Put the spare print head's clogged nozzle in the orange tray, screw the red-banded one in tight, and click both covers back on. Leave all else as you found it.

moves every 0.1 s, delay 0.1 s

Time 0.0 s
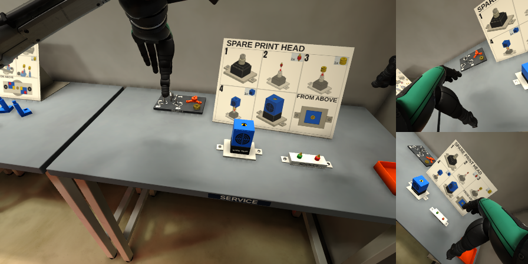C539 R593539326500600500491500600096t515488623i521606624m504606625r487607622l472604602e630545247 L484546357499600501511501401096t515512623i521394624m504394625r487393622l472396602e421531289

hold
L500500495
L501500489
L501499485
L501499484
L501500489
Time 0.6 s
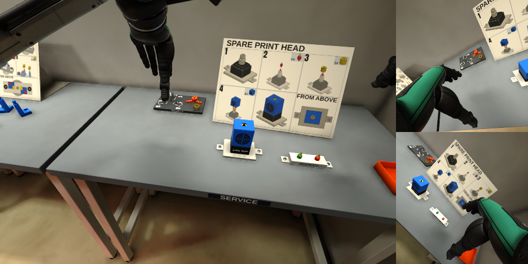C539 R593539327500600500491500600096t515488623i521606624m504606625r487607622l472604602e630545247 L485546352500600501511501401096t515512623i521394624m504394625r487393622l472396602e420532288

L501500495
hold
hold
hold
B502501497
B509502489
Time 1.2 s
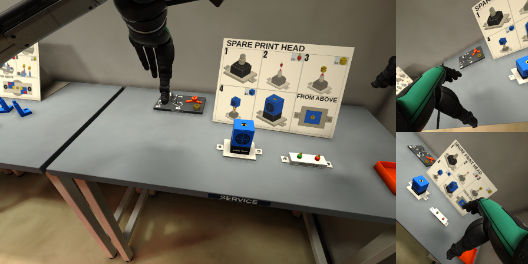C539 R593539327500600500491500600096t515488623i521606624m504606625r487607622l472604602e630545247 L485546350500600500511500401096t515512623i521394624m504394625r487393622l472396602e419532288

B517504478
B524505468
L499502504 B530506461
B534507457
B535508455
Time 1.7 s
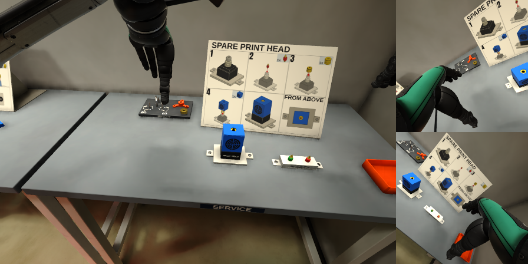C539 R593539327500600500491500600096t515488623i521606624m504606625r487607622l472604602e630545247 L485546350500600501511501401096t515512623i521394624m504394625r487393622l472396602e419532288

R500499499 B534507456
B531506460
B525505467
B517504477
B508502489
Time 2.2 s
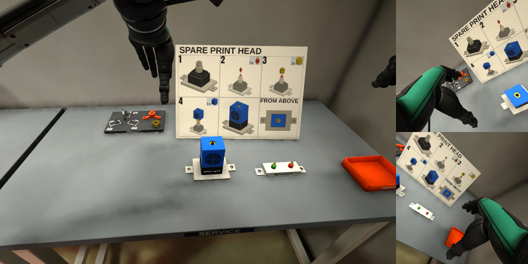C539 R593539326500600499491501600096t515488623i521606624m504606625r487607622l472604602e630545247 L485547350500600500511500401096t515512623i521394624m504394625r487393622l472396602e419532287

hold
hold
hold
hold
hold
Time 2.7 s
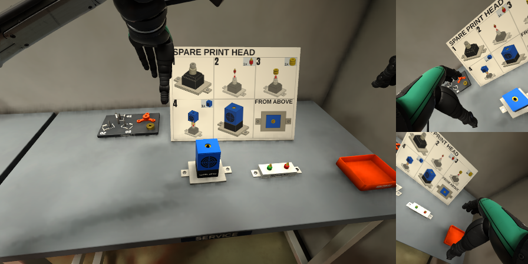C539 R593539326500600500491500600096t515488623i521606624m504606625r487607622l472604602e630545248 L485546350500600501511501401096t515512623i521394624m504394625r487393622l472396602e419532288

hold
Li501500500r500513502l500503502
Li502500500m501500500r500540494l502524507
Li502500500m502500500r502561468l506556494
Lr503550450l507560465
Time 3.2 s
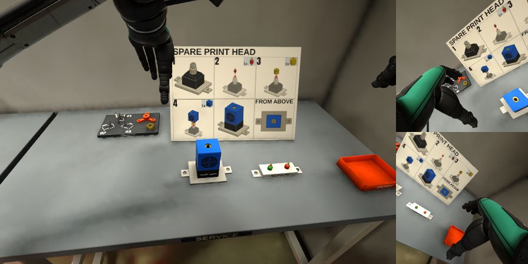C539 R593539326500600500491500600096t515488623i521606624m504606625r487607622l472604602e630545247 L485546350500600500511501401096t515512623i522395624m504394625r487411623l472403606e419532288

Lr502524457l504537454
Lr501505479l501509465
hold
Lr500500495l501499495
Rm500497500 Lr500499495
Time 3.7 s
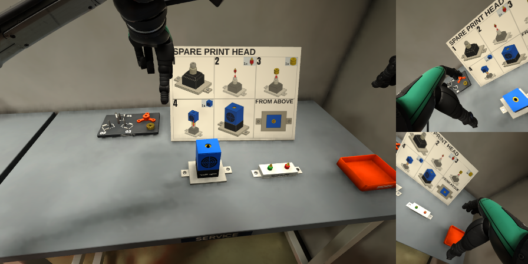C539 R593539326500600500491500600096t515488623i521606624m504606625r487607622l472604602e630545247 L485546350500600500511501401096t515512623i523394624m506394625r490461571l478462561e419532288

Ri498500500m500480498r500487501l500497502
Ri496500500m501453483r500460494l502476507
Ri495500500m502445459r502439468l506444494
Rm502462454r503450451l507440465
Ri498500500m501485468r502476457l504463454
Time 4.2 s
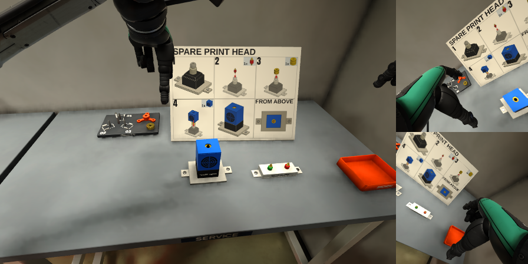C539 R593539326500600500491500600079t515488623i517606624m505558607r487563613l474575609e630545247 L485546350500600500511500401096t515512623i523394624m506394625r490460566l479461560e419532288

Rr501495479l501492467
Rm500499496l500501486
Rt500501500i500499500r500501494l501501495 Lt500499500i501503501m500501500
R497506505500502500500t500506501i500493501r500501495 L505504498t500495501i501508501m500505500
R493516514500505500500t500511501i500489501 L512511496
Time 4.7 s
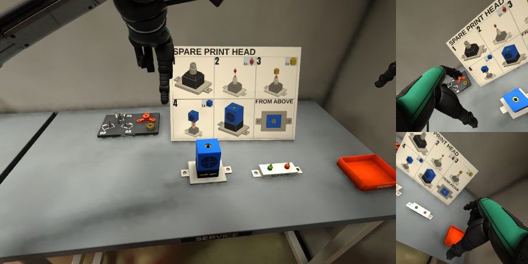C539 R593539326500600500491500600071t515488623i515605624m506543574r490539570l479539561e630545247 L485546350500600500511500401096t515512623i523395624m506394625r490460566l479461560e419532288

R488526523500509500500t500514500i500486498 L521519494t500493501i500505500m500505500
R484534530500512500500t500513496i500486491 L528525492m500505500
R483538533500514501500t500512489i500486484 L532529490500499500500t500493501i499503500
R484540533501514501500t500512484i500490486e491437506 L533531490t500499500i499500500m500501500
R484540533501514501500t500506489i500497492e482441520 L530532490i500499500m500501500
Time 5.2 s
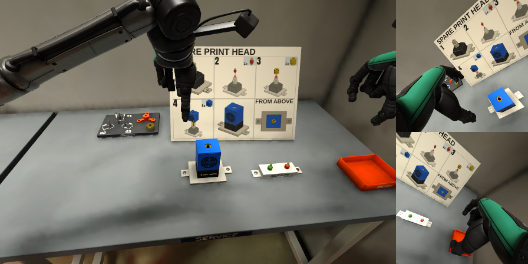C539 R587554339501600499508501600040t515508620i516582616m506543574r490540566l479539560e630529246 L497557347499600500512500401085t515503624i524404625m506402625r490460566l479461560e425536291

R483540534501514501500t500505492i500499497e475451533 L527532492
R484534530501512501500t499503499i500498499l500500499 L519530495499500499500
R487526523501509500500t500500499i500500499 L511525497
R492515514502506500500t500500499 L504515498
R497505505t501500499i500501500 L501505498
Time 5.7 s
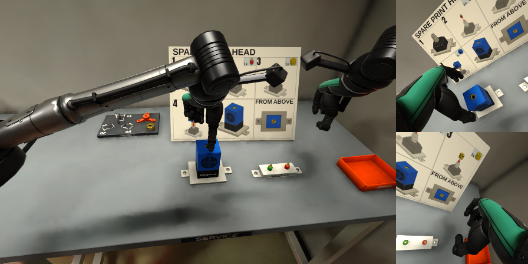C539 R579573355501600498529501596029t515516608i516577607m506543574r490540566l479539559e618505261 L509574343500600500512500401085t515503624i524403625m506403625r490460566l479461560e433544292

hold
hold
hold
hold
L500509501t500496500i500504500m500504500
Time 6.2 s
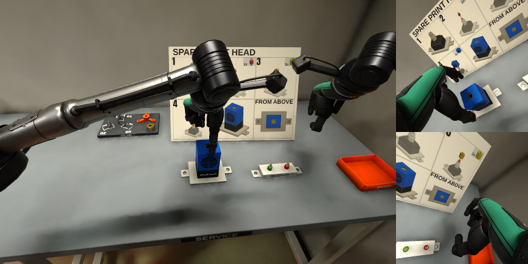C539 R578574356500600500531500595029t516516607i516578607m506543574r490540566l479539559e617505263 L509575343500600500512500401085t515503624i524403625m506403625r490460566l479461560e432544292

L500518500t500491500i500510500m500510500
L499524500t500488500i500512500m500512500e498508499
L499525500t500489500i500512500m501512500
L500522500t500489500i500512500m501512500
L500517499t500490500i500512500m500512500
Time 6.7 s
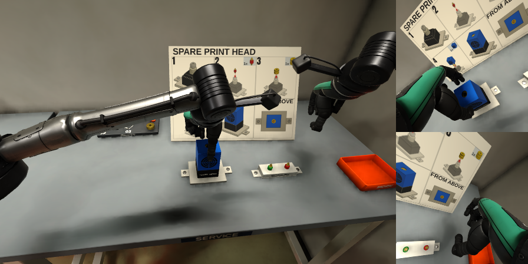C539 R578574356500600500531500595029t516516607i516578607m506543574r490540566l479539559e617505263 L509584343500600500512500401061t515492624i524416625m506415625r490460566l479461560e432548292

L500510499t500490500i500511500m500511500
Lt500501500i500501500m500501500
L500502499t501484498i499507499m500507498r500500498l500500499
Lt503467491i498515496m499515494r500500497l500500497
R500500500 Lt504456485i498522494m499521492r500500497
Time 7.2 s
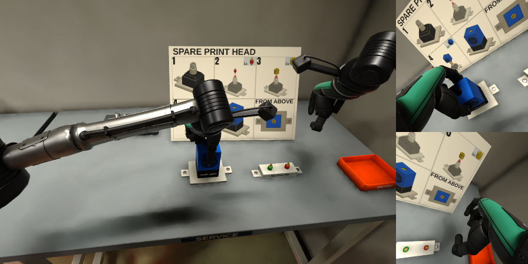C539 R578574356500600500531500595029t516516607i516578607m506543574r490540566l479539559e617505263 L509589343500600500512500401046t515485625i524424626m507424625r490460565l479461559e431550291

Lr500500497l501499497
Lt504456484i498525494m499523492r500500497
Lr500500497l501499498
Lr500500497l500500498
hold
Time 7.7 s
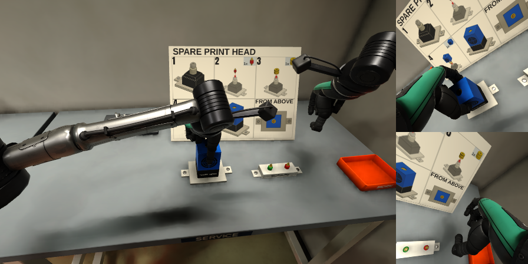C539 R578574356500600500531500595029t516516607i516578607m506543574r490540566l479539559e617505263 L509589343500600500512500401044t515484624i524424625m506424625r490460561l479460555e431550291

Lr500499497l500500498
hold
L500496500
L500491500r500499498l500499499
L500485500
L499482499
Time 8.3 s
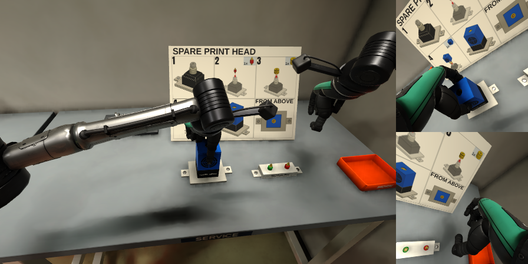C539 R578574356500600500531500595029t516516607i516578607m506543574r490540566l479539559e617505263 L509587343500600500512500401044t515484624i524424626m506424625r490459557l479460552e432550291

L500476499t504458485i498523494m499522493r499498499l500499499
L499469499e501483502
L492462497t504459486m500521493
L482462494i497522494
L467476490t504460486
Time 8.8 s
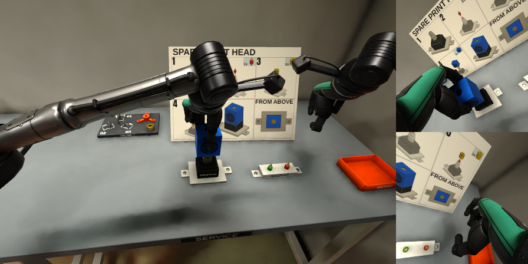C539 R578575356500600500531500595029t516516607i516578607m506543574r490540566l479539559e617505263 L508573343500600500512500401044t515484624i524425626m506424625r490457556l478458551e431543292

L455492486t504460487m498520493
L449500485e453504480
L449502484e453503476
L450503484t504459486m500521493e455504472
L450504484t504458485i499523494e457504468
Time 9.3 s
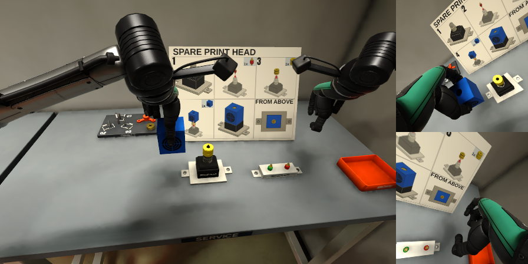C539 R578574356500600500531500595029t516516607i516578607m506543574r490540566l479539559e617505263 L486567336501600500512500401045t515484624i523425625m506424625r490457556l478458551e411543284

L450507485500500501500e459504464
L451513485e460505459
L453518485
L455522486t504459486i497522494
L458527487
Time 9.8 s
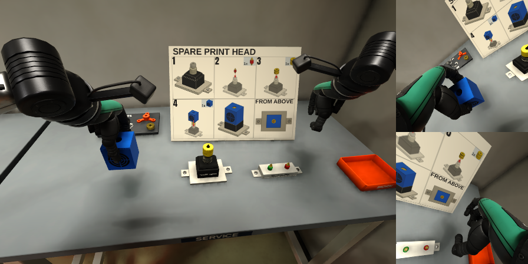C539 R578574356500600500531500595029t516516607i516578607m506543574r490540566l479539559e617505263 L459573327500600500512500401044t515484624i524425625m507424625r490457556l478458551e389545263

L461530487
L465534488
L469536490
L476531492
L483523495
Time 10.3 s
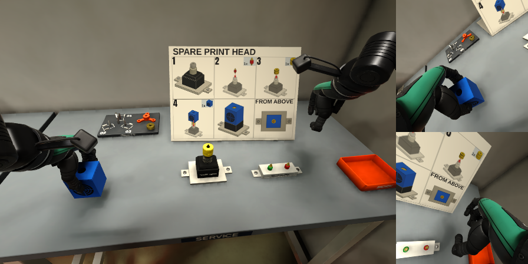C539 R578574356500600500531500595029t516516607i516578607m506543574r490540566l479539559e617505263 L439590321500600500512500401044t515484624i524425625m507424625r490457556l478458551e378545239

L491512497
hold
hold
L500499500
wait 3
R503499499
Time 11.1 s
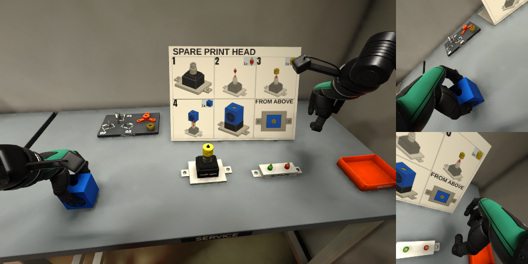C539 R578574356500600500531500595029t516516607i516578607m506543574r490540566l479539559e617505263 L434596319500600500512500401044t515484624i524425625m507424625r490457556l478458551e377545234

R509498498500502500500
R516496497500504501500
R521496495501505501500
R525496493501506501500e511509485
R528497491500507502500e511510483
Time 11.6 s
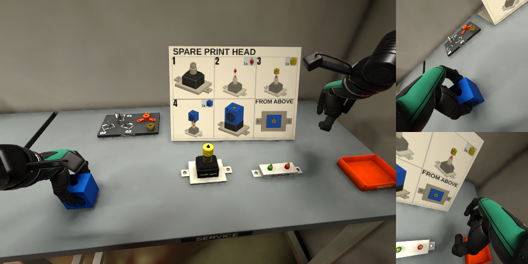C539 R584573355499600501536499593029t516516607i516578607m506543574r490540566l479539559e620508259 L434596319500600500512500401044t515484624i524425625m507424625r490457556l478458551e377545234

R528499489500508502500
R526503487499508503500
R523505488499507504500 Lt505459486
R518508488499506505500
R509511488498505506500
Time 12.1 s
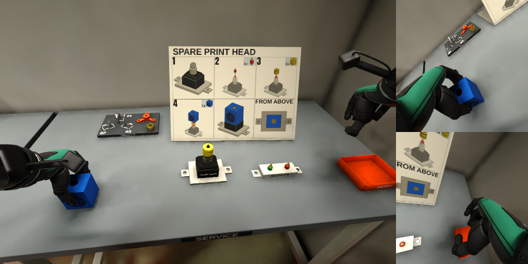C539 R598573349494600501548502587029t516516607i516578607m506543574r490540566l479539559e627518250 L434596319500600500512500401044t515484624i524425625m507424625r490457556l478458551e377545234

R499514490497503507500
R489515493497501507500e504536499
R479514496497498507500e500543506 Le500501499
R469512499498495507500e496543513
R457507503498492506500e491539521 Le499497500
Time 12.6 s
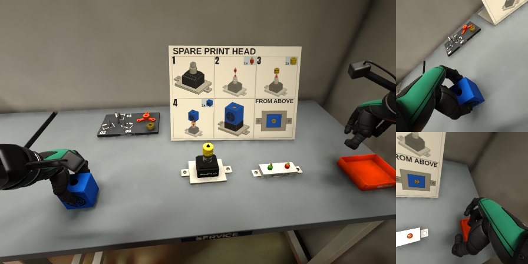C539 R596581344481598497551513585029t516516607i516578607m506543574r490540566l479539559e630538248 L434596319500600500512500401045t516484624i524425625m507425625r490457556l478458551e377545234

R450505504498490505500e487537528
R444496506500487503500e483529532
R440493505500486502500e480523535
R439485503502485500500e477514538
R440482500503485498500e476508538
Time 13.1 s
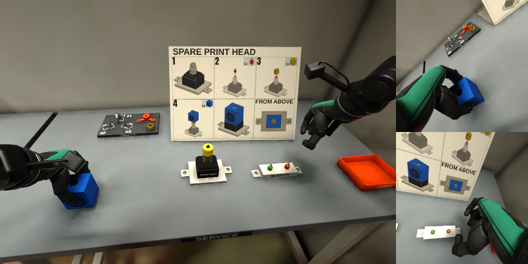C539 R569582346474596490532518593029t516516607i516578607m506543574r490540566l479539559e623556263 L434596319499600500512500401045t516484624i524425625m507425625r490457556l478458551e377544234

R442479498504485496500e475502537
R445478496504485495500e474497535
R450478494505486494500e474493532
R456478492505487493500e476490528
R463480492506489493500e478488524
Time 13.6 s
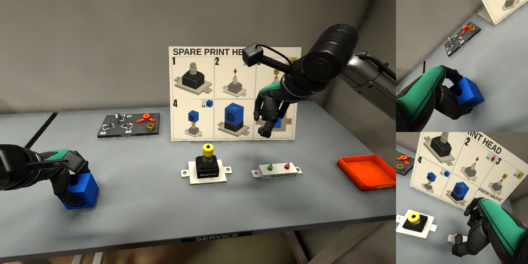C539 R538571345485598491507510599029t516516607i516578607m506543574r490540566l479539559e609556282 L434596319500600500512500401045t516484624i524425625m507425625r490457556l478458551e377544234

R469482492505491493500e481488520
R474485492504492494500e483489516
R480488493504494495500e487490512
R486491494503495497500e491492508
R492495496502497498500
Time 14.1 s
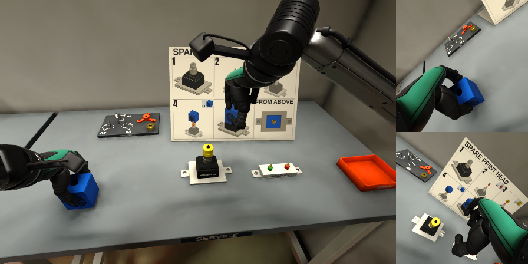C539 R523563342497600498491502600029t516516607i516578607m506543574r490540566l479539559e599550293 L434596319500600500512500401045t516484624i524425625m507425625r490457556l478458551e377545234

hold
hold
R500499500
hold
R498502500
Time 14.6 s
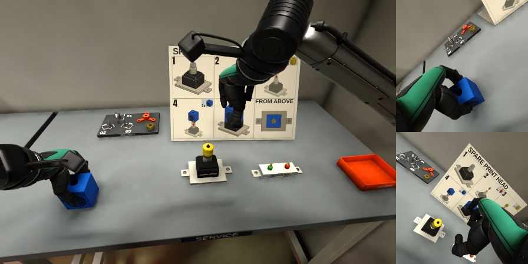C539 R520561341500600500488500599029t516516607i516578607m506543574r490540566l479539559e597549294 L434596319500600500512500401045t516484624i524425625m507425625r490457556l478458551e377544234

R491511502
R484522504
R478532506
R478536506i500499500
R485533503
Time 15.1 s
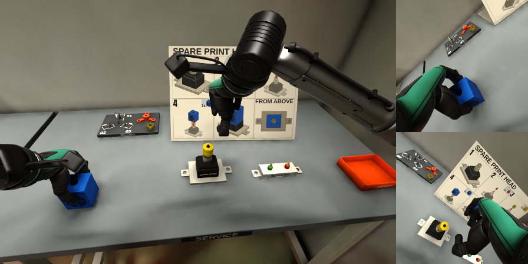C539 R514570342500600500488500599029t516516607i516578607m506543574r490540566l479539559e593553295 L434596319500600500512500401045t516484624i524425625m507425625r490457556l478458551e377544234

R493525501
R498512500
Lt503459486
hold
R500500500
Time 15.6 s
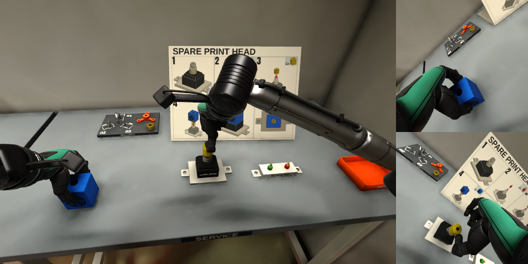C539 R510580343500600500488500599029t516516607i516577607m506543574r490540566l479539559e591557295 L434596319500600500512500401045t516484624i524425625m507425625r490457556l478458551e377544234

R502503500t500504499i500496500
R505512500t500505499i500495500
R507520500t501506500
R505523500i501495500e508506493
R502520500i500495500e506504495
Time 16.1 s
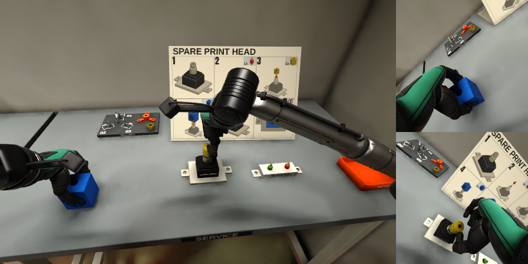C539 R512586343500600500488500599021t517522606i517572607m506543574r490540566l479539559e593559293 L434596319500600500512500401044t515484624i524425625m507425625r490457556l478458551e377544234

R500512500t500501500
Rt500501500i501496501
Rt500503500i500495501
Rt500504500
Rt500504500i500494500
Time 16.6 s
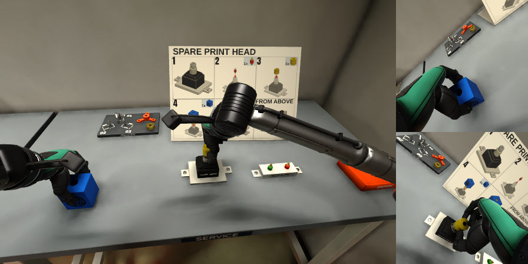C539 R512591343500600500488500599015t517525607i517565608m506543574r490540566l479539559e594561292 L434596319500600500512500401044t515484624i524425625m507425625r490457556l478458551e377544234

Rt500501499i501497498
Rt501511495i502488493m500500498r500500498l500500499
Rt502520491i504481488m500500497r500500497l500500497
R500499499t503523489i505478486m500500497r500500497l501500497
Rm500500497r500500497
Rt503524488i505476485m500500497r500500497l501501498
Rm500500497r500500497l500500498
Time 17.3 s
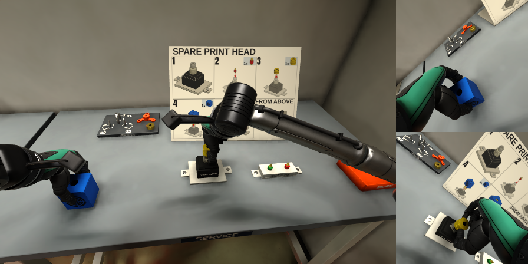C539 R512591343500600500488500599011t517527607i518564608m506543570r490540563l479539556e594561292 L434596319500600500512500401044t515484624i524425625m507425625r490457556l478458551e377544234

Rt503524487m500500497r500500497l500500498
R500497500m500500497r500501497l500500498
R500493500
R500489500m500500497r500501498l500501498
R500489499
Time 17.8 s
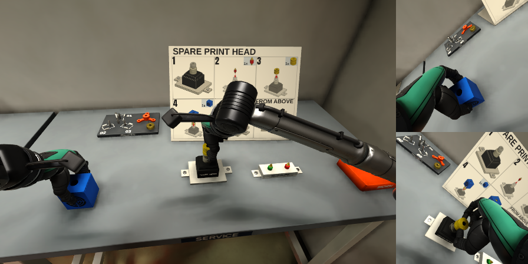C539 R512590343500600500488500599011t518528607i517564609m506543566r490541558l479540553e594560292 L434596319500600500512500401044t515484624i524425625m507425625r490457556l478458551e377544234

R500485499
R501480500m500501499r499501499l500501499
R505480495500504500500
R512484488500510500500
R522493479500518500500m500501500r500502499
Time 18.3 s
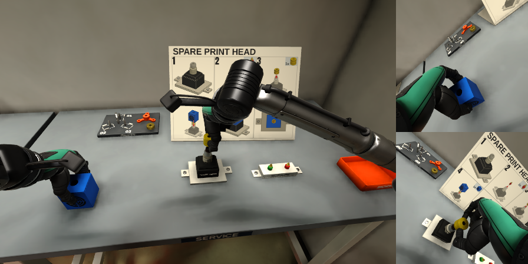C539 R513581343500600500490500600011t518528607i517564609m506544563r490542557l478541551e594557294 L434596319500600500512500401044t515484624i524425625m507425625r490457556l478458551e377544234

R531503471500525500500
R535512467499528500500e518496489
R535517467499528500500e520486490
R528527474499523499500e518485491
R519539482499516499500e512496491
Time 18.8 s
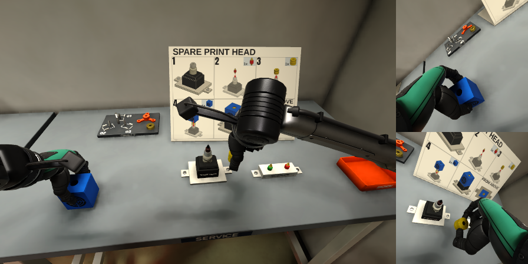C539 R528583328499600501533500595012t518528607i517564609m506545563r490543556l478542551e602555289 L434596319500600500512500401044t515484624i524425625m507425625r490457556l478458551e377544234

R510544490499509499500e506508492
R504544496499504500500e503514493
R501535500
R500523500
R500515500
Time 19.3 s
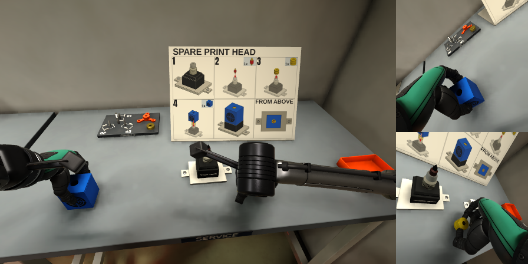C539 R533604323500600500547500588012t519528607i517564609m506545563r490543556l478542551e605558285 L434596319500600500512500401044t515484624i524425625m507425625r490457556l478458551e377544234

R500511500
R500507500
hold
hold
hold
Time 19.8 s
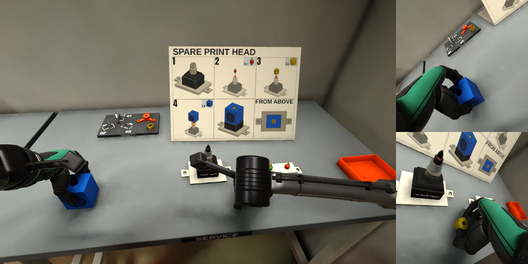C539 R533610323500600500547500588012t519528607i517564609m506545563r490543556l478542551e605560284 L434596319500600500512500401044t515484624i524425625m507425625r490457556l478458551e377544234

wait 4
Rt500516492i504483490
Rt500504498i501495498
Rt500499500i498500500
Rt502498500i494502500
Rt501497500i498502499
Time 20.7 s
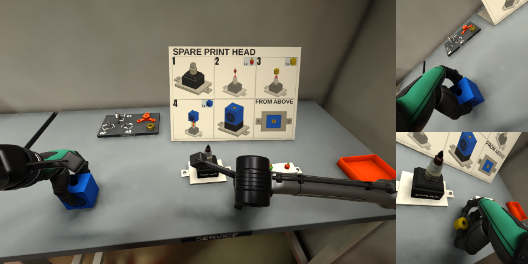C539 R533610323500600500547500588012t518528607i520565609m506545563r490543556l478542551e605560284 L434596319500600500512500401044t515484624i524425625m507425625r490457556l478458551e377544234

Rt500497500i499502499
R500499499t499493500i498507499m500499503r500499502l500499501
Rt498493500i498508499m500499506r500496504l501497503
Rt499496499m500500506r500499505l501498505
Rt499499499m500500506r500499503
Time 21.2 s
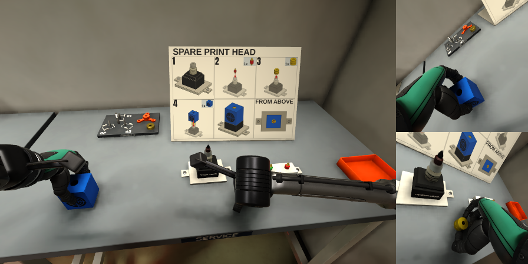C539 R533610323500600500547500588023t518520607i517572608m506544566r490542558l478540552e605560284 L434596319500600500512500401044t515484624i524425625m507425625r490457556l478458551e377544234

Rm500500505r500501504l500500502
Rt499501500m500499504r500501503l500500502
Rr500501503
Ri500499500m500500501r500500502l501500502
R500498500
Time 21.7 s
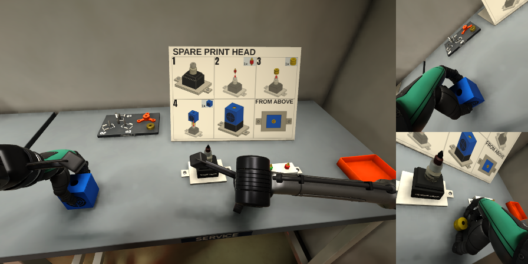C539 R533610323500600500547500588025t516519607i516575608m506543574r490542564l478539557e605560284 L434596319500600500512500401044t515484624i524425625m507425625r490457556l478458551e377544234

R500492500r500499501l500500502
R501484500r500499501
R501477500l500500501
R500471499500502500500
R500461499500508499500e492479514
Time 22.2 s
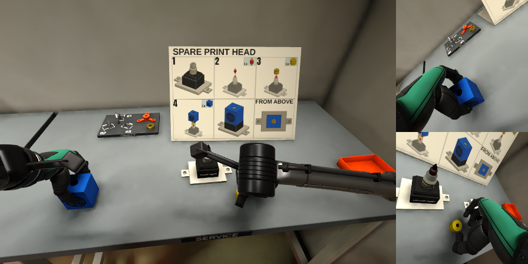C539 R534602323500600500548500588024t516520607i516574608m506544574r490541566l478539559e605558285 L434596319500600500512500401044t515484624i524425625m507425625r490457556l478458551e377544234

R497457502500515499500e486460523
R490464509500520500500e477445527
R484472514499523500500e468442526
R479477520499526499500e457448524
R472482526499531499500e445456522
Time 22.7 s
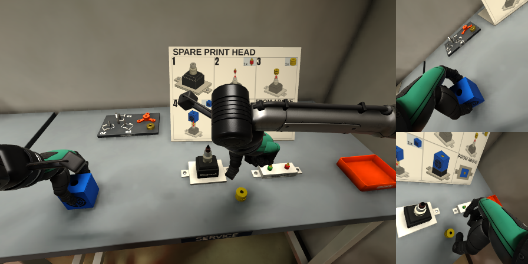C539 R528584327499600500573500568024t516520607i516574608m506544574r490541566l479539560e596537296 L434596319499600500512500401044t515484624i524425625m507425625r490457556l478458551e377544234

R467488530500535500500e437465518
R466495531501536500500e436475512
R472503525501531500500e444487507 Lt502459486
R483513515500519500500e463496503
R494520507500509501500e482499501
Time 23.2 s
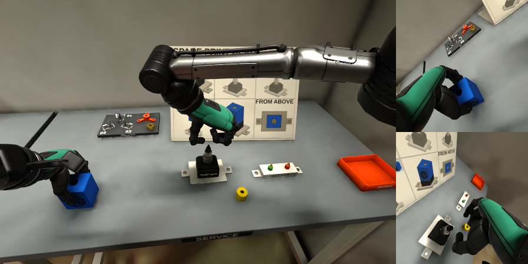C539 R513581341501600500599499515024t516520607i516574608m506544574r490541566l479539560e565521304 L434596319500600500512500401044t514484624i524425625m507424625r490457556l478458551e377544234

R500521502e491497500 Li499521495
R501517500e497499500
Re499499500
R500502500 Lt505460487m498521493
hold
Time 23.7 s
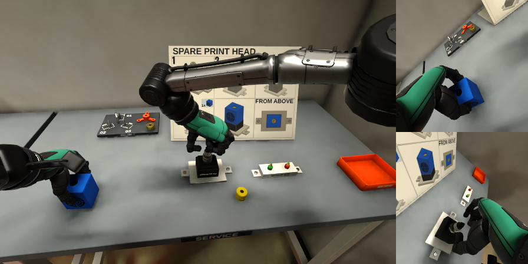C539 R512589342500600500599500511024t516520607i516574608m506544574r490541566l479539560e559520304 L434596319500600500512500401044t513484624i525425625m507424625r490457556l478458551e377544234

hold
Lt505461488i497520495m499520494
Rt500501500i500498500
R500501499t501504500i501495500
R499502499i501495500
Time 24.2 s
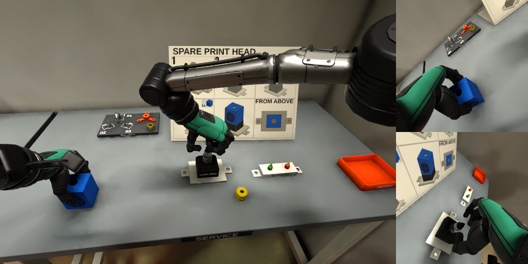C539 R512589342500600500599500511023t516520607i516573608m506544574r490541566l479539560e559520304 L434596319500600500512500401045t514484624i524425625m507424625r490457556l478458551e377544234

R499502499t501504500i501495500
Rt500503500i500495500 Lt505461487
Ri500495500
Rt500502500i500495500
Rt501503500i501495500 Lt505460487i498521495m499520493
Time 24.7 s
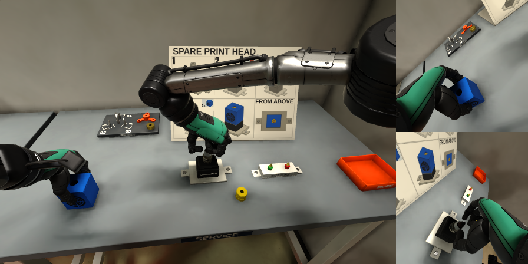C539 R511590342500600500599500511013t517526607i517565608m506544574r490541566l479539560e559520304 L434596319500600500512500401045t515484624i524425625m507425625r490457556l478458551e377544234

Rt501504500i501495500
Rt501504500i501495500
Rt500504500i500495500
Rt500504500i500495500
Rt500504500i500500499
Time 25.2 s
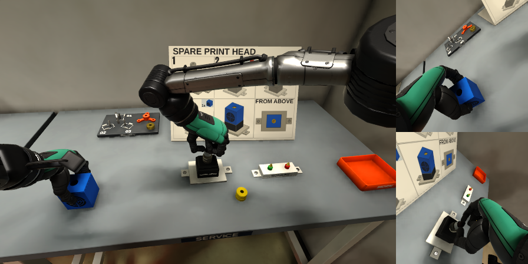C539 R511590342500600500599500511005t518531607i518558609m506544574r490541566l479539560e559520304 L434596319500600500512500401045t516484624i525425625m507425625r490457556l478458551e377544234

Rt500504499i500501499
Rt501506496i502491495m500500499r500500499l500500499
Rt502514491i504482490m500500497r500500497l501500497
Rt503521486i505476483
Ri505478484m500500497r500500497l501501497
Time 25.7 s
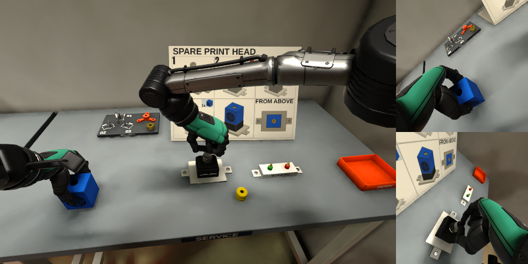C539 R511590342500600500599500511001t518534606i518557608m506544572r490541564l479539558e559520304 L434596319500600500512500401045t516484624i525425625m507425625r490457556l478458551e377544234

Rt503523485i505477483m500500497r500500497l501501497
Rm500500497
Rm500500497r500500497l500500498
R500500500500498500500
R500500500500479500500m500500497r500501497l500500498
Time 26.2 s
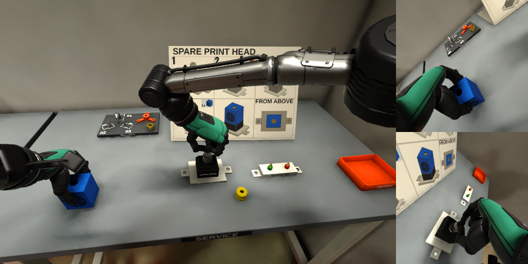C539 R511590342500600500599500511001t518534606i519557609m506544567r490540559l479540554e559520304 L434596319500600500512500401045t516484624i525425625m507425625r490457556l478458551e377544234

R501501501500457500500e526487495
R502501502500446500500t502522485m500500497l500501498
R501501502499446500500m500501498r499501499e537486490
R500501501499465500500
R500501500500486500500
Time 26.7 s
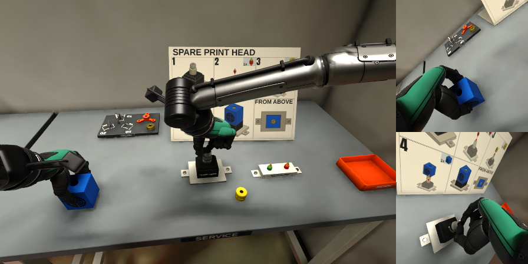C539 R512590343500600500563500578001t520534606i519557609m506544564r490542557l478541551e572515301 L434596319500600500512500401045t516484624i525425625m507425625r490457556l478458551e376545234

Rt500522485m500501499r500501499l500501499
hold
R499501500500500500500
R500501500499487500500
R500502500499472500500
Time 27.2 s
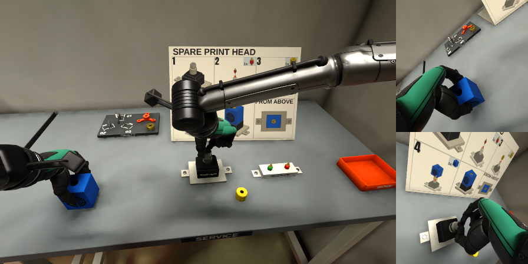C539 R512590343501600501555499583002t518535606i519557609m506545563r490543556l478542550e575514300 L434596319500600500512500401045t516484624i525425625m507425625r490457556l478458551e377544234

R501502500499465501500e532500489
R500502500499465501500
R500502499500477500500
R500502499500491500500
hold
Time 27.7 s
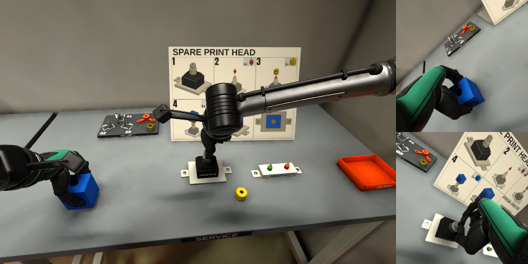C539 R512590343500600501507499600002t518535606i519557609m506545563r490543556l478542550e588514295 L434596319500600500512500401045t516484624i525425625m507425625r490457556l478458551e376545234

hold
R500502499499477500500e517504492
R500502500498454500500
R500502499499450500500e529506484
R500502499499457500500e516500489
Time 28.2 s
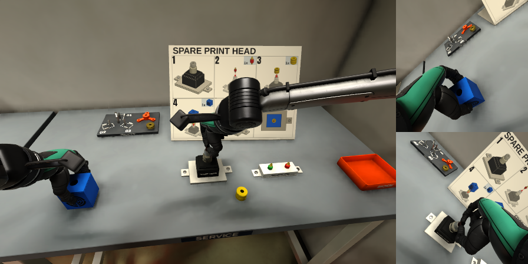C539 R512589344500600500464500593002t518535606i519557609m506545563r490543556l478542550e596515292 L434596319500600500512500401045t516484624i525425625m507425625r490457556l478458551e377544234

R500502499499461500500
R500502498499462501500
R499501498499463501500
R499501498499463500500e504535506
R499501498499461500500i505476481
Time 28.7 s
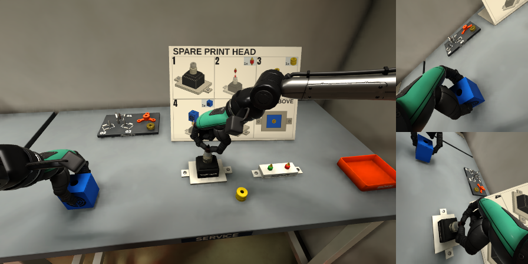C539 R511589344500600501412500547002t517535607i519557609m506545563r490543556l478542550e602520289 L434596319500600500512500401045t516484624i525425625m507425625r490457556l478458551e377544233

R500501498499457500500
R500500498499453500500
R500500499499448500500
R500500499499444500500e455510523
R500500499500442500500
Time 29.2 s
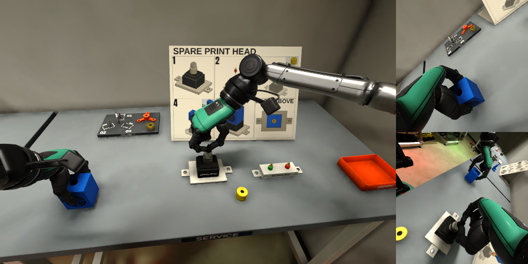C539 R511590344500600500407500463001t517535606i519557609m506545563r490543556l478542550e593535297 L434596319500600500512500401045t516484624i525425625m507425625r490457556l478458551e377544234

R500500499500441500500
R501500499500442500500e441499515
R501500499500442499500
R501500500501442499500
R501500500501442499500e458484500
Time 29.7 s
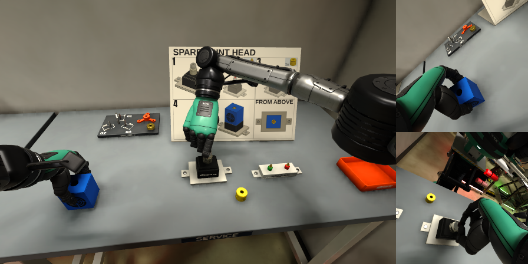C539 R511590343499600500490500401001t517535606i519557609m506545563r490543556l478542550e565536306 L434596319500600500512500401045t516484624i525425625m507425625r490457556l478458551e377545234

R502501500501442499500e467471498
R502500500500449498500
R501500501500470498500
R501501501
hold
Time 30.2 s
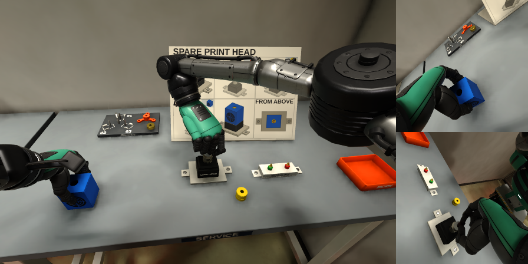C539 R511590342500600499564499423001t517535606i519557609m506545563r490543556l478542550e551528305 L434596319500600500512500401045t516484624i525425625m507425625r490457556l478458551e377544234

hold
Rt503515492i503483489
R501500501501505500500t501504498i501495498e500497500
R500501502501525500500t500499500i500501500
R500501502501546500500t500498500
R500500502500556501500t500498500i499502500e524506502
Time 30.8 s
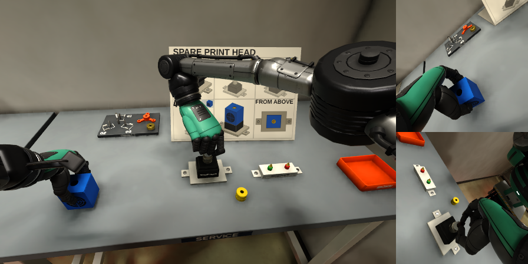C539 R511590343500600500553500415002t516534607i519558609m506545563r490543556l478542550e551529305 L434596319500600500512500401045t516484624i525425625m507425625r490457556l478458551e377544234

R501500502500558501500t500497500i499502500
R500499502500559500500t500495500i499506499m500499503r500499502l500499501e545498498
R500499501500559500500t501497500i500506499m500499506r500497503l501498505
R501498501500559501500t501500500i500504499r500498506l500499504e559494488
R501499500500559501500i500500499m500500506r500499504l501498504e558490483
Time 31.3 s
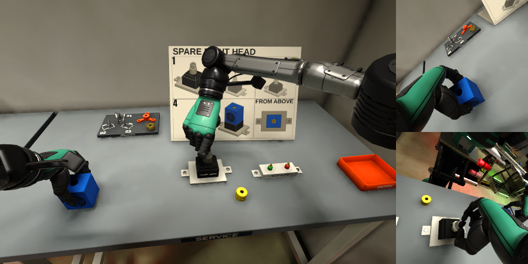C539 R511590343501600501453501412010t516529606i518564608m506544566r490541558l478541552e570530304 L434596319500600500512500401045t516484624i525425625m507425625r490457556l478458551e377544234

R502499500500559501500m500500505l501499504
R502499500500558501500i500499500m500499505r500500502l501499504e548483475
R501499499500556502500r500500502
R501499499500553502500r500500502e523468477
R501499499500545501500r500500502l500500501
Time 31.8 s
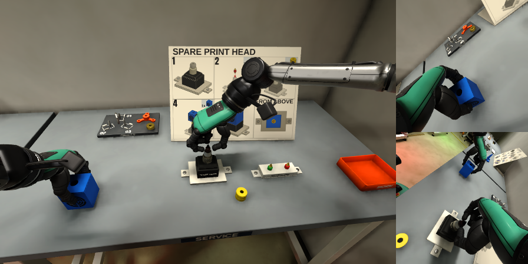C539 R512590344502600500401502487009t517530606i518564608m506544573r490540563l479539558e595522294 L434596319500600500512500401045t516484624i525425625m507425625r490457556l478458551e377544234

R501499499500536501500r500500502
R500500499500531501500r500500502e482456489
R501500500501530500500e469449488
R502499500501528499500e472461490
R501499499500525500500e483479494
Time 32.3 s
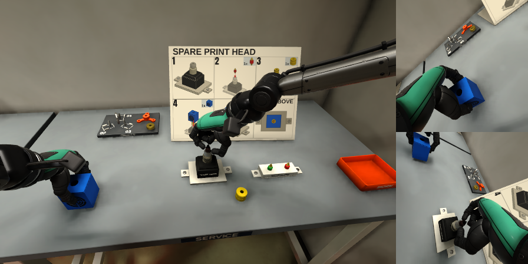C539 R512590344500600500420500560008t517530606i518564608m506543574r490540566l479539559e590499287 L434596319500600500512500401045t516484624i525425625m507425625r490457556l478458551e377544234

R501499499500523500500e491491498
R501500499500523500500e498503503
R500499500501523500500e505511506
R499500500501531500500e506521512
R500500499500545500500e498529520
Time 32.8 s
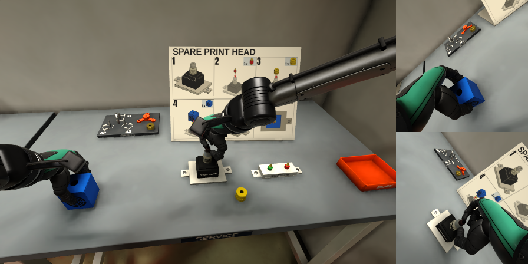C539 R512590343500600500453500588008t517530606i518564608m506543574r490540566l479539559e587496286 L434596319500600500512500401045t516484624i525425625m507425625r490457556l478458551e377544234

R500499499500555500500e480520522
R500498499501558500500
R499500498500558499500 Lt503460487i497522494
R498500497500557499500e450504514
R498500497500557499500
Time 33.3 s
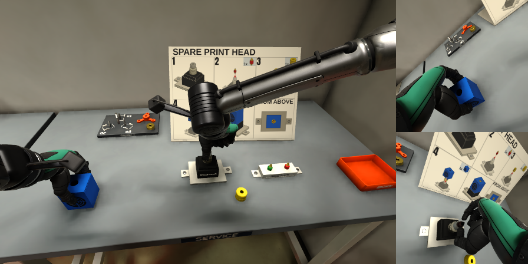C539 R512590343499600500546500589008t517530606i518564608m506543574r490540566l479539559e575505296 L434596319500600500512500401045t516484624i524425625m507425625r490457556l478458551e377544234

R498499498499558499500
R498500498499558500500e463519509 Lt504459486
R497500498499557500500
R497500498499550500500e474515503
R498500499499539500500
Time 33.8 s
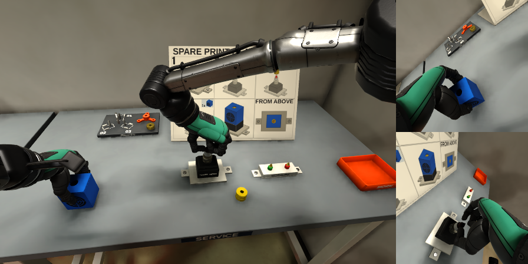C539 R512589342500600501600500503008t517530606i518564608m506543574r490540566l479539559e554513301 L434596319500600500512500401045t515484624i524425625m506425625r490457556l478458551e377544234

R499500499500531500500e484503500
R500501498499529500500e473487491 Le500499500
R499499500500521501500e475482488
hold
hold
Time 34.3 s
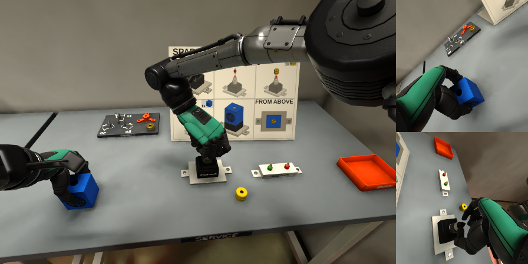C539 R511590342500600500585500447009t517530606i518564608m506543574r490540566l479539559e542511299 L434596319500600500512500401045t515484624i524425625m506425625r490457556l478458551e377544234

hold
hold
hold
Rt500504500i500496500
R499499500t500505500i500495500
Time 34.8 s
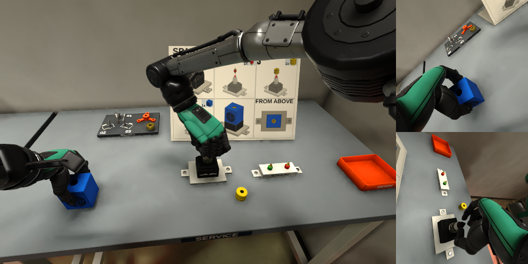C539 R511589342500600500584500446008t517530606i518564608m506543574r490540566l479539559e542511299 L434596319500600500512500401045t515484624i524425625m506425625r490457556l478458551e377544234

R500499500i500495500
R501500499500495500500t501498500i501495500
R502500499500476500500i501495500e513497502
R502500499500455500500t500498499i500499499e523493502
R502500500500445500500t500503498i500498498m500500499r500500499e530491501
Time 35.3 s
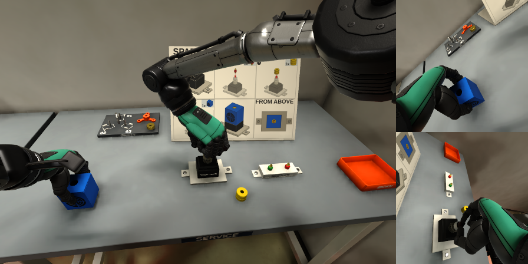C539 R511590342500600499595500468004t518531607i519557608m506543574r490540566l479539559e544510299 L434596319500600500512500401045t515484624i524425625m506425625r490457556l478458551e377544234

R502500501500443500500t500507497i501495496m500500497r500500497l501500498e538496502
R501499501500443500500t500508497i501494497e543498501
R501499502501443500500i501494497m500500497r500500497l501501497
R501499502501443500500t500507498i501492497m500500497r500500497
R501500501500443500500t501507497m500500497r500500497l501500497e546491488
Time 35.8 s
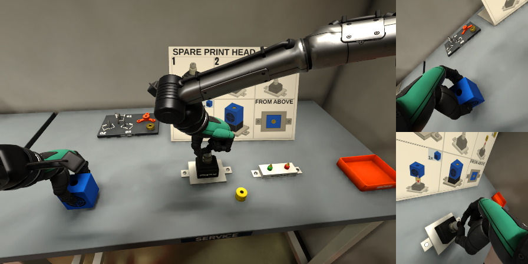C539 R512590343500600500574500568001t517534606i518557607m506543570r490540563l479539557e564507299 L434596319500600500512500401045t515484624i524425625m506425625r490457556l478458551e377544234

R501500501499443500500m500500497r500500497l500500498
R500501501499443500500i502492496m500500497r500500497l500500498e549502484
R499501500499443501500e551514484
R499501499499445501500m500500497r500501498l500501498
R499501499500452501500
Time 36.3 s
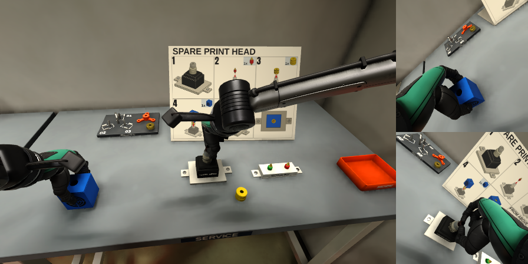C539 R512589343500600500477500597001t517535606i519558608m507543566r490540559l479540554e589507292 L434596319500600500512500401045t515484624i524425625m506425625r490457556l478458551e376544233

R499501499500460501500
R499501498499464500500m500501499r499501499l500501499
R498501498499465500500e511523501
R498500498499465501500e511537504 Le500500500
R498500498499465501500i501491495m500501499r500501499l500501499e508545506
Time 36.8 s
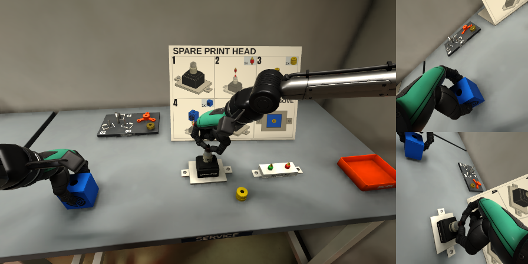C539 R512589344501600501417500556001t517535606i519557608m507544563r490541557l478541552e601516288 L434596319500600500512500401045t515484624i524425625m506425625r490457556l478458551e377544233

R498500498499461500500e498547510
R499500498499455500500e487541514
R499500498498449500500
R499499498498445500500
R499499498499443500500e453508523
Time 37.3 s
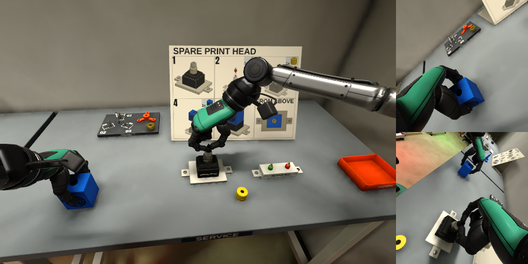C539 R511590344501600501402501478002t517535606i519557609m506545563r490542556l478542551e597537295 L434596319500600500512500401045t515484624i524425625m506425625r490457556l478458551e377544233

R500499498500442501500
R500499498500442500500t502506497r500501499e444495517
R501499498500443499500
R501499499500443499500e445492507
R502500499500443499500e452489503
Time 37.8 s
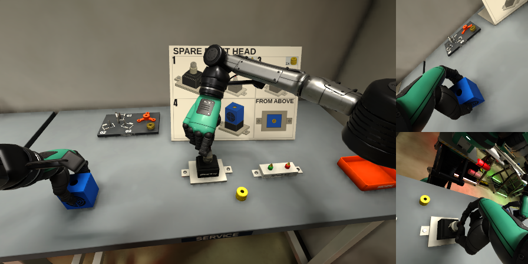C539 R511590343500600500472500404002t517534606i519557608m506545563r490543556l478542551e569538305 L434596319500600500512500401045t515484624i524425625m506425625r490457556l478458551e377544234

R502500499500443499500e461478498
R503500499500443499500e471470496 Lt503459486
R503499500500452499500
R502499501500474499500
R502500501500492500500
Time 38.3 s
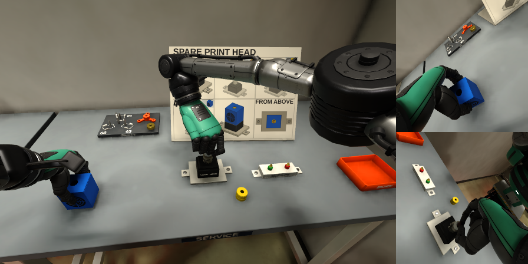C539 R511590342500600500562500422002t518535606i519557609m506545563r490543555l478542551e551528305 L434596319500600500512500401045t515484624i524425625m506425625r490457556l478458551e377544234

hold
hold
Rt501503499i500494497
R501500501501505500500t500501500i500499500
R501500502501525500500t500499500i500501500e503503501
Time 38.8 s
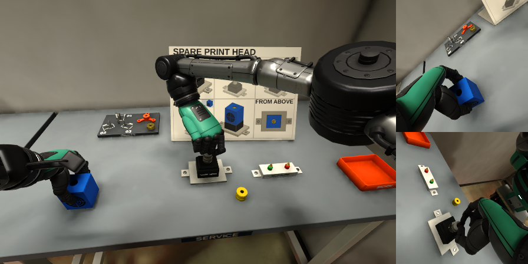C539 R511590342500600500565499424002t517534606i519557609m506545563r490543555l478542551e551528305 L434596319500600500512500401045t514484624i524425625m506425625r490457556l478458551e377544234

R501500502500546501500t500498500i500502500
R500501502500556501500t500497500i500502499e523506502
R500501502500558501500t500497500i500502499
R500500501500558501500i500503500e547499498
R501500500500559501500i500503500
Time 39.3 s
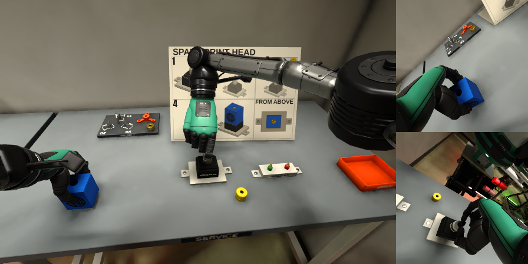C539 R511590343501600500484501401007t517531606i519561608m506545563r490543555l478542551e559530305 L434596319500600500512500401045t514484624i524425625m506425625r490457556l478458551e377544234

R501499500500559501500m500500501r500499501l500500501e560494488
R501499500500559501500m500499505r500498504l501498503e557488483
R501499499500559501500i499500499m500498507r500497505l501497504
R501499498500559502500m500498508r500499506l500499503e549484475
R500499499500556502500m500500506l500499502
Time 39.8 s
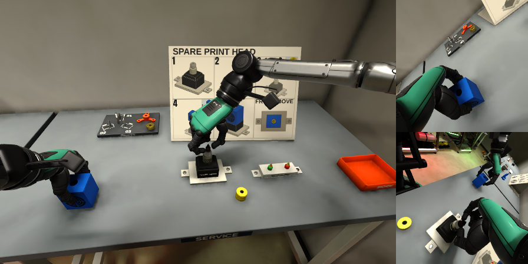C539 R512590344502600500406502467008t517530606i518563608m506543568r490540560l479540554e587525299 L434596319500600500512500401045t514484624i524425625m506425625r490457556l478458551e377544234

R500499499500553502500m500500504r500500502l500500502e523469477
R500500498500545502500r500500502
R500499498500535502500r500500502l500500502
R500499498501529501500m500500501r500500502e485459489
R501500498501527500500r500500502l500500502
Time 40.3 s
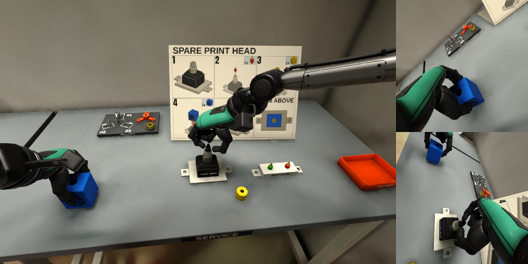C539 R512589344500600500411500546008t517530606i518564608m507543573r490540564l478540557e596510289 L434596319500600500512500401045t514484624i524425625m506425625r490457556l478458551e377544233

R501499499500526500500e472460490
R501500499500525500500e481478494
R501500499500523500500l501500501e491490497
R501500500500523500500e497499501
R500499500500523500500e503508505
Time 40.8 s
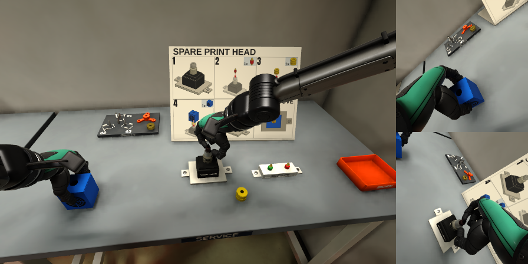C539 R512590343500600500440500580008t517530606i518564608m507543574r490540566l478539559e586494285 L434596319500600500512500401045t514484624i524425625m506425625r490457556l478458551e377544234

R499499499501528500500e506517510
R499499499501541500500e502528518
R500499499501552500500e491535525
R500500498500557500500
R499500498500558500500
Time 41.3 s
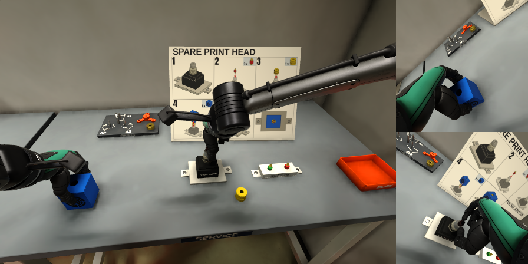C539 R512589343499600500509500600008t517530606i518564608m507543574r490540566l479540559e586505292 L434596319500600500512500401045t514484624i524425625m506425625r490457556l478458551e377544234

R498499498500558499500
R498499497499557499500e452509514
R498500497499557499500 Lt505459486
R498500498499557500500e459515509
R497500498499558500500e464514505
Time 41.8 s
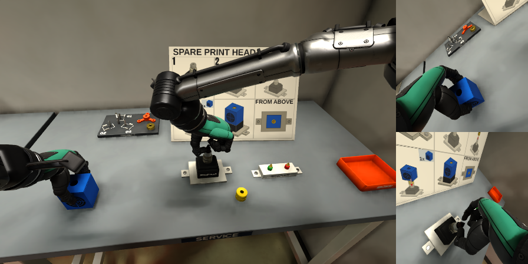C539 R512589343500600501587500550008t517530606i518564608m507543574r490540566l479540559e564511301 L434596319500600500512500401045t515484624i524425625m506425625r490457556l478458551e377544234

R497499499500552500500
R498500499499538500500
R499500499499526500500
R499500499499522500500e485498498
R499501499500521500500e475480490 Le500500500
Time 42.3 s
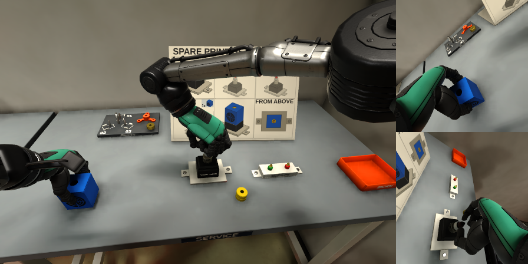C539 R511589342500600499594500466008t517530606i518564608m507543574r490540566l479540559e551518303 L434596319500600500512500401045t515484624i524425625m506425625r490457556l478458551e377544234

R500499500500520500500e470476487
R500498501500513500500
hold
hold
hold
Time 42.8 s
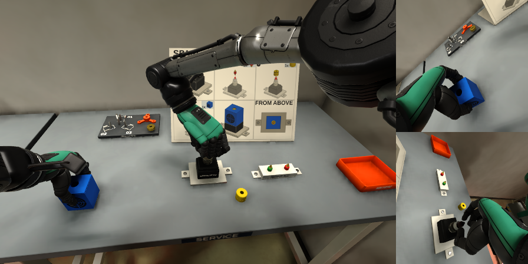C538 R511590342500600500584500445008t517530606i518564608m507543574r490540566l479540559e542512300 L434597319500600500512500401045t515484624i524425625m506425625r490457556l478458551e377545234

Rt500503500i500497500
Rt500505500i500495500
R500499499501499500500
R500500499500495500500t501502500i501495500
R501500499500476500500t500497500i500495500e513498502
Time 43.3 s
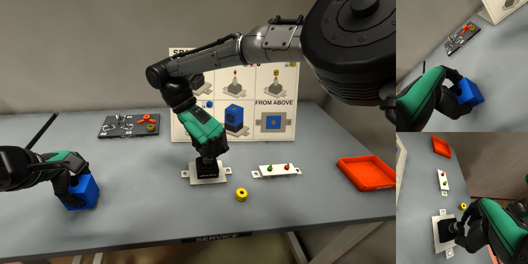C539 R511590342500600500585500447003t517533607i518559608m507543574r490540566l479540559e542512299 L434597319500600500512500401045t515484624i524425625m506425625r490457556l478458551e377545234

R502500499500455500500t500498500i500499500
R503500500500445501500t500502498i500498498m500501499r500500499e529488500
R502499501500443500500t501506497i501495496m500500497r500500497l500500497e539497503
R501500501500443500500t501508496i501494496e546501502
R501500501500443500500t500506497i501494497m500500497r500500497
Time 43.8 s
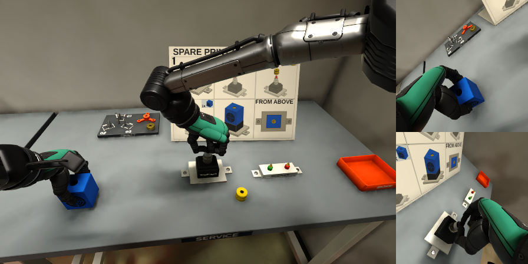C539 R512590342500600500595500531002t518534605i519557607m507543572r490540564l479540558e555508300 L434596319500600500512500401045t515484624i524425625m506425625r490457556l478458551e377544234

R501499501500443500500t500507498i501493497m500500497r500500497l501501498
R501500501500443500500m500500497l501501498e545491488
R501500501500443500500m500500497r500500497l501501498
R501501501499443500500m500500497r500500497l500500498e548501484
R500501500499443501500e551514484
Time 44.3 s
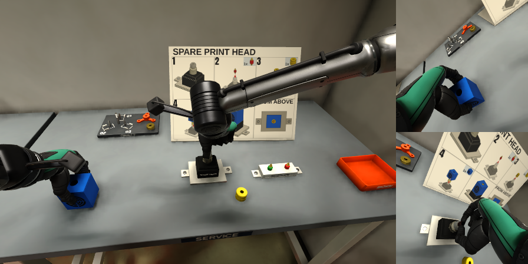C539 R512589343501600500518500598001t518535606i518558608m507543567r490540560l479541554e579505295 L434596319500600500512500401045t515484624i524425625m506425625r490457556l478458551e377544234

R499501500499445501500i502492496m500500497r500501497l500500498
R500501500500452501500
R499501499500460501500
R499501499499464501500t501505497m500501498r499501499l500501499
R498501499499465501500e513524500
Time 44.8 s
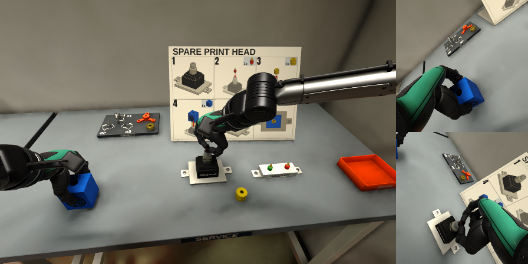C539 R512589344501600501440500580001t517535606i519558608m507543564r490541557l479541552e598512288 L434596319500600500512500401045t515484624i524425625m506425625r490457556l478458551e376544233

R498501499499464501500e511539504
R499500498499464500500m500501500r500502499e506545507
R498500498499460500500e496547511
R499500498499454500500
R499500498499448501500
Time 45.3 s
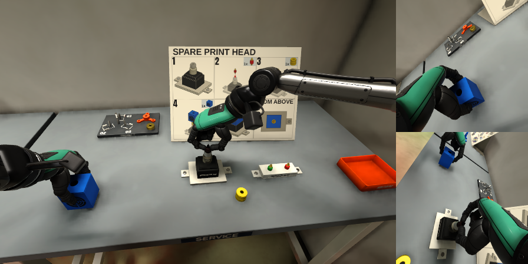C539 R511590344501600501401501515002t517534606i519557608m507545563r490543556l478542551e602531291 L434596319500600500512500401045t515484624i524425625m506425625r490457556l478458551e377544234

R499500498499444500500
R499499498499443500500
R500499499499443500500
R500499499500443500500e444495517
R501499499500443500500
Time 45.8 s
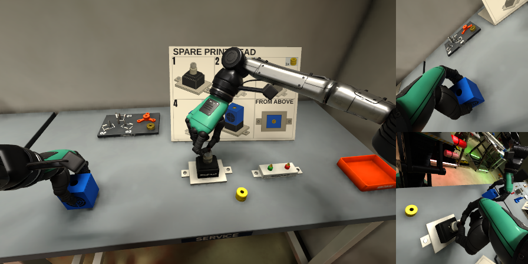C539 R511590343500600500436500423002t517535606i519558608m507545563r490543556l478542551e581540302 L434596319500600500512500401045t515484624i524425625m506425625r490457556l478458551e377544234

R501499499500443499500e446492507
R501500499500443499500t502506498e452487502
R501500499501443499500e461475499
R502500499501443499500e472470496
R502500500500453499500
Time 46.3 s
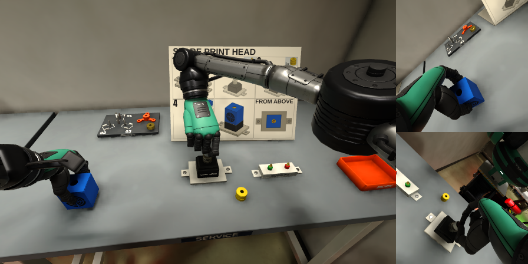C539 R510589342499600500527500404002t518535606i519558608m507545563r490543556l478542551e555532306 L434596319500600500512500401045t515484624i524425625m506425625r490457556l478458551e377544234

R502500501500475499500e493489498
hold
R501500501
hold
Rt500503498i500495497
Rt500501500i500499500
R501500501500512500500t500499500i500501500
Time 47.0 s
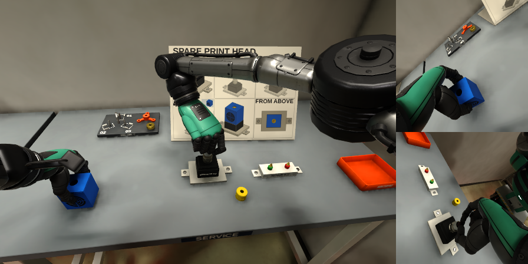C539 R511589342500600500565500424002t518535606i519558608m507545563r490543556l478542551e550526305 L434596319500600500512500401045t515484624i524425625m506425625r490457556l478458551e377544234

R500500502500534500500t500498500i500502500
R500501502501551500500t500497500i500502499e516508502
R501501502501557501500i500502500
R501500501500558501500i500503500e541501500
R501500500500558501500i500503500
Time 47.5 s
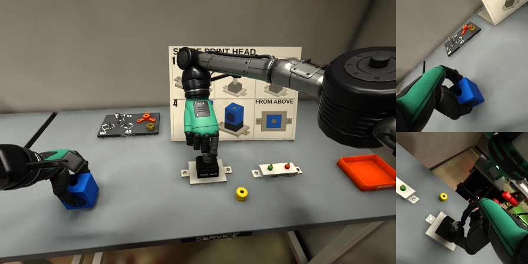C539 R511589343501600501517500401006t518532606i519561608m507545563r490543556l478542551e557529305 L434596319500600500512500401045t515484624i524425625m506425625r490457556l478458551e377544234

R500500500500559501500m500499503r500499502l500499501e556496493
R500500500500559501500m500499507r500496503l500498504e558493487
R501499500500559501500i499500499m500498507r500499505l500499503e557489481
R502499500500558502500m500499507r500499503l501499505e552485477
R502499499500557502500r500501505
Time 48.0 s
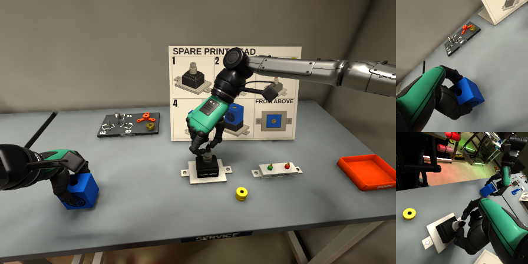C539 R511590344502600500416502446008t518531606i519564608m507544569r490540559l478540554e584526300 L434596319500600500512500401045t515484624i524425625m506425625r490457556l478458551e377544234

R501499498500554501500m499500503l501499504e531474476 Le500500500
R500499498501550501500r500501503l500500502
R500500499501540501500r500500502l500500502e504465484
R500500499500531501500
R500500499500527501500r500499501e480457489
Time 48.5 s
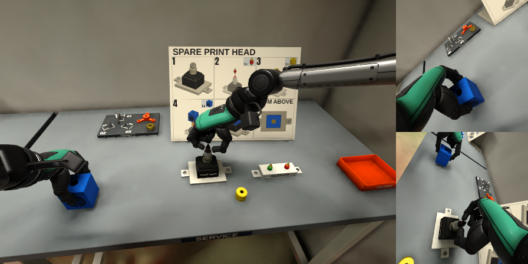C539 R512589344501600500406501535008t518531606i518564608m506543574r490542564l478539559e597512290 L434596319500600500512500401045t515484624i524425625m506425625r490457556l478458551e377544234

R502500499501526500500r500499501e472455489
R503500499501525499500e477467491
R501499499500523500500e485483495
R500499499500523500500e492493498
R500500500500523500500e499502502
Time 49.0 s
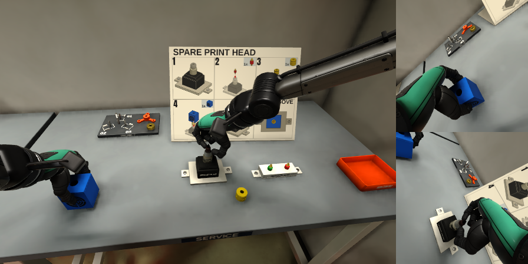C539 R512589344500600500432500573008t518531606i518564608m506543574r490540566l479539560e587495285 L434596319500600500512500401045t515484624i524425625m506425625r490457556l478458551e377544234

R500499500501523500500e504509505
R500500499501530500500e505518511
R499500499500544500500e499529520
R500498499500554500500e481523523
R500499498500557500500
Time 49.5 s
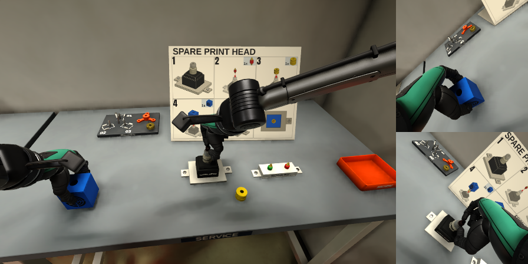C539 R512589343500600500481500598008t518531606i518564608m506543574r490540566l479539560e587501290 L434596319500600500512500401045t515484624i524425625m506425625r490457556l478458551e377544234

R498499498501558499500e451501517
R498500497500558499500
R498499497500557499500e452508512
R498500498499557499500e453508508
R498500498499558500500
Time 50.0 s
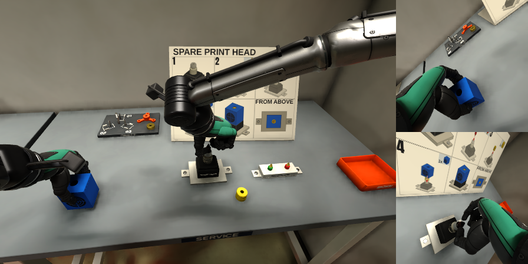C539 R512589343499600501577500564008t518531606i518564608m506543574r490540566l479539560e565506298 L434596319500600500512500401045t515484624i524425625m506425625r490457556l478458551e377544234

R497500498499558500500e467520507 Li497523494m500521492
R497500499499551500500
R498500499500539500500
R499500499500531500500e488508502
R500501498499528500500e475491492
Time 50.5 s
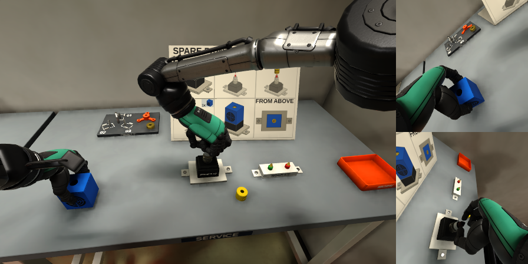C539 R511589342500600500597500474008t518531606i518564608m506543574r490540566l479539560e550514301 L434596319500600500512500401044t515484624i523425625m507425625r490457556l478458551e377544233

R499499500500522500500e473484489 Lt504458486
R499498502501511500500
Re495497498
hold
hold
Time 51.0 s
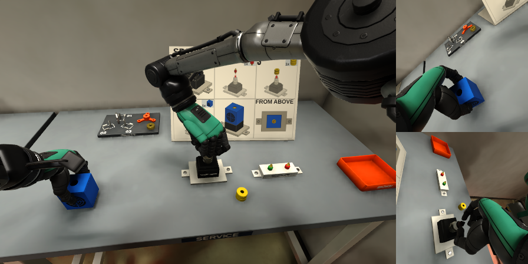C539 R511589342501600500584500446008t518531607i518564608m506543574r490540566l479539560e541511299 L434596319500600500512500401044t515484624i523425625m507425625r490457556l478458551e377544234

R500499499
hold
hold
Rt500505500i500495500
R500500500
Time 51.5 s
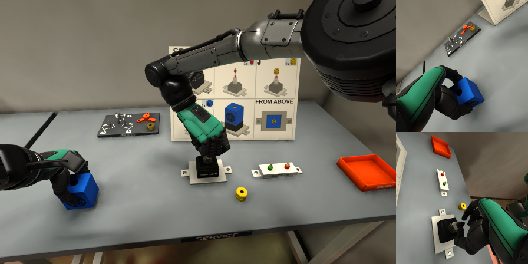C539 R511589342500600500584500446007t518531606i518564608m506543574r490540566l479539560e541511299 L434596319500600500512500401044t515484624i523425625m507425625r490457556l478458551e377544234

hold
R500500499500495500500t500498500i501495500m500501501e503500501
R502500499499475500500i501495500e514499503
R503500500500455500500t500500499i500499499e522491501
R502500500500445501500t500504497i500498497m500500498r500500498l500500498e530490501
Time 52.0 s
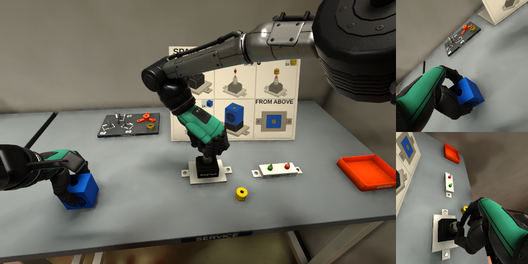C539 R511589342500600500592499460003t518532607i519558608m506543574r490540566l479539560e544511299 L434596319500600500512500401044t515484624i523425625m507425625r490457556l478458551e377544234

R501499500500443500500t501508496i501496496m500500497r500500497l501500497e538495502
R501500500500443500500i501494497m500500497r500500497e545501502
R502499501500443500500t500507497i501493497m500500497r500500497l501501497
R502500501500443500500m500500497r500500497e544490491
R501500501500444500500m500500497r500500497l500500498e543488487
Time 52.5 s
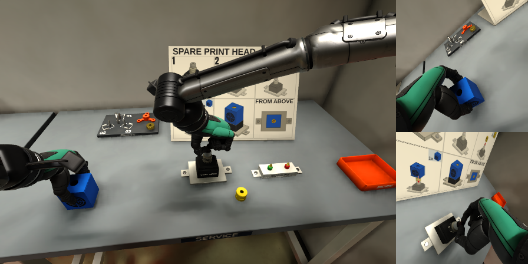C539 R512589342500600500574500568001t518534605i518558607m506544570r490540562l479540556e564508299 L434596319500600500512500401044t515484624i523425625m507425625r490457556l478458551e377544234

R501500501500444501500m500500497r500500497l500500498
R500501501499443501500m500500497l500500498e550502484
R500501501499443500500m500500497r500501497l500501498
R500501500499444500500e541511484
R500501500500452501500i502492496m500500497l500501498 Lt503458486i499522494
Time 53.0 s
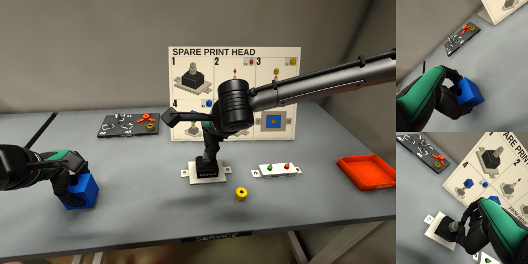C539 R512589343501600500477501597001t517535605i518558608m506544565r490541558l479541553e589507292 L434596319500600500512500401044t515484624i523425625m507425625r490457556l478458551e376544234

R500501499500461501500t501506498m500501498r499501499e518508492
R499501499499465501500
R498501499499466501500e514528502
R498500499499466501500r500502499e515544505 Le500500500
R499500499499465501500e509547507 Lt504459487m498520493
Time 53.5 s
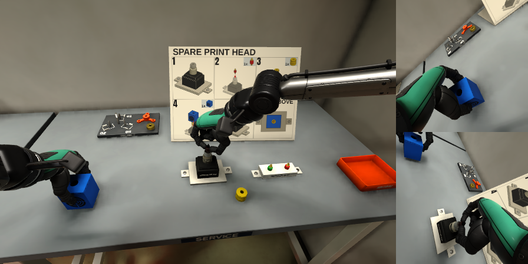C539 R512589344501600501422500562002t517535606i519558608m506545563r490542556l478541551e600515288 L434596319500600500512500401044t515484624i524425625m508425625r490457556l478458551e377544234

R498500499499462501500e501547509
R498500499499455500500e488546514
R499500499500449500500
R499500499500445500500
R499499499500443500500
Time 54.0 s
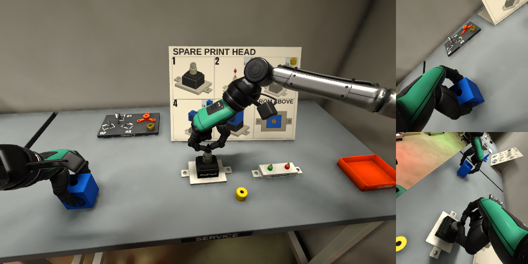C539 R511589344500600500402501480002t517535606i519558608m506545563r490543556l478541551e597537295 L434596319499600500512500401044t515484624i524425625m507425625r490457556l478458551e377544234

R499499499500443500500e447502522
R500500499500443500500e444494518
R500499499500443499500t502507497i501491495
R501499499501443499500e445493509
R501500499501443499500e452488504
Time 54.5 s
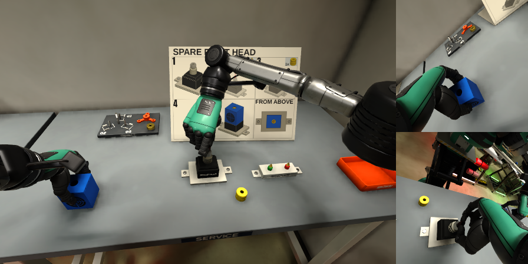C539 R510590343499600500470499405002t518535606i519558608m506545563r490543556l478541551e570539305 L434596319500600500512500401044t515484624i524425625m507425625r490457556l478458551e377545234

R501500499501443498500e457475500
R501500499501443498500e467470497
R502499500501450499500e481474496
R502499500500471499500
R501500501501490499500
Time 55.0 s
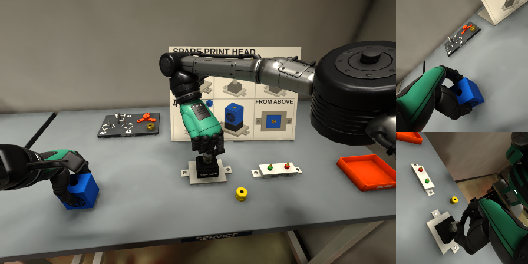C539 R510589342499600499562500421002t519535606i519558608m506545563r490543556l478541551e551528305 L434596319500600500512500401044t515484624i524425625m507425625r490457556l478458551e377545234

R501500501
hold
Lt505459487
Rt500505498i500494497
Rt500501499i500498499
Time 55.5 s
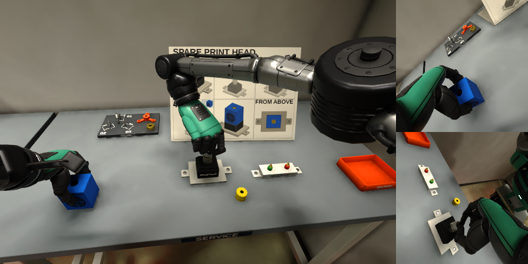C539 R511589342500600500565500424002t519535606i519558608m506545563r490543556l478541551e550527305 L434596319500600500512500401045t515484624i524425625m507425625r490457556l478458551e377545234

R501500501500508500500t500499500i500501500
R500500501500530500500t500498500
R500500502500549500500t500498501i500502500e513508502
R501501502500557500500t500497501i500502500
R501500502500559500500t500497500i500504500e539501500
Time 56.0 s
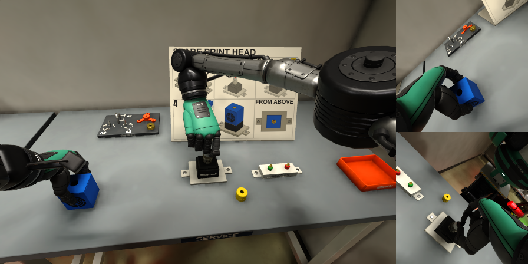C539 R511589343500600500520500402005t518532607i519560608m506545563r490543556l478541551e553529305 L434596319500600500512500401045t516484624i524425625m507425625r490457556l478458551e377544234

R501499501500560501500t500499499
R501499500500560501500m500499503r500498502l500499502e558494492
R501499500500560501500i499501500m500499507r500499504l500499503
R501499500500560501500t499500500m500498507r500498507l501497504e557488481
R501499499500560501500m500500506l501499505
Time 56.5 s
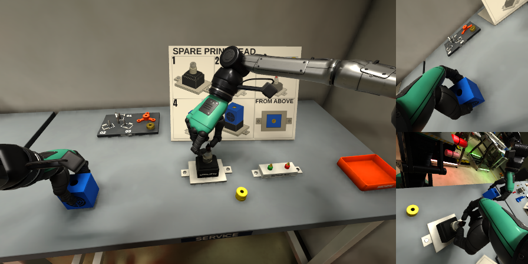C539 R511589344502600500421501438008t518531606i518564608m506544568r490542559l478540553e578527302 L434596319500600500512500401045t516484624i524425625m507425625r490457556l478458551e377544234

R501499499500558501500m500500504r500500504e543479475
R502500499501553501500m500501503r500500502l500500503
R502500499501549501500i500500499r500500502e514463479
R501499498501541501500m500500501l500500502
R500499498501530501500m500500501r500499501
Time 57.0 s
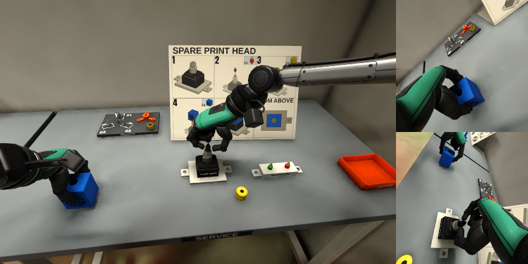C539 R512589344501600500405501532008t518530606i518564608m506544573r490541565l479539558e597514291 L434596319500600500512500401045t516484624i524425625m507425625r490457556l478458551e377545233

R501501498500523500500r500499501
R501500500500522500500
R502500500501522499500e477469492
R502500499500522499500e485483495
R501500499500524500500e491492498
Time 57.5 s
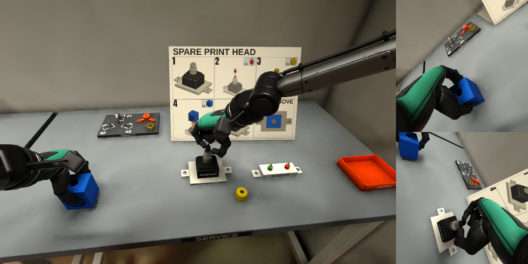C539 R512589344500600500425500566008t518530606i518564607m506544574r490540566l478539560e588496285 L434596319500600500512500401045t516484624i524425625m507425625r490457556l478458551e377544234

R501500500500526500500e497501502
R500498500501527500500e503509506
R499499500501528500500e505516510
R499499499501538500500e500525517
R500499499500551500500e486525522
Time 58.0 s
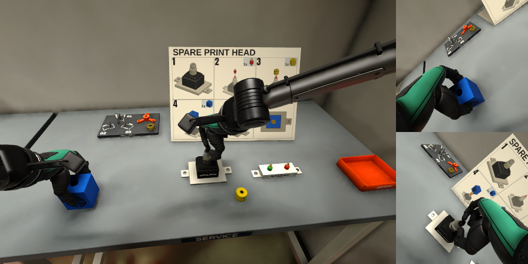C539 R512589343500600500463500593008t518530606i518564607m506544574r490540566l478539560e587498287 L434596319500600500512500401045t516484624i524425625m507425625r490457556l478458551e377545234

R500499499500557500500
R499500498500559499500
R498499497500559499500e449505516
R498499497500559499500
R498499498500559499500e453513511
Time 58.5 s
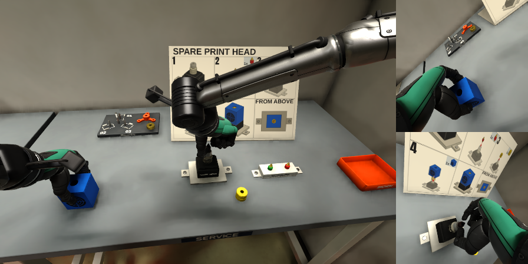C539 R512589343499600501569500573008t518530606i518564607m506544574r490540566l478539560e571505297 L434596319500600500512500401045t516484624i524425625m507425625r490457556l478458551e377544234

R497500498499559500500
R497500498499559500500e465519507
R497500498499558500500
R498499499500539500500e482512504
R499500500500516500500
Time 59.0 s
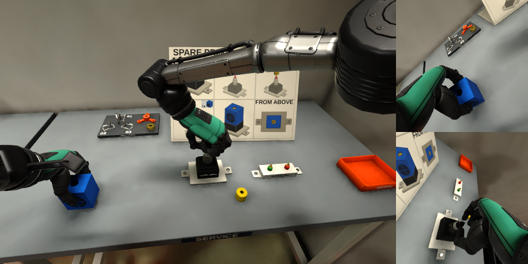C539 R511589342500600500597500475008t518530606i518564607m506544574r490540566l478539560e552515302 L434596319500600500512500401045t516484624i524425625m507425625r490457556l478458551e377545234

hold
hold
R500501499t500502500i500499500
R500502500500499500500t500505500i500495500
hold
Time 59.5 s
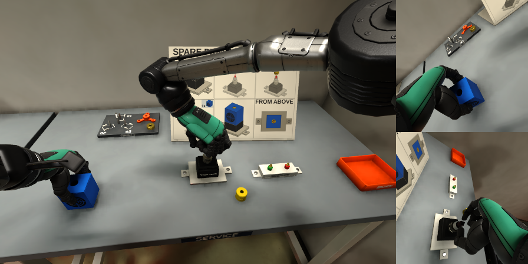C539 R511589342500600500595500469008t518531606i518564607m506544574r490540566l478539560e549515302 L434596319500600500512500401045t516484624i524425625m507425625r490457556l478458551e377544234

R500500500500495500500i501495500
R501500499500475500500t500497500i501495500
R502500500499454500500t500498499i500499499e519480494
R503500500499443500500t500502498i500497498m500500498r500500499l500500499
R502500500500441500500t501506497i501494496m500500497r500500497l501500497e538487495
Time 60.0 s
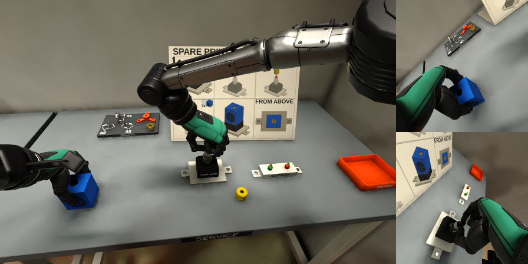C539 R511589342500600500600500505004t517532606i518559608m506544574r490540566l478539560e553511301 L434596319500600500512500401045t516484624i524425625m507425625r490457556l478458551e377544234

R501500501500441500500t501506498m500500497
R501500502500442501500t500507498i501493497m500500497r500500497l501501497
R501500501500442501500m500500497r500500497l501501498e548492486
R500500501500442500500m500500497l500500498
R500501501499441500500t501506497m500500497r500500497l500500498e549505483
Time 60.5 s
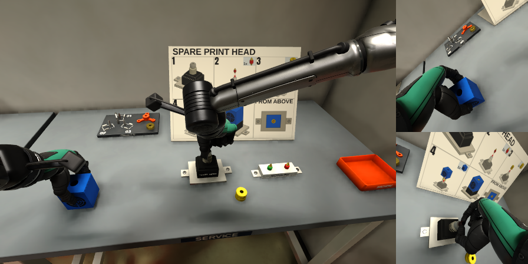C539 R512589343499600500541500591001t517535606i518558607m506544570r490540562l479540556e576506296 L434596319500600500512500401045t516484624i524425625m507425625r490457556l478458551e376544234

R500501500499442500500m500500497l500500498
R499501500500450500500m500500497r500501497l500501498e534510486
R499501500500458501500
R499501499499462501500i502492496m500501497l500501498
R498501499499464500500r499501499
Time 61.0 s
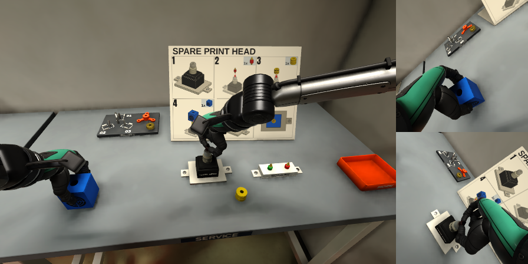C539 R512589344500600500441500581001t517535605i518558608m506544565r490541558l479541553e597510288 L434596319500600500512500401045t516484624i524425625m507425625r490457556l478458551e377544233

R498501499499465500500e511530504
R498500498499465501500e511544506 Lt505459486
R498500498499462501500r500501499l500501499e506549508
R498500498499458500500e494547512
R498500498499453500500
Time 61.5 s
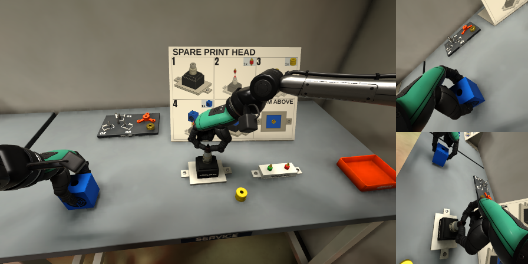C539 R511589344500600501403500526002t517535605i519558608m506545563r490542556l478542551e602527290 L434596319500600500512500401045t516485624i524425625m507425625r490457556l478458551e377544234

R498499498498448500500
R499499498499443500500
R499499498500441500500e450506523
R499499498500441500500e443498521
R500498498500441500500e441494516
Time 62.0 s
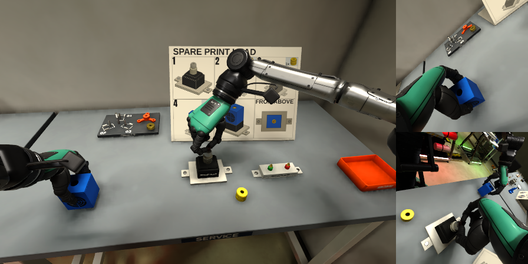C539 R511590344500600501427500432002t517535606i519558608m506545563r490542556l478542551e584538301 L434596319500600500512500401045t516485624i524425625m507425625r490457556l478458551e377544233

R501498498500441499500
R501498498500442499500e448493505
R501499498500443499500e456483501
R501499498501443499500e465471498
R501498499501445499500e476472496
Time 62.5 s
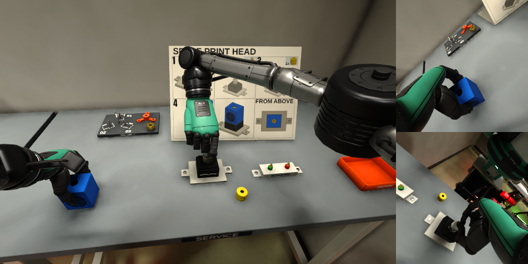C539 R510589342499600500526500404001t517535605i519558608m506545563r490542556l478542551e557534306 L434596319500600500512500401045t516485624i524425625m507425625r490457556l478458551e377544234

R501496499500464499500
R501494499499486499500e494489498
R501492500e497490498
R500492500e499493498
R500495500e499496499
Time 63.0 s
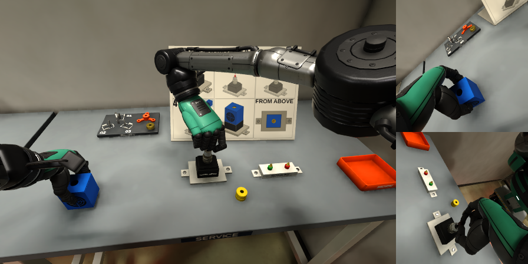C539 R511586342500600500565500424002t517535605i519558608m506545563r490542556l478542551e550524304 L434596319500600500512500401045t516485624i524425625m507425625r490457556l478458551e377544234

Re500498499
hold
hold
R505491500500506500500 Lt503458486
R512484499500514500500e512489499
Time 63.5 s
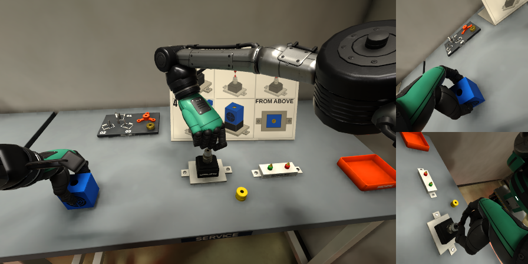C539 R511585342500600500564499423002t517535605i519558608m506545563r490542556l478542551e550523304 L434596319500600500512500401045t516485624i524425625m507425625r490457556l478458551e377544234

R525488500500526500500e528490498
R535497500500537501500t502506498r500501500e543496499
R540502500500543501500e553499496
R541503500500545500500e554501494
R541502500500545500500e555500489
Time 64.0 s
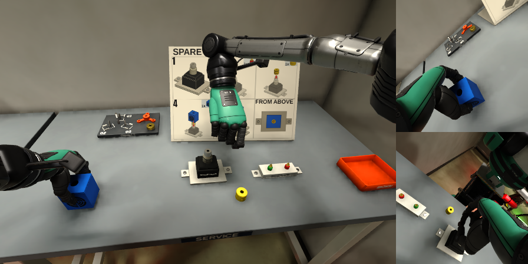C539 R527582342500600500508500400002t518535606i519558608m506545563r490543556l478542551e566520303 L434596319500600500512500401045t516484624i524425625m507425625r490457556l478458551e377544234

R540502500500545500500e556501483
R540502499500544501500e558507478
R540502499500544501500e557508472
R540502500500544501500e554511467
R540501500500544501500e550511463
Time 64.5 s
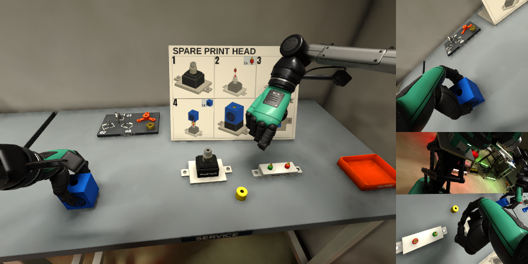C539 R548583342500600500432501427002t518535606i519557608m506545563r490543556l478542551e597522293 L434596319500600500512500401045t516484624i524425625m507425625r490457556l478458551e377544234

R540502500500544500500
R539502500499544500500
R539501500500544500500
R540503500500545500500
R540502500500545500500
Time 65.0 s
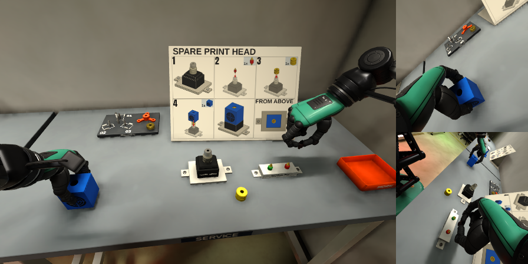C539 R570585343500600500400500501002t518535606i519557608m506545563r490543556l478542551e620528271 L434596319500600500512500401045t516484624i524425625m507425625r490457556l478458551e377544234

R539502500500544500500
R539502500500544500500
R539502500500544500500
R539502500500544500500
R539502500500545500500
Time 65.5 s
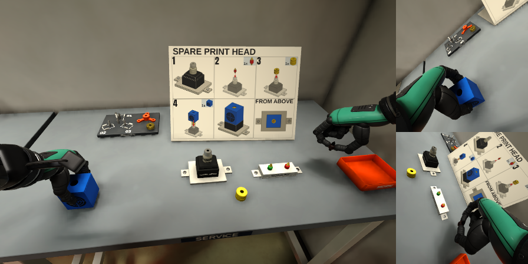C539 R590586343500600500428500569002t518535606i519557608m506545563r490543556l478542551e630537248 L434596319500600500512500401045t516484624i524425625m507425625r490457556l478458551e377544234

R540502501500545500500e501513477
R540503501500544499500e501510483
R539503501499544499500e500507491
R540504501499545499500
R539511501500544499500
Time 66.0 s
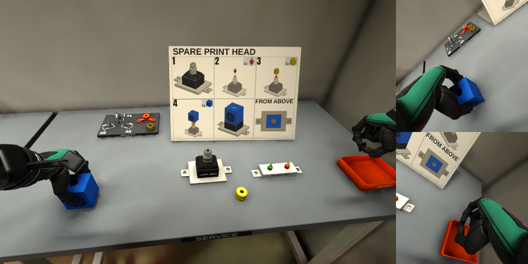C539 R613587343499600500510500599002t519535606i519557608m506545563r490543556l478542551e632543237 L434596319500600500512500401045t516484624i524425625m507425625r490457556l478458551e377544234

R536519501499540499500
R525524500499527499500
R512524500499514499500
R504516500
R500506500
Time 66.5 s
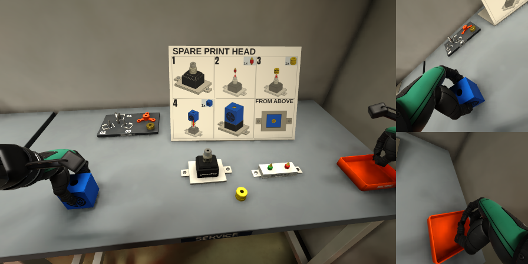C539 R626598343500600500558500582002t519535606i519557608m506545563r490543556l478542551e631541239 L434596319500600500512500401045t516484624i524425625m507425625r490457556l478458551e377544234

hold
hold
R503508498
R505516496
R504519496
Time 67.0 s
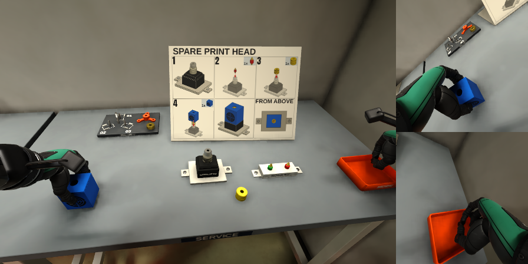C539 R627601342500600500557500582002t519535606i519557608m506545563r490543556l478542551e632541239 L434596319500600500512500401045t516484624i524425625m507425625r490457556l478458551e377544234

R502518498
R500515500
R500511500
hold
hold
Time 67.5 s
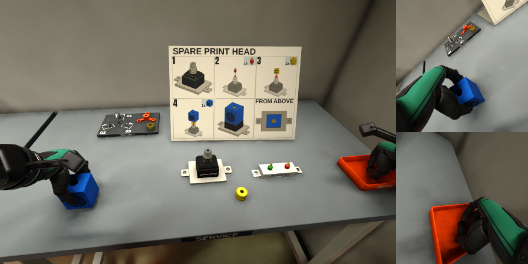C539 R628609341500600499557500582002t519535606i519557608m506545563r490543556l478542551e631541240 L434596319500600500512500401045t516484624i524425625m507425625r490457556l478458551e377544234

hold
Rt501503499i500496498
Rt500501500i500499500
R500500500t500499500i500501500
R500498500t500498500i500502500
R500487499t500497500i500502499
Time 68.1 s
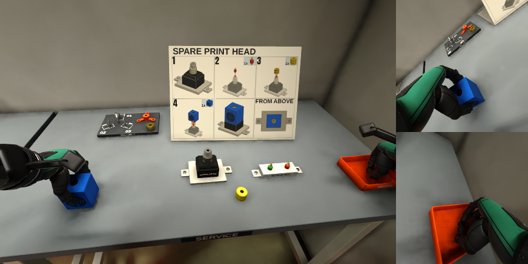C539 R628609341500600500557500582003t519534606i519558608m506545563r490543556l478542551e631541240 L434596319500600500512500401045t516484624i524425625m507425625r490457556l478458551e377544234

R498473499t500497501i500503500
R487466500500497500500t499494500i499507500m500499504r500498503l500498503
R473468501500492500500t499496500m500498507r500497504
R458480502500488500500i499504500m500498507r500498506l501498506
R448493502500485500500m500500506l501500504
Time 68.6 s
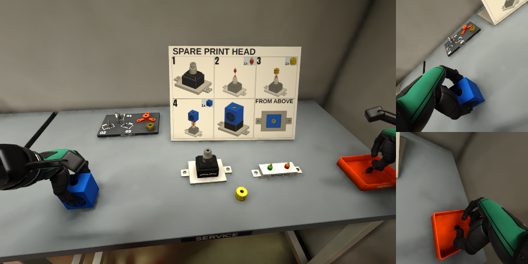C539 R622596342500600500553500585012t518527606i518565608m506543567r490541559l478540553e632541238 L434596319500600500512500401045t516484624i524425625m507425625r490457556l478458551e377544234

R444500502500484500500i499501500m500501504l501500502
R444501502500484500500m500501503r500500502l500500502
R444500502500484500500r500500502
R445500502499484500500m500500501r500500502
R445500502499484501500r500500502l500500501
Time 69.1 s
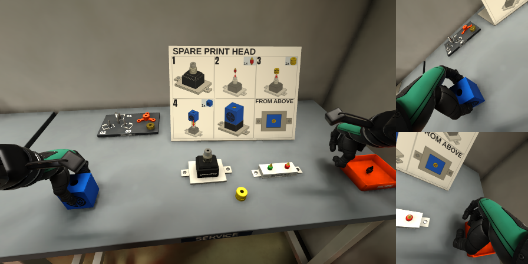C539 R593594343501600500527499596013t518527606i517567608m506544573r490540564l478540558e631538246 L434596319500600500512500401045t516484624i524425625m507425625r490457556l478458551e377544234

R448502502500485501500e493488528
R460508501500489500500l501500501
R476512501501493500500
R489511500500497501500
R497503500500499501500l500499501
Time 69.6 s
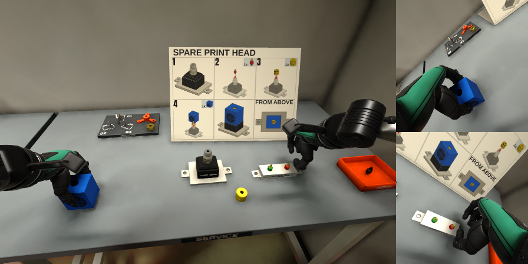C539 R570597344501600500505500600013t518527606i517567608m506543574r490540566l479540559e627534259 L434596319500600500512500401045t516484624i524425625m507425625r490457556l478458551e377545234

hold
hold
R501507500
R502516499
R501519499
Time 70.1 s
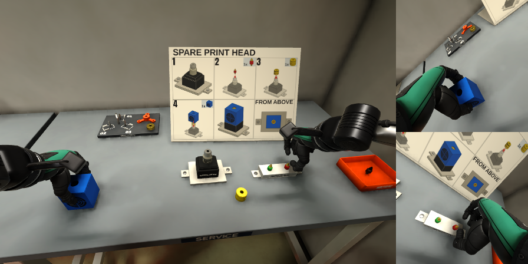C539 R569600345500600500503500600013t518527606i517567608m506543574r490540566l479539560e627534260 L434596319500600500512500401045t516484624i524425625m507425625r490457556l478458551e377545234

R501517500
R500510500
hold
hold
hold
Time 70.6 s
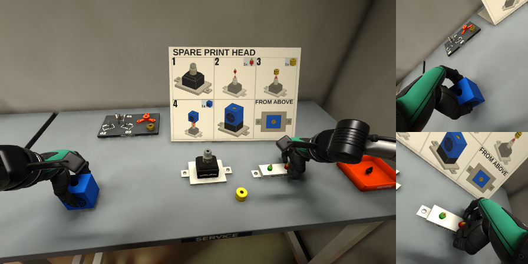C539 R569607344500600500503500600013t518527606i517567608m506543574r490540566l479539560e626536261 L434596319500600500512500401045t516484624i524425625m507425625r490457556l478458551e377545234

Rt500505500i501495500
hold
Ri501495500
Ri500495500
Rt500501500i500495500
Rt500502500i501495500
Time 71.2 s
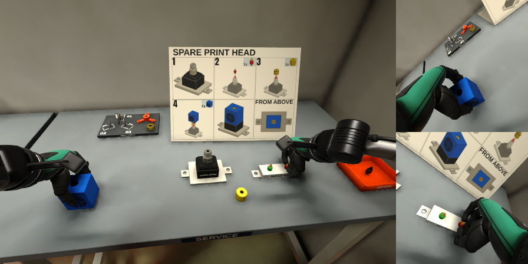C539 R569607344500600500503500600005t518532606i518561608m506543574r490540566l479539560e626536261 L434596319500600500512500401045t516484624i524425625m507425625r490457556l478458551e377545234

Rt500503500i501495500
Rt500499499i500499499
Rt500502498i500497498m500500499r500500499l500501499
Rt501505497i501495496m500500497r500500497l501500497
Rt501508497i501493497l501500497
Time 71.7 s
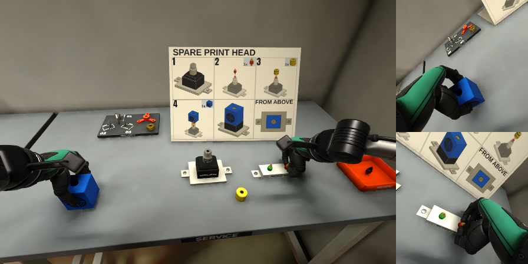C539 R569607344500600500503500600003t518532606i518557608m506543574r490540566l479539560e626536261 L434596319500600500512500401045t516484624i524425625m507425625r490457556l478458551e377545234

Ri501494496m500500497r500500497l501500497
Rt500507497i501492496m500500497r500500497l501500497
Rm500500497
Rm500500497r500500497l500500498
hold
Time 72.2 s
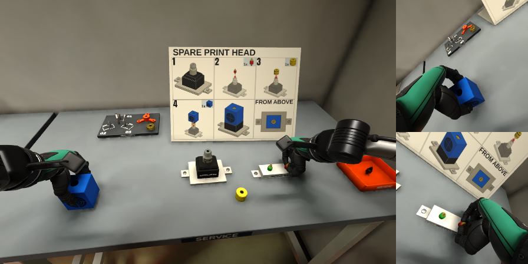C539 R569607344500600500503500600001t518534606i518557608m507544569r490540561l479539555e626536261 L434596319500600500512500401045t516484624i524425625m507425625r490457556l478458551e377545234

Rt501507497m500500497r500501497l500501498
R500497500
R500493500m500500497l500501498
R500487500
R500482499m500501498r499501499l500501499
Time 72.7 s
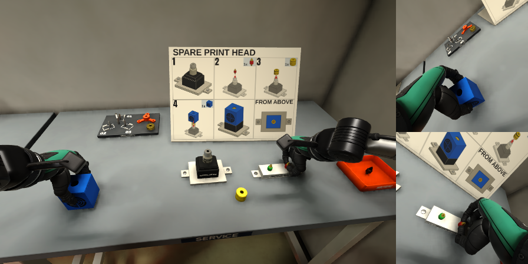C539 R569606344500600500503500600001t518534606i518557608m507544565r490541558l479540552e626535261 L434596319500600500512500401045t516484624i524425625m507425625r490457556l478458551e377545234

R495477499500491500500
R487473499500477500500
R481473499500465500500m500501500r500501499l500501499
R477477499500458500500
R474480500500455500500e495490512
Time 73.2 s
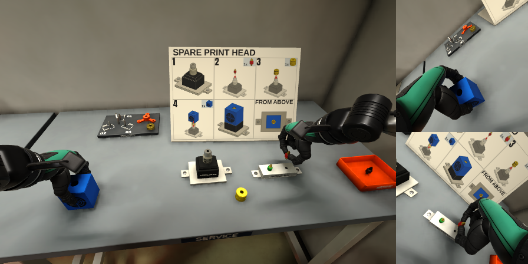C539 R564594344500600500473500596002t518534606i518557608m507545563r490542557l478541551e627534258 L434596319500600500512500401045t516484624i524425625m507425625r490457556l478458551e377545234

R472483500500454501500e491488520
R469486500500454501500e486488529
R465491499500454501500
R461494500500454501500
R459496500499454501500
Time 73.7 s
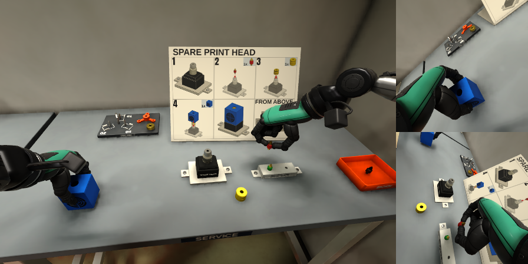C539 R549585344501600500410501544002t518534606i518557608m507545563r490542556l478542551e621529269 L434596319500600500512500401045t516484624i524425625m507425625r490457556l478458551e377545234

R459497499499454500500e461496545
R459497499500454500500e455499544
R460497499500454500500e449501541
R460498499500454501500e443503538
R462497500500458501500e441502531
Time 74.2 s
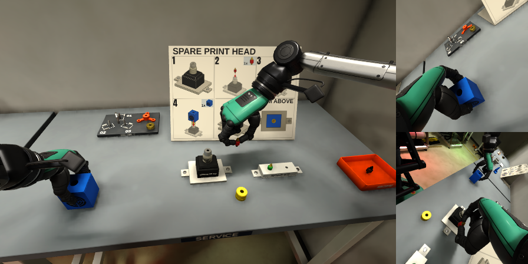C539 R527584343501600500408500461002t518534606i518557608m507545563r490542556l478542551e599528293 L434596319499600500512500401045t516484624i524425625m507425625r490457556l478458551e377544234

R466500500500463500500e442503524
R475503500501472500500
R486510499501484500500
R495510500500493500500
R499505500
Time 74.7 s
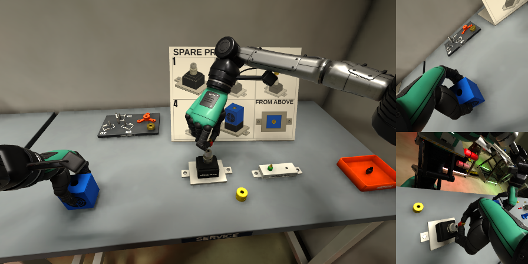C539 R511585343500600500445500416002t518534606i518557608m507545563r490542556l478542551e574531304 L434596319500600500512500401045t516484624i524425625m507425625r490457556l478458551e377545234

hold
R500500500501500499500
Lt503459486
hold
hold
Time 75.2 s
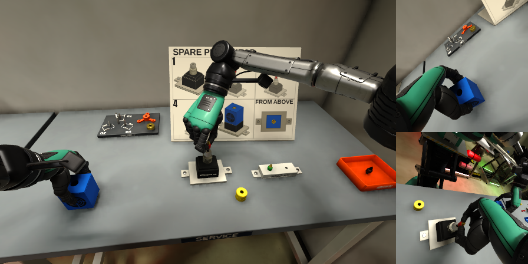C539 R511587344500600500447500415002t518534606i518557608m507545563r490542556l478542551e573531304 L434596319500600500512500401045t516484624i524425625m507425625r490457556l478458551e377545234

R500501499
R500503499
R500504499
R500503500
R500503500
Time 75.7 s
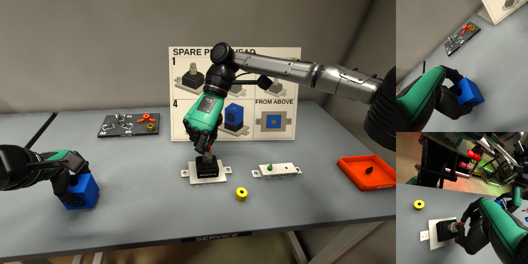C539 R510588343500600500447500415002t518534606i518557608m507545563r490542556l478542551e573532304 L434596319500600500512500401045t515484624i524425625m507425625r490457556l478458551e377545234

R500503500
R500502500
R500501500
hold
hold
R500501500500524500500
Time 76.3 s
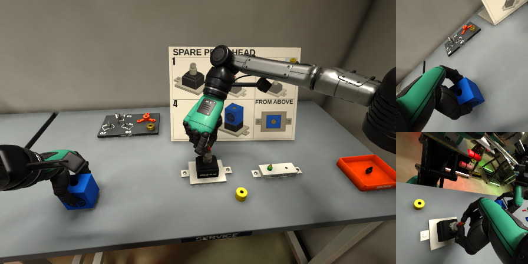C539 R510589343500600500447500415002t518534606i518557608m507545563r490542556l478542551e573532304 L434596319500600500512500401045t515484624i524425625m507425625r490457556l478458551e377545234

R501501500500548500500e548495486
R502500500500557501500
R502501499500557501500e549487476
R502501499500555500500
R502502499500551500500e527476479
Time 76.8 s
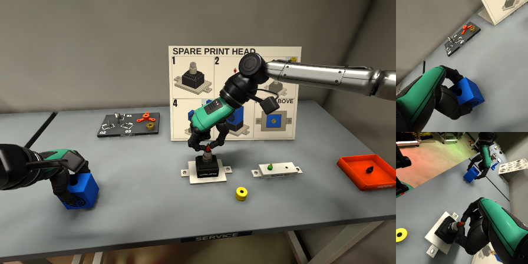C539 R511589344501600500401501485002t517534606i518557608m507545563r490542556l478542551e593529297 L434596319500600500512500401045t515484624i524425625m507425625r490457556l478458551e377545234

R501502498500545501500
R501502498500538501500e506470487
R501502498500534501500
R502503498500533500500e494472493
R502503497499533499500e495487498
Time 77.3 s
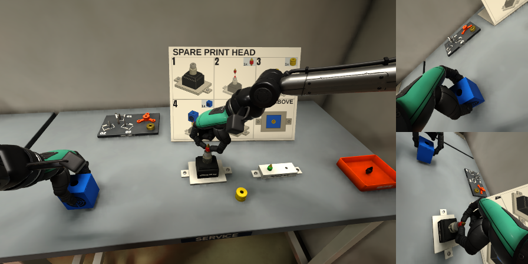C539 R511589344500600501417499556002t517534606i518557608m507545563r490542556l478542551e599514289 L434596319500600500512500401045t515484624i524425625m507425625r490457556l478458551e377545234

R501503497499534499500e499505503
R501503497500535500500e500516507
R501503497501541500500
R501503497500550499500
R500502497500556499500
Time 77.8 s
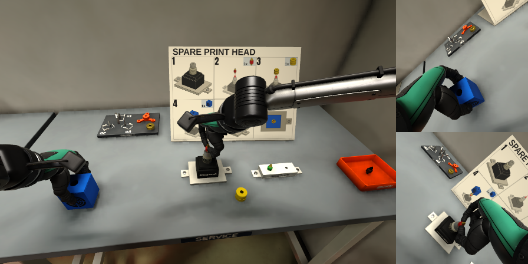C539 R512589344500600500472500596002t517535606i518558608m507545563r490542556l478542551e597514291 L434596319499600500512500401045t515484624i524425625m507425625r490457556l478458551e376544234

R500502497500558499500
R499502497500558500500e449499519
R499502497500558499500e447498515
R499501498500559499500
R498501498500559499500e455510510
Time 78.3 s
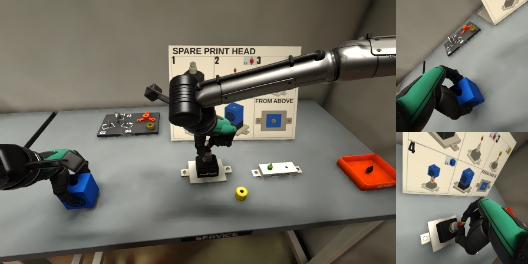C539 R512589343499600500570501571002t517534606i518557608m507545563r490542556l478542551e574513300 L434596319500600500512500401045t515484624i524425625m507425625r490457556l478458551e377544234

R498501499500558499500
R497501499500558499500t502506498i502491495r500501500e465519506
R498501499500548500500e471510503
R498500499500533500500 Lt505459486
R498500500500524500500e486500499
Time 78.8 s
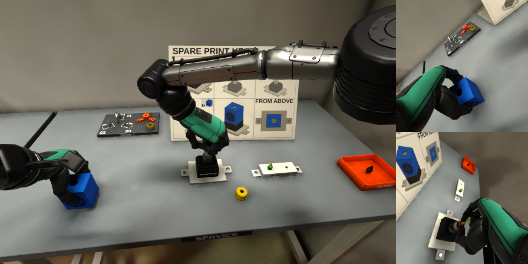C539 R511589342500600500598500482002t518534606i519557608m507545563r490543556l478542550e554519303 L434596319500600500512500401045t515484624i524425625m507425625r490457556l478458551e377544234

R498501499499521500500e481487494
R499501499499521500500e472475488 Le500498500
R499501500500520500500e470477487
R499500501501513500500e480487491
hold
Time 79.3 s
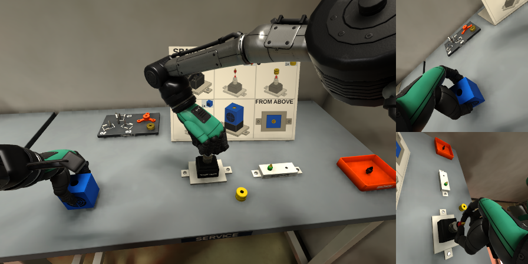C539 R511589342500600500585500447002t518534606i519557608m507545563r490543556l478542550e543512300 L434596319500600500512500401045t516484624i524425625m507425625r490457556l478458551e377544234

hold
R500501500
hold
Rt501505498i501493496
R500500500t500502499i500498499
R500499500500496500500t500499500i500501500
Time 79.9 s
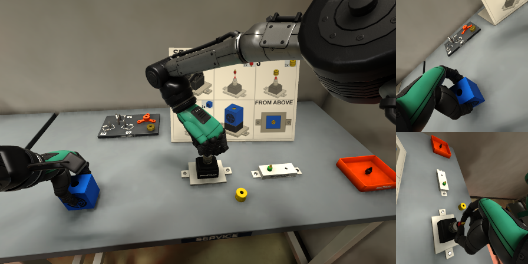C539 R511590342500600500584500446002t518534606i519557608m507545563r490543556l478542550e541511299 L434597319500600500512500401045t516484624i524425625m507425625r490457556l478458551e377544234

R501499500499476500500e512498502
R502500499499455500500t500497500i500502500e525495503
R502500499500444500500t500497500i500502500e533492502
R502499500500442500500t500496500i500503500e538493501
R501499500500443501500t500499500i500504500m500499503r500499502l500499501e544498501
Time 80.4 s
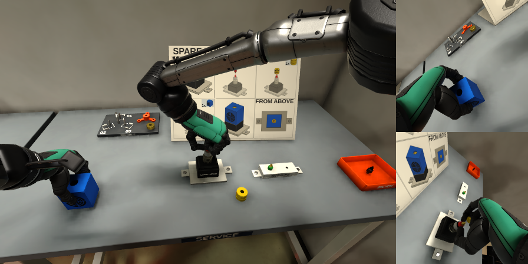C539 R511589342500600499600500510007t518531606i519560608m507545563r490543556l478542550e550508299 L434596319500600500512500401045t516484624i524425625m507425625r490457556l478458551e377544234

R501500501500444501500t499500500i499503500m500499506r500500504l501498505
R501500502501443500500r500499503l500499504
R501500501501443500500m500500506r500498506l501498504
R501500501500443500500m500500505l500499504
R501501501499443501500m500499505r500500503l501499504e550503484
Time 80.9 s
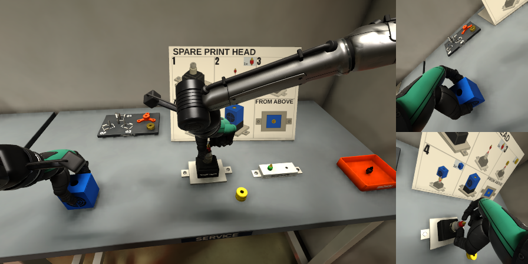C539 R511589343500600500539500592009t518530606i518564608m507544570r490541562l479539556e574506297 L434596319500600500512500401045t516484624i524425625m507425625r490457556l478458551e377544234

R501501501499443501500r500500502
R501500501500445501500r500500502l500500502e541510483
R501500501500452501500l500500501
R500500502499460501500
R500500502499464501500r500500501
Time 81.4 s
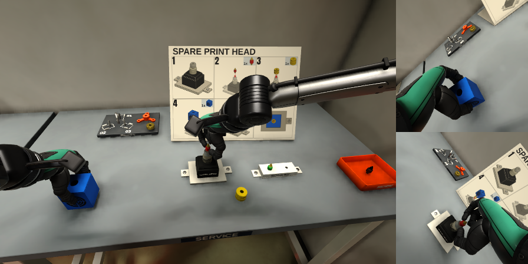C539 R511589343501600500452500588008t518530606i518564608m507543574r490541565l478539559e596509289 L434596319500600500512500401045t516484624i524425625m507425625r490457556l478458551e376544234

R499499502499465502500e513522500
R499499502499466502500e513537505 Lt503458486
R499500501500466501500e508544507
R500500501500461500500e500549510
R499498501499454500500e488543514
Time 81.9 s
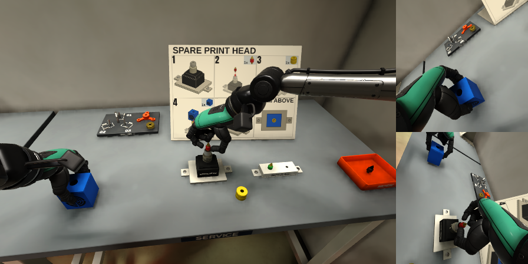C539 R511589343501600500408500540008t518530606i518564608m507543574r490540566l479539559e602524290 L434596319500600500512500401044t516484624i524425625m507425625r490457556l478458551e377544234

R499501500499449500500
R498500500499445501500
R498499500499443500500e452507523
R498500499500442500500
R498499498500442500500e441495519
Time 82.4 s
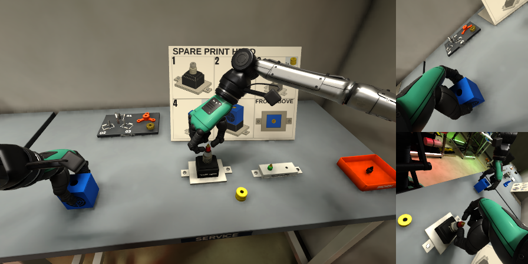C539 R511589344500600501420500440008t518530606i518564608m507543574r490540566l479539559e587539300 L434596319500600500512500401044t515484624i524425625m507425625r490457556l478458551e377544234

R499501498500442499500
R499499499500443498500e442492508
R499500499500443498500e448488503
R500499498501442498500e457476500
R501499498501442498500e468470496
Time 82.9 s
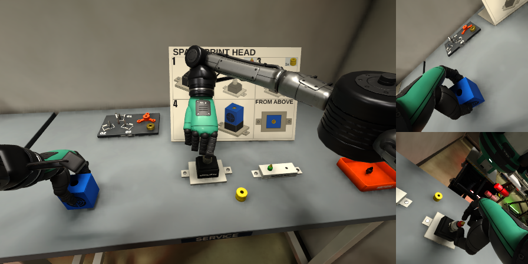C539 R510589343498600499514500401008t518530606i518564608m507543574r490540566l479539559e559536306 L434596319500600500512500401044t515484624i524425625m507425625r490457556l478458551e377544234

R502498499501452498500
R502499500501474498500e492486497
R501500501501492498500
hold
hold
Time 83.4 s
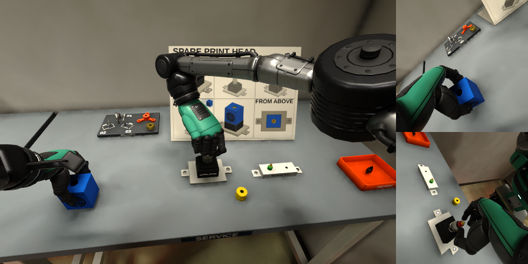C539 R510589342499600500564500423008t518530606i518564608m507543574r490541566l479539559e550526305 L434596319500600500512500401044t515484624i524425625m507425625r490457556l478458551e377544234

R501499500
Rt500501501i500498500
Rt500505501i501495500
R500500499t500505500i501495500
Ri501495500
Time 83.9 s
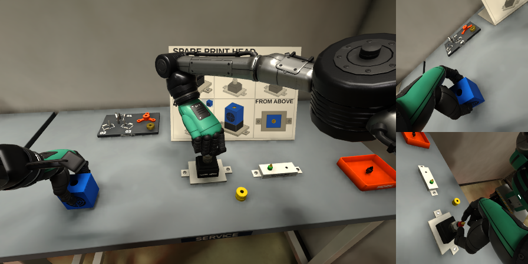C539 R511589342500600500564500423004t518533607i518561608m507543574r490540566l479539559e550526304 L434596319500600500512500401044t515484624i524425625m507425625r490457556l478458551e377544234

R500499500500502500500t500499500i500497500
R500499500500520500500t500500498i500497498r500500499
R499500501500542500500t501503497i501495496m500500497r500500497l500501498
R500500502500554501500t501506496i501493495l501500497e522507502
R500500502500557501500t501505498i501494497m500500497r500500497l501501497
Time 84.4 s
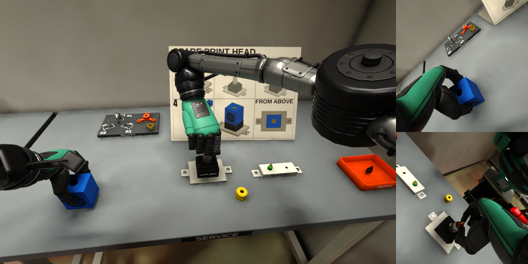C539 R510589343500600500538500407002t518534605i519558607m507543573r490541565l479539559e552529305 L434596319500600500512500401044t515484624i524425625m507425625r490457556l478458551e377544234

R501500501500557500500t501506498i501493497m500500497r500500497l501501498e544499499
R501500501500557500500m500500497r500500497l500500498
R501500500500558501500m500500497r500500497l500500498e556494491
R502500500500558501500i501492497m500500497r500500497l500500498e557489484
R502501499500558501500m500500497l500501498
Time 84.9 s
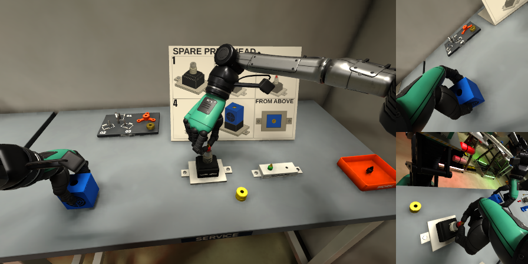C539 R510589344501600500430501429001t517535605i518558607m507543568r490540560l479540554e575528303 L434596319500600500512500401044t515484624i524425625m507425625r490457556l478458551e377544234

R502501499500557501500m500500497r500501497l500501498e548483476
R502502498500555501500
R502503498500552500500m500501498l500501498e524470477
R502503497500544500500r499501499
R502503497500532500500
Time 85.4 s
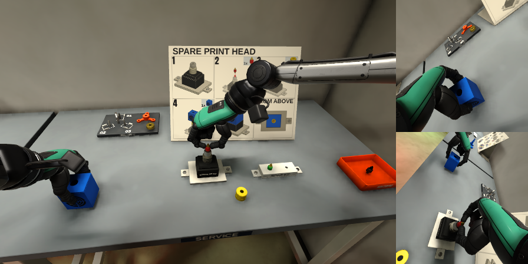C539 R511588344500600500402500522001t517535605i518557608m507544564r490541557l478541551e596516292 L434596319500600500512500401044t515484624i524425625m507425625r490457556l478458551e376544234

R501504497500524500500e489465490 Lt505459486
R501504497500521499500e480461491
R502504497500521499500e474462491
R502504497500522499500e479472492
R502504497500522498500e486483495
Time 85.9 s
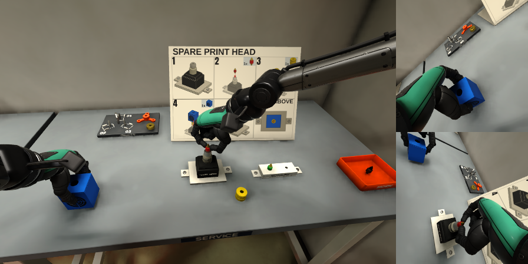C539 R511588344499600500422499562001t517535605i518557608m507544564r490542556l478542551e590498286 L434596319500600500512500401045t516485624i524425625m507425625r490457556l478458551e377544234

R502504497500523498500e489490498
R502504497500523499500e493497501
R502504497500523499500e500506505
R501504497500527499500e504516510
R501504497501540499500e502527518
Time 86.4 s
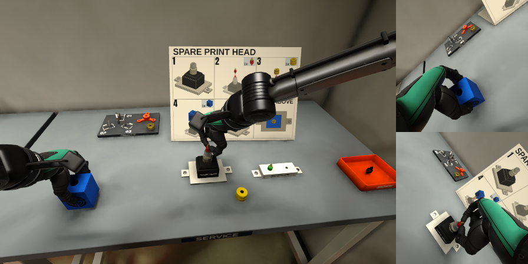C539 R512588344500600499455500589001t517535605i518558608m507544564r490542556l478542551e586495286 L434596319500600500512500401045t516485624i524425625m507425625r490457556l478458551e377544234

R500504497501551499500e490531525
R500503497500556499500
R500503497500557499500
R499503497500558499500e450505516 Lt503458486
R499502498500558499500
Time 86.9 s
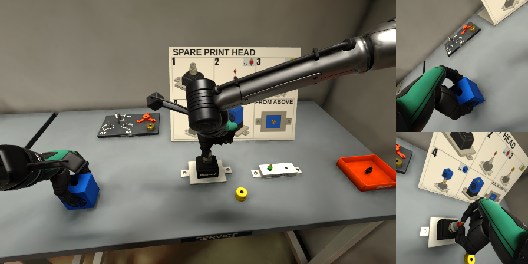C539 R512588343499600500548500588001t518535605i518557608m507544564r490542556l478542551e577505296 L434596319500600500512500401045t516484624i524425625m507425625r490457556l478458551e377544234

R498502498500557499500
R498502499500557499500e461518510
R498502499499557499500e462517507
R498502500499553499500
R498501500499543500500e480515504
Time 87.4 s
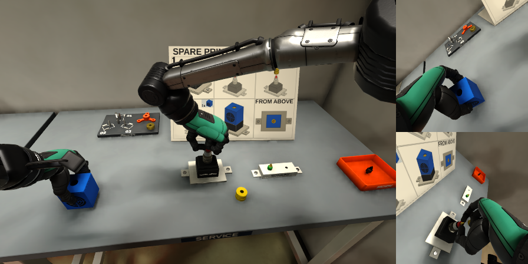C539 R511588342500600500600500501001t517535605i518557608m507544564r490542556l478542551e555511301 L434596319500600500512500401045t516484624i524425625m507425625r490457556l478458551e377544234

R499501500500533500500
R499503499499529499500e477494495 Le500500500
R499502499499525499500e467481487
R500501500500515500500
hold
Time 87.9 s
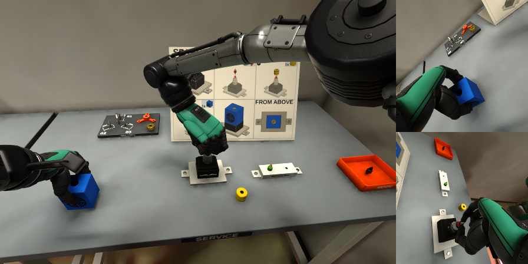C539 R511589342501600500585499447001t518535605i518557608m507544564r490542556l478542551e543512300 L434596319500600500512500401045t516484624i524425625m507425625r490457556l478458551e377545234

Rt501506498i502492495m500501499r500501499
hold
Rt500504499i501495497r500501500
Rt500501500i500499500m500499501r500499500
R501502500500492500500t500499500i500501500
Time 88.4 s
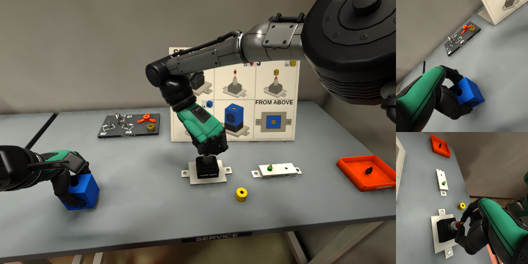C539 R511589342500600500584500445002t518535605i519557608m507545563r490543556l478542551e542512299 L434597319500600500512500401045t516484624i524425625m507425625r490457556l478458551e377544234

R502502500500471500500t500498500i500502500e511494500
R503502500500451500500t500497501i499502500e523491501
R503501500500443500500t500497501i499502500e533492502
R502499500500442500500t500496500i499503500e539495502
R501499500500442500500e545501502
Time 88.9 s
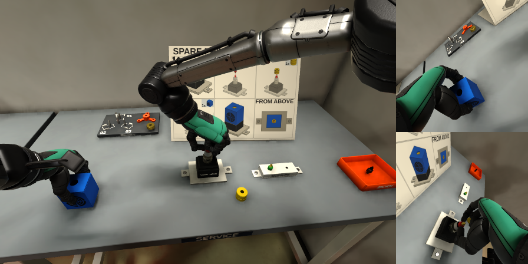C539 R511589342500600500599500513006t518531606i518560608m507544564r490542556l478542551e551508299 L434596319500600500512500401045t516484624i524425625m507425625r490457556l478458551e377544234

R501500501500443500500t500499500i500503500m500499504r500499504l500499503
R501500501501443500500t500501501m500500506r500499503
R502500501500443500500m500499507r500499507l501498506
R501500500500443500500i500500499m499500506e551498485
R501500501500442501500r500500503l500500503e549501482
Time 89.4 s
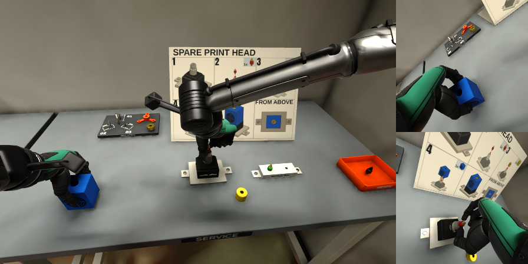C539 R512589343500600499536501593009t518530606i518564608m507543571r490540562l478540556e575507297 L434596319500600500512500401045t516484624i524425625m507425625r490457556l478458551e377544234

R501501501499442501500m500501503r500500502l500500502
R500500501500445501500r500500502l500500502e539511484
R500500501500454501500m500500501r500500502
R500499501500462501500r500500502
R499499501500465501500r500500501
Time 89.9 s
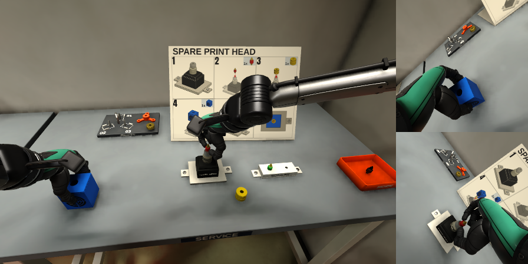C539 R512589343501600500444501583008t518530606i518564608m506544574r490540565l478539559e596510289 L434596319500600500512500401045t516484624i524425625m507425625r490457556l478458551e377544234

R499499501500465501500e512524501
R499499501500465501500e512538505 Le500500500
R499500501499465501500e508545507
R499499501499461501500e498548511
R499499500499454500500
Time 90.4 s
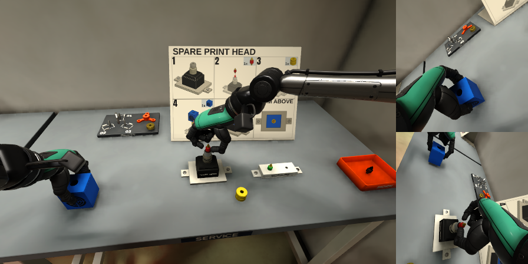C539 R511589344501600500405501532008t518530606i518564608m506543574r490540566l478539559e602524290 L434596319500600500512500401045t516484624i524425625m507425625r490457556l478458551e377544234

R499500500500448500500
R498499500500444501500
R498499499500442500500
R498499499500442500500e445503522
R498500499500442499500e440495518
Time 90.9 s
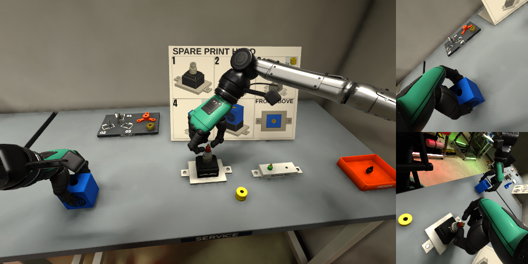C539 R511589343499600500421500438008t518530606i518564608m506543574r490540566l478539559e587538300 L434596319499600500512500401045t516484624i524425625m507425625r490457556l478458551e377544234

R499500499500442499500
R499499499501443498500e444493507
R500499498501443498500e452488503
R500499498501442498500e459475499
R501500499501442498500e468469496
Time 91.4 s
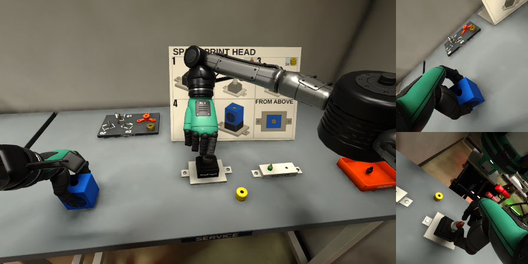C539 R510589342498600499516500401008t518530606i518564608m506543574r490540566l478539559e559536306 L434596319500600500512500401045t516484624i524425625m507425625r490457556l478458551e377544234

R502498500501454498500
R502498500501476498500
hold
hold
hold
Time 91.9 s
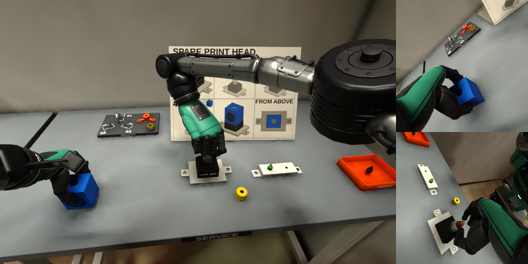C539 R510589342499600500564500423008t518530606i518564608m506543574r490540566l478539559e551527305 L434596319500600500512500401045t516484624i524425625m507425625r490457556l478458551e377544234

hold
Rt500502500i500498500
Rt499505500i500495500
hold
R500500500500505500500t500503500i501495500
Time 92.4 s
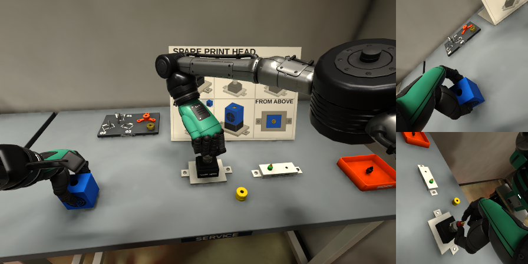C539 R510589342500600500564500423004t517533606i518561608m506543574r490540566l478539559e550527305 L434596319500600500512500401045t516484624i524425625m507425625r490457556l478458551e377544234

R500499500500524500500t500499500i500495500e502502501
R500500500500545500500t500499499i500498499
R500500501500555500500t501503497i501497497m500500498r500500498l501500498
R500500502500557501500t501506496i501495496m500500497r500500497e535502501
R501499502500558501500m500500497r500500497l501500497
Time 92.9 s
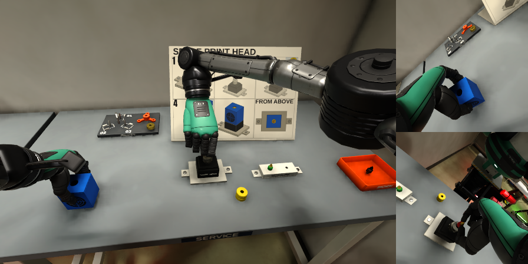C539 R510589342500600500504500400001t517534605i519557607m506543573r490540565l479540558e555530305 L434596319500600500512500401045t516484624i524425625m507425625r490457556l478458551e377544234

R501499501500558500500t501507498i501494498m500500497r500500497e554496493
R502499500500558501500i501493498m500500497r500500497l500500498e557492489
R502499499500558501500m500500497r500500497l500500498
R502500499500558501500t502508497i501493497m500500497r500500497l500500498e554486478
R502501499500557501500m500500497r500501497l500501498
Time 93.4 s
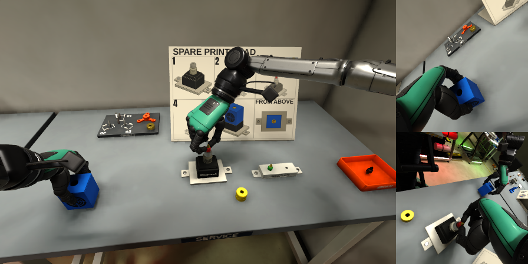C539 R511589344501600500414501449001t516534606i518557608m506543568r490540560l479540555e582526301 L434596319500600500512500401045t516484624i524425625m507425625r490457556l478458551e377544234

R502501498500555501500e535477476 Le500501500
R502502497500552501500m500500497r500501498l500501498
R502502497500542501500e508465482
R502502496500531500500
R501503496500524499500m500501499r499501499l500501499
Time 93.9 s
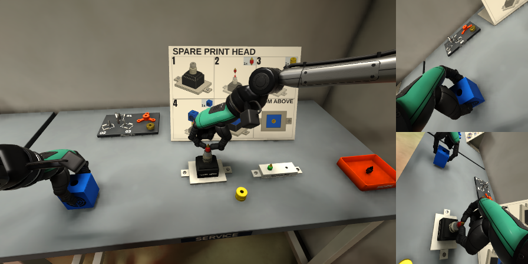C539 R511588344500600500407500536001t516535606i518557608m506543564r490541557l478541552e597512290 L434596319500600500512500401045t516484624i524425625m507425625r490457556l478458551e377544234

R501503497500523499500
R502503497500523499500e473462491
R502503497500523499500t503507497m500501499r500502499e479473493
R502504497500523499500e486485496
R502504497500523499500e491493499
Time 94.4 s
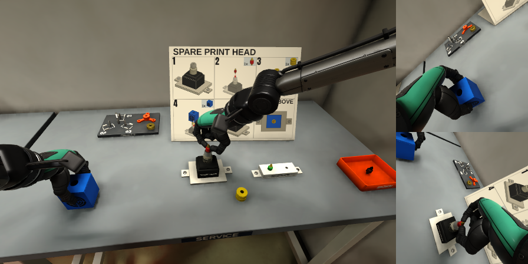C539 R512589344500600500430500571001t516535606i518558608m506545563r490543556l478542551e588496286 L434596319500600500512500401045t516484624i524425625m507425625r490457556l478458551e377544234

R501503497500523499500e498502503
R501503497501524500500e504510506
R500503497501533500500e505521513
R500503497500546499500e498534523
R499502497500555499500e483532527
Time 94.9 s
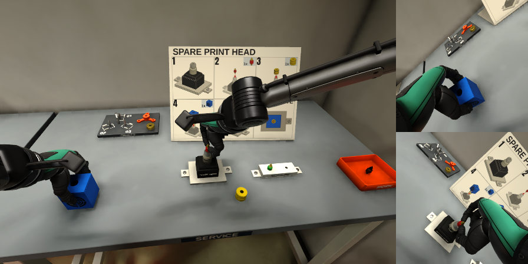C539 R512589344500600500467500595001t517535606i518558608m506545562r490543556l478542551e587498288 L434596319500600500512500401045t516484624i524425625m507425625r490457556l478458551e377544234

R499502497500557499500
R498502497501557499500
R498501498501558499500e449505515
R498501498500558500500
R498501499500557500500
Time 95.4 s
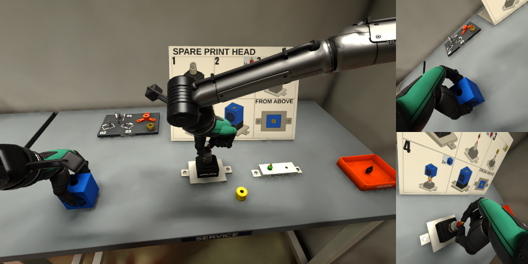C539 R512589343499600500573500568001t517535606i518557608m506545562r490543556l478542551e570507299 L434596319499600500512500401045t516484624i524425625m507425625r490457556l478458551e377545234

R497501499499557499500e461515507
R497501500499557499500
R497500500500547499500
R498500500500532500500e487513503
R499500500500523500500
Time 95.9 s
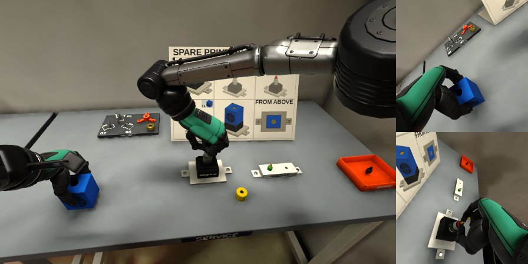C539 R511589342500600500598500479001t517535606i518558608m506545562r490543556l478542551e553516303 L434596319500600500512500401045t516484624i524425625m507425625r490457556l478458551e377545234

R499501499500521500500e482492495 Le500501500
R500502500499521500500e471478488
R500501501500518500500e473481488
R500500501501510500500
hold
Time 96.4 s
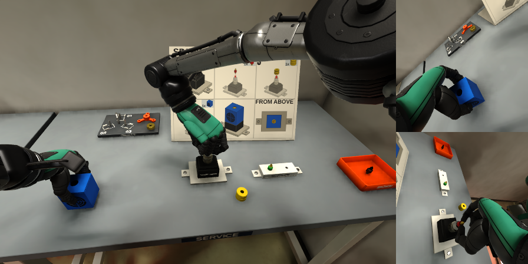C539 R511589342500600500584500446001t518535606i518557608m506545562r490543556l478542551e542511299 L434596319500600500512500401045t516484624i524425625m507425625r490457556l478458551e377544234

hold
hold
Rt501504498i501495497
R501501500499496500500t500501500i500499500
R502501500499476500500t500499500i500501500e510495500
R503501500500455500500t500498500i500502500e522491501
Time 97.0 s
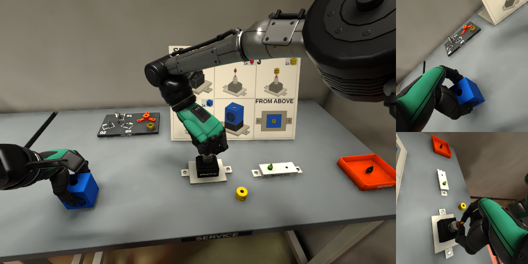C539 R510589342500600500585500448002t517535606i518557608m506545562r490543556l478542551e542511299 L434596319500600500512500401045t516484624i524425625m507425625r490457556l478458551e377544234

R503501500500444500500t500497501i500502500e531490501
R502501500500442500500t500497501i500503500e539497503
R501499501500442500500t500496501i499503500e546502503
R501499501500443500500t500498500i499503500m500500501r500499501l500500501
R501499501500443500500t500500499m500499505r500498504l501498503
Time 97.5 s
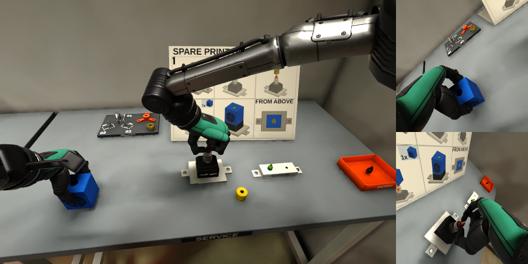C539 R511589342500600499592500540008t517531607i518561608m506545562r490543556l478542551e559508300 L434596319500600500512500401045t516484624i524425625m507425625r490457556l478458551e377545234

R501500500500443501500m500498507r500499503l500499503
R501500500500443501500t500501500m500498508r500498506l501498505e550496485
R501500501500443501500m500500506r500499504
R500500501500442500500m500500505r500500504l500500503e548506482
R500500501500444501500m500500502r500500502l500500502
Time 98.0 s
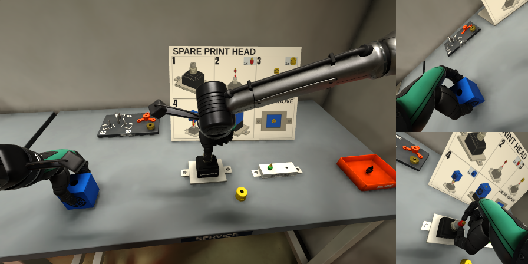C539 R512589343500600499510501600008t517530606i518563608m506543571r490540562l479539556e584506294 L434596319500600500512500401045t516484624i524425625m507425625r490457556l478458551e377544234

R500499501500452501500m500500502r500500502e530507486
R500499501500460501500r500500502
R499498501500464501500r500500502l501500501
R498500501499465501500e515524500
R498499502499466501500e515539505
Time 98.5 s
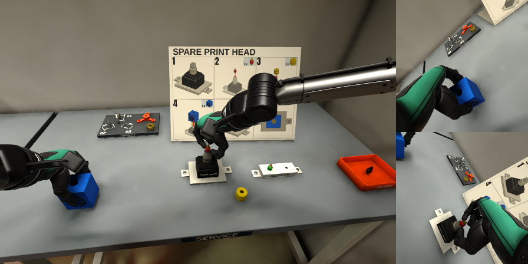C539 R512589343501600500436500577008t517530607i518563608m506543574r490541565l478539558e598511288 L434596319500600500512500401045t516484624i524425625m507425625r490457556l478458551e377545234

R499499501499466501500e510544506
R500499501500462501500e502548509
R499498501500455501500e489544514
R499500500499449500500
R498499500499445501500
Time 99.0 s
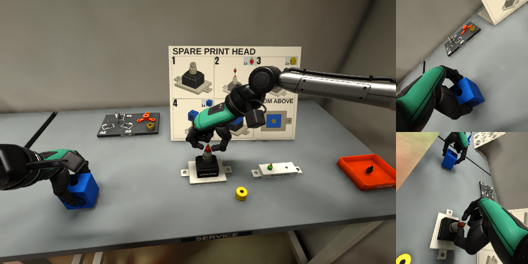C539 R511589344501600500401501511008t517530607i518563608m506543574r490541566l479539559e600533293 L434596319500600500512500401045t516484624i524425625m507425625r490457556l478458551e377544234

R498500499500442501500e453509524
R498500499500442500500
R498499498500442499500e441495519
R498500498500442499500
R499498499501442499500e444492509
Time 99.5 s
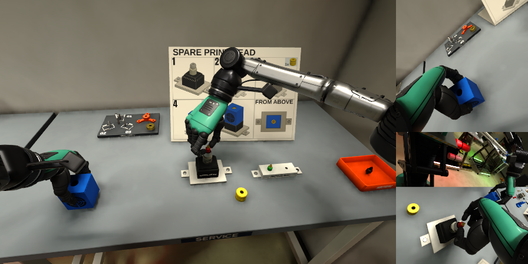C539 R511590343499600500441499419008t518530607i518563608m506543574r490541566l479539559e576538304 L434596319499600500512500401045t516484624i524425625m507425625r490457556l478458551e377545234

R499499499501443498500
R500499499501443498500e456479500
R501500498501443498500e466469497
R502498499501450497500e479473495
R502499499501470497500
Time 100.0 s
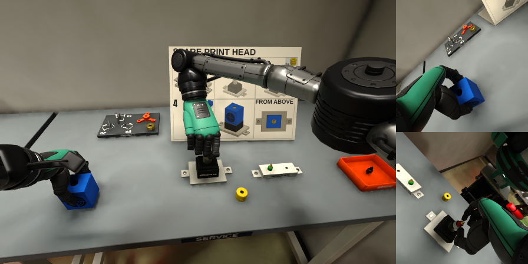C539 R510590342498600499542500409008t517530607i518563608m506543574r490541566l479539559e553530305 L434596319500600500512500401045t516484624i524425625m507425625r490457556l478458551e377545234

hold
hold
hold
Rt500504500i501496500
R500499500500501500500t500505500i501495500
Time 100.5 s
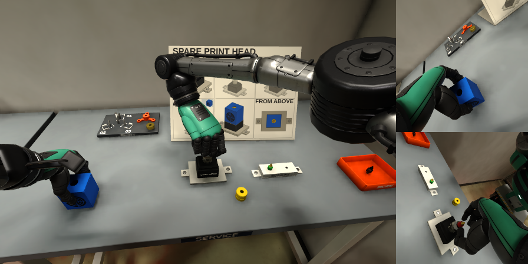C539 R510589342500600500564500424008t517530607i518563608m506543574r490541566l479539559e550527304 L434596319500600500512500401045t516484624i524425625m507425625r490457556l478458551e377544234

Ri501495500
R500500500500505500500i500495500
R500500501500524500500t500498499i500498499
R500500501500545501500t501501498i501496497m500500498r500500499l500500499e512507502
R500500501500555501500t501505497i501494496m500500497r500500497l500500497
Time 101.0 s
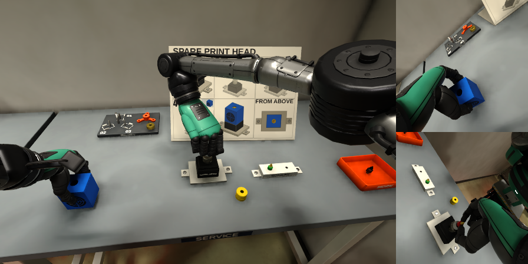C539 R510589342500600500552500414002t517534607i518558609m506543574r490541566l479539559e551528305 L434596319500600500512500401045t516484624i524425625m507425625r490457556l478458551e377544234

R500499502500557500500t501507497i501494496m500500497e534501501
R501500502500557500500t501507497i501493497m500500497r500500497
R501500501500557500500m500500497r500500497l501501498e554495493
R501500500500558501500m500500497l501501498 L500499500
R502500500500558501500m500500497r500500497l500501498e558490483
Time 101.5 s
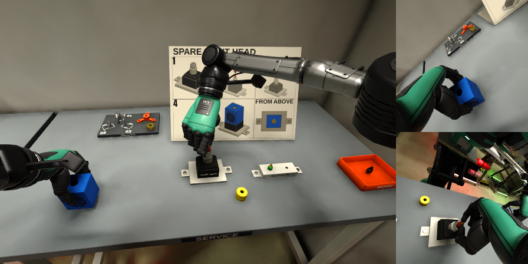C539 R510589343501600500452501412001t517534606i519557607m506543570r490541562l479540556e570529304 L434596319500600500512500401045t516484624i524425625m507425625r490457556l478458551e377545234

R502501499500557501500m500500497l500500498
R502501499500557500500m500500497r500501497l500500498e546483476
R502502498500555500500
R502502497501551501500m500501497r500501498l500501498e522467477
R502502497501542501500
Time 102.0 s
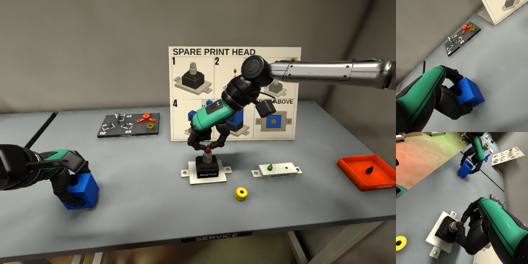C539 R511589344501600499400501499001t517534606i518557608m507543565r490541558l479540553e595521294 L434596319500600500512500401045t516484624i524425625m507425625r490457556l478458551e377545234

R501503497500530500500r499501498
R501503497500524499500
R501503497500522499500e478460491
R502504497500522499500e471459491
R502504497500522499500e477471493
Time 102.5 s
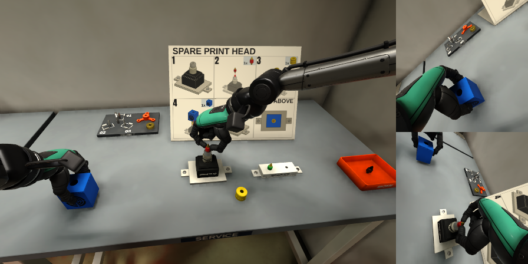C539 R511588344499600500416500555001t517535606i518557608m507544563r490542556l478541551e592502287 L434596319499600500512500401045t516484624i524425625m507425625r490457556l478458551e376544234

R502504497500523498500e485484496
R502504497500523499500e492492498
R501504497501523499500e497501502
R501503497501523499500e503510506
R501503497500531499500e505521513
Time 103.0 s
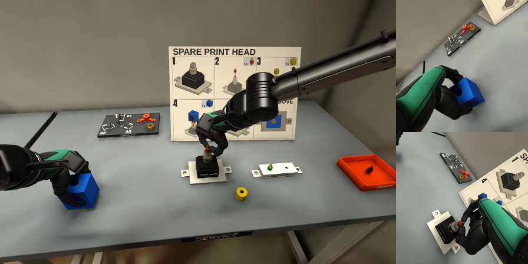C539 R512589344499600500446500584001t517535605i518558607m507544563r490542556l478541551e586494285 L434596319500600500512500401045t516484624i524425625m507425625r490457556l478458551e377545234

R500503497500545499500e499532522
R500503497500554499500e481527525
R500502497500557499500
R499502497500558499500
R499502498500557499500e449505515
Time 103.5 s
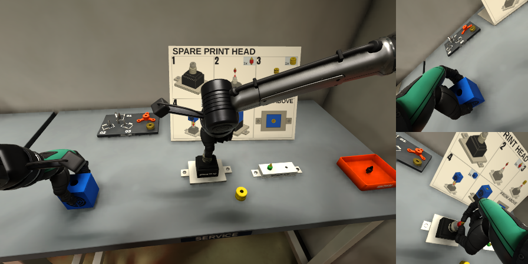C539 R512589343499600500526501596001t517535605i518558608m507544563r490542556l478541551e580505295 L434596319499600500512500401045t516484624i524425625m507425625r490457556l478458551e377545234

R498502498500557499500
R498501499500557498500
R498501499500557499500
R498501499500557499500e466518506
R498501500499550500500
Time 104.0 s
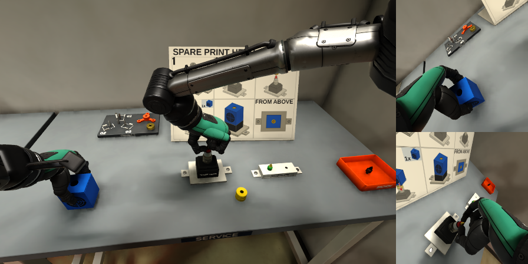C539 R511589342500600500594500534001t517535605i518558608m507544563r490542556l478541551e558512301 L434596319499600500512500401045t516484624i524425625m507425625r490457556l478458551e377545234

R498501500499539500500
R499501500499531500500t502506498i502492496m500501500r500501500e481501499
R499502499499528499500e468482489 Le500500500
R499501500500521499500e470481487
R500501501
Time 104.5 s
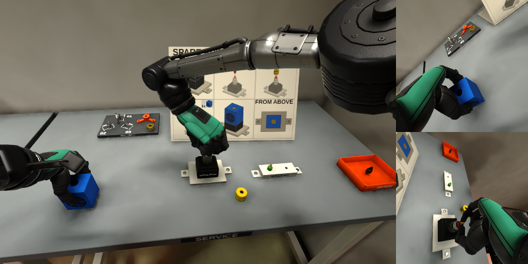C539 R510589342500600499588500453002t518535605i519557608m507545563r490543556l478541551e544513300 L434596319499600500512500401045t516484624i524425625m507425625r490457556l478458551e377545234

hold
hold
Rt501505498
R501501500500495500500t500502499i500496498
R502502500500476500500t500499500i500501500e512496501
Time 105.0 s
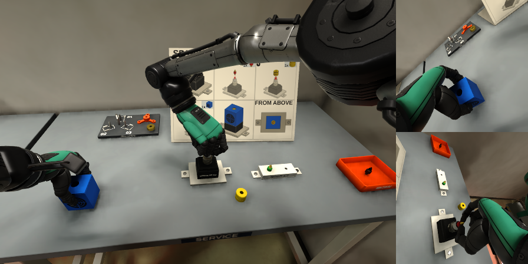C538 R510590342500600500584500445002t518535606i519557608m507545563r490543556l478541551e541512299 L434597319500600500512500401045t516484624i524425625m507425625r490457556l478458551e377545234

R503502500500455500500t500499500e524493502
R503501501500444500500t500498500i500502500e532492502
R502500501500441500500t500497501i500502500e538496503
R502499500500441500500t500496502i500504500e546502503
R502500500500442500500t500497500i500503500
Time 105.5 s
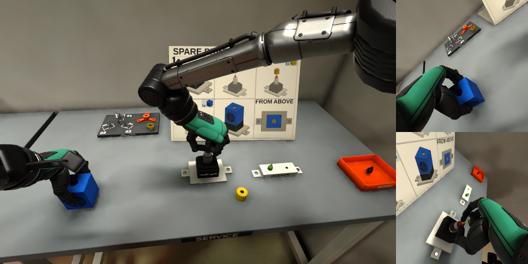C539 R511590342500600500598500519005t518532605i519560608m507545563r490543556l478541551e554508300 L434596319500600500512500401045t516484624i524425625m507425625r490457556l478458551e377545234

R501500501500443500500t500499500i499503500m500499504r500500503l500499503
R501500501500442500500m500498507r500500504e545491488
R501500501500442500500m500498508r500499504l501497504
R500500500500442501500m500500506r500499503l501499504e551501483
R500500500500442501500m500500504r500497504l501499504
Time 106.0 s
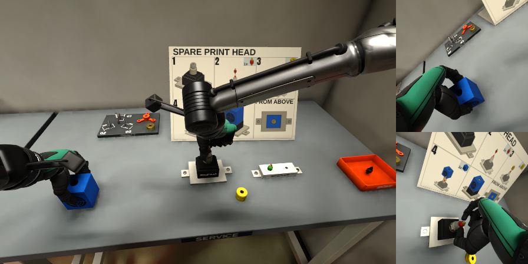C539 R512590343500600499530500595008t518530606i518564608m507543570r490543560l478540554e579506296 L434596319500600500512500401045t516484624i524425625m507425625r490457556l478458551e377545234

R500499501500444501500r500498504e541509483
R500499501500452501500l500500502
R500499501500460501500m500500501r500500502
R500500501500464501500l500500501
R499499501500465501500e514521499
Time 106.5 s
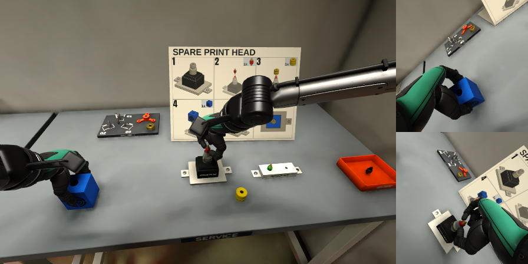C539 R512590343501600499442501581008t518530606i518564608m507543574r490540565l479539559e597511289 L434596319500600500512500401045t516484624i524425625m507425625r490457556l478458551e377545234

R498498501500465501500e514536504
R498499501500465501500e508543507
R499500501500461501500e502549509
R499499500500454500500e489544514
R500500499499449500500
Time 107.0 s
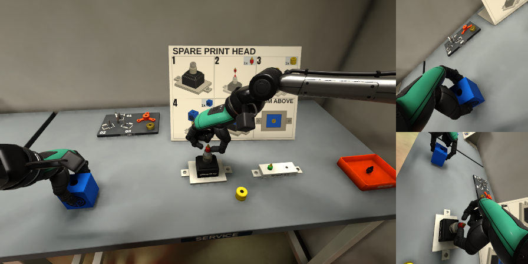C539 R511589344501600500406500535008t518530606i518564608m507543574r490540566l478539559e602528291 L434596319500600500512500401045t516484624i524425625m507425625r490457556l478458551e377544234

R498499499499445501500
R497499500500443501500e454508523
R498500499500442500500
R499499499500442499500e442496518
R499500498500442499500
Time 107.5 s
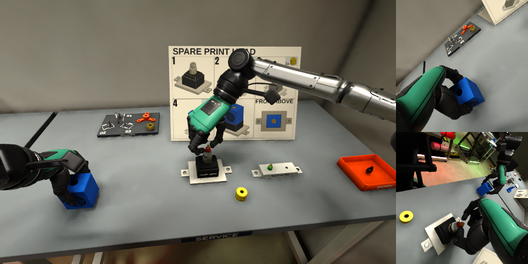C539 R511589343499600500425499434008t518530606i518564608m507543574r490540566l478539559e582539302 L434596319499600500512500401045t516484624i524425625m507425625r490457556l478458551e377545234

R499499499501442498500e443492508
R499500498501443498500
R500499499501443498500e456480500
R501499499501442498500e466468496
R502498499501449498500
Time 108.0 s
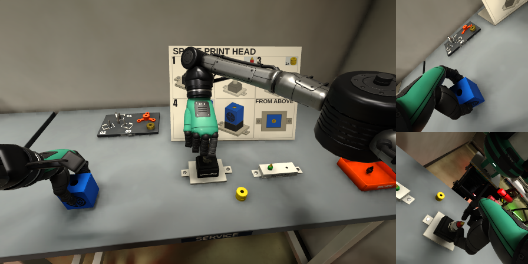C539 R510590342498600499522500402008t518530606i518564608m507543574r490540566l478539559e556534305 L434596319500600500512500401045t516484624i524425625m507425625r490457556l478458551e377545234

R502499499501471498500e491487498
hold
R501499501501499499500
hold
Rt500504500i500496499
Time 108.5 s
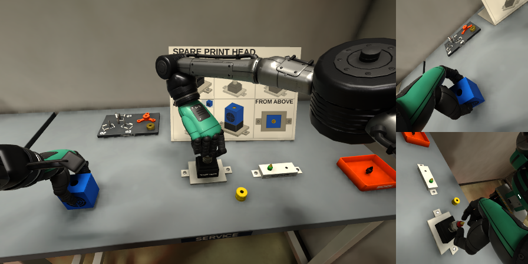C539 R510590342499600499564500423008t518530606i518564608m507543574r490540566l478539559e550527305 L434596319500600500512500401045t516484624i524425625m507425625r490457556l478458551e377545234

Rt500505500i500495500
R501500501i500495500
R501500501500501500500i500495500
R501500500500508500500t500497500i500499499
R500500500500528500500t500500499i501497498m500500499r500500499l500500499
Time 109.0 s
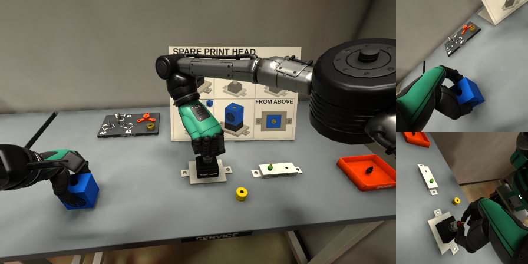C539 R510590342500600500564500423002t518534606i518559608m507543574r490540566l478539559e550527305 L434596319500600500512500401045t516484624i524425625m507425625r490457556l478458551e377545234

R499500501500546500500t500504497i501495496m500500497r500500497l501500497e512507502
R500500502500554500500t500506497i501493497
R500499502500556500500m500500497r500500497l501501497
R501499501500556500500t501506498i501493498m500500497r500500497l501501497e545498498
R501499501500556501500t501507497i501493497m500500497
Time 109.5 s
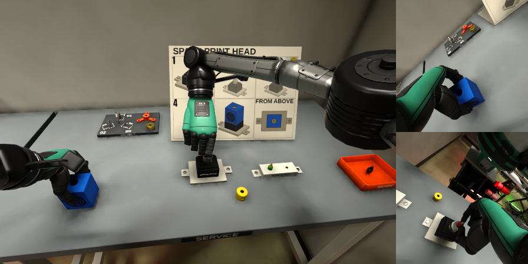C539 R510590343501600500490500400001t517534605i519557607m507543571r490540563l479539556e560530305 L434596319500600500512500401045t516484624i524425625m507425625r490457556l478458551e377545234

R502500501500556501500i501492497m500500497r500500497l500500498e557493488
R502500500500557501500m500500497r500501497l500500498
R502500499500557500500m500500497l500500498e552485479
R502501499500556500500
R503501498500554500500t502508496m500500497r500501498l500501499e536476476
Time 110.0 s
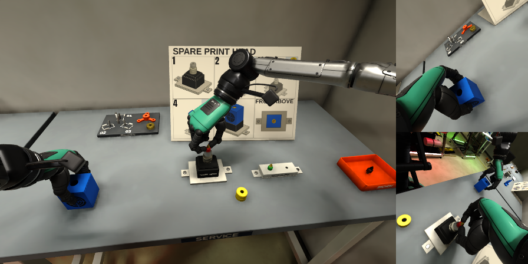C539 R510589344501600500414501449001t516534606i518557608m507543567r490540558l479540553e587525299 L434596319500600500512500401045t516484624i524425625m507425625r490457556l478458551e377545234

R503502497501552501500
R502503497501546501500e508461481
R502503496500539500500m500502499r499501499l500501499
R502504497500536499500
R502504497500531499500e468452488 Lt504459486i498521495m498519494
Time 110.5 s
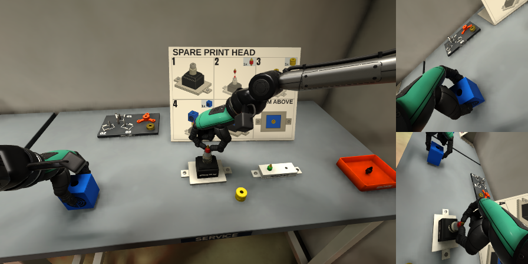C539 R511589345500600500411500545001t516534606i518557608m507544563r490542556l478541551e595508289 L434596319500600500512500401045t516484624i524425625m507425625r490457556l478458551e376545234

R503503497500526499500e477472492
R502504497500524499500e487487497
R502504497500523499500e493496501
R501504496500527499500e500507506
R501504496500539499500e502521514
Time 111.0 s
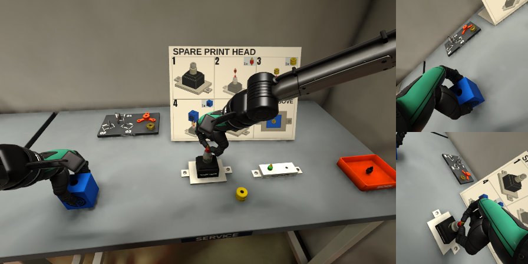C539 R511589344499600500443500582002t517535606i518557608m507545563r490542556l478542551e586494285 L434596319500600500512500401045t516484624i524425625m506425625r490457556l478458551e377545234

R500503496501550499500t503507497r500501500e496530522
R500502497501555499500e483530526
R499502497500556499500
R498502497500556499500
R498502497500549499500
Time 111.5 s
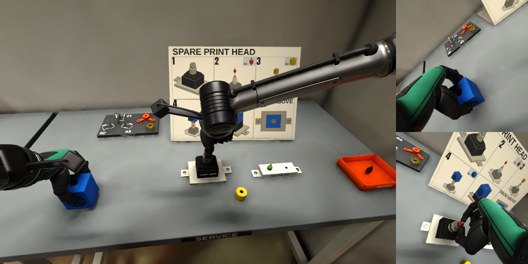C539 R512589343499600500528501596002t517534606i518557608m507545563r490543556l478542551e580506295 L434596319499600500512500401045t516484624i524425625m506425625r490457556l478458551e376545234

R498501498500528499500
hold
R499501499500501499500
hold
Rt505511495i503488492m500500501l500500501
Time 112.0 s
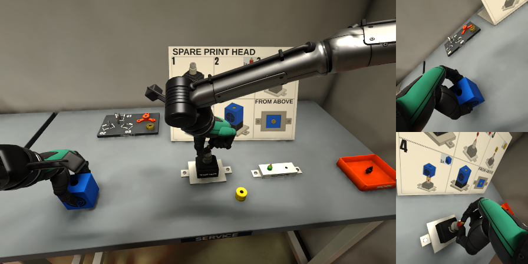C539 R512589343499600500568500573001t516535606i518557608m507545563r490543556l478542551e569508299 L434596319499600500512500401045t516484624i524425625m506425625r490457556l478458551e377545234

Rt505518490i504482487m500499501r500500501
Rt506523486i505478483
Rl501500500
R499501499500503499500m500500499r500500499
R499501499500509499500i505477482e490499501
R499501499500515500500m500501499l500500499
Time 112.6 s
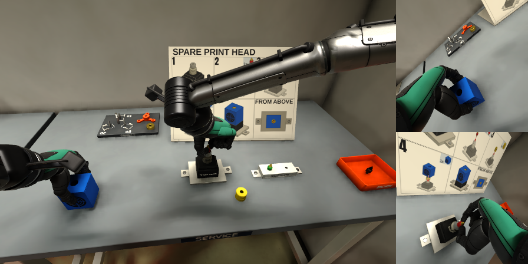C539 R512589343500600500569500572001t516535606i519557608m507544564r490543557l478542552e568508299 L434596319500600500512500401045t516484624i524425625m506425625r490457556l478458551e377545234

R498501499500517500500
R498501499499518500500
R498501499499519500500 Lt503459486i497521495m500519494
R498501499500519499500
R498501499500518499500
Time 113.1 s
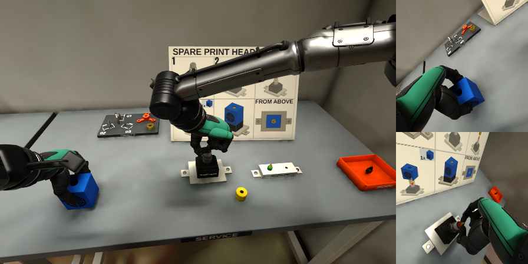C539 R511589342499600500588501547001t514535606i519557608m507545562r490543556l478542551e562510301 L434596319499600500512500401045t516484624i524425625m506425625r490457556l478458551e377545234

R498501499500518499500e486505502
R499501499500519500500t510523486
R498501499500517500500
hold
R499501499500503499500
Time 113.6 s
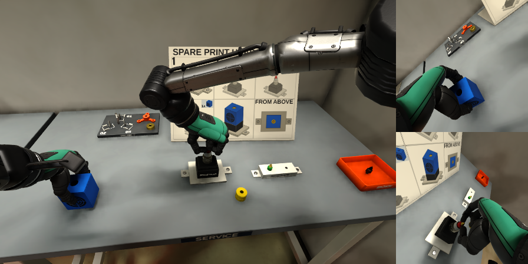C539 R511589342500600500599500515001t513536606i519557608m507545562r490543556l478542551e557513302 L434596319499600500512500401045t515484624i523425625m507425625r490457556l478458551e377545234

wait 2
Rt508516491i503484489
Rt502504498i501496498
Rt500499500i500501500
Rt500498500
Rt500497500i500502500
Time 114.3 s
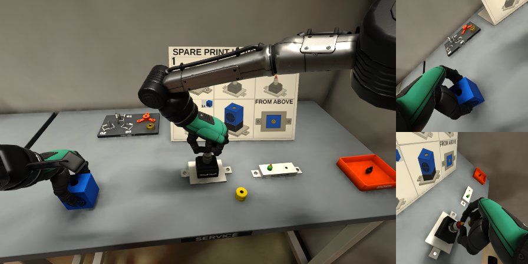C539 R511589342500600500599500512001t513535606i519557608m507545562r490543556l478542551e556514302 L434596319500600500512500401045t515484624i523425625m507425625r490457556l478458551e377545234

R499500500t500496501i500502500
Rt501493500i499508499m500499503r500499502l500499501
Rt502489501i498514499m500499506r500497503l501497503
Rt502486501i497517499r500498506l500499504
Rt500490501i498511500m499500506r500499504l501499503
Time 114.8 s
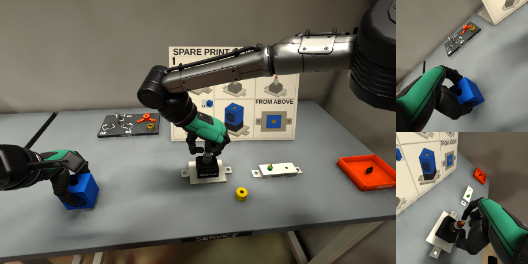C539 R511590342500600500599500513010t513529606i518564608m507545564r490542557l478541551e556514302 L434596319500600500512500401045t515484624i523425625m507425625r490457556l478458551e377545234

Rt500494500m499500505r500500503l501500505
Rm500499505r500500502
Rt502499500r500500502l500500504
Rt501500500r500500502l500500502
Rr500500502
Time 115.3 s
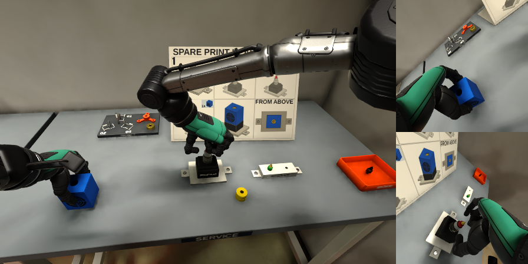C539 R511590342500600500599499513029t515517607i516578608m506543574r490540563l479539558e556514302 L434596319500600500512500401045t515484624i523425625m507425625r490457556l478458551e377545234

Rr500500502
R500497500
R500487500 Lt502459486m499520494
R503479497500496501500
R513477490500486500500
R524482482500475500500e540476487
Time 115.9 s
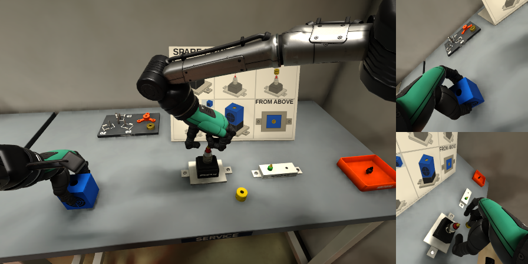C539 R512584341500600500598500518029t516517607i516578608m506543574r490540566l479539559e558511301 L434596319500600500512500401045t514484624i523425625m507424626r490457556l478458551e377545234

R532493476499465500500e553478482
R535506472499461499500e559488480
R534517472500462499500e558497479 Lt505460487
R529526474499466500500
R521534480499473500500
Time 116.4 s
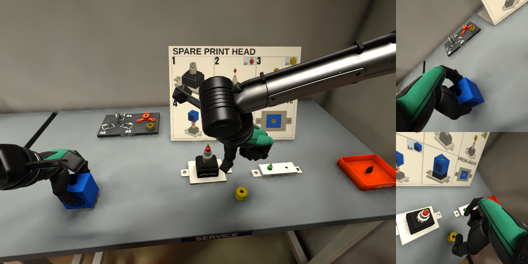C539 R529585328500600501568499574029t516517607i516578608m506543574r490540566l479539559e585503292 L434596319500600500512500401045t514484624i523425625m507424626r490457556l478458551e377545234

R513537487499481500500e525524497
R505532494500490500500e514526504
R501523498500496500500e507523506
R500511500
hold
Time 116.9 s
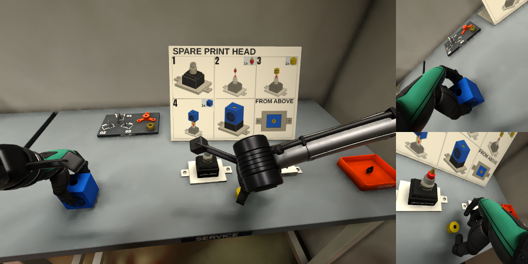C539 R533601323500600499547500588029t516517607i516578608m506543574r490540566l479539559e597514290 L434596319500600500512500401045t514484624i523425625m507424626r490457556l478458551e377545233

R500500500
hold
R500502500t501505499i500496500
R498509499t501506499i500495500
R497516498i501495500
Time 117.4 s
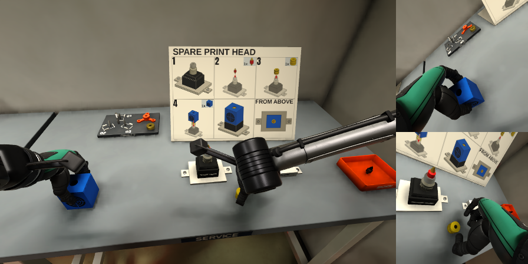C539 R533602324500600500547500588025t516519607i516576608m506543574r490540566l479539559e597515291 L434596319500600500512500401045t514484624i523425625m507424626r490457556l478458551e377545234

R497518499i501495500e497516507 Le500500500
R499515500i500495500e501519505
R500508500t500501500i500495500 Le500499500
Rt500502500i500495500
R500499500t501503500i501495500
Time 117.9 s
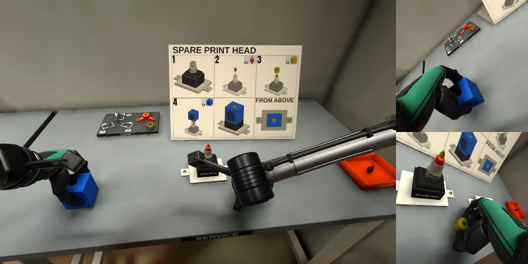C539 R532609323500600500548500588017t517523606i517568608m506543574r490540566l479539559e596522293 L434596319500600500512500401045t514484624i523425625m507424626r490457556l478458551e377545233

Rt501504500i501495500
Rt501504500i501495500
R500499500t500504498i501495497 Lt506460487m499520493
Rt501513494i502487492m500500497r500501498l500500498
Rt502522490i504480487r500500497l501500497
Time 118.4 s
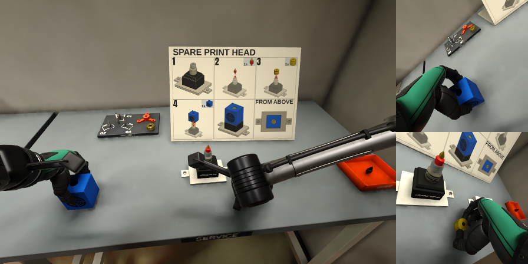C539 R533609323500600500548500588012t517527606i518564608m507543574r490540566l479539559e596521294 L434596319500600500512500401045t515484624i523424625m507424626r490457556l478458551e377545234

Rt502522489i505478486m500500497r500500497
Rt502524488i505476485m500500497r500500497l501501497 Lt503459486m499520493
Rm500500497r500500497
Rm500500497r500500497l500500498
R500496500m500500497r500500497l500500498
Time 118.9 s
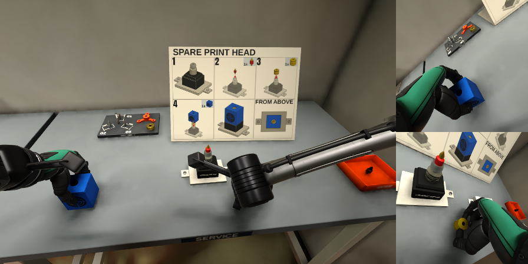C539 R533609323500600500548500588011t518528607i518564608m507543568r490540561l479540555e596521294 L434596319500600500512500401045t516484624i523424625m506425625r490457556l478458551e377545234

R500486500
R500474500m500500497r500501497l500501498
R500462499
R497454502
R490453509i505476483m500501498r500501499l500501499
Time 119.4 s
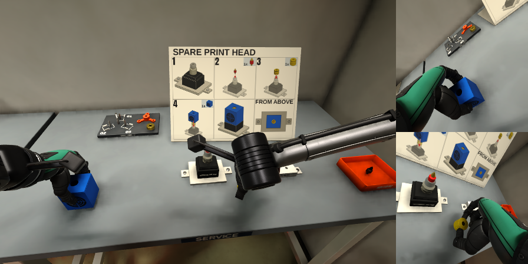C539 R532596323500600500548500588011t518528607i518564609m507543564r490541557l478541552e598517291 L434596319500600500512500401045t516484624i523424625m506425625r490457556l478458551e377545234

R482459517e488482501
R473471525e476484509
R467482530m500501500r499501499e468491515
R466490532e466496516
R470495528e468499514
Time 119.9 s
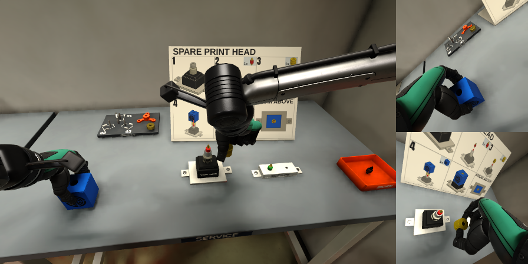C539 R520579335500600499548500588011t518528607i518564609m507545563r490542556l478542551e590510293 L434596319500600500512500401045t516484624i523424625m506425625r490457556l478458551e377545234

R479503519
R488507511
R496506505
Lt502459486i499522495
hold
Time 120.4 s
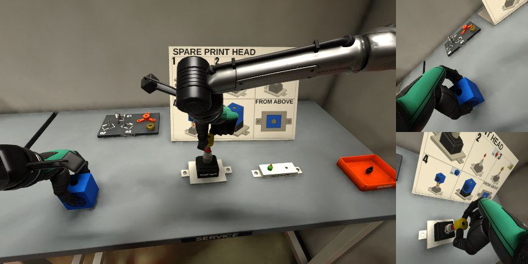C539 R512581343500600499548500588012t518528607i518564609m507545563r490542556l478542551e579511298 L434596319500600500512500401045t516484624i523424625m506425625r490457556l478458551e377544234

hold
R500509500
R500518500 Lt504460487i498521495
R501518500
R501514500 Lt504461488i498520495m499519494
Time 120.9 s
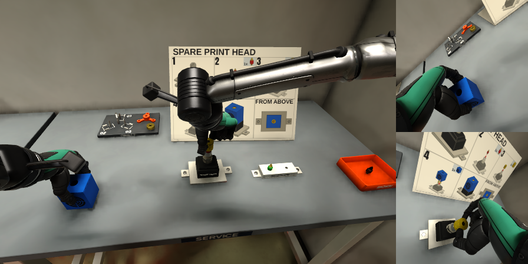C539 R512585343500600500548500588012t518528607i518564609m507545563r490542556l478542551e579512299 L434596319500600500512500401045t514484624i524425626m506424625r490457556l478458551e377544234

R500510500
R500508500
R500507500
R500508500
R500510500
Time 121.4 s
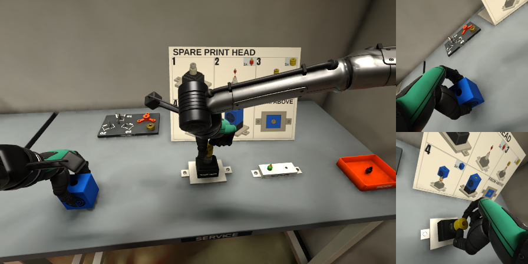C539 R512590343500600500548500588012t518528607i517564608m507545563r490542556l478542551e578515300 L434596319500600500512500401045t514484624i524425626m506424626r490457556l478458551e377545234

R500512500 Lt504462488
hold
R500511500
Ri505476485r500501500
hold
R500510500
R500507500e499499500
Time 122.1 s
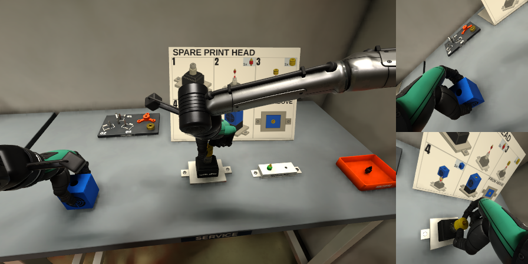C539 R512590344500600501548499588012t518528606i518565608m507545563r490543556l478542551e578515300 L434596319500600500512500401045t514484624i524425626m506424626r490457556l478458551e377545235

R500503500e499496499
R500500500
R500497500 Lt505462488i497520495
hold
R500497499
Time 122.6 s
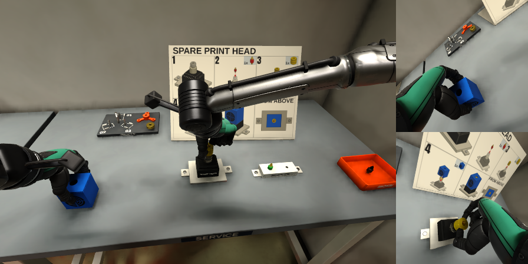C539 R512589343500600500548500588012t518528607i518564608m507545563r490543556l478542551e578514299 L434596319500600500512500401045t514484624i524425626m506424626r490457556l478458551e377544233

Lt505460487i498521495m500520493
hold
Rt501519491i503481489
R500499500t500507497i501493497
R500500500t499499500i499500500
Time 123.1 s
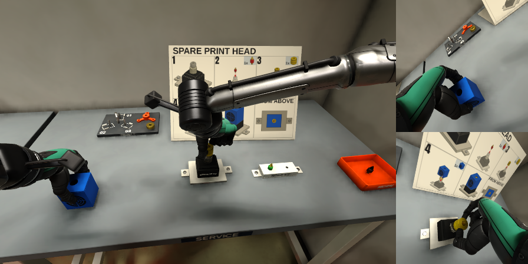C539 R512589342500600500548500588011t519528607i519564609m507545563r490543556l478542551e578513299 L434596319500600500512500401045t516484624i523425626m507425625r490457556l478458551e377544233

R499501500500499500500t499498500i498501500 Lt503459486
R500501500t500498500i499502500
Rt500497500i500502500
R501499500t499494499i499507499m500499502r500499501l500499501
R500494500t498490500i499510499m500499505r500500503l500500503
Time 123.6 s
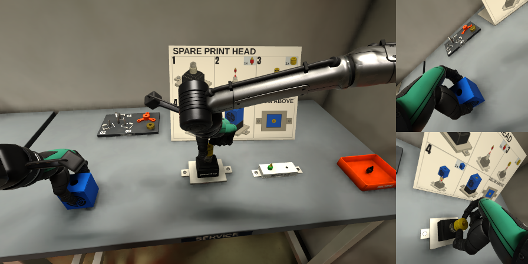C539 R512589343500600500547500588015t518525607i518566609m507545563r490543556l478542551e578514299 L434596319500600500512500401045t516484624i523425626m507425625r490457556l478458551e377544234

R500487499t499495500i499508499m500498507r500499504l501498505 L501498500
R501478499i499503499m500499507r500497505l500499503 L507491502t502460486
R504472499t500501499m500500506r500497504l501498504 L516481504
R520476499r500498504 L525472507
R538482498r500500502l501499503e536493482 L531467509
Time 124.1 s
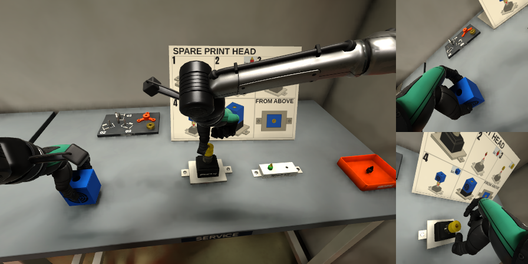C539 R513581343500600500547500588026t517518607i516575608m507543572r490540562l478540556e580511297 L438592320500600500512500401045t515484624i523425626m507425625r490457556l478458551e378545237

R549489497r500500502e544497477 L537465510
R551492497e543502475 L540467511
R551495497m500500501r500501502e543507472 L542472512e526497548
R551495497e542510469 L543476513
R551495497 L545480514t504459486i499522494
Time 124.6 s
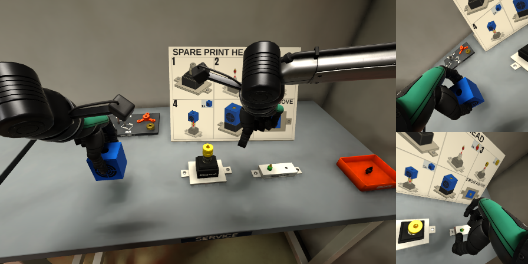C539 R537575342500600500547500588026t516519606i516575607m507544574r490540565l479539559e602511285 L457575326500600500512500401045t515484624i523425626m507425625r490457556l478458551e387546260

R551495497 L547485515
R551495497 L549490515
R551495497 L549493515
R550495497 L549496515e543493528
R548495497 L549497515t504460487i497521495e544492524
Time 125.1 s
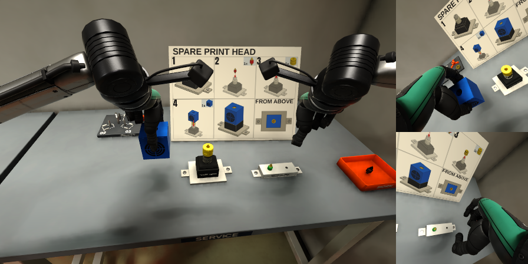C539 R562573340500600500547500588026t516519606i516575607m507544574r490540566l479539559e622521266 L480568333500600500512500401044t515484624i525425625m507425625r490457556l478458551e408544282

R539496497 L549497516e543493520
R529497498500500500500 L546499515
R515498499 L535504511
R504499500 L522508507
R499499500 L510507504
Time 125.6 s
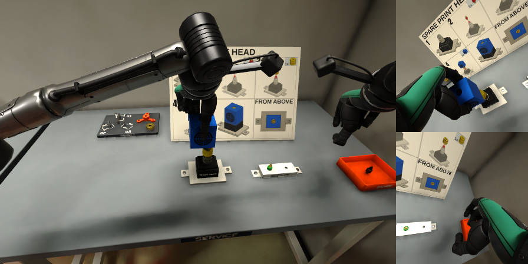C539 R583571339500600500547500588026t516519606i516575607m507544574r490540566l479539559e628531253 L506568342499600500512500401045t515484624i524425626m507425625r490457556l478458551e431541292

hold
hold
hold
L500510500
L500522500500499499500
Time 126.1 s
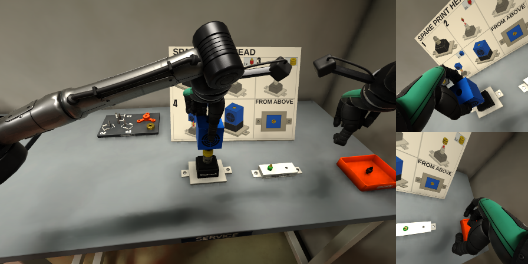C539 R583571339500600500547500588026t516519606i516575607m507544574r490540566l479539559e629531253 L509570343499600500512500401045t515484624i524425626m507425625r490457556l478458551e433542293

L500531500
L500533500500500500500e496513498
L500527499
L500518499
L500512499
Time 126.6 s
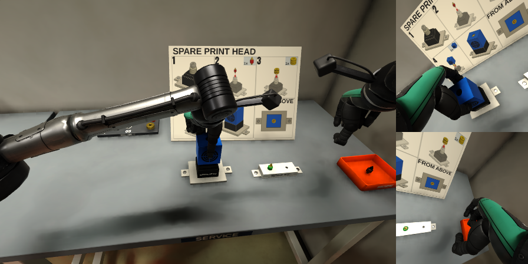C539 R583571339500600500547500588026t516519606i516575607m507544574r490540566l479539559e629531253 L509584343500600500512500401045t515484624i524425626m507425625r490457556l478458551e432548292

L500510500
L500508500
L500507500
L500508499
L500510500
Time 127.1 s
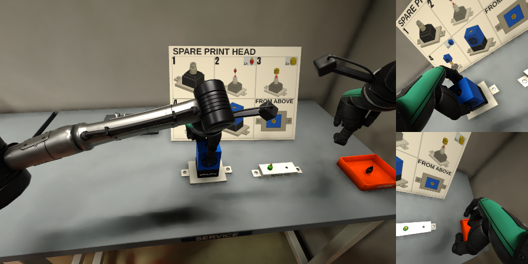C539 R583570339500600500547500588026t516519606i516575607m507544574r490540566l479539559e629531253 L510588344500600501512501401045t515484624i524425626m507425625r490457556l478458551e432550291

L500512500t505459487
L500514500
L500514499t504458486i498522494m499521493
hold
Lt505457485i498523494
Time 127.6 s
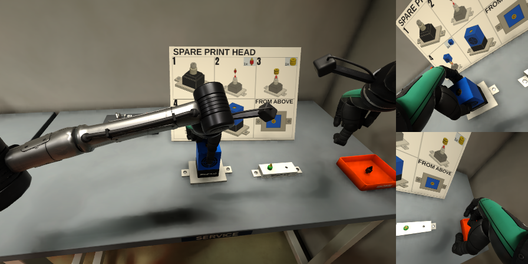C539 R583570339500600500547500588026t516519606i516575607m507544574r490540566l479539559e629531254 L510589344500600501512501401044t514484624i524425625m507425625r490457556l478458551e432551292

Lt505455484m499522492
L500512499i498523494
L500508500
L500503500
L500499500
L500496500
hold
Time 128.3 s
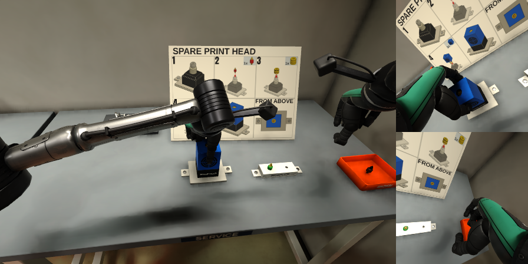C539 R583570339500600500547500588026t516519606i516575607m507544574r490540566l479539559e629531253 L509588344500600500513500401044t515485624i524425625m507425625r490457556l478458551e432551291

L501496499t504456485
Lt504457486i498522494m498520493
Lt504458486i498521494
Lt503468492i498516496m499515495
L500498500t501489499i499506499m501505499
L500500500t500501500i500499500m501500500
Lt500501500m501499500
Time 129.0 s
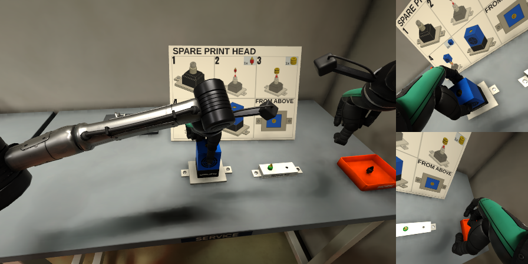C539 R583570339500600500547500588026t516519606i516575607m507544574r490540566l479539559e629531253 L509588343500600500512500401046t514486624i524425625m507425625r490457556l478458551e432551291

Lt500501500i500498500m500498500
Lt500501500i500498500m500498500
L499499499t501505499i500494500m500494500r500501501l500501501
L499488499t501508500i500490500m500490500r500501502
L498476499t501511500i500486500m500486500r500502506l501502505e500486502
L493466496t500507500i500491500m499490500r500501504l501501503
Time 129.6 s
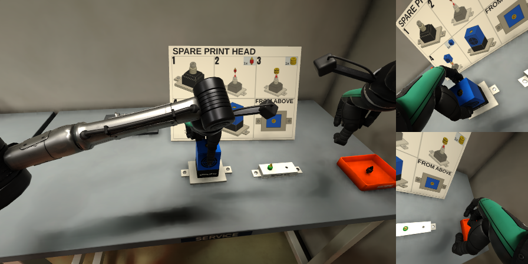C539 R583570339500600500547500588026t516519606i516575607m507544574r490540566l479539559e629531253 L509586343500600500512500401060t515492624i524417626m507417625r490458557l478459552e432550291

L484461491t500503500m499495500r500503504l501501506
L471470483r500501505
L460483476l500501504
L454490474r500499503e456498482
L454490473
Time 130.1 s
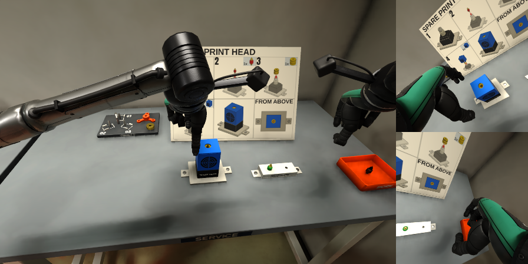C539 R583571339500600500547500588026t516519606i516575607m507544574r490540566l479539559e628531253 L498571337500600501512501401076t515499624i524409626m506408626r490460565l478461559e421544289

L455490473
L457491474l501500500
L465494479
L474495485
L486497492
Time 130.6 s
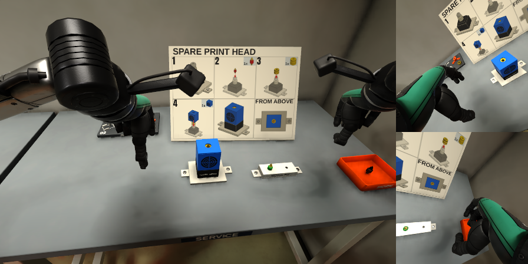C539 R583571339500600500547500588026t516519606i516575607m507544574r490540566l479539559e629531253 L476566323501600501512501401076t515499624i524409626m506408626r490460566l479461560e400544276

hold
hold
hold
hold
hold
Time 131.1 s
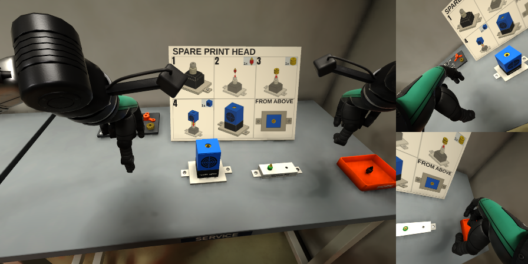C539 R583571339500600500547500588026t516519606i516575607m507544574r490540566l479539559e629531253 L472565321500600500512500401076t515499624i524409626m506408626r490460566l479461560e397544273

hold
hold
hold
hold
hold
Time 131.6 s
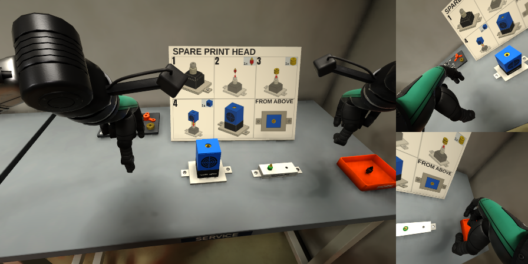C539 R583571339500600500547500588026t516519606i516575607m507544574r490540566l479539559e629531253 L472565321500600500512500401076t515499624i524409626m506408626r490460566l479461560e397544273

hold
hold
hold
hold
hold
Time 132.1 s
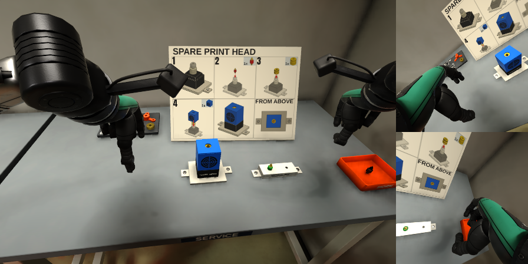C539 R583571339500600500547500588026t516519606i516575607m507544574r490540566l479539559e629531253 L472565321500600500512500401076t515499624i524409626m506408626r490460566l479461560e397544273

done
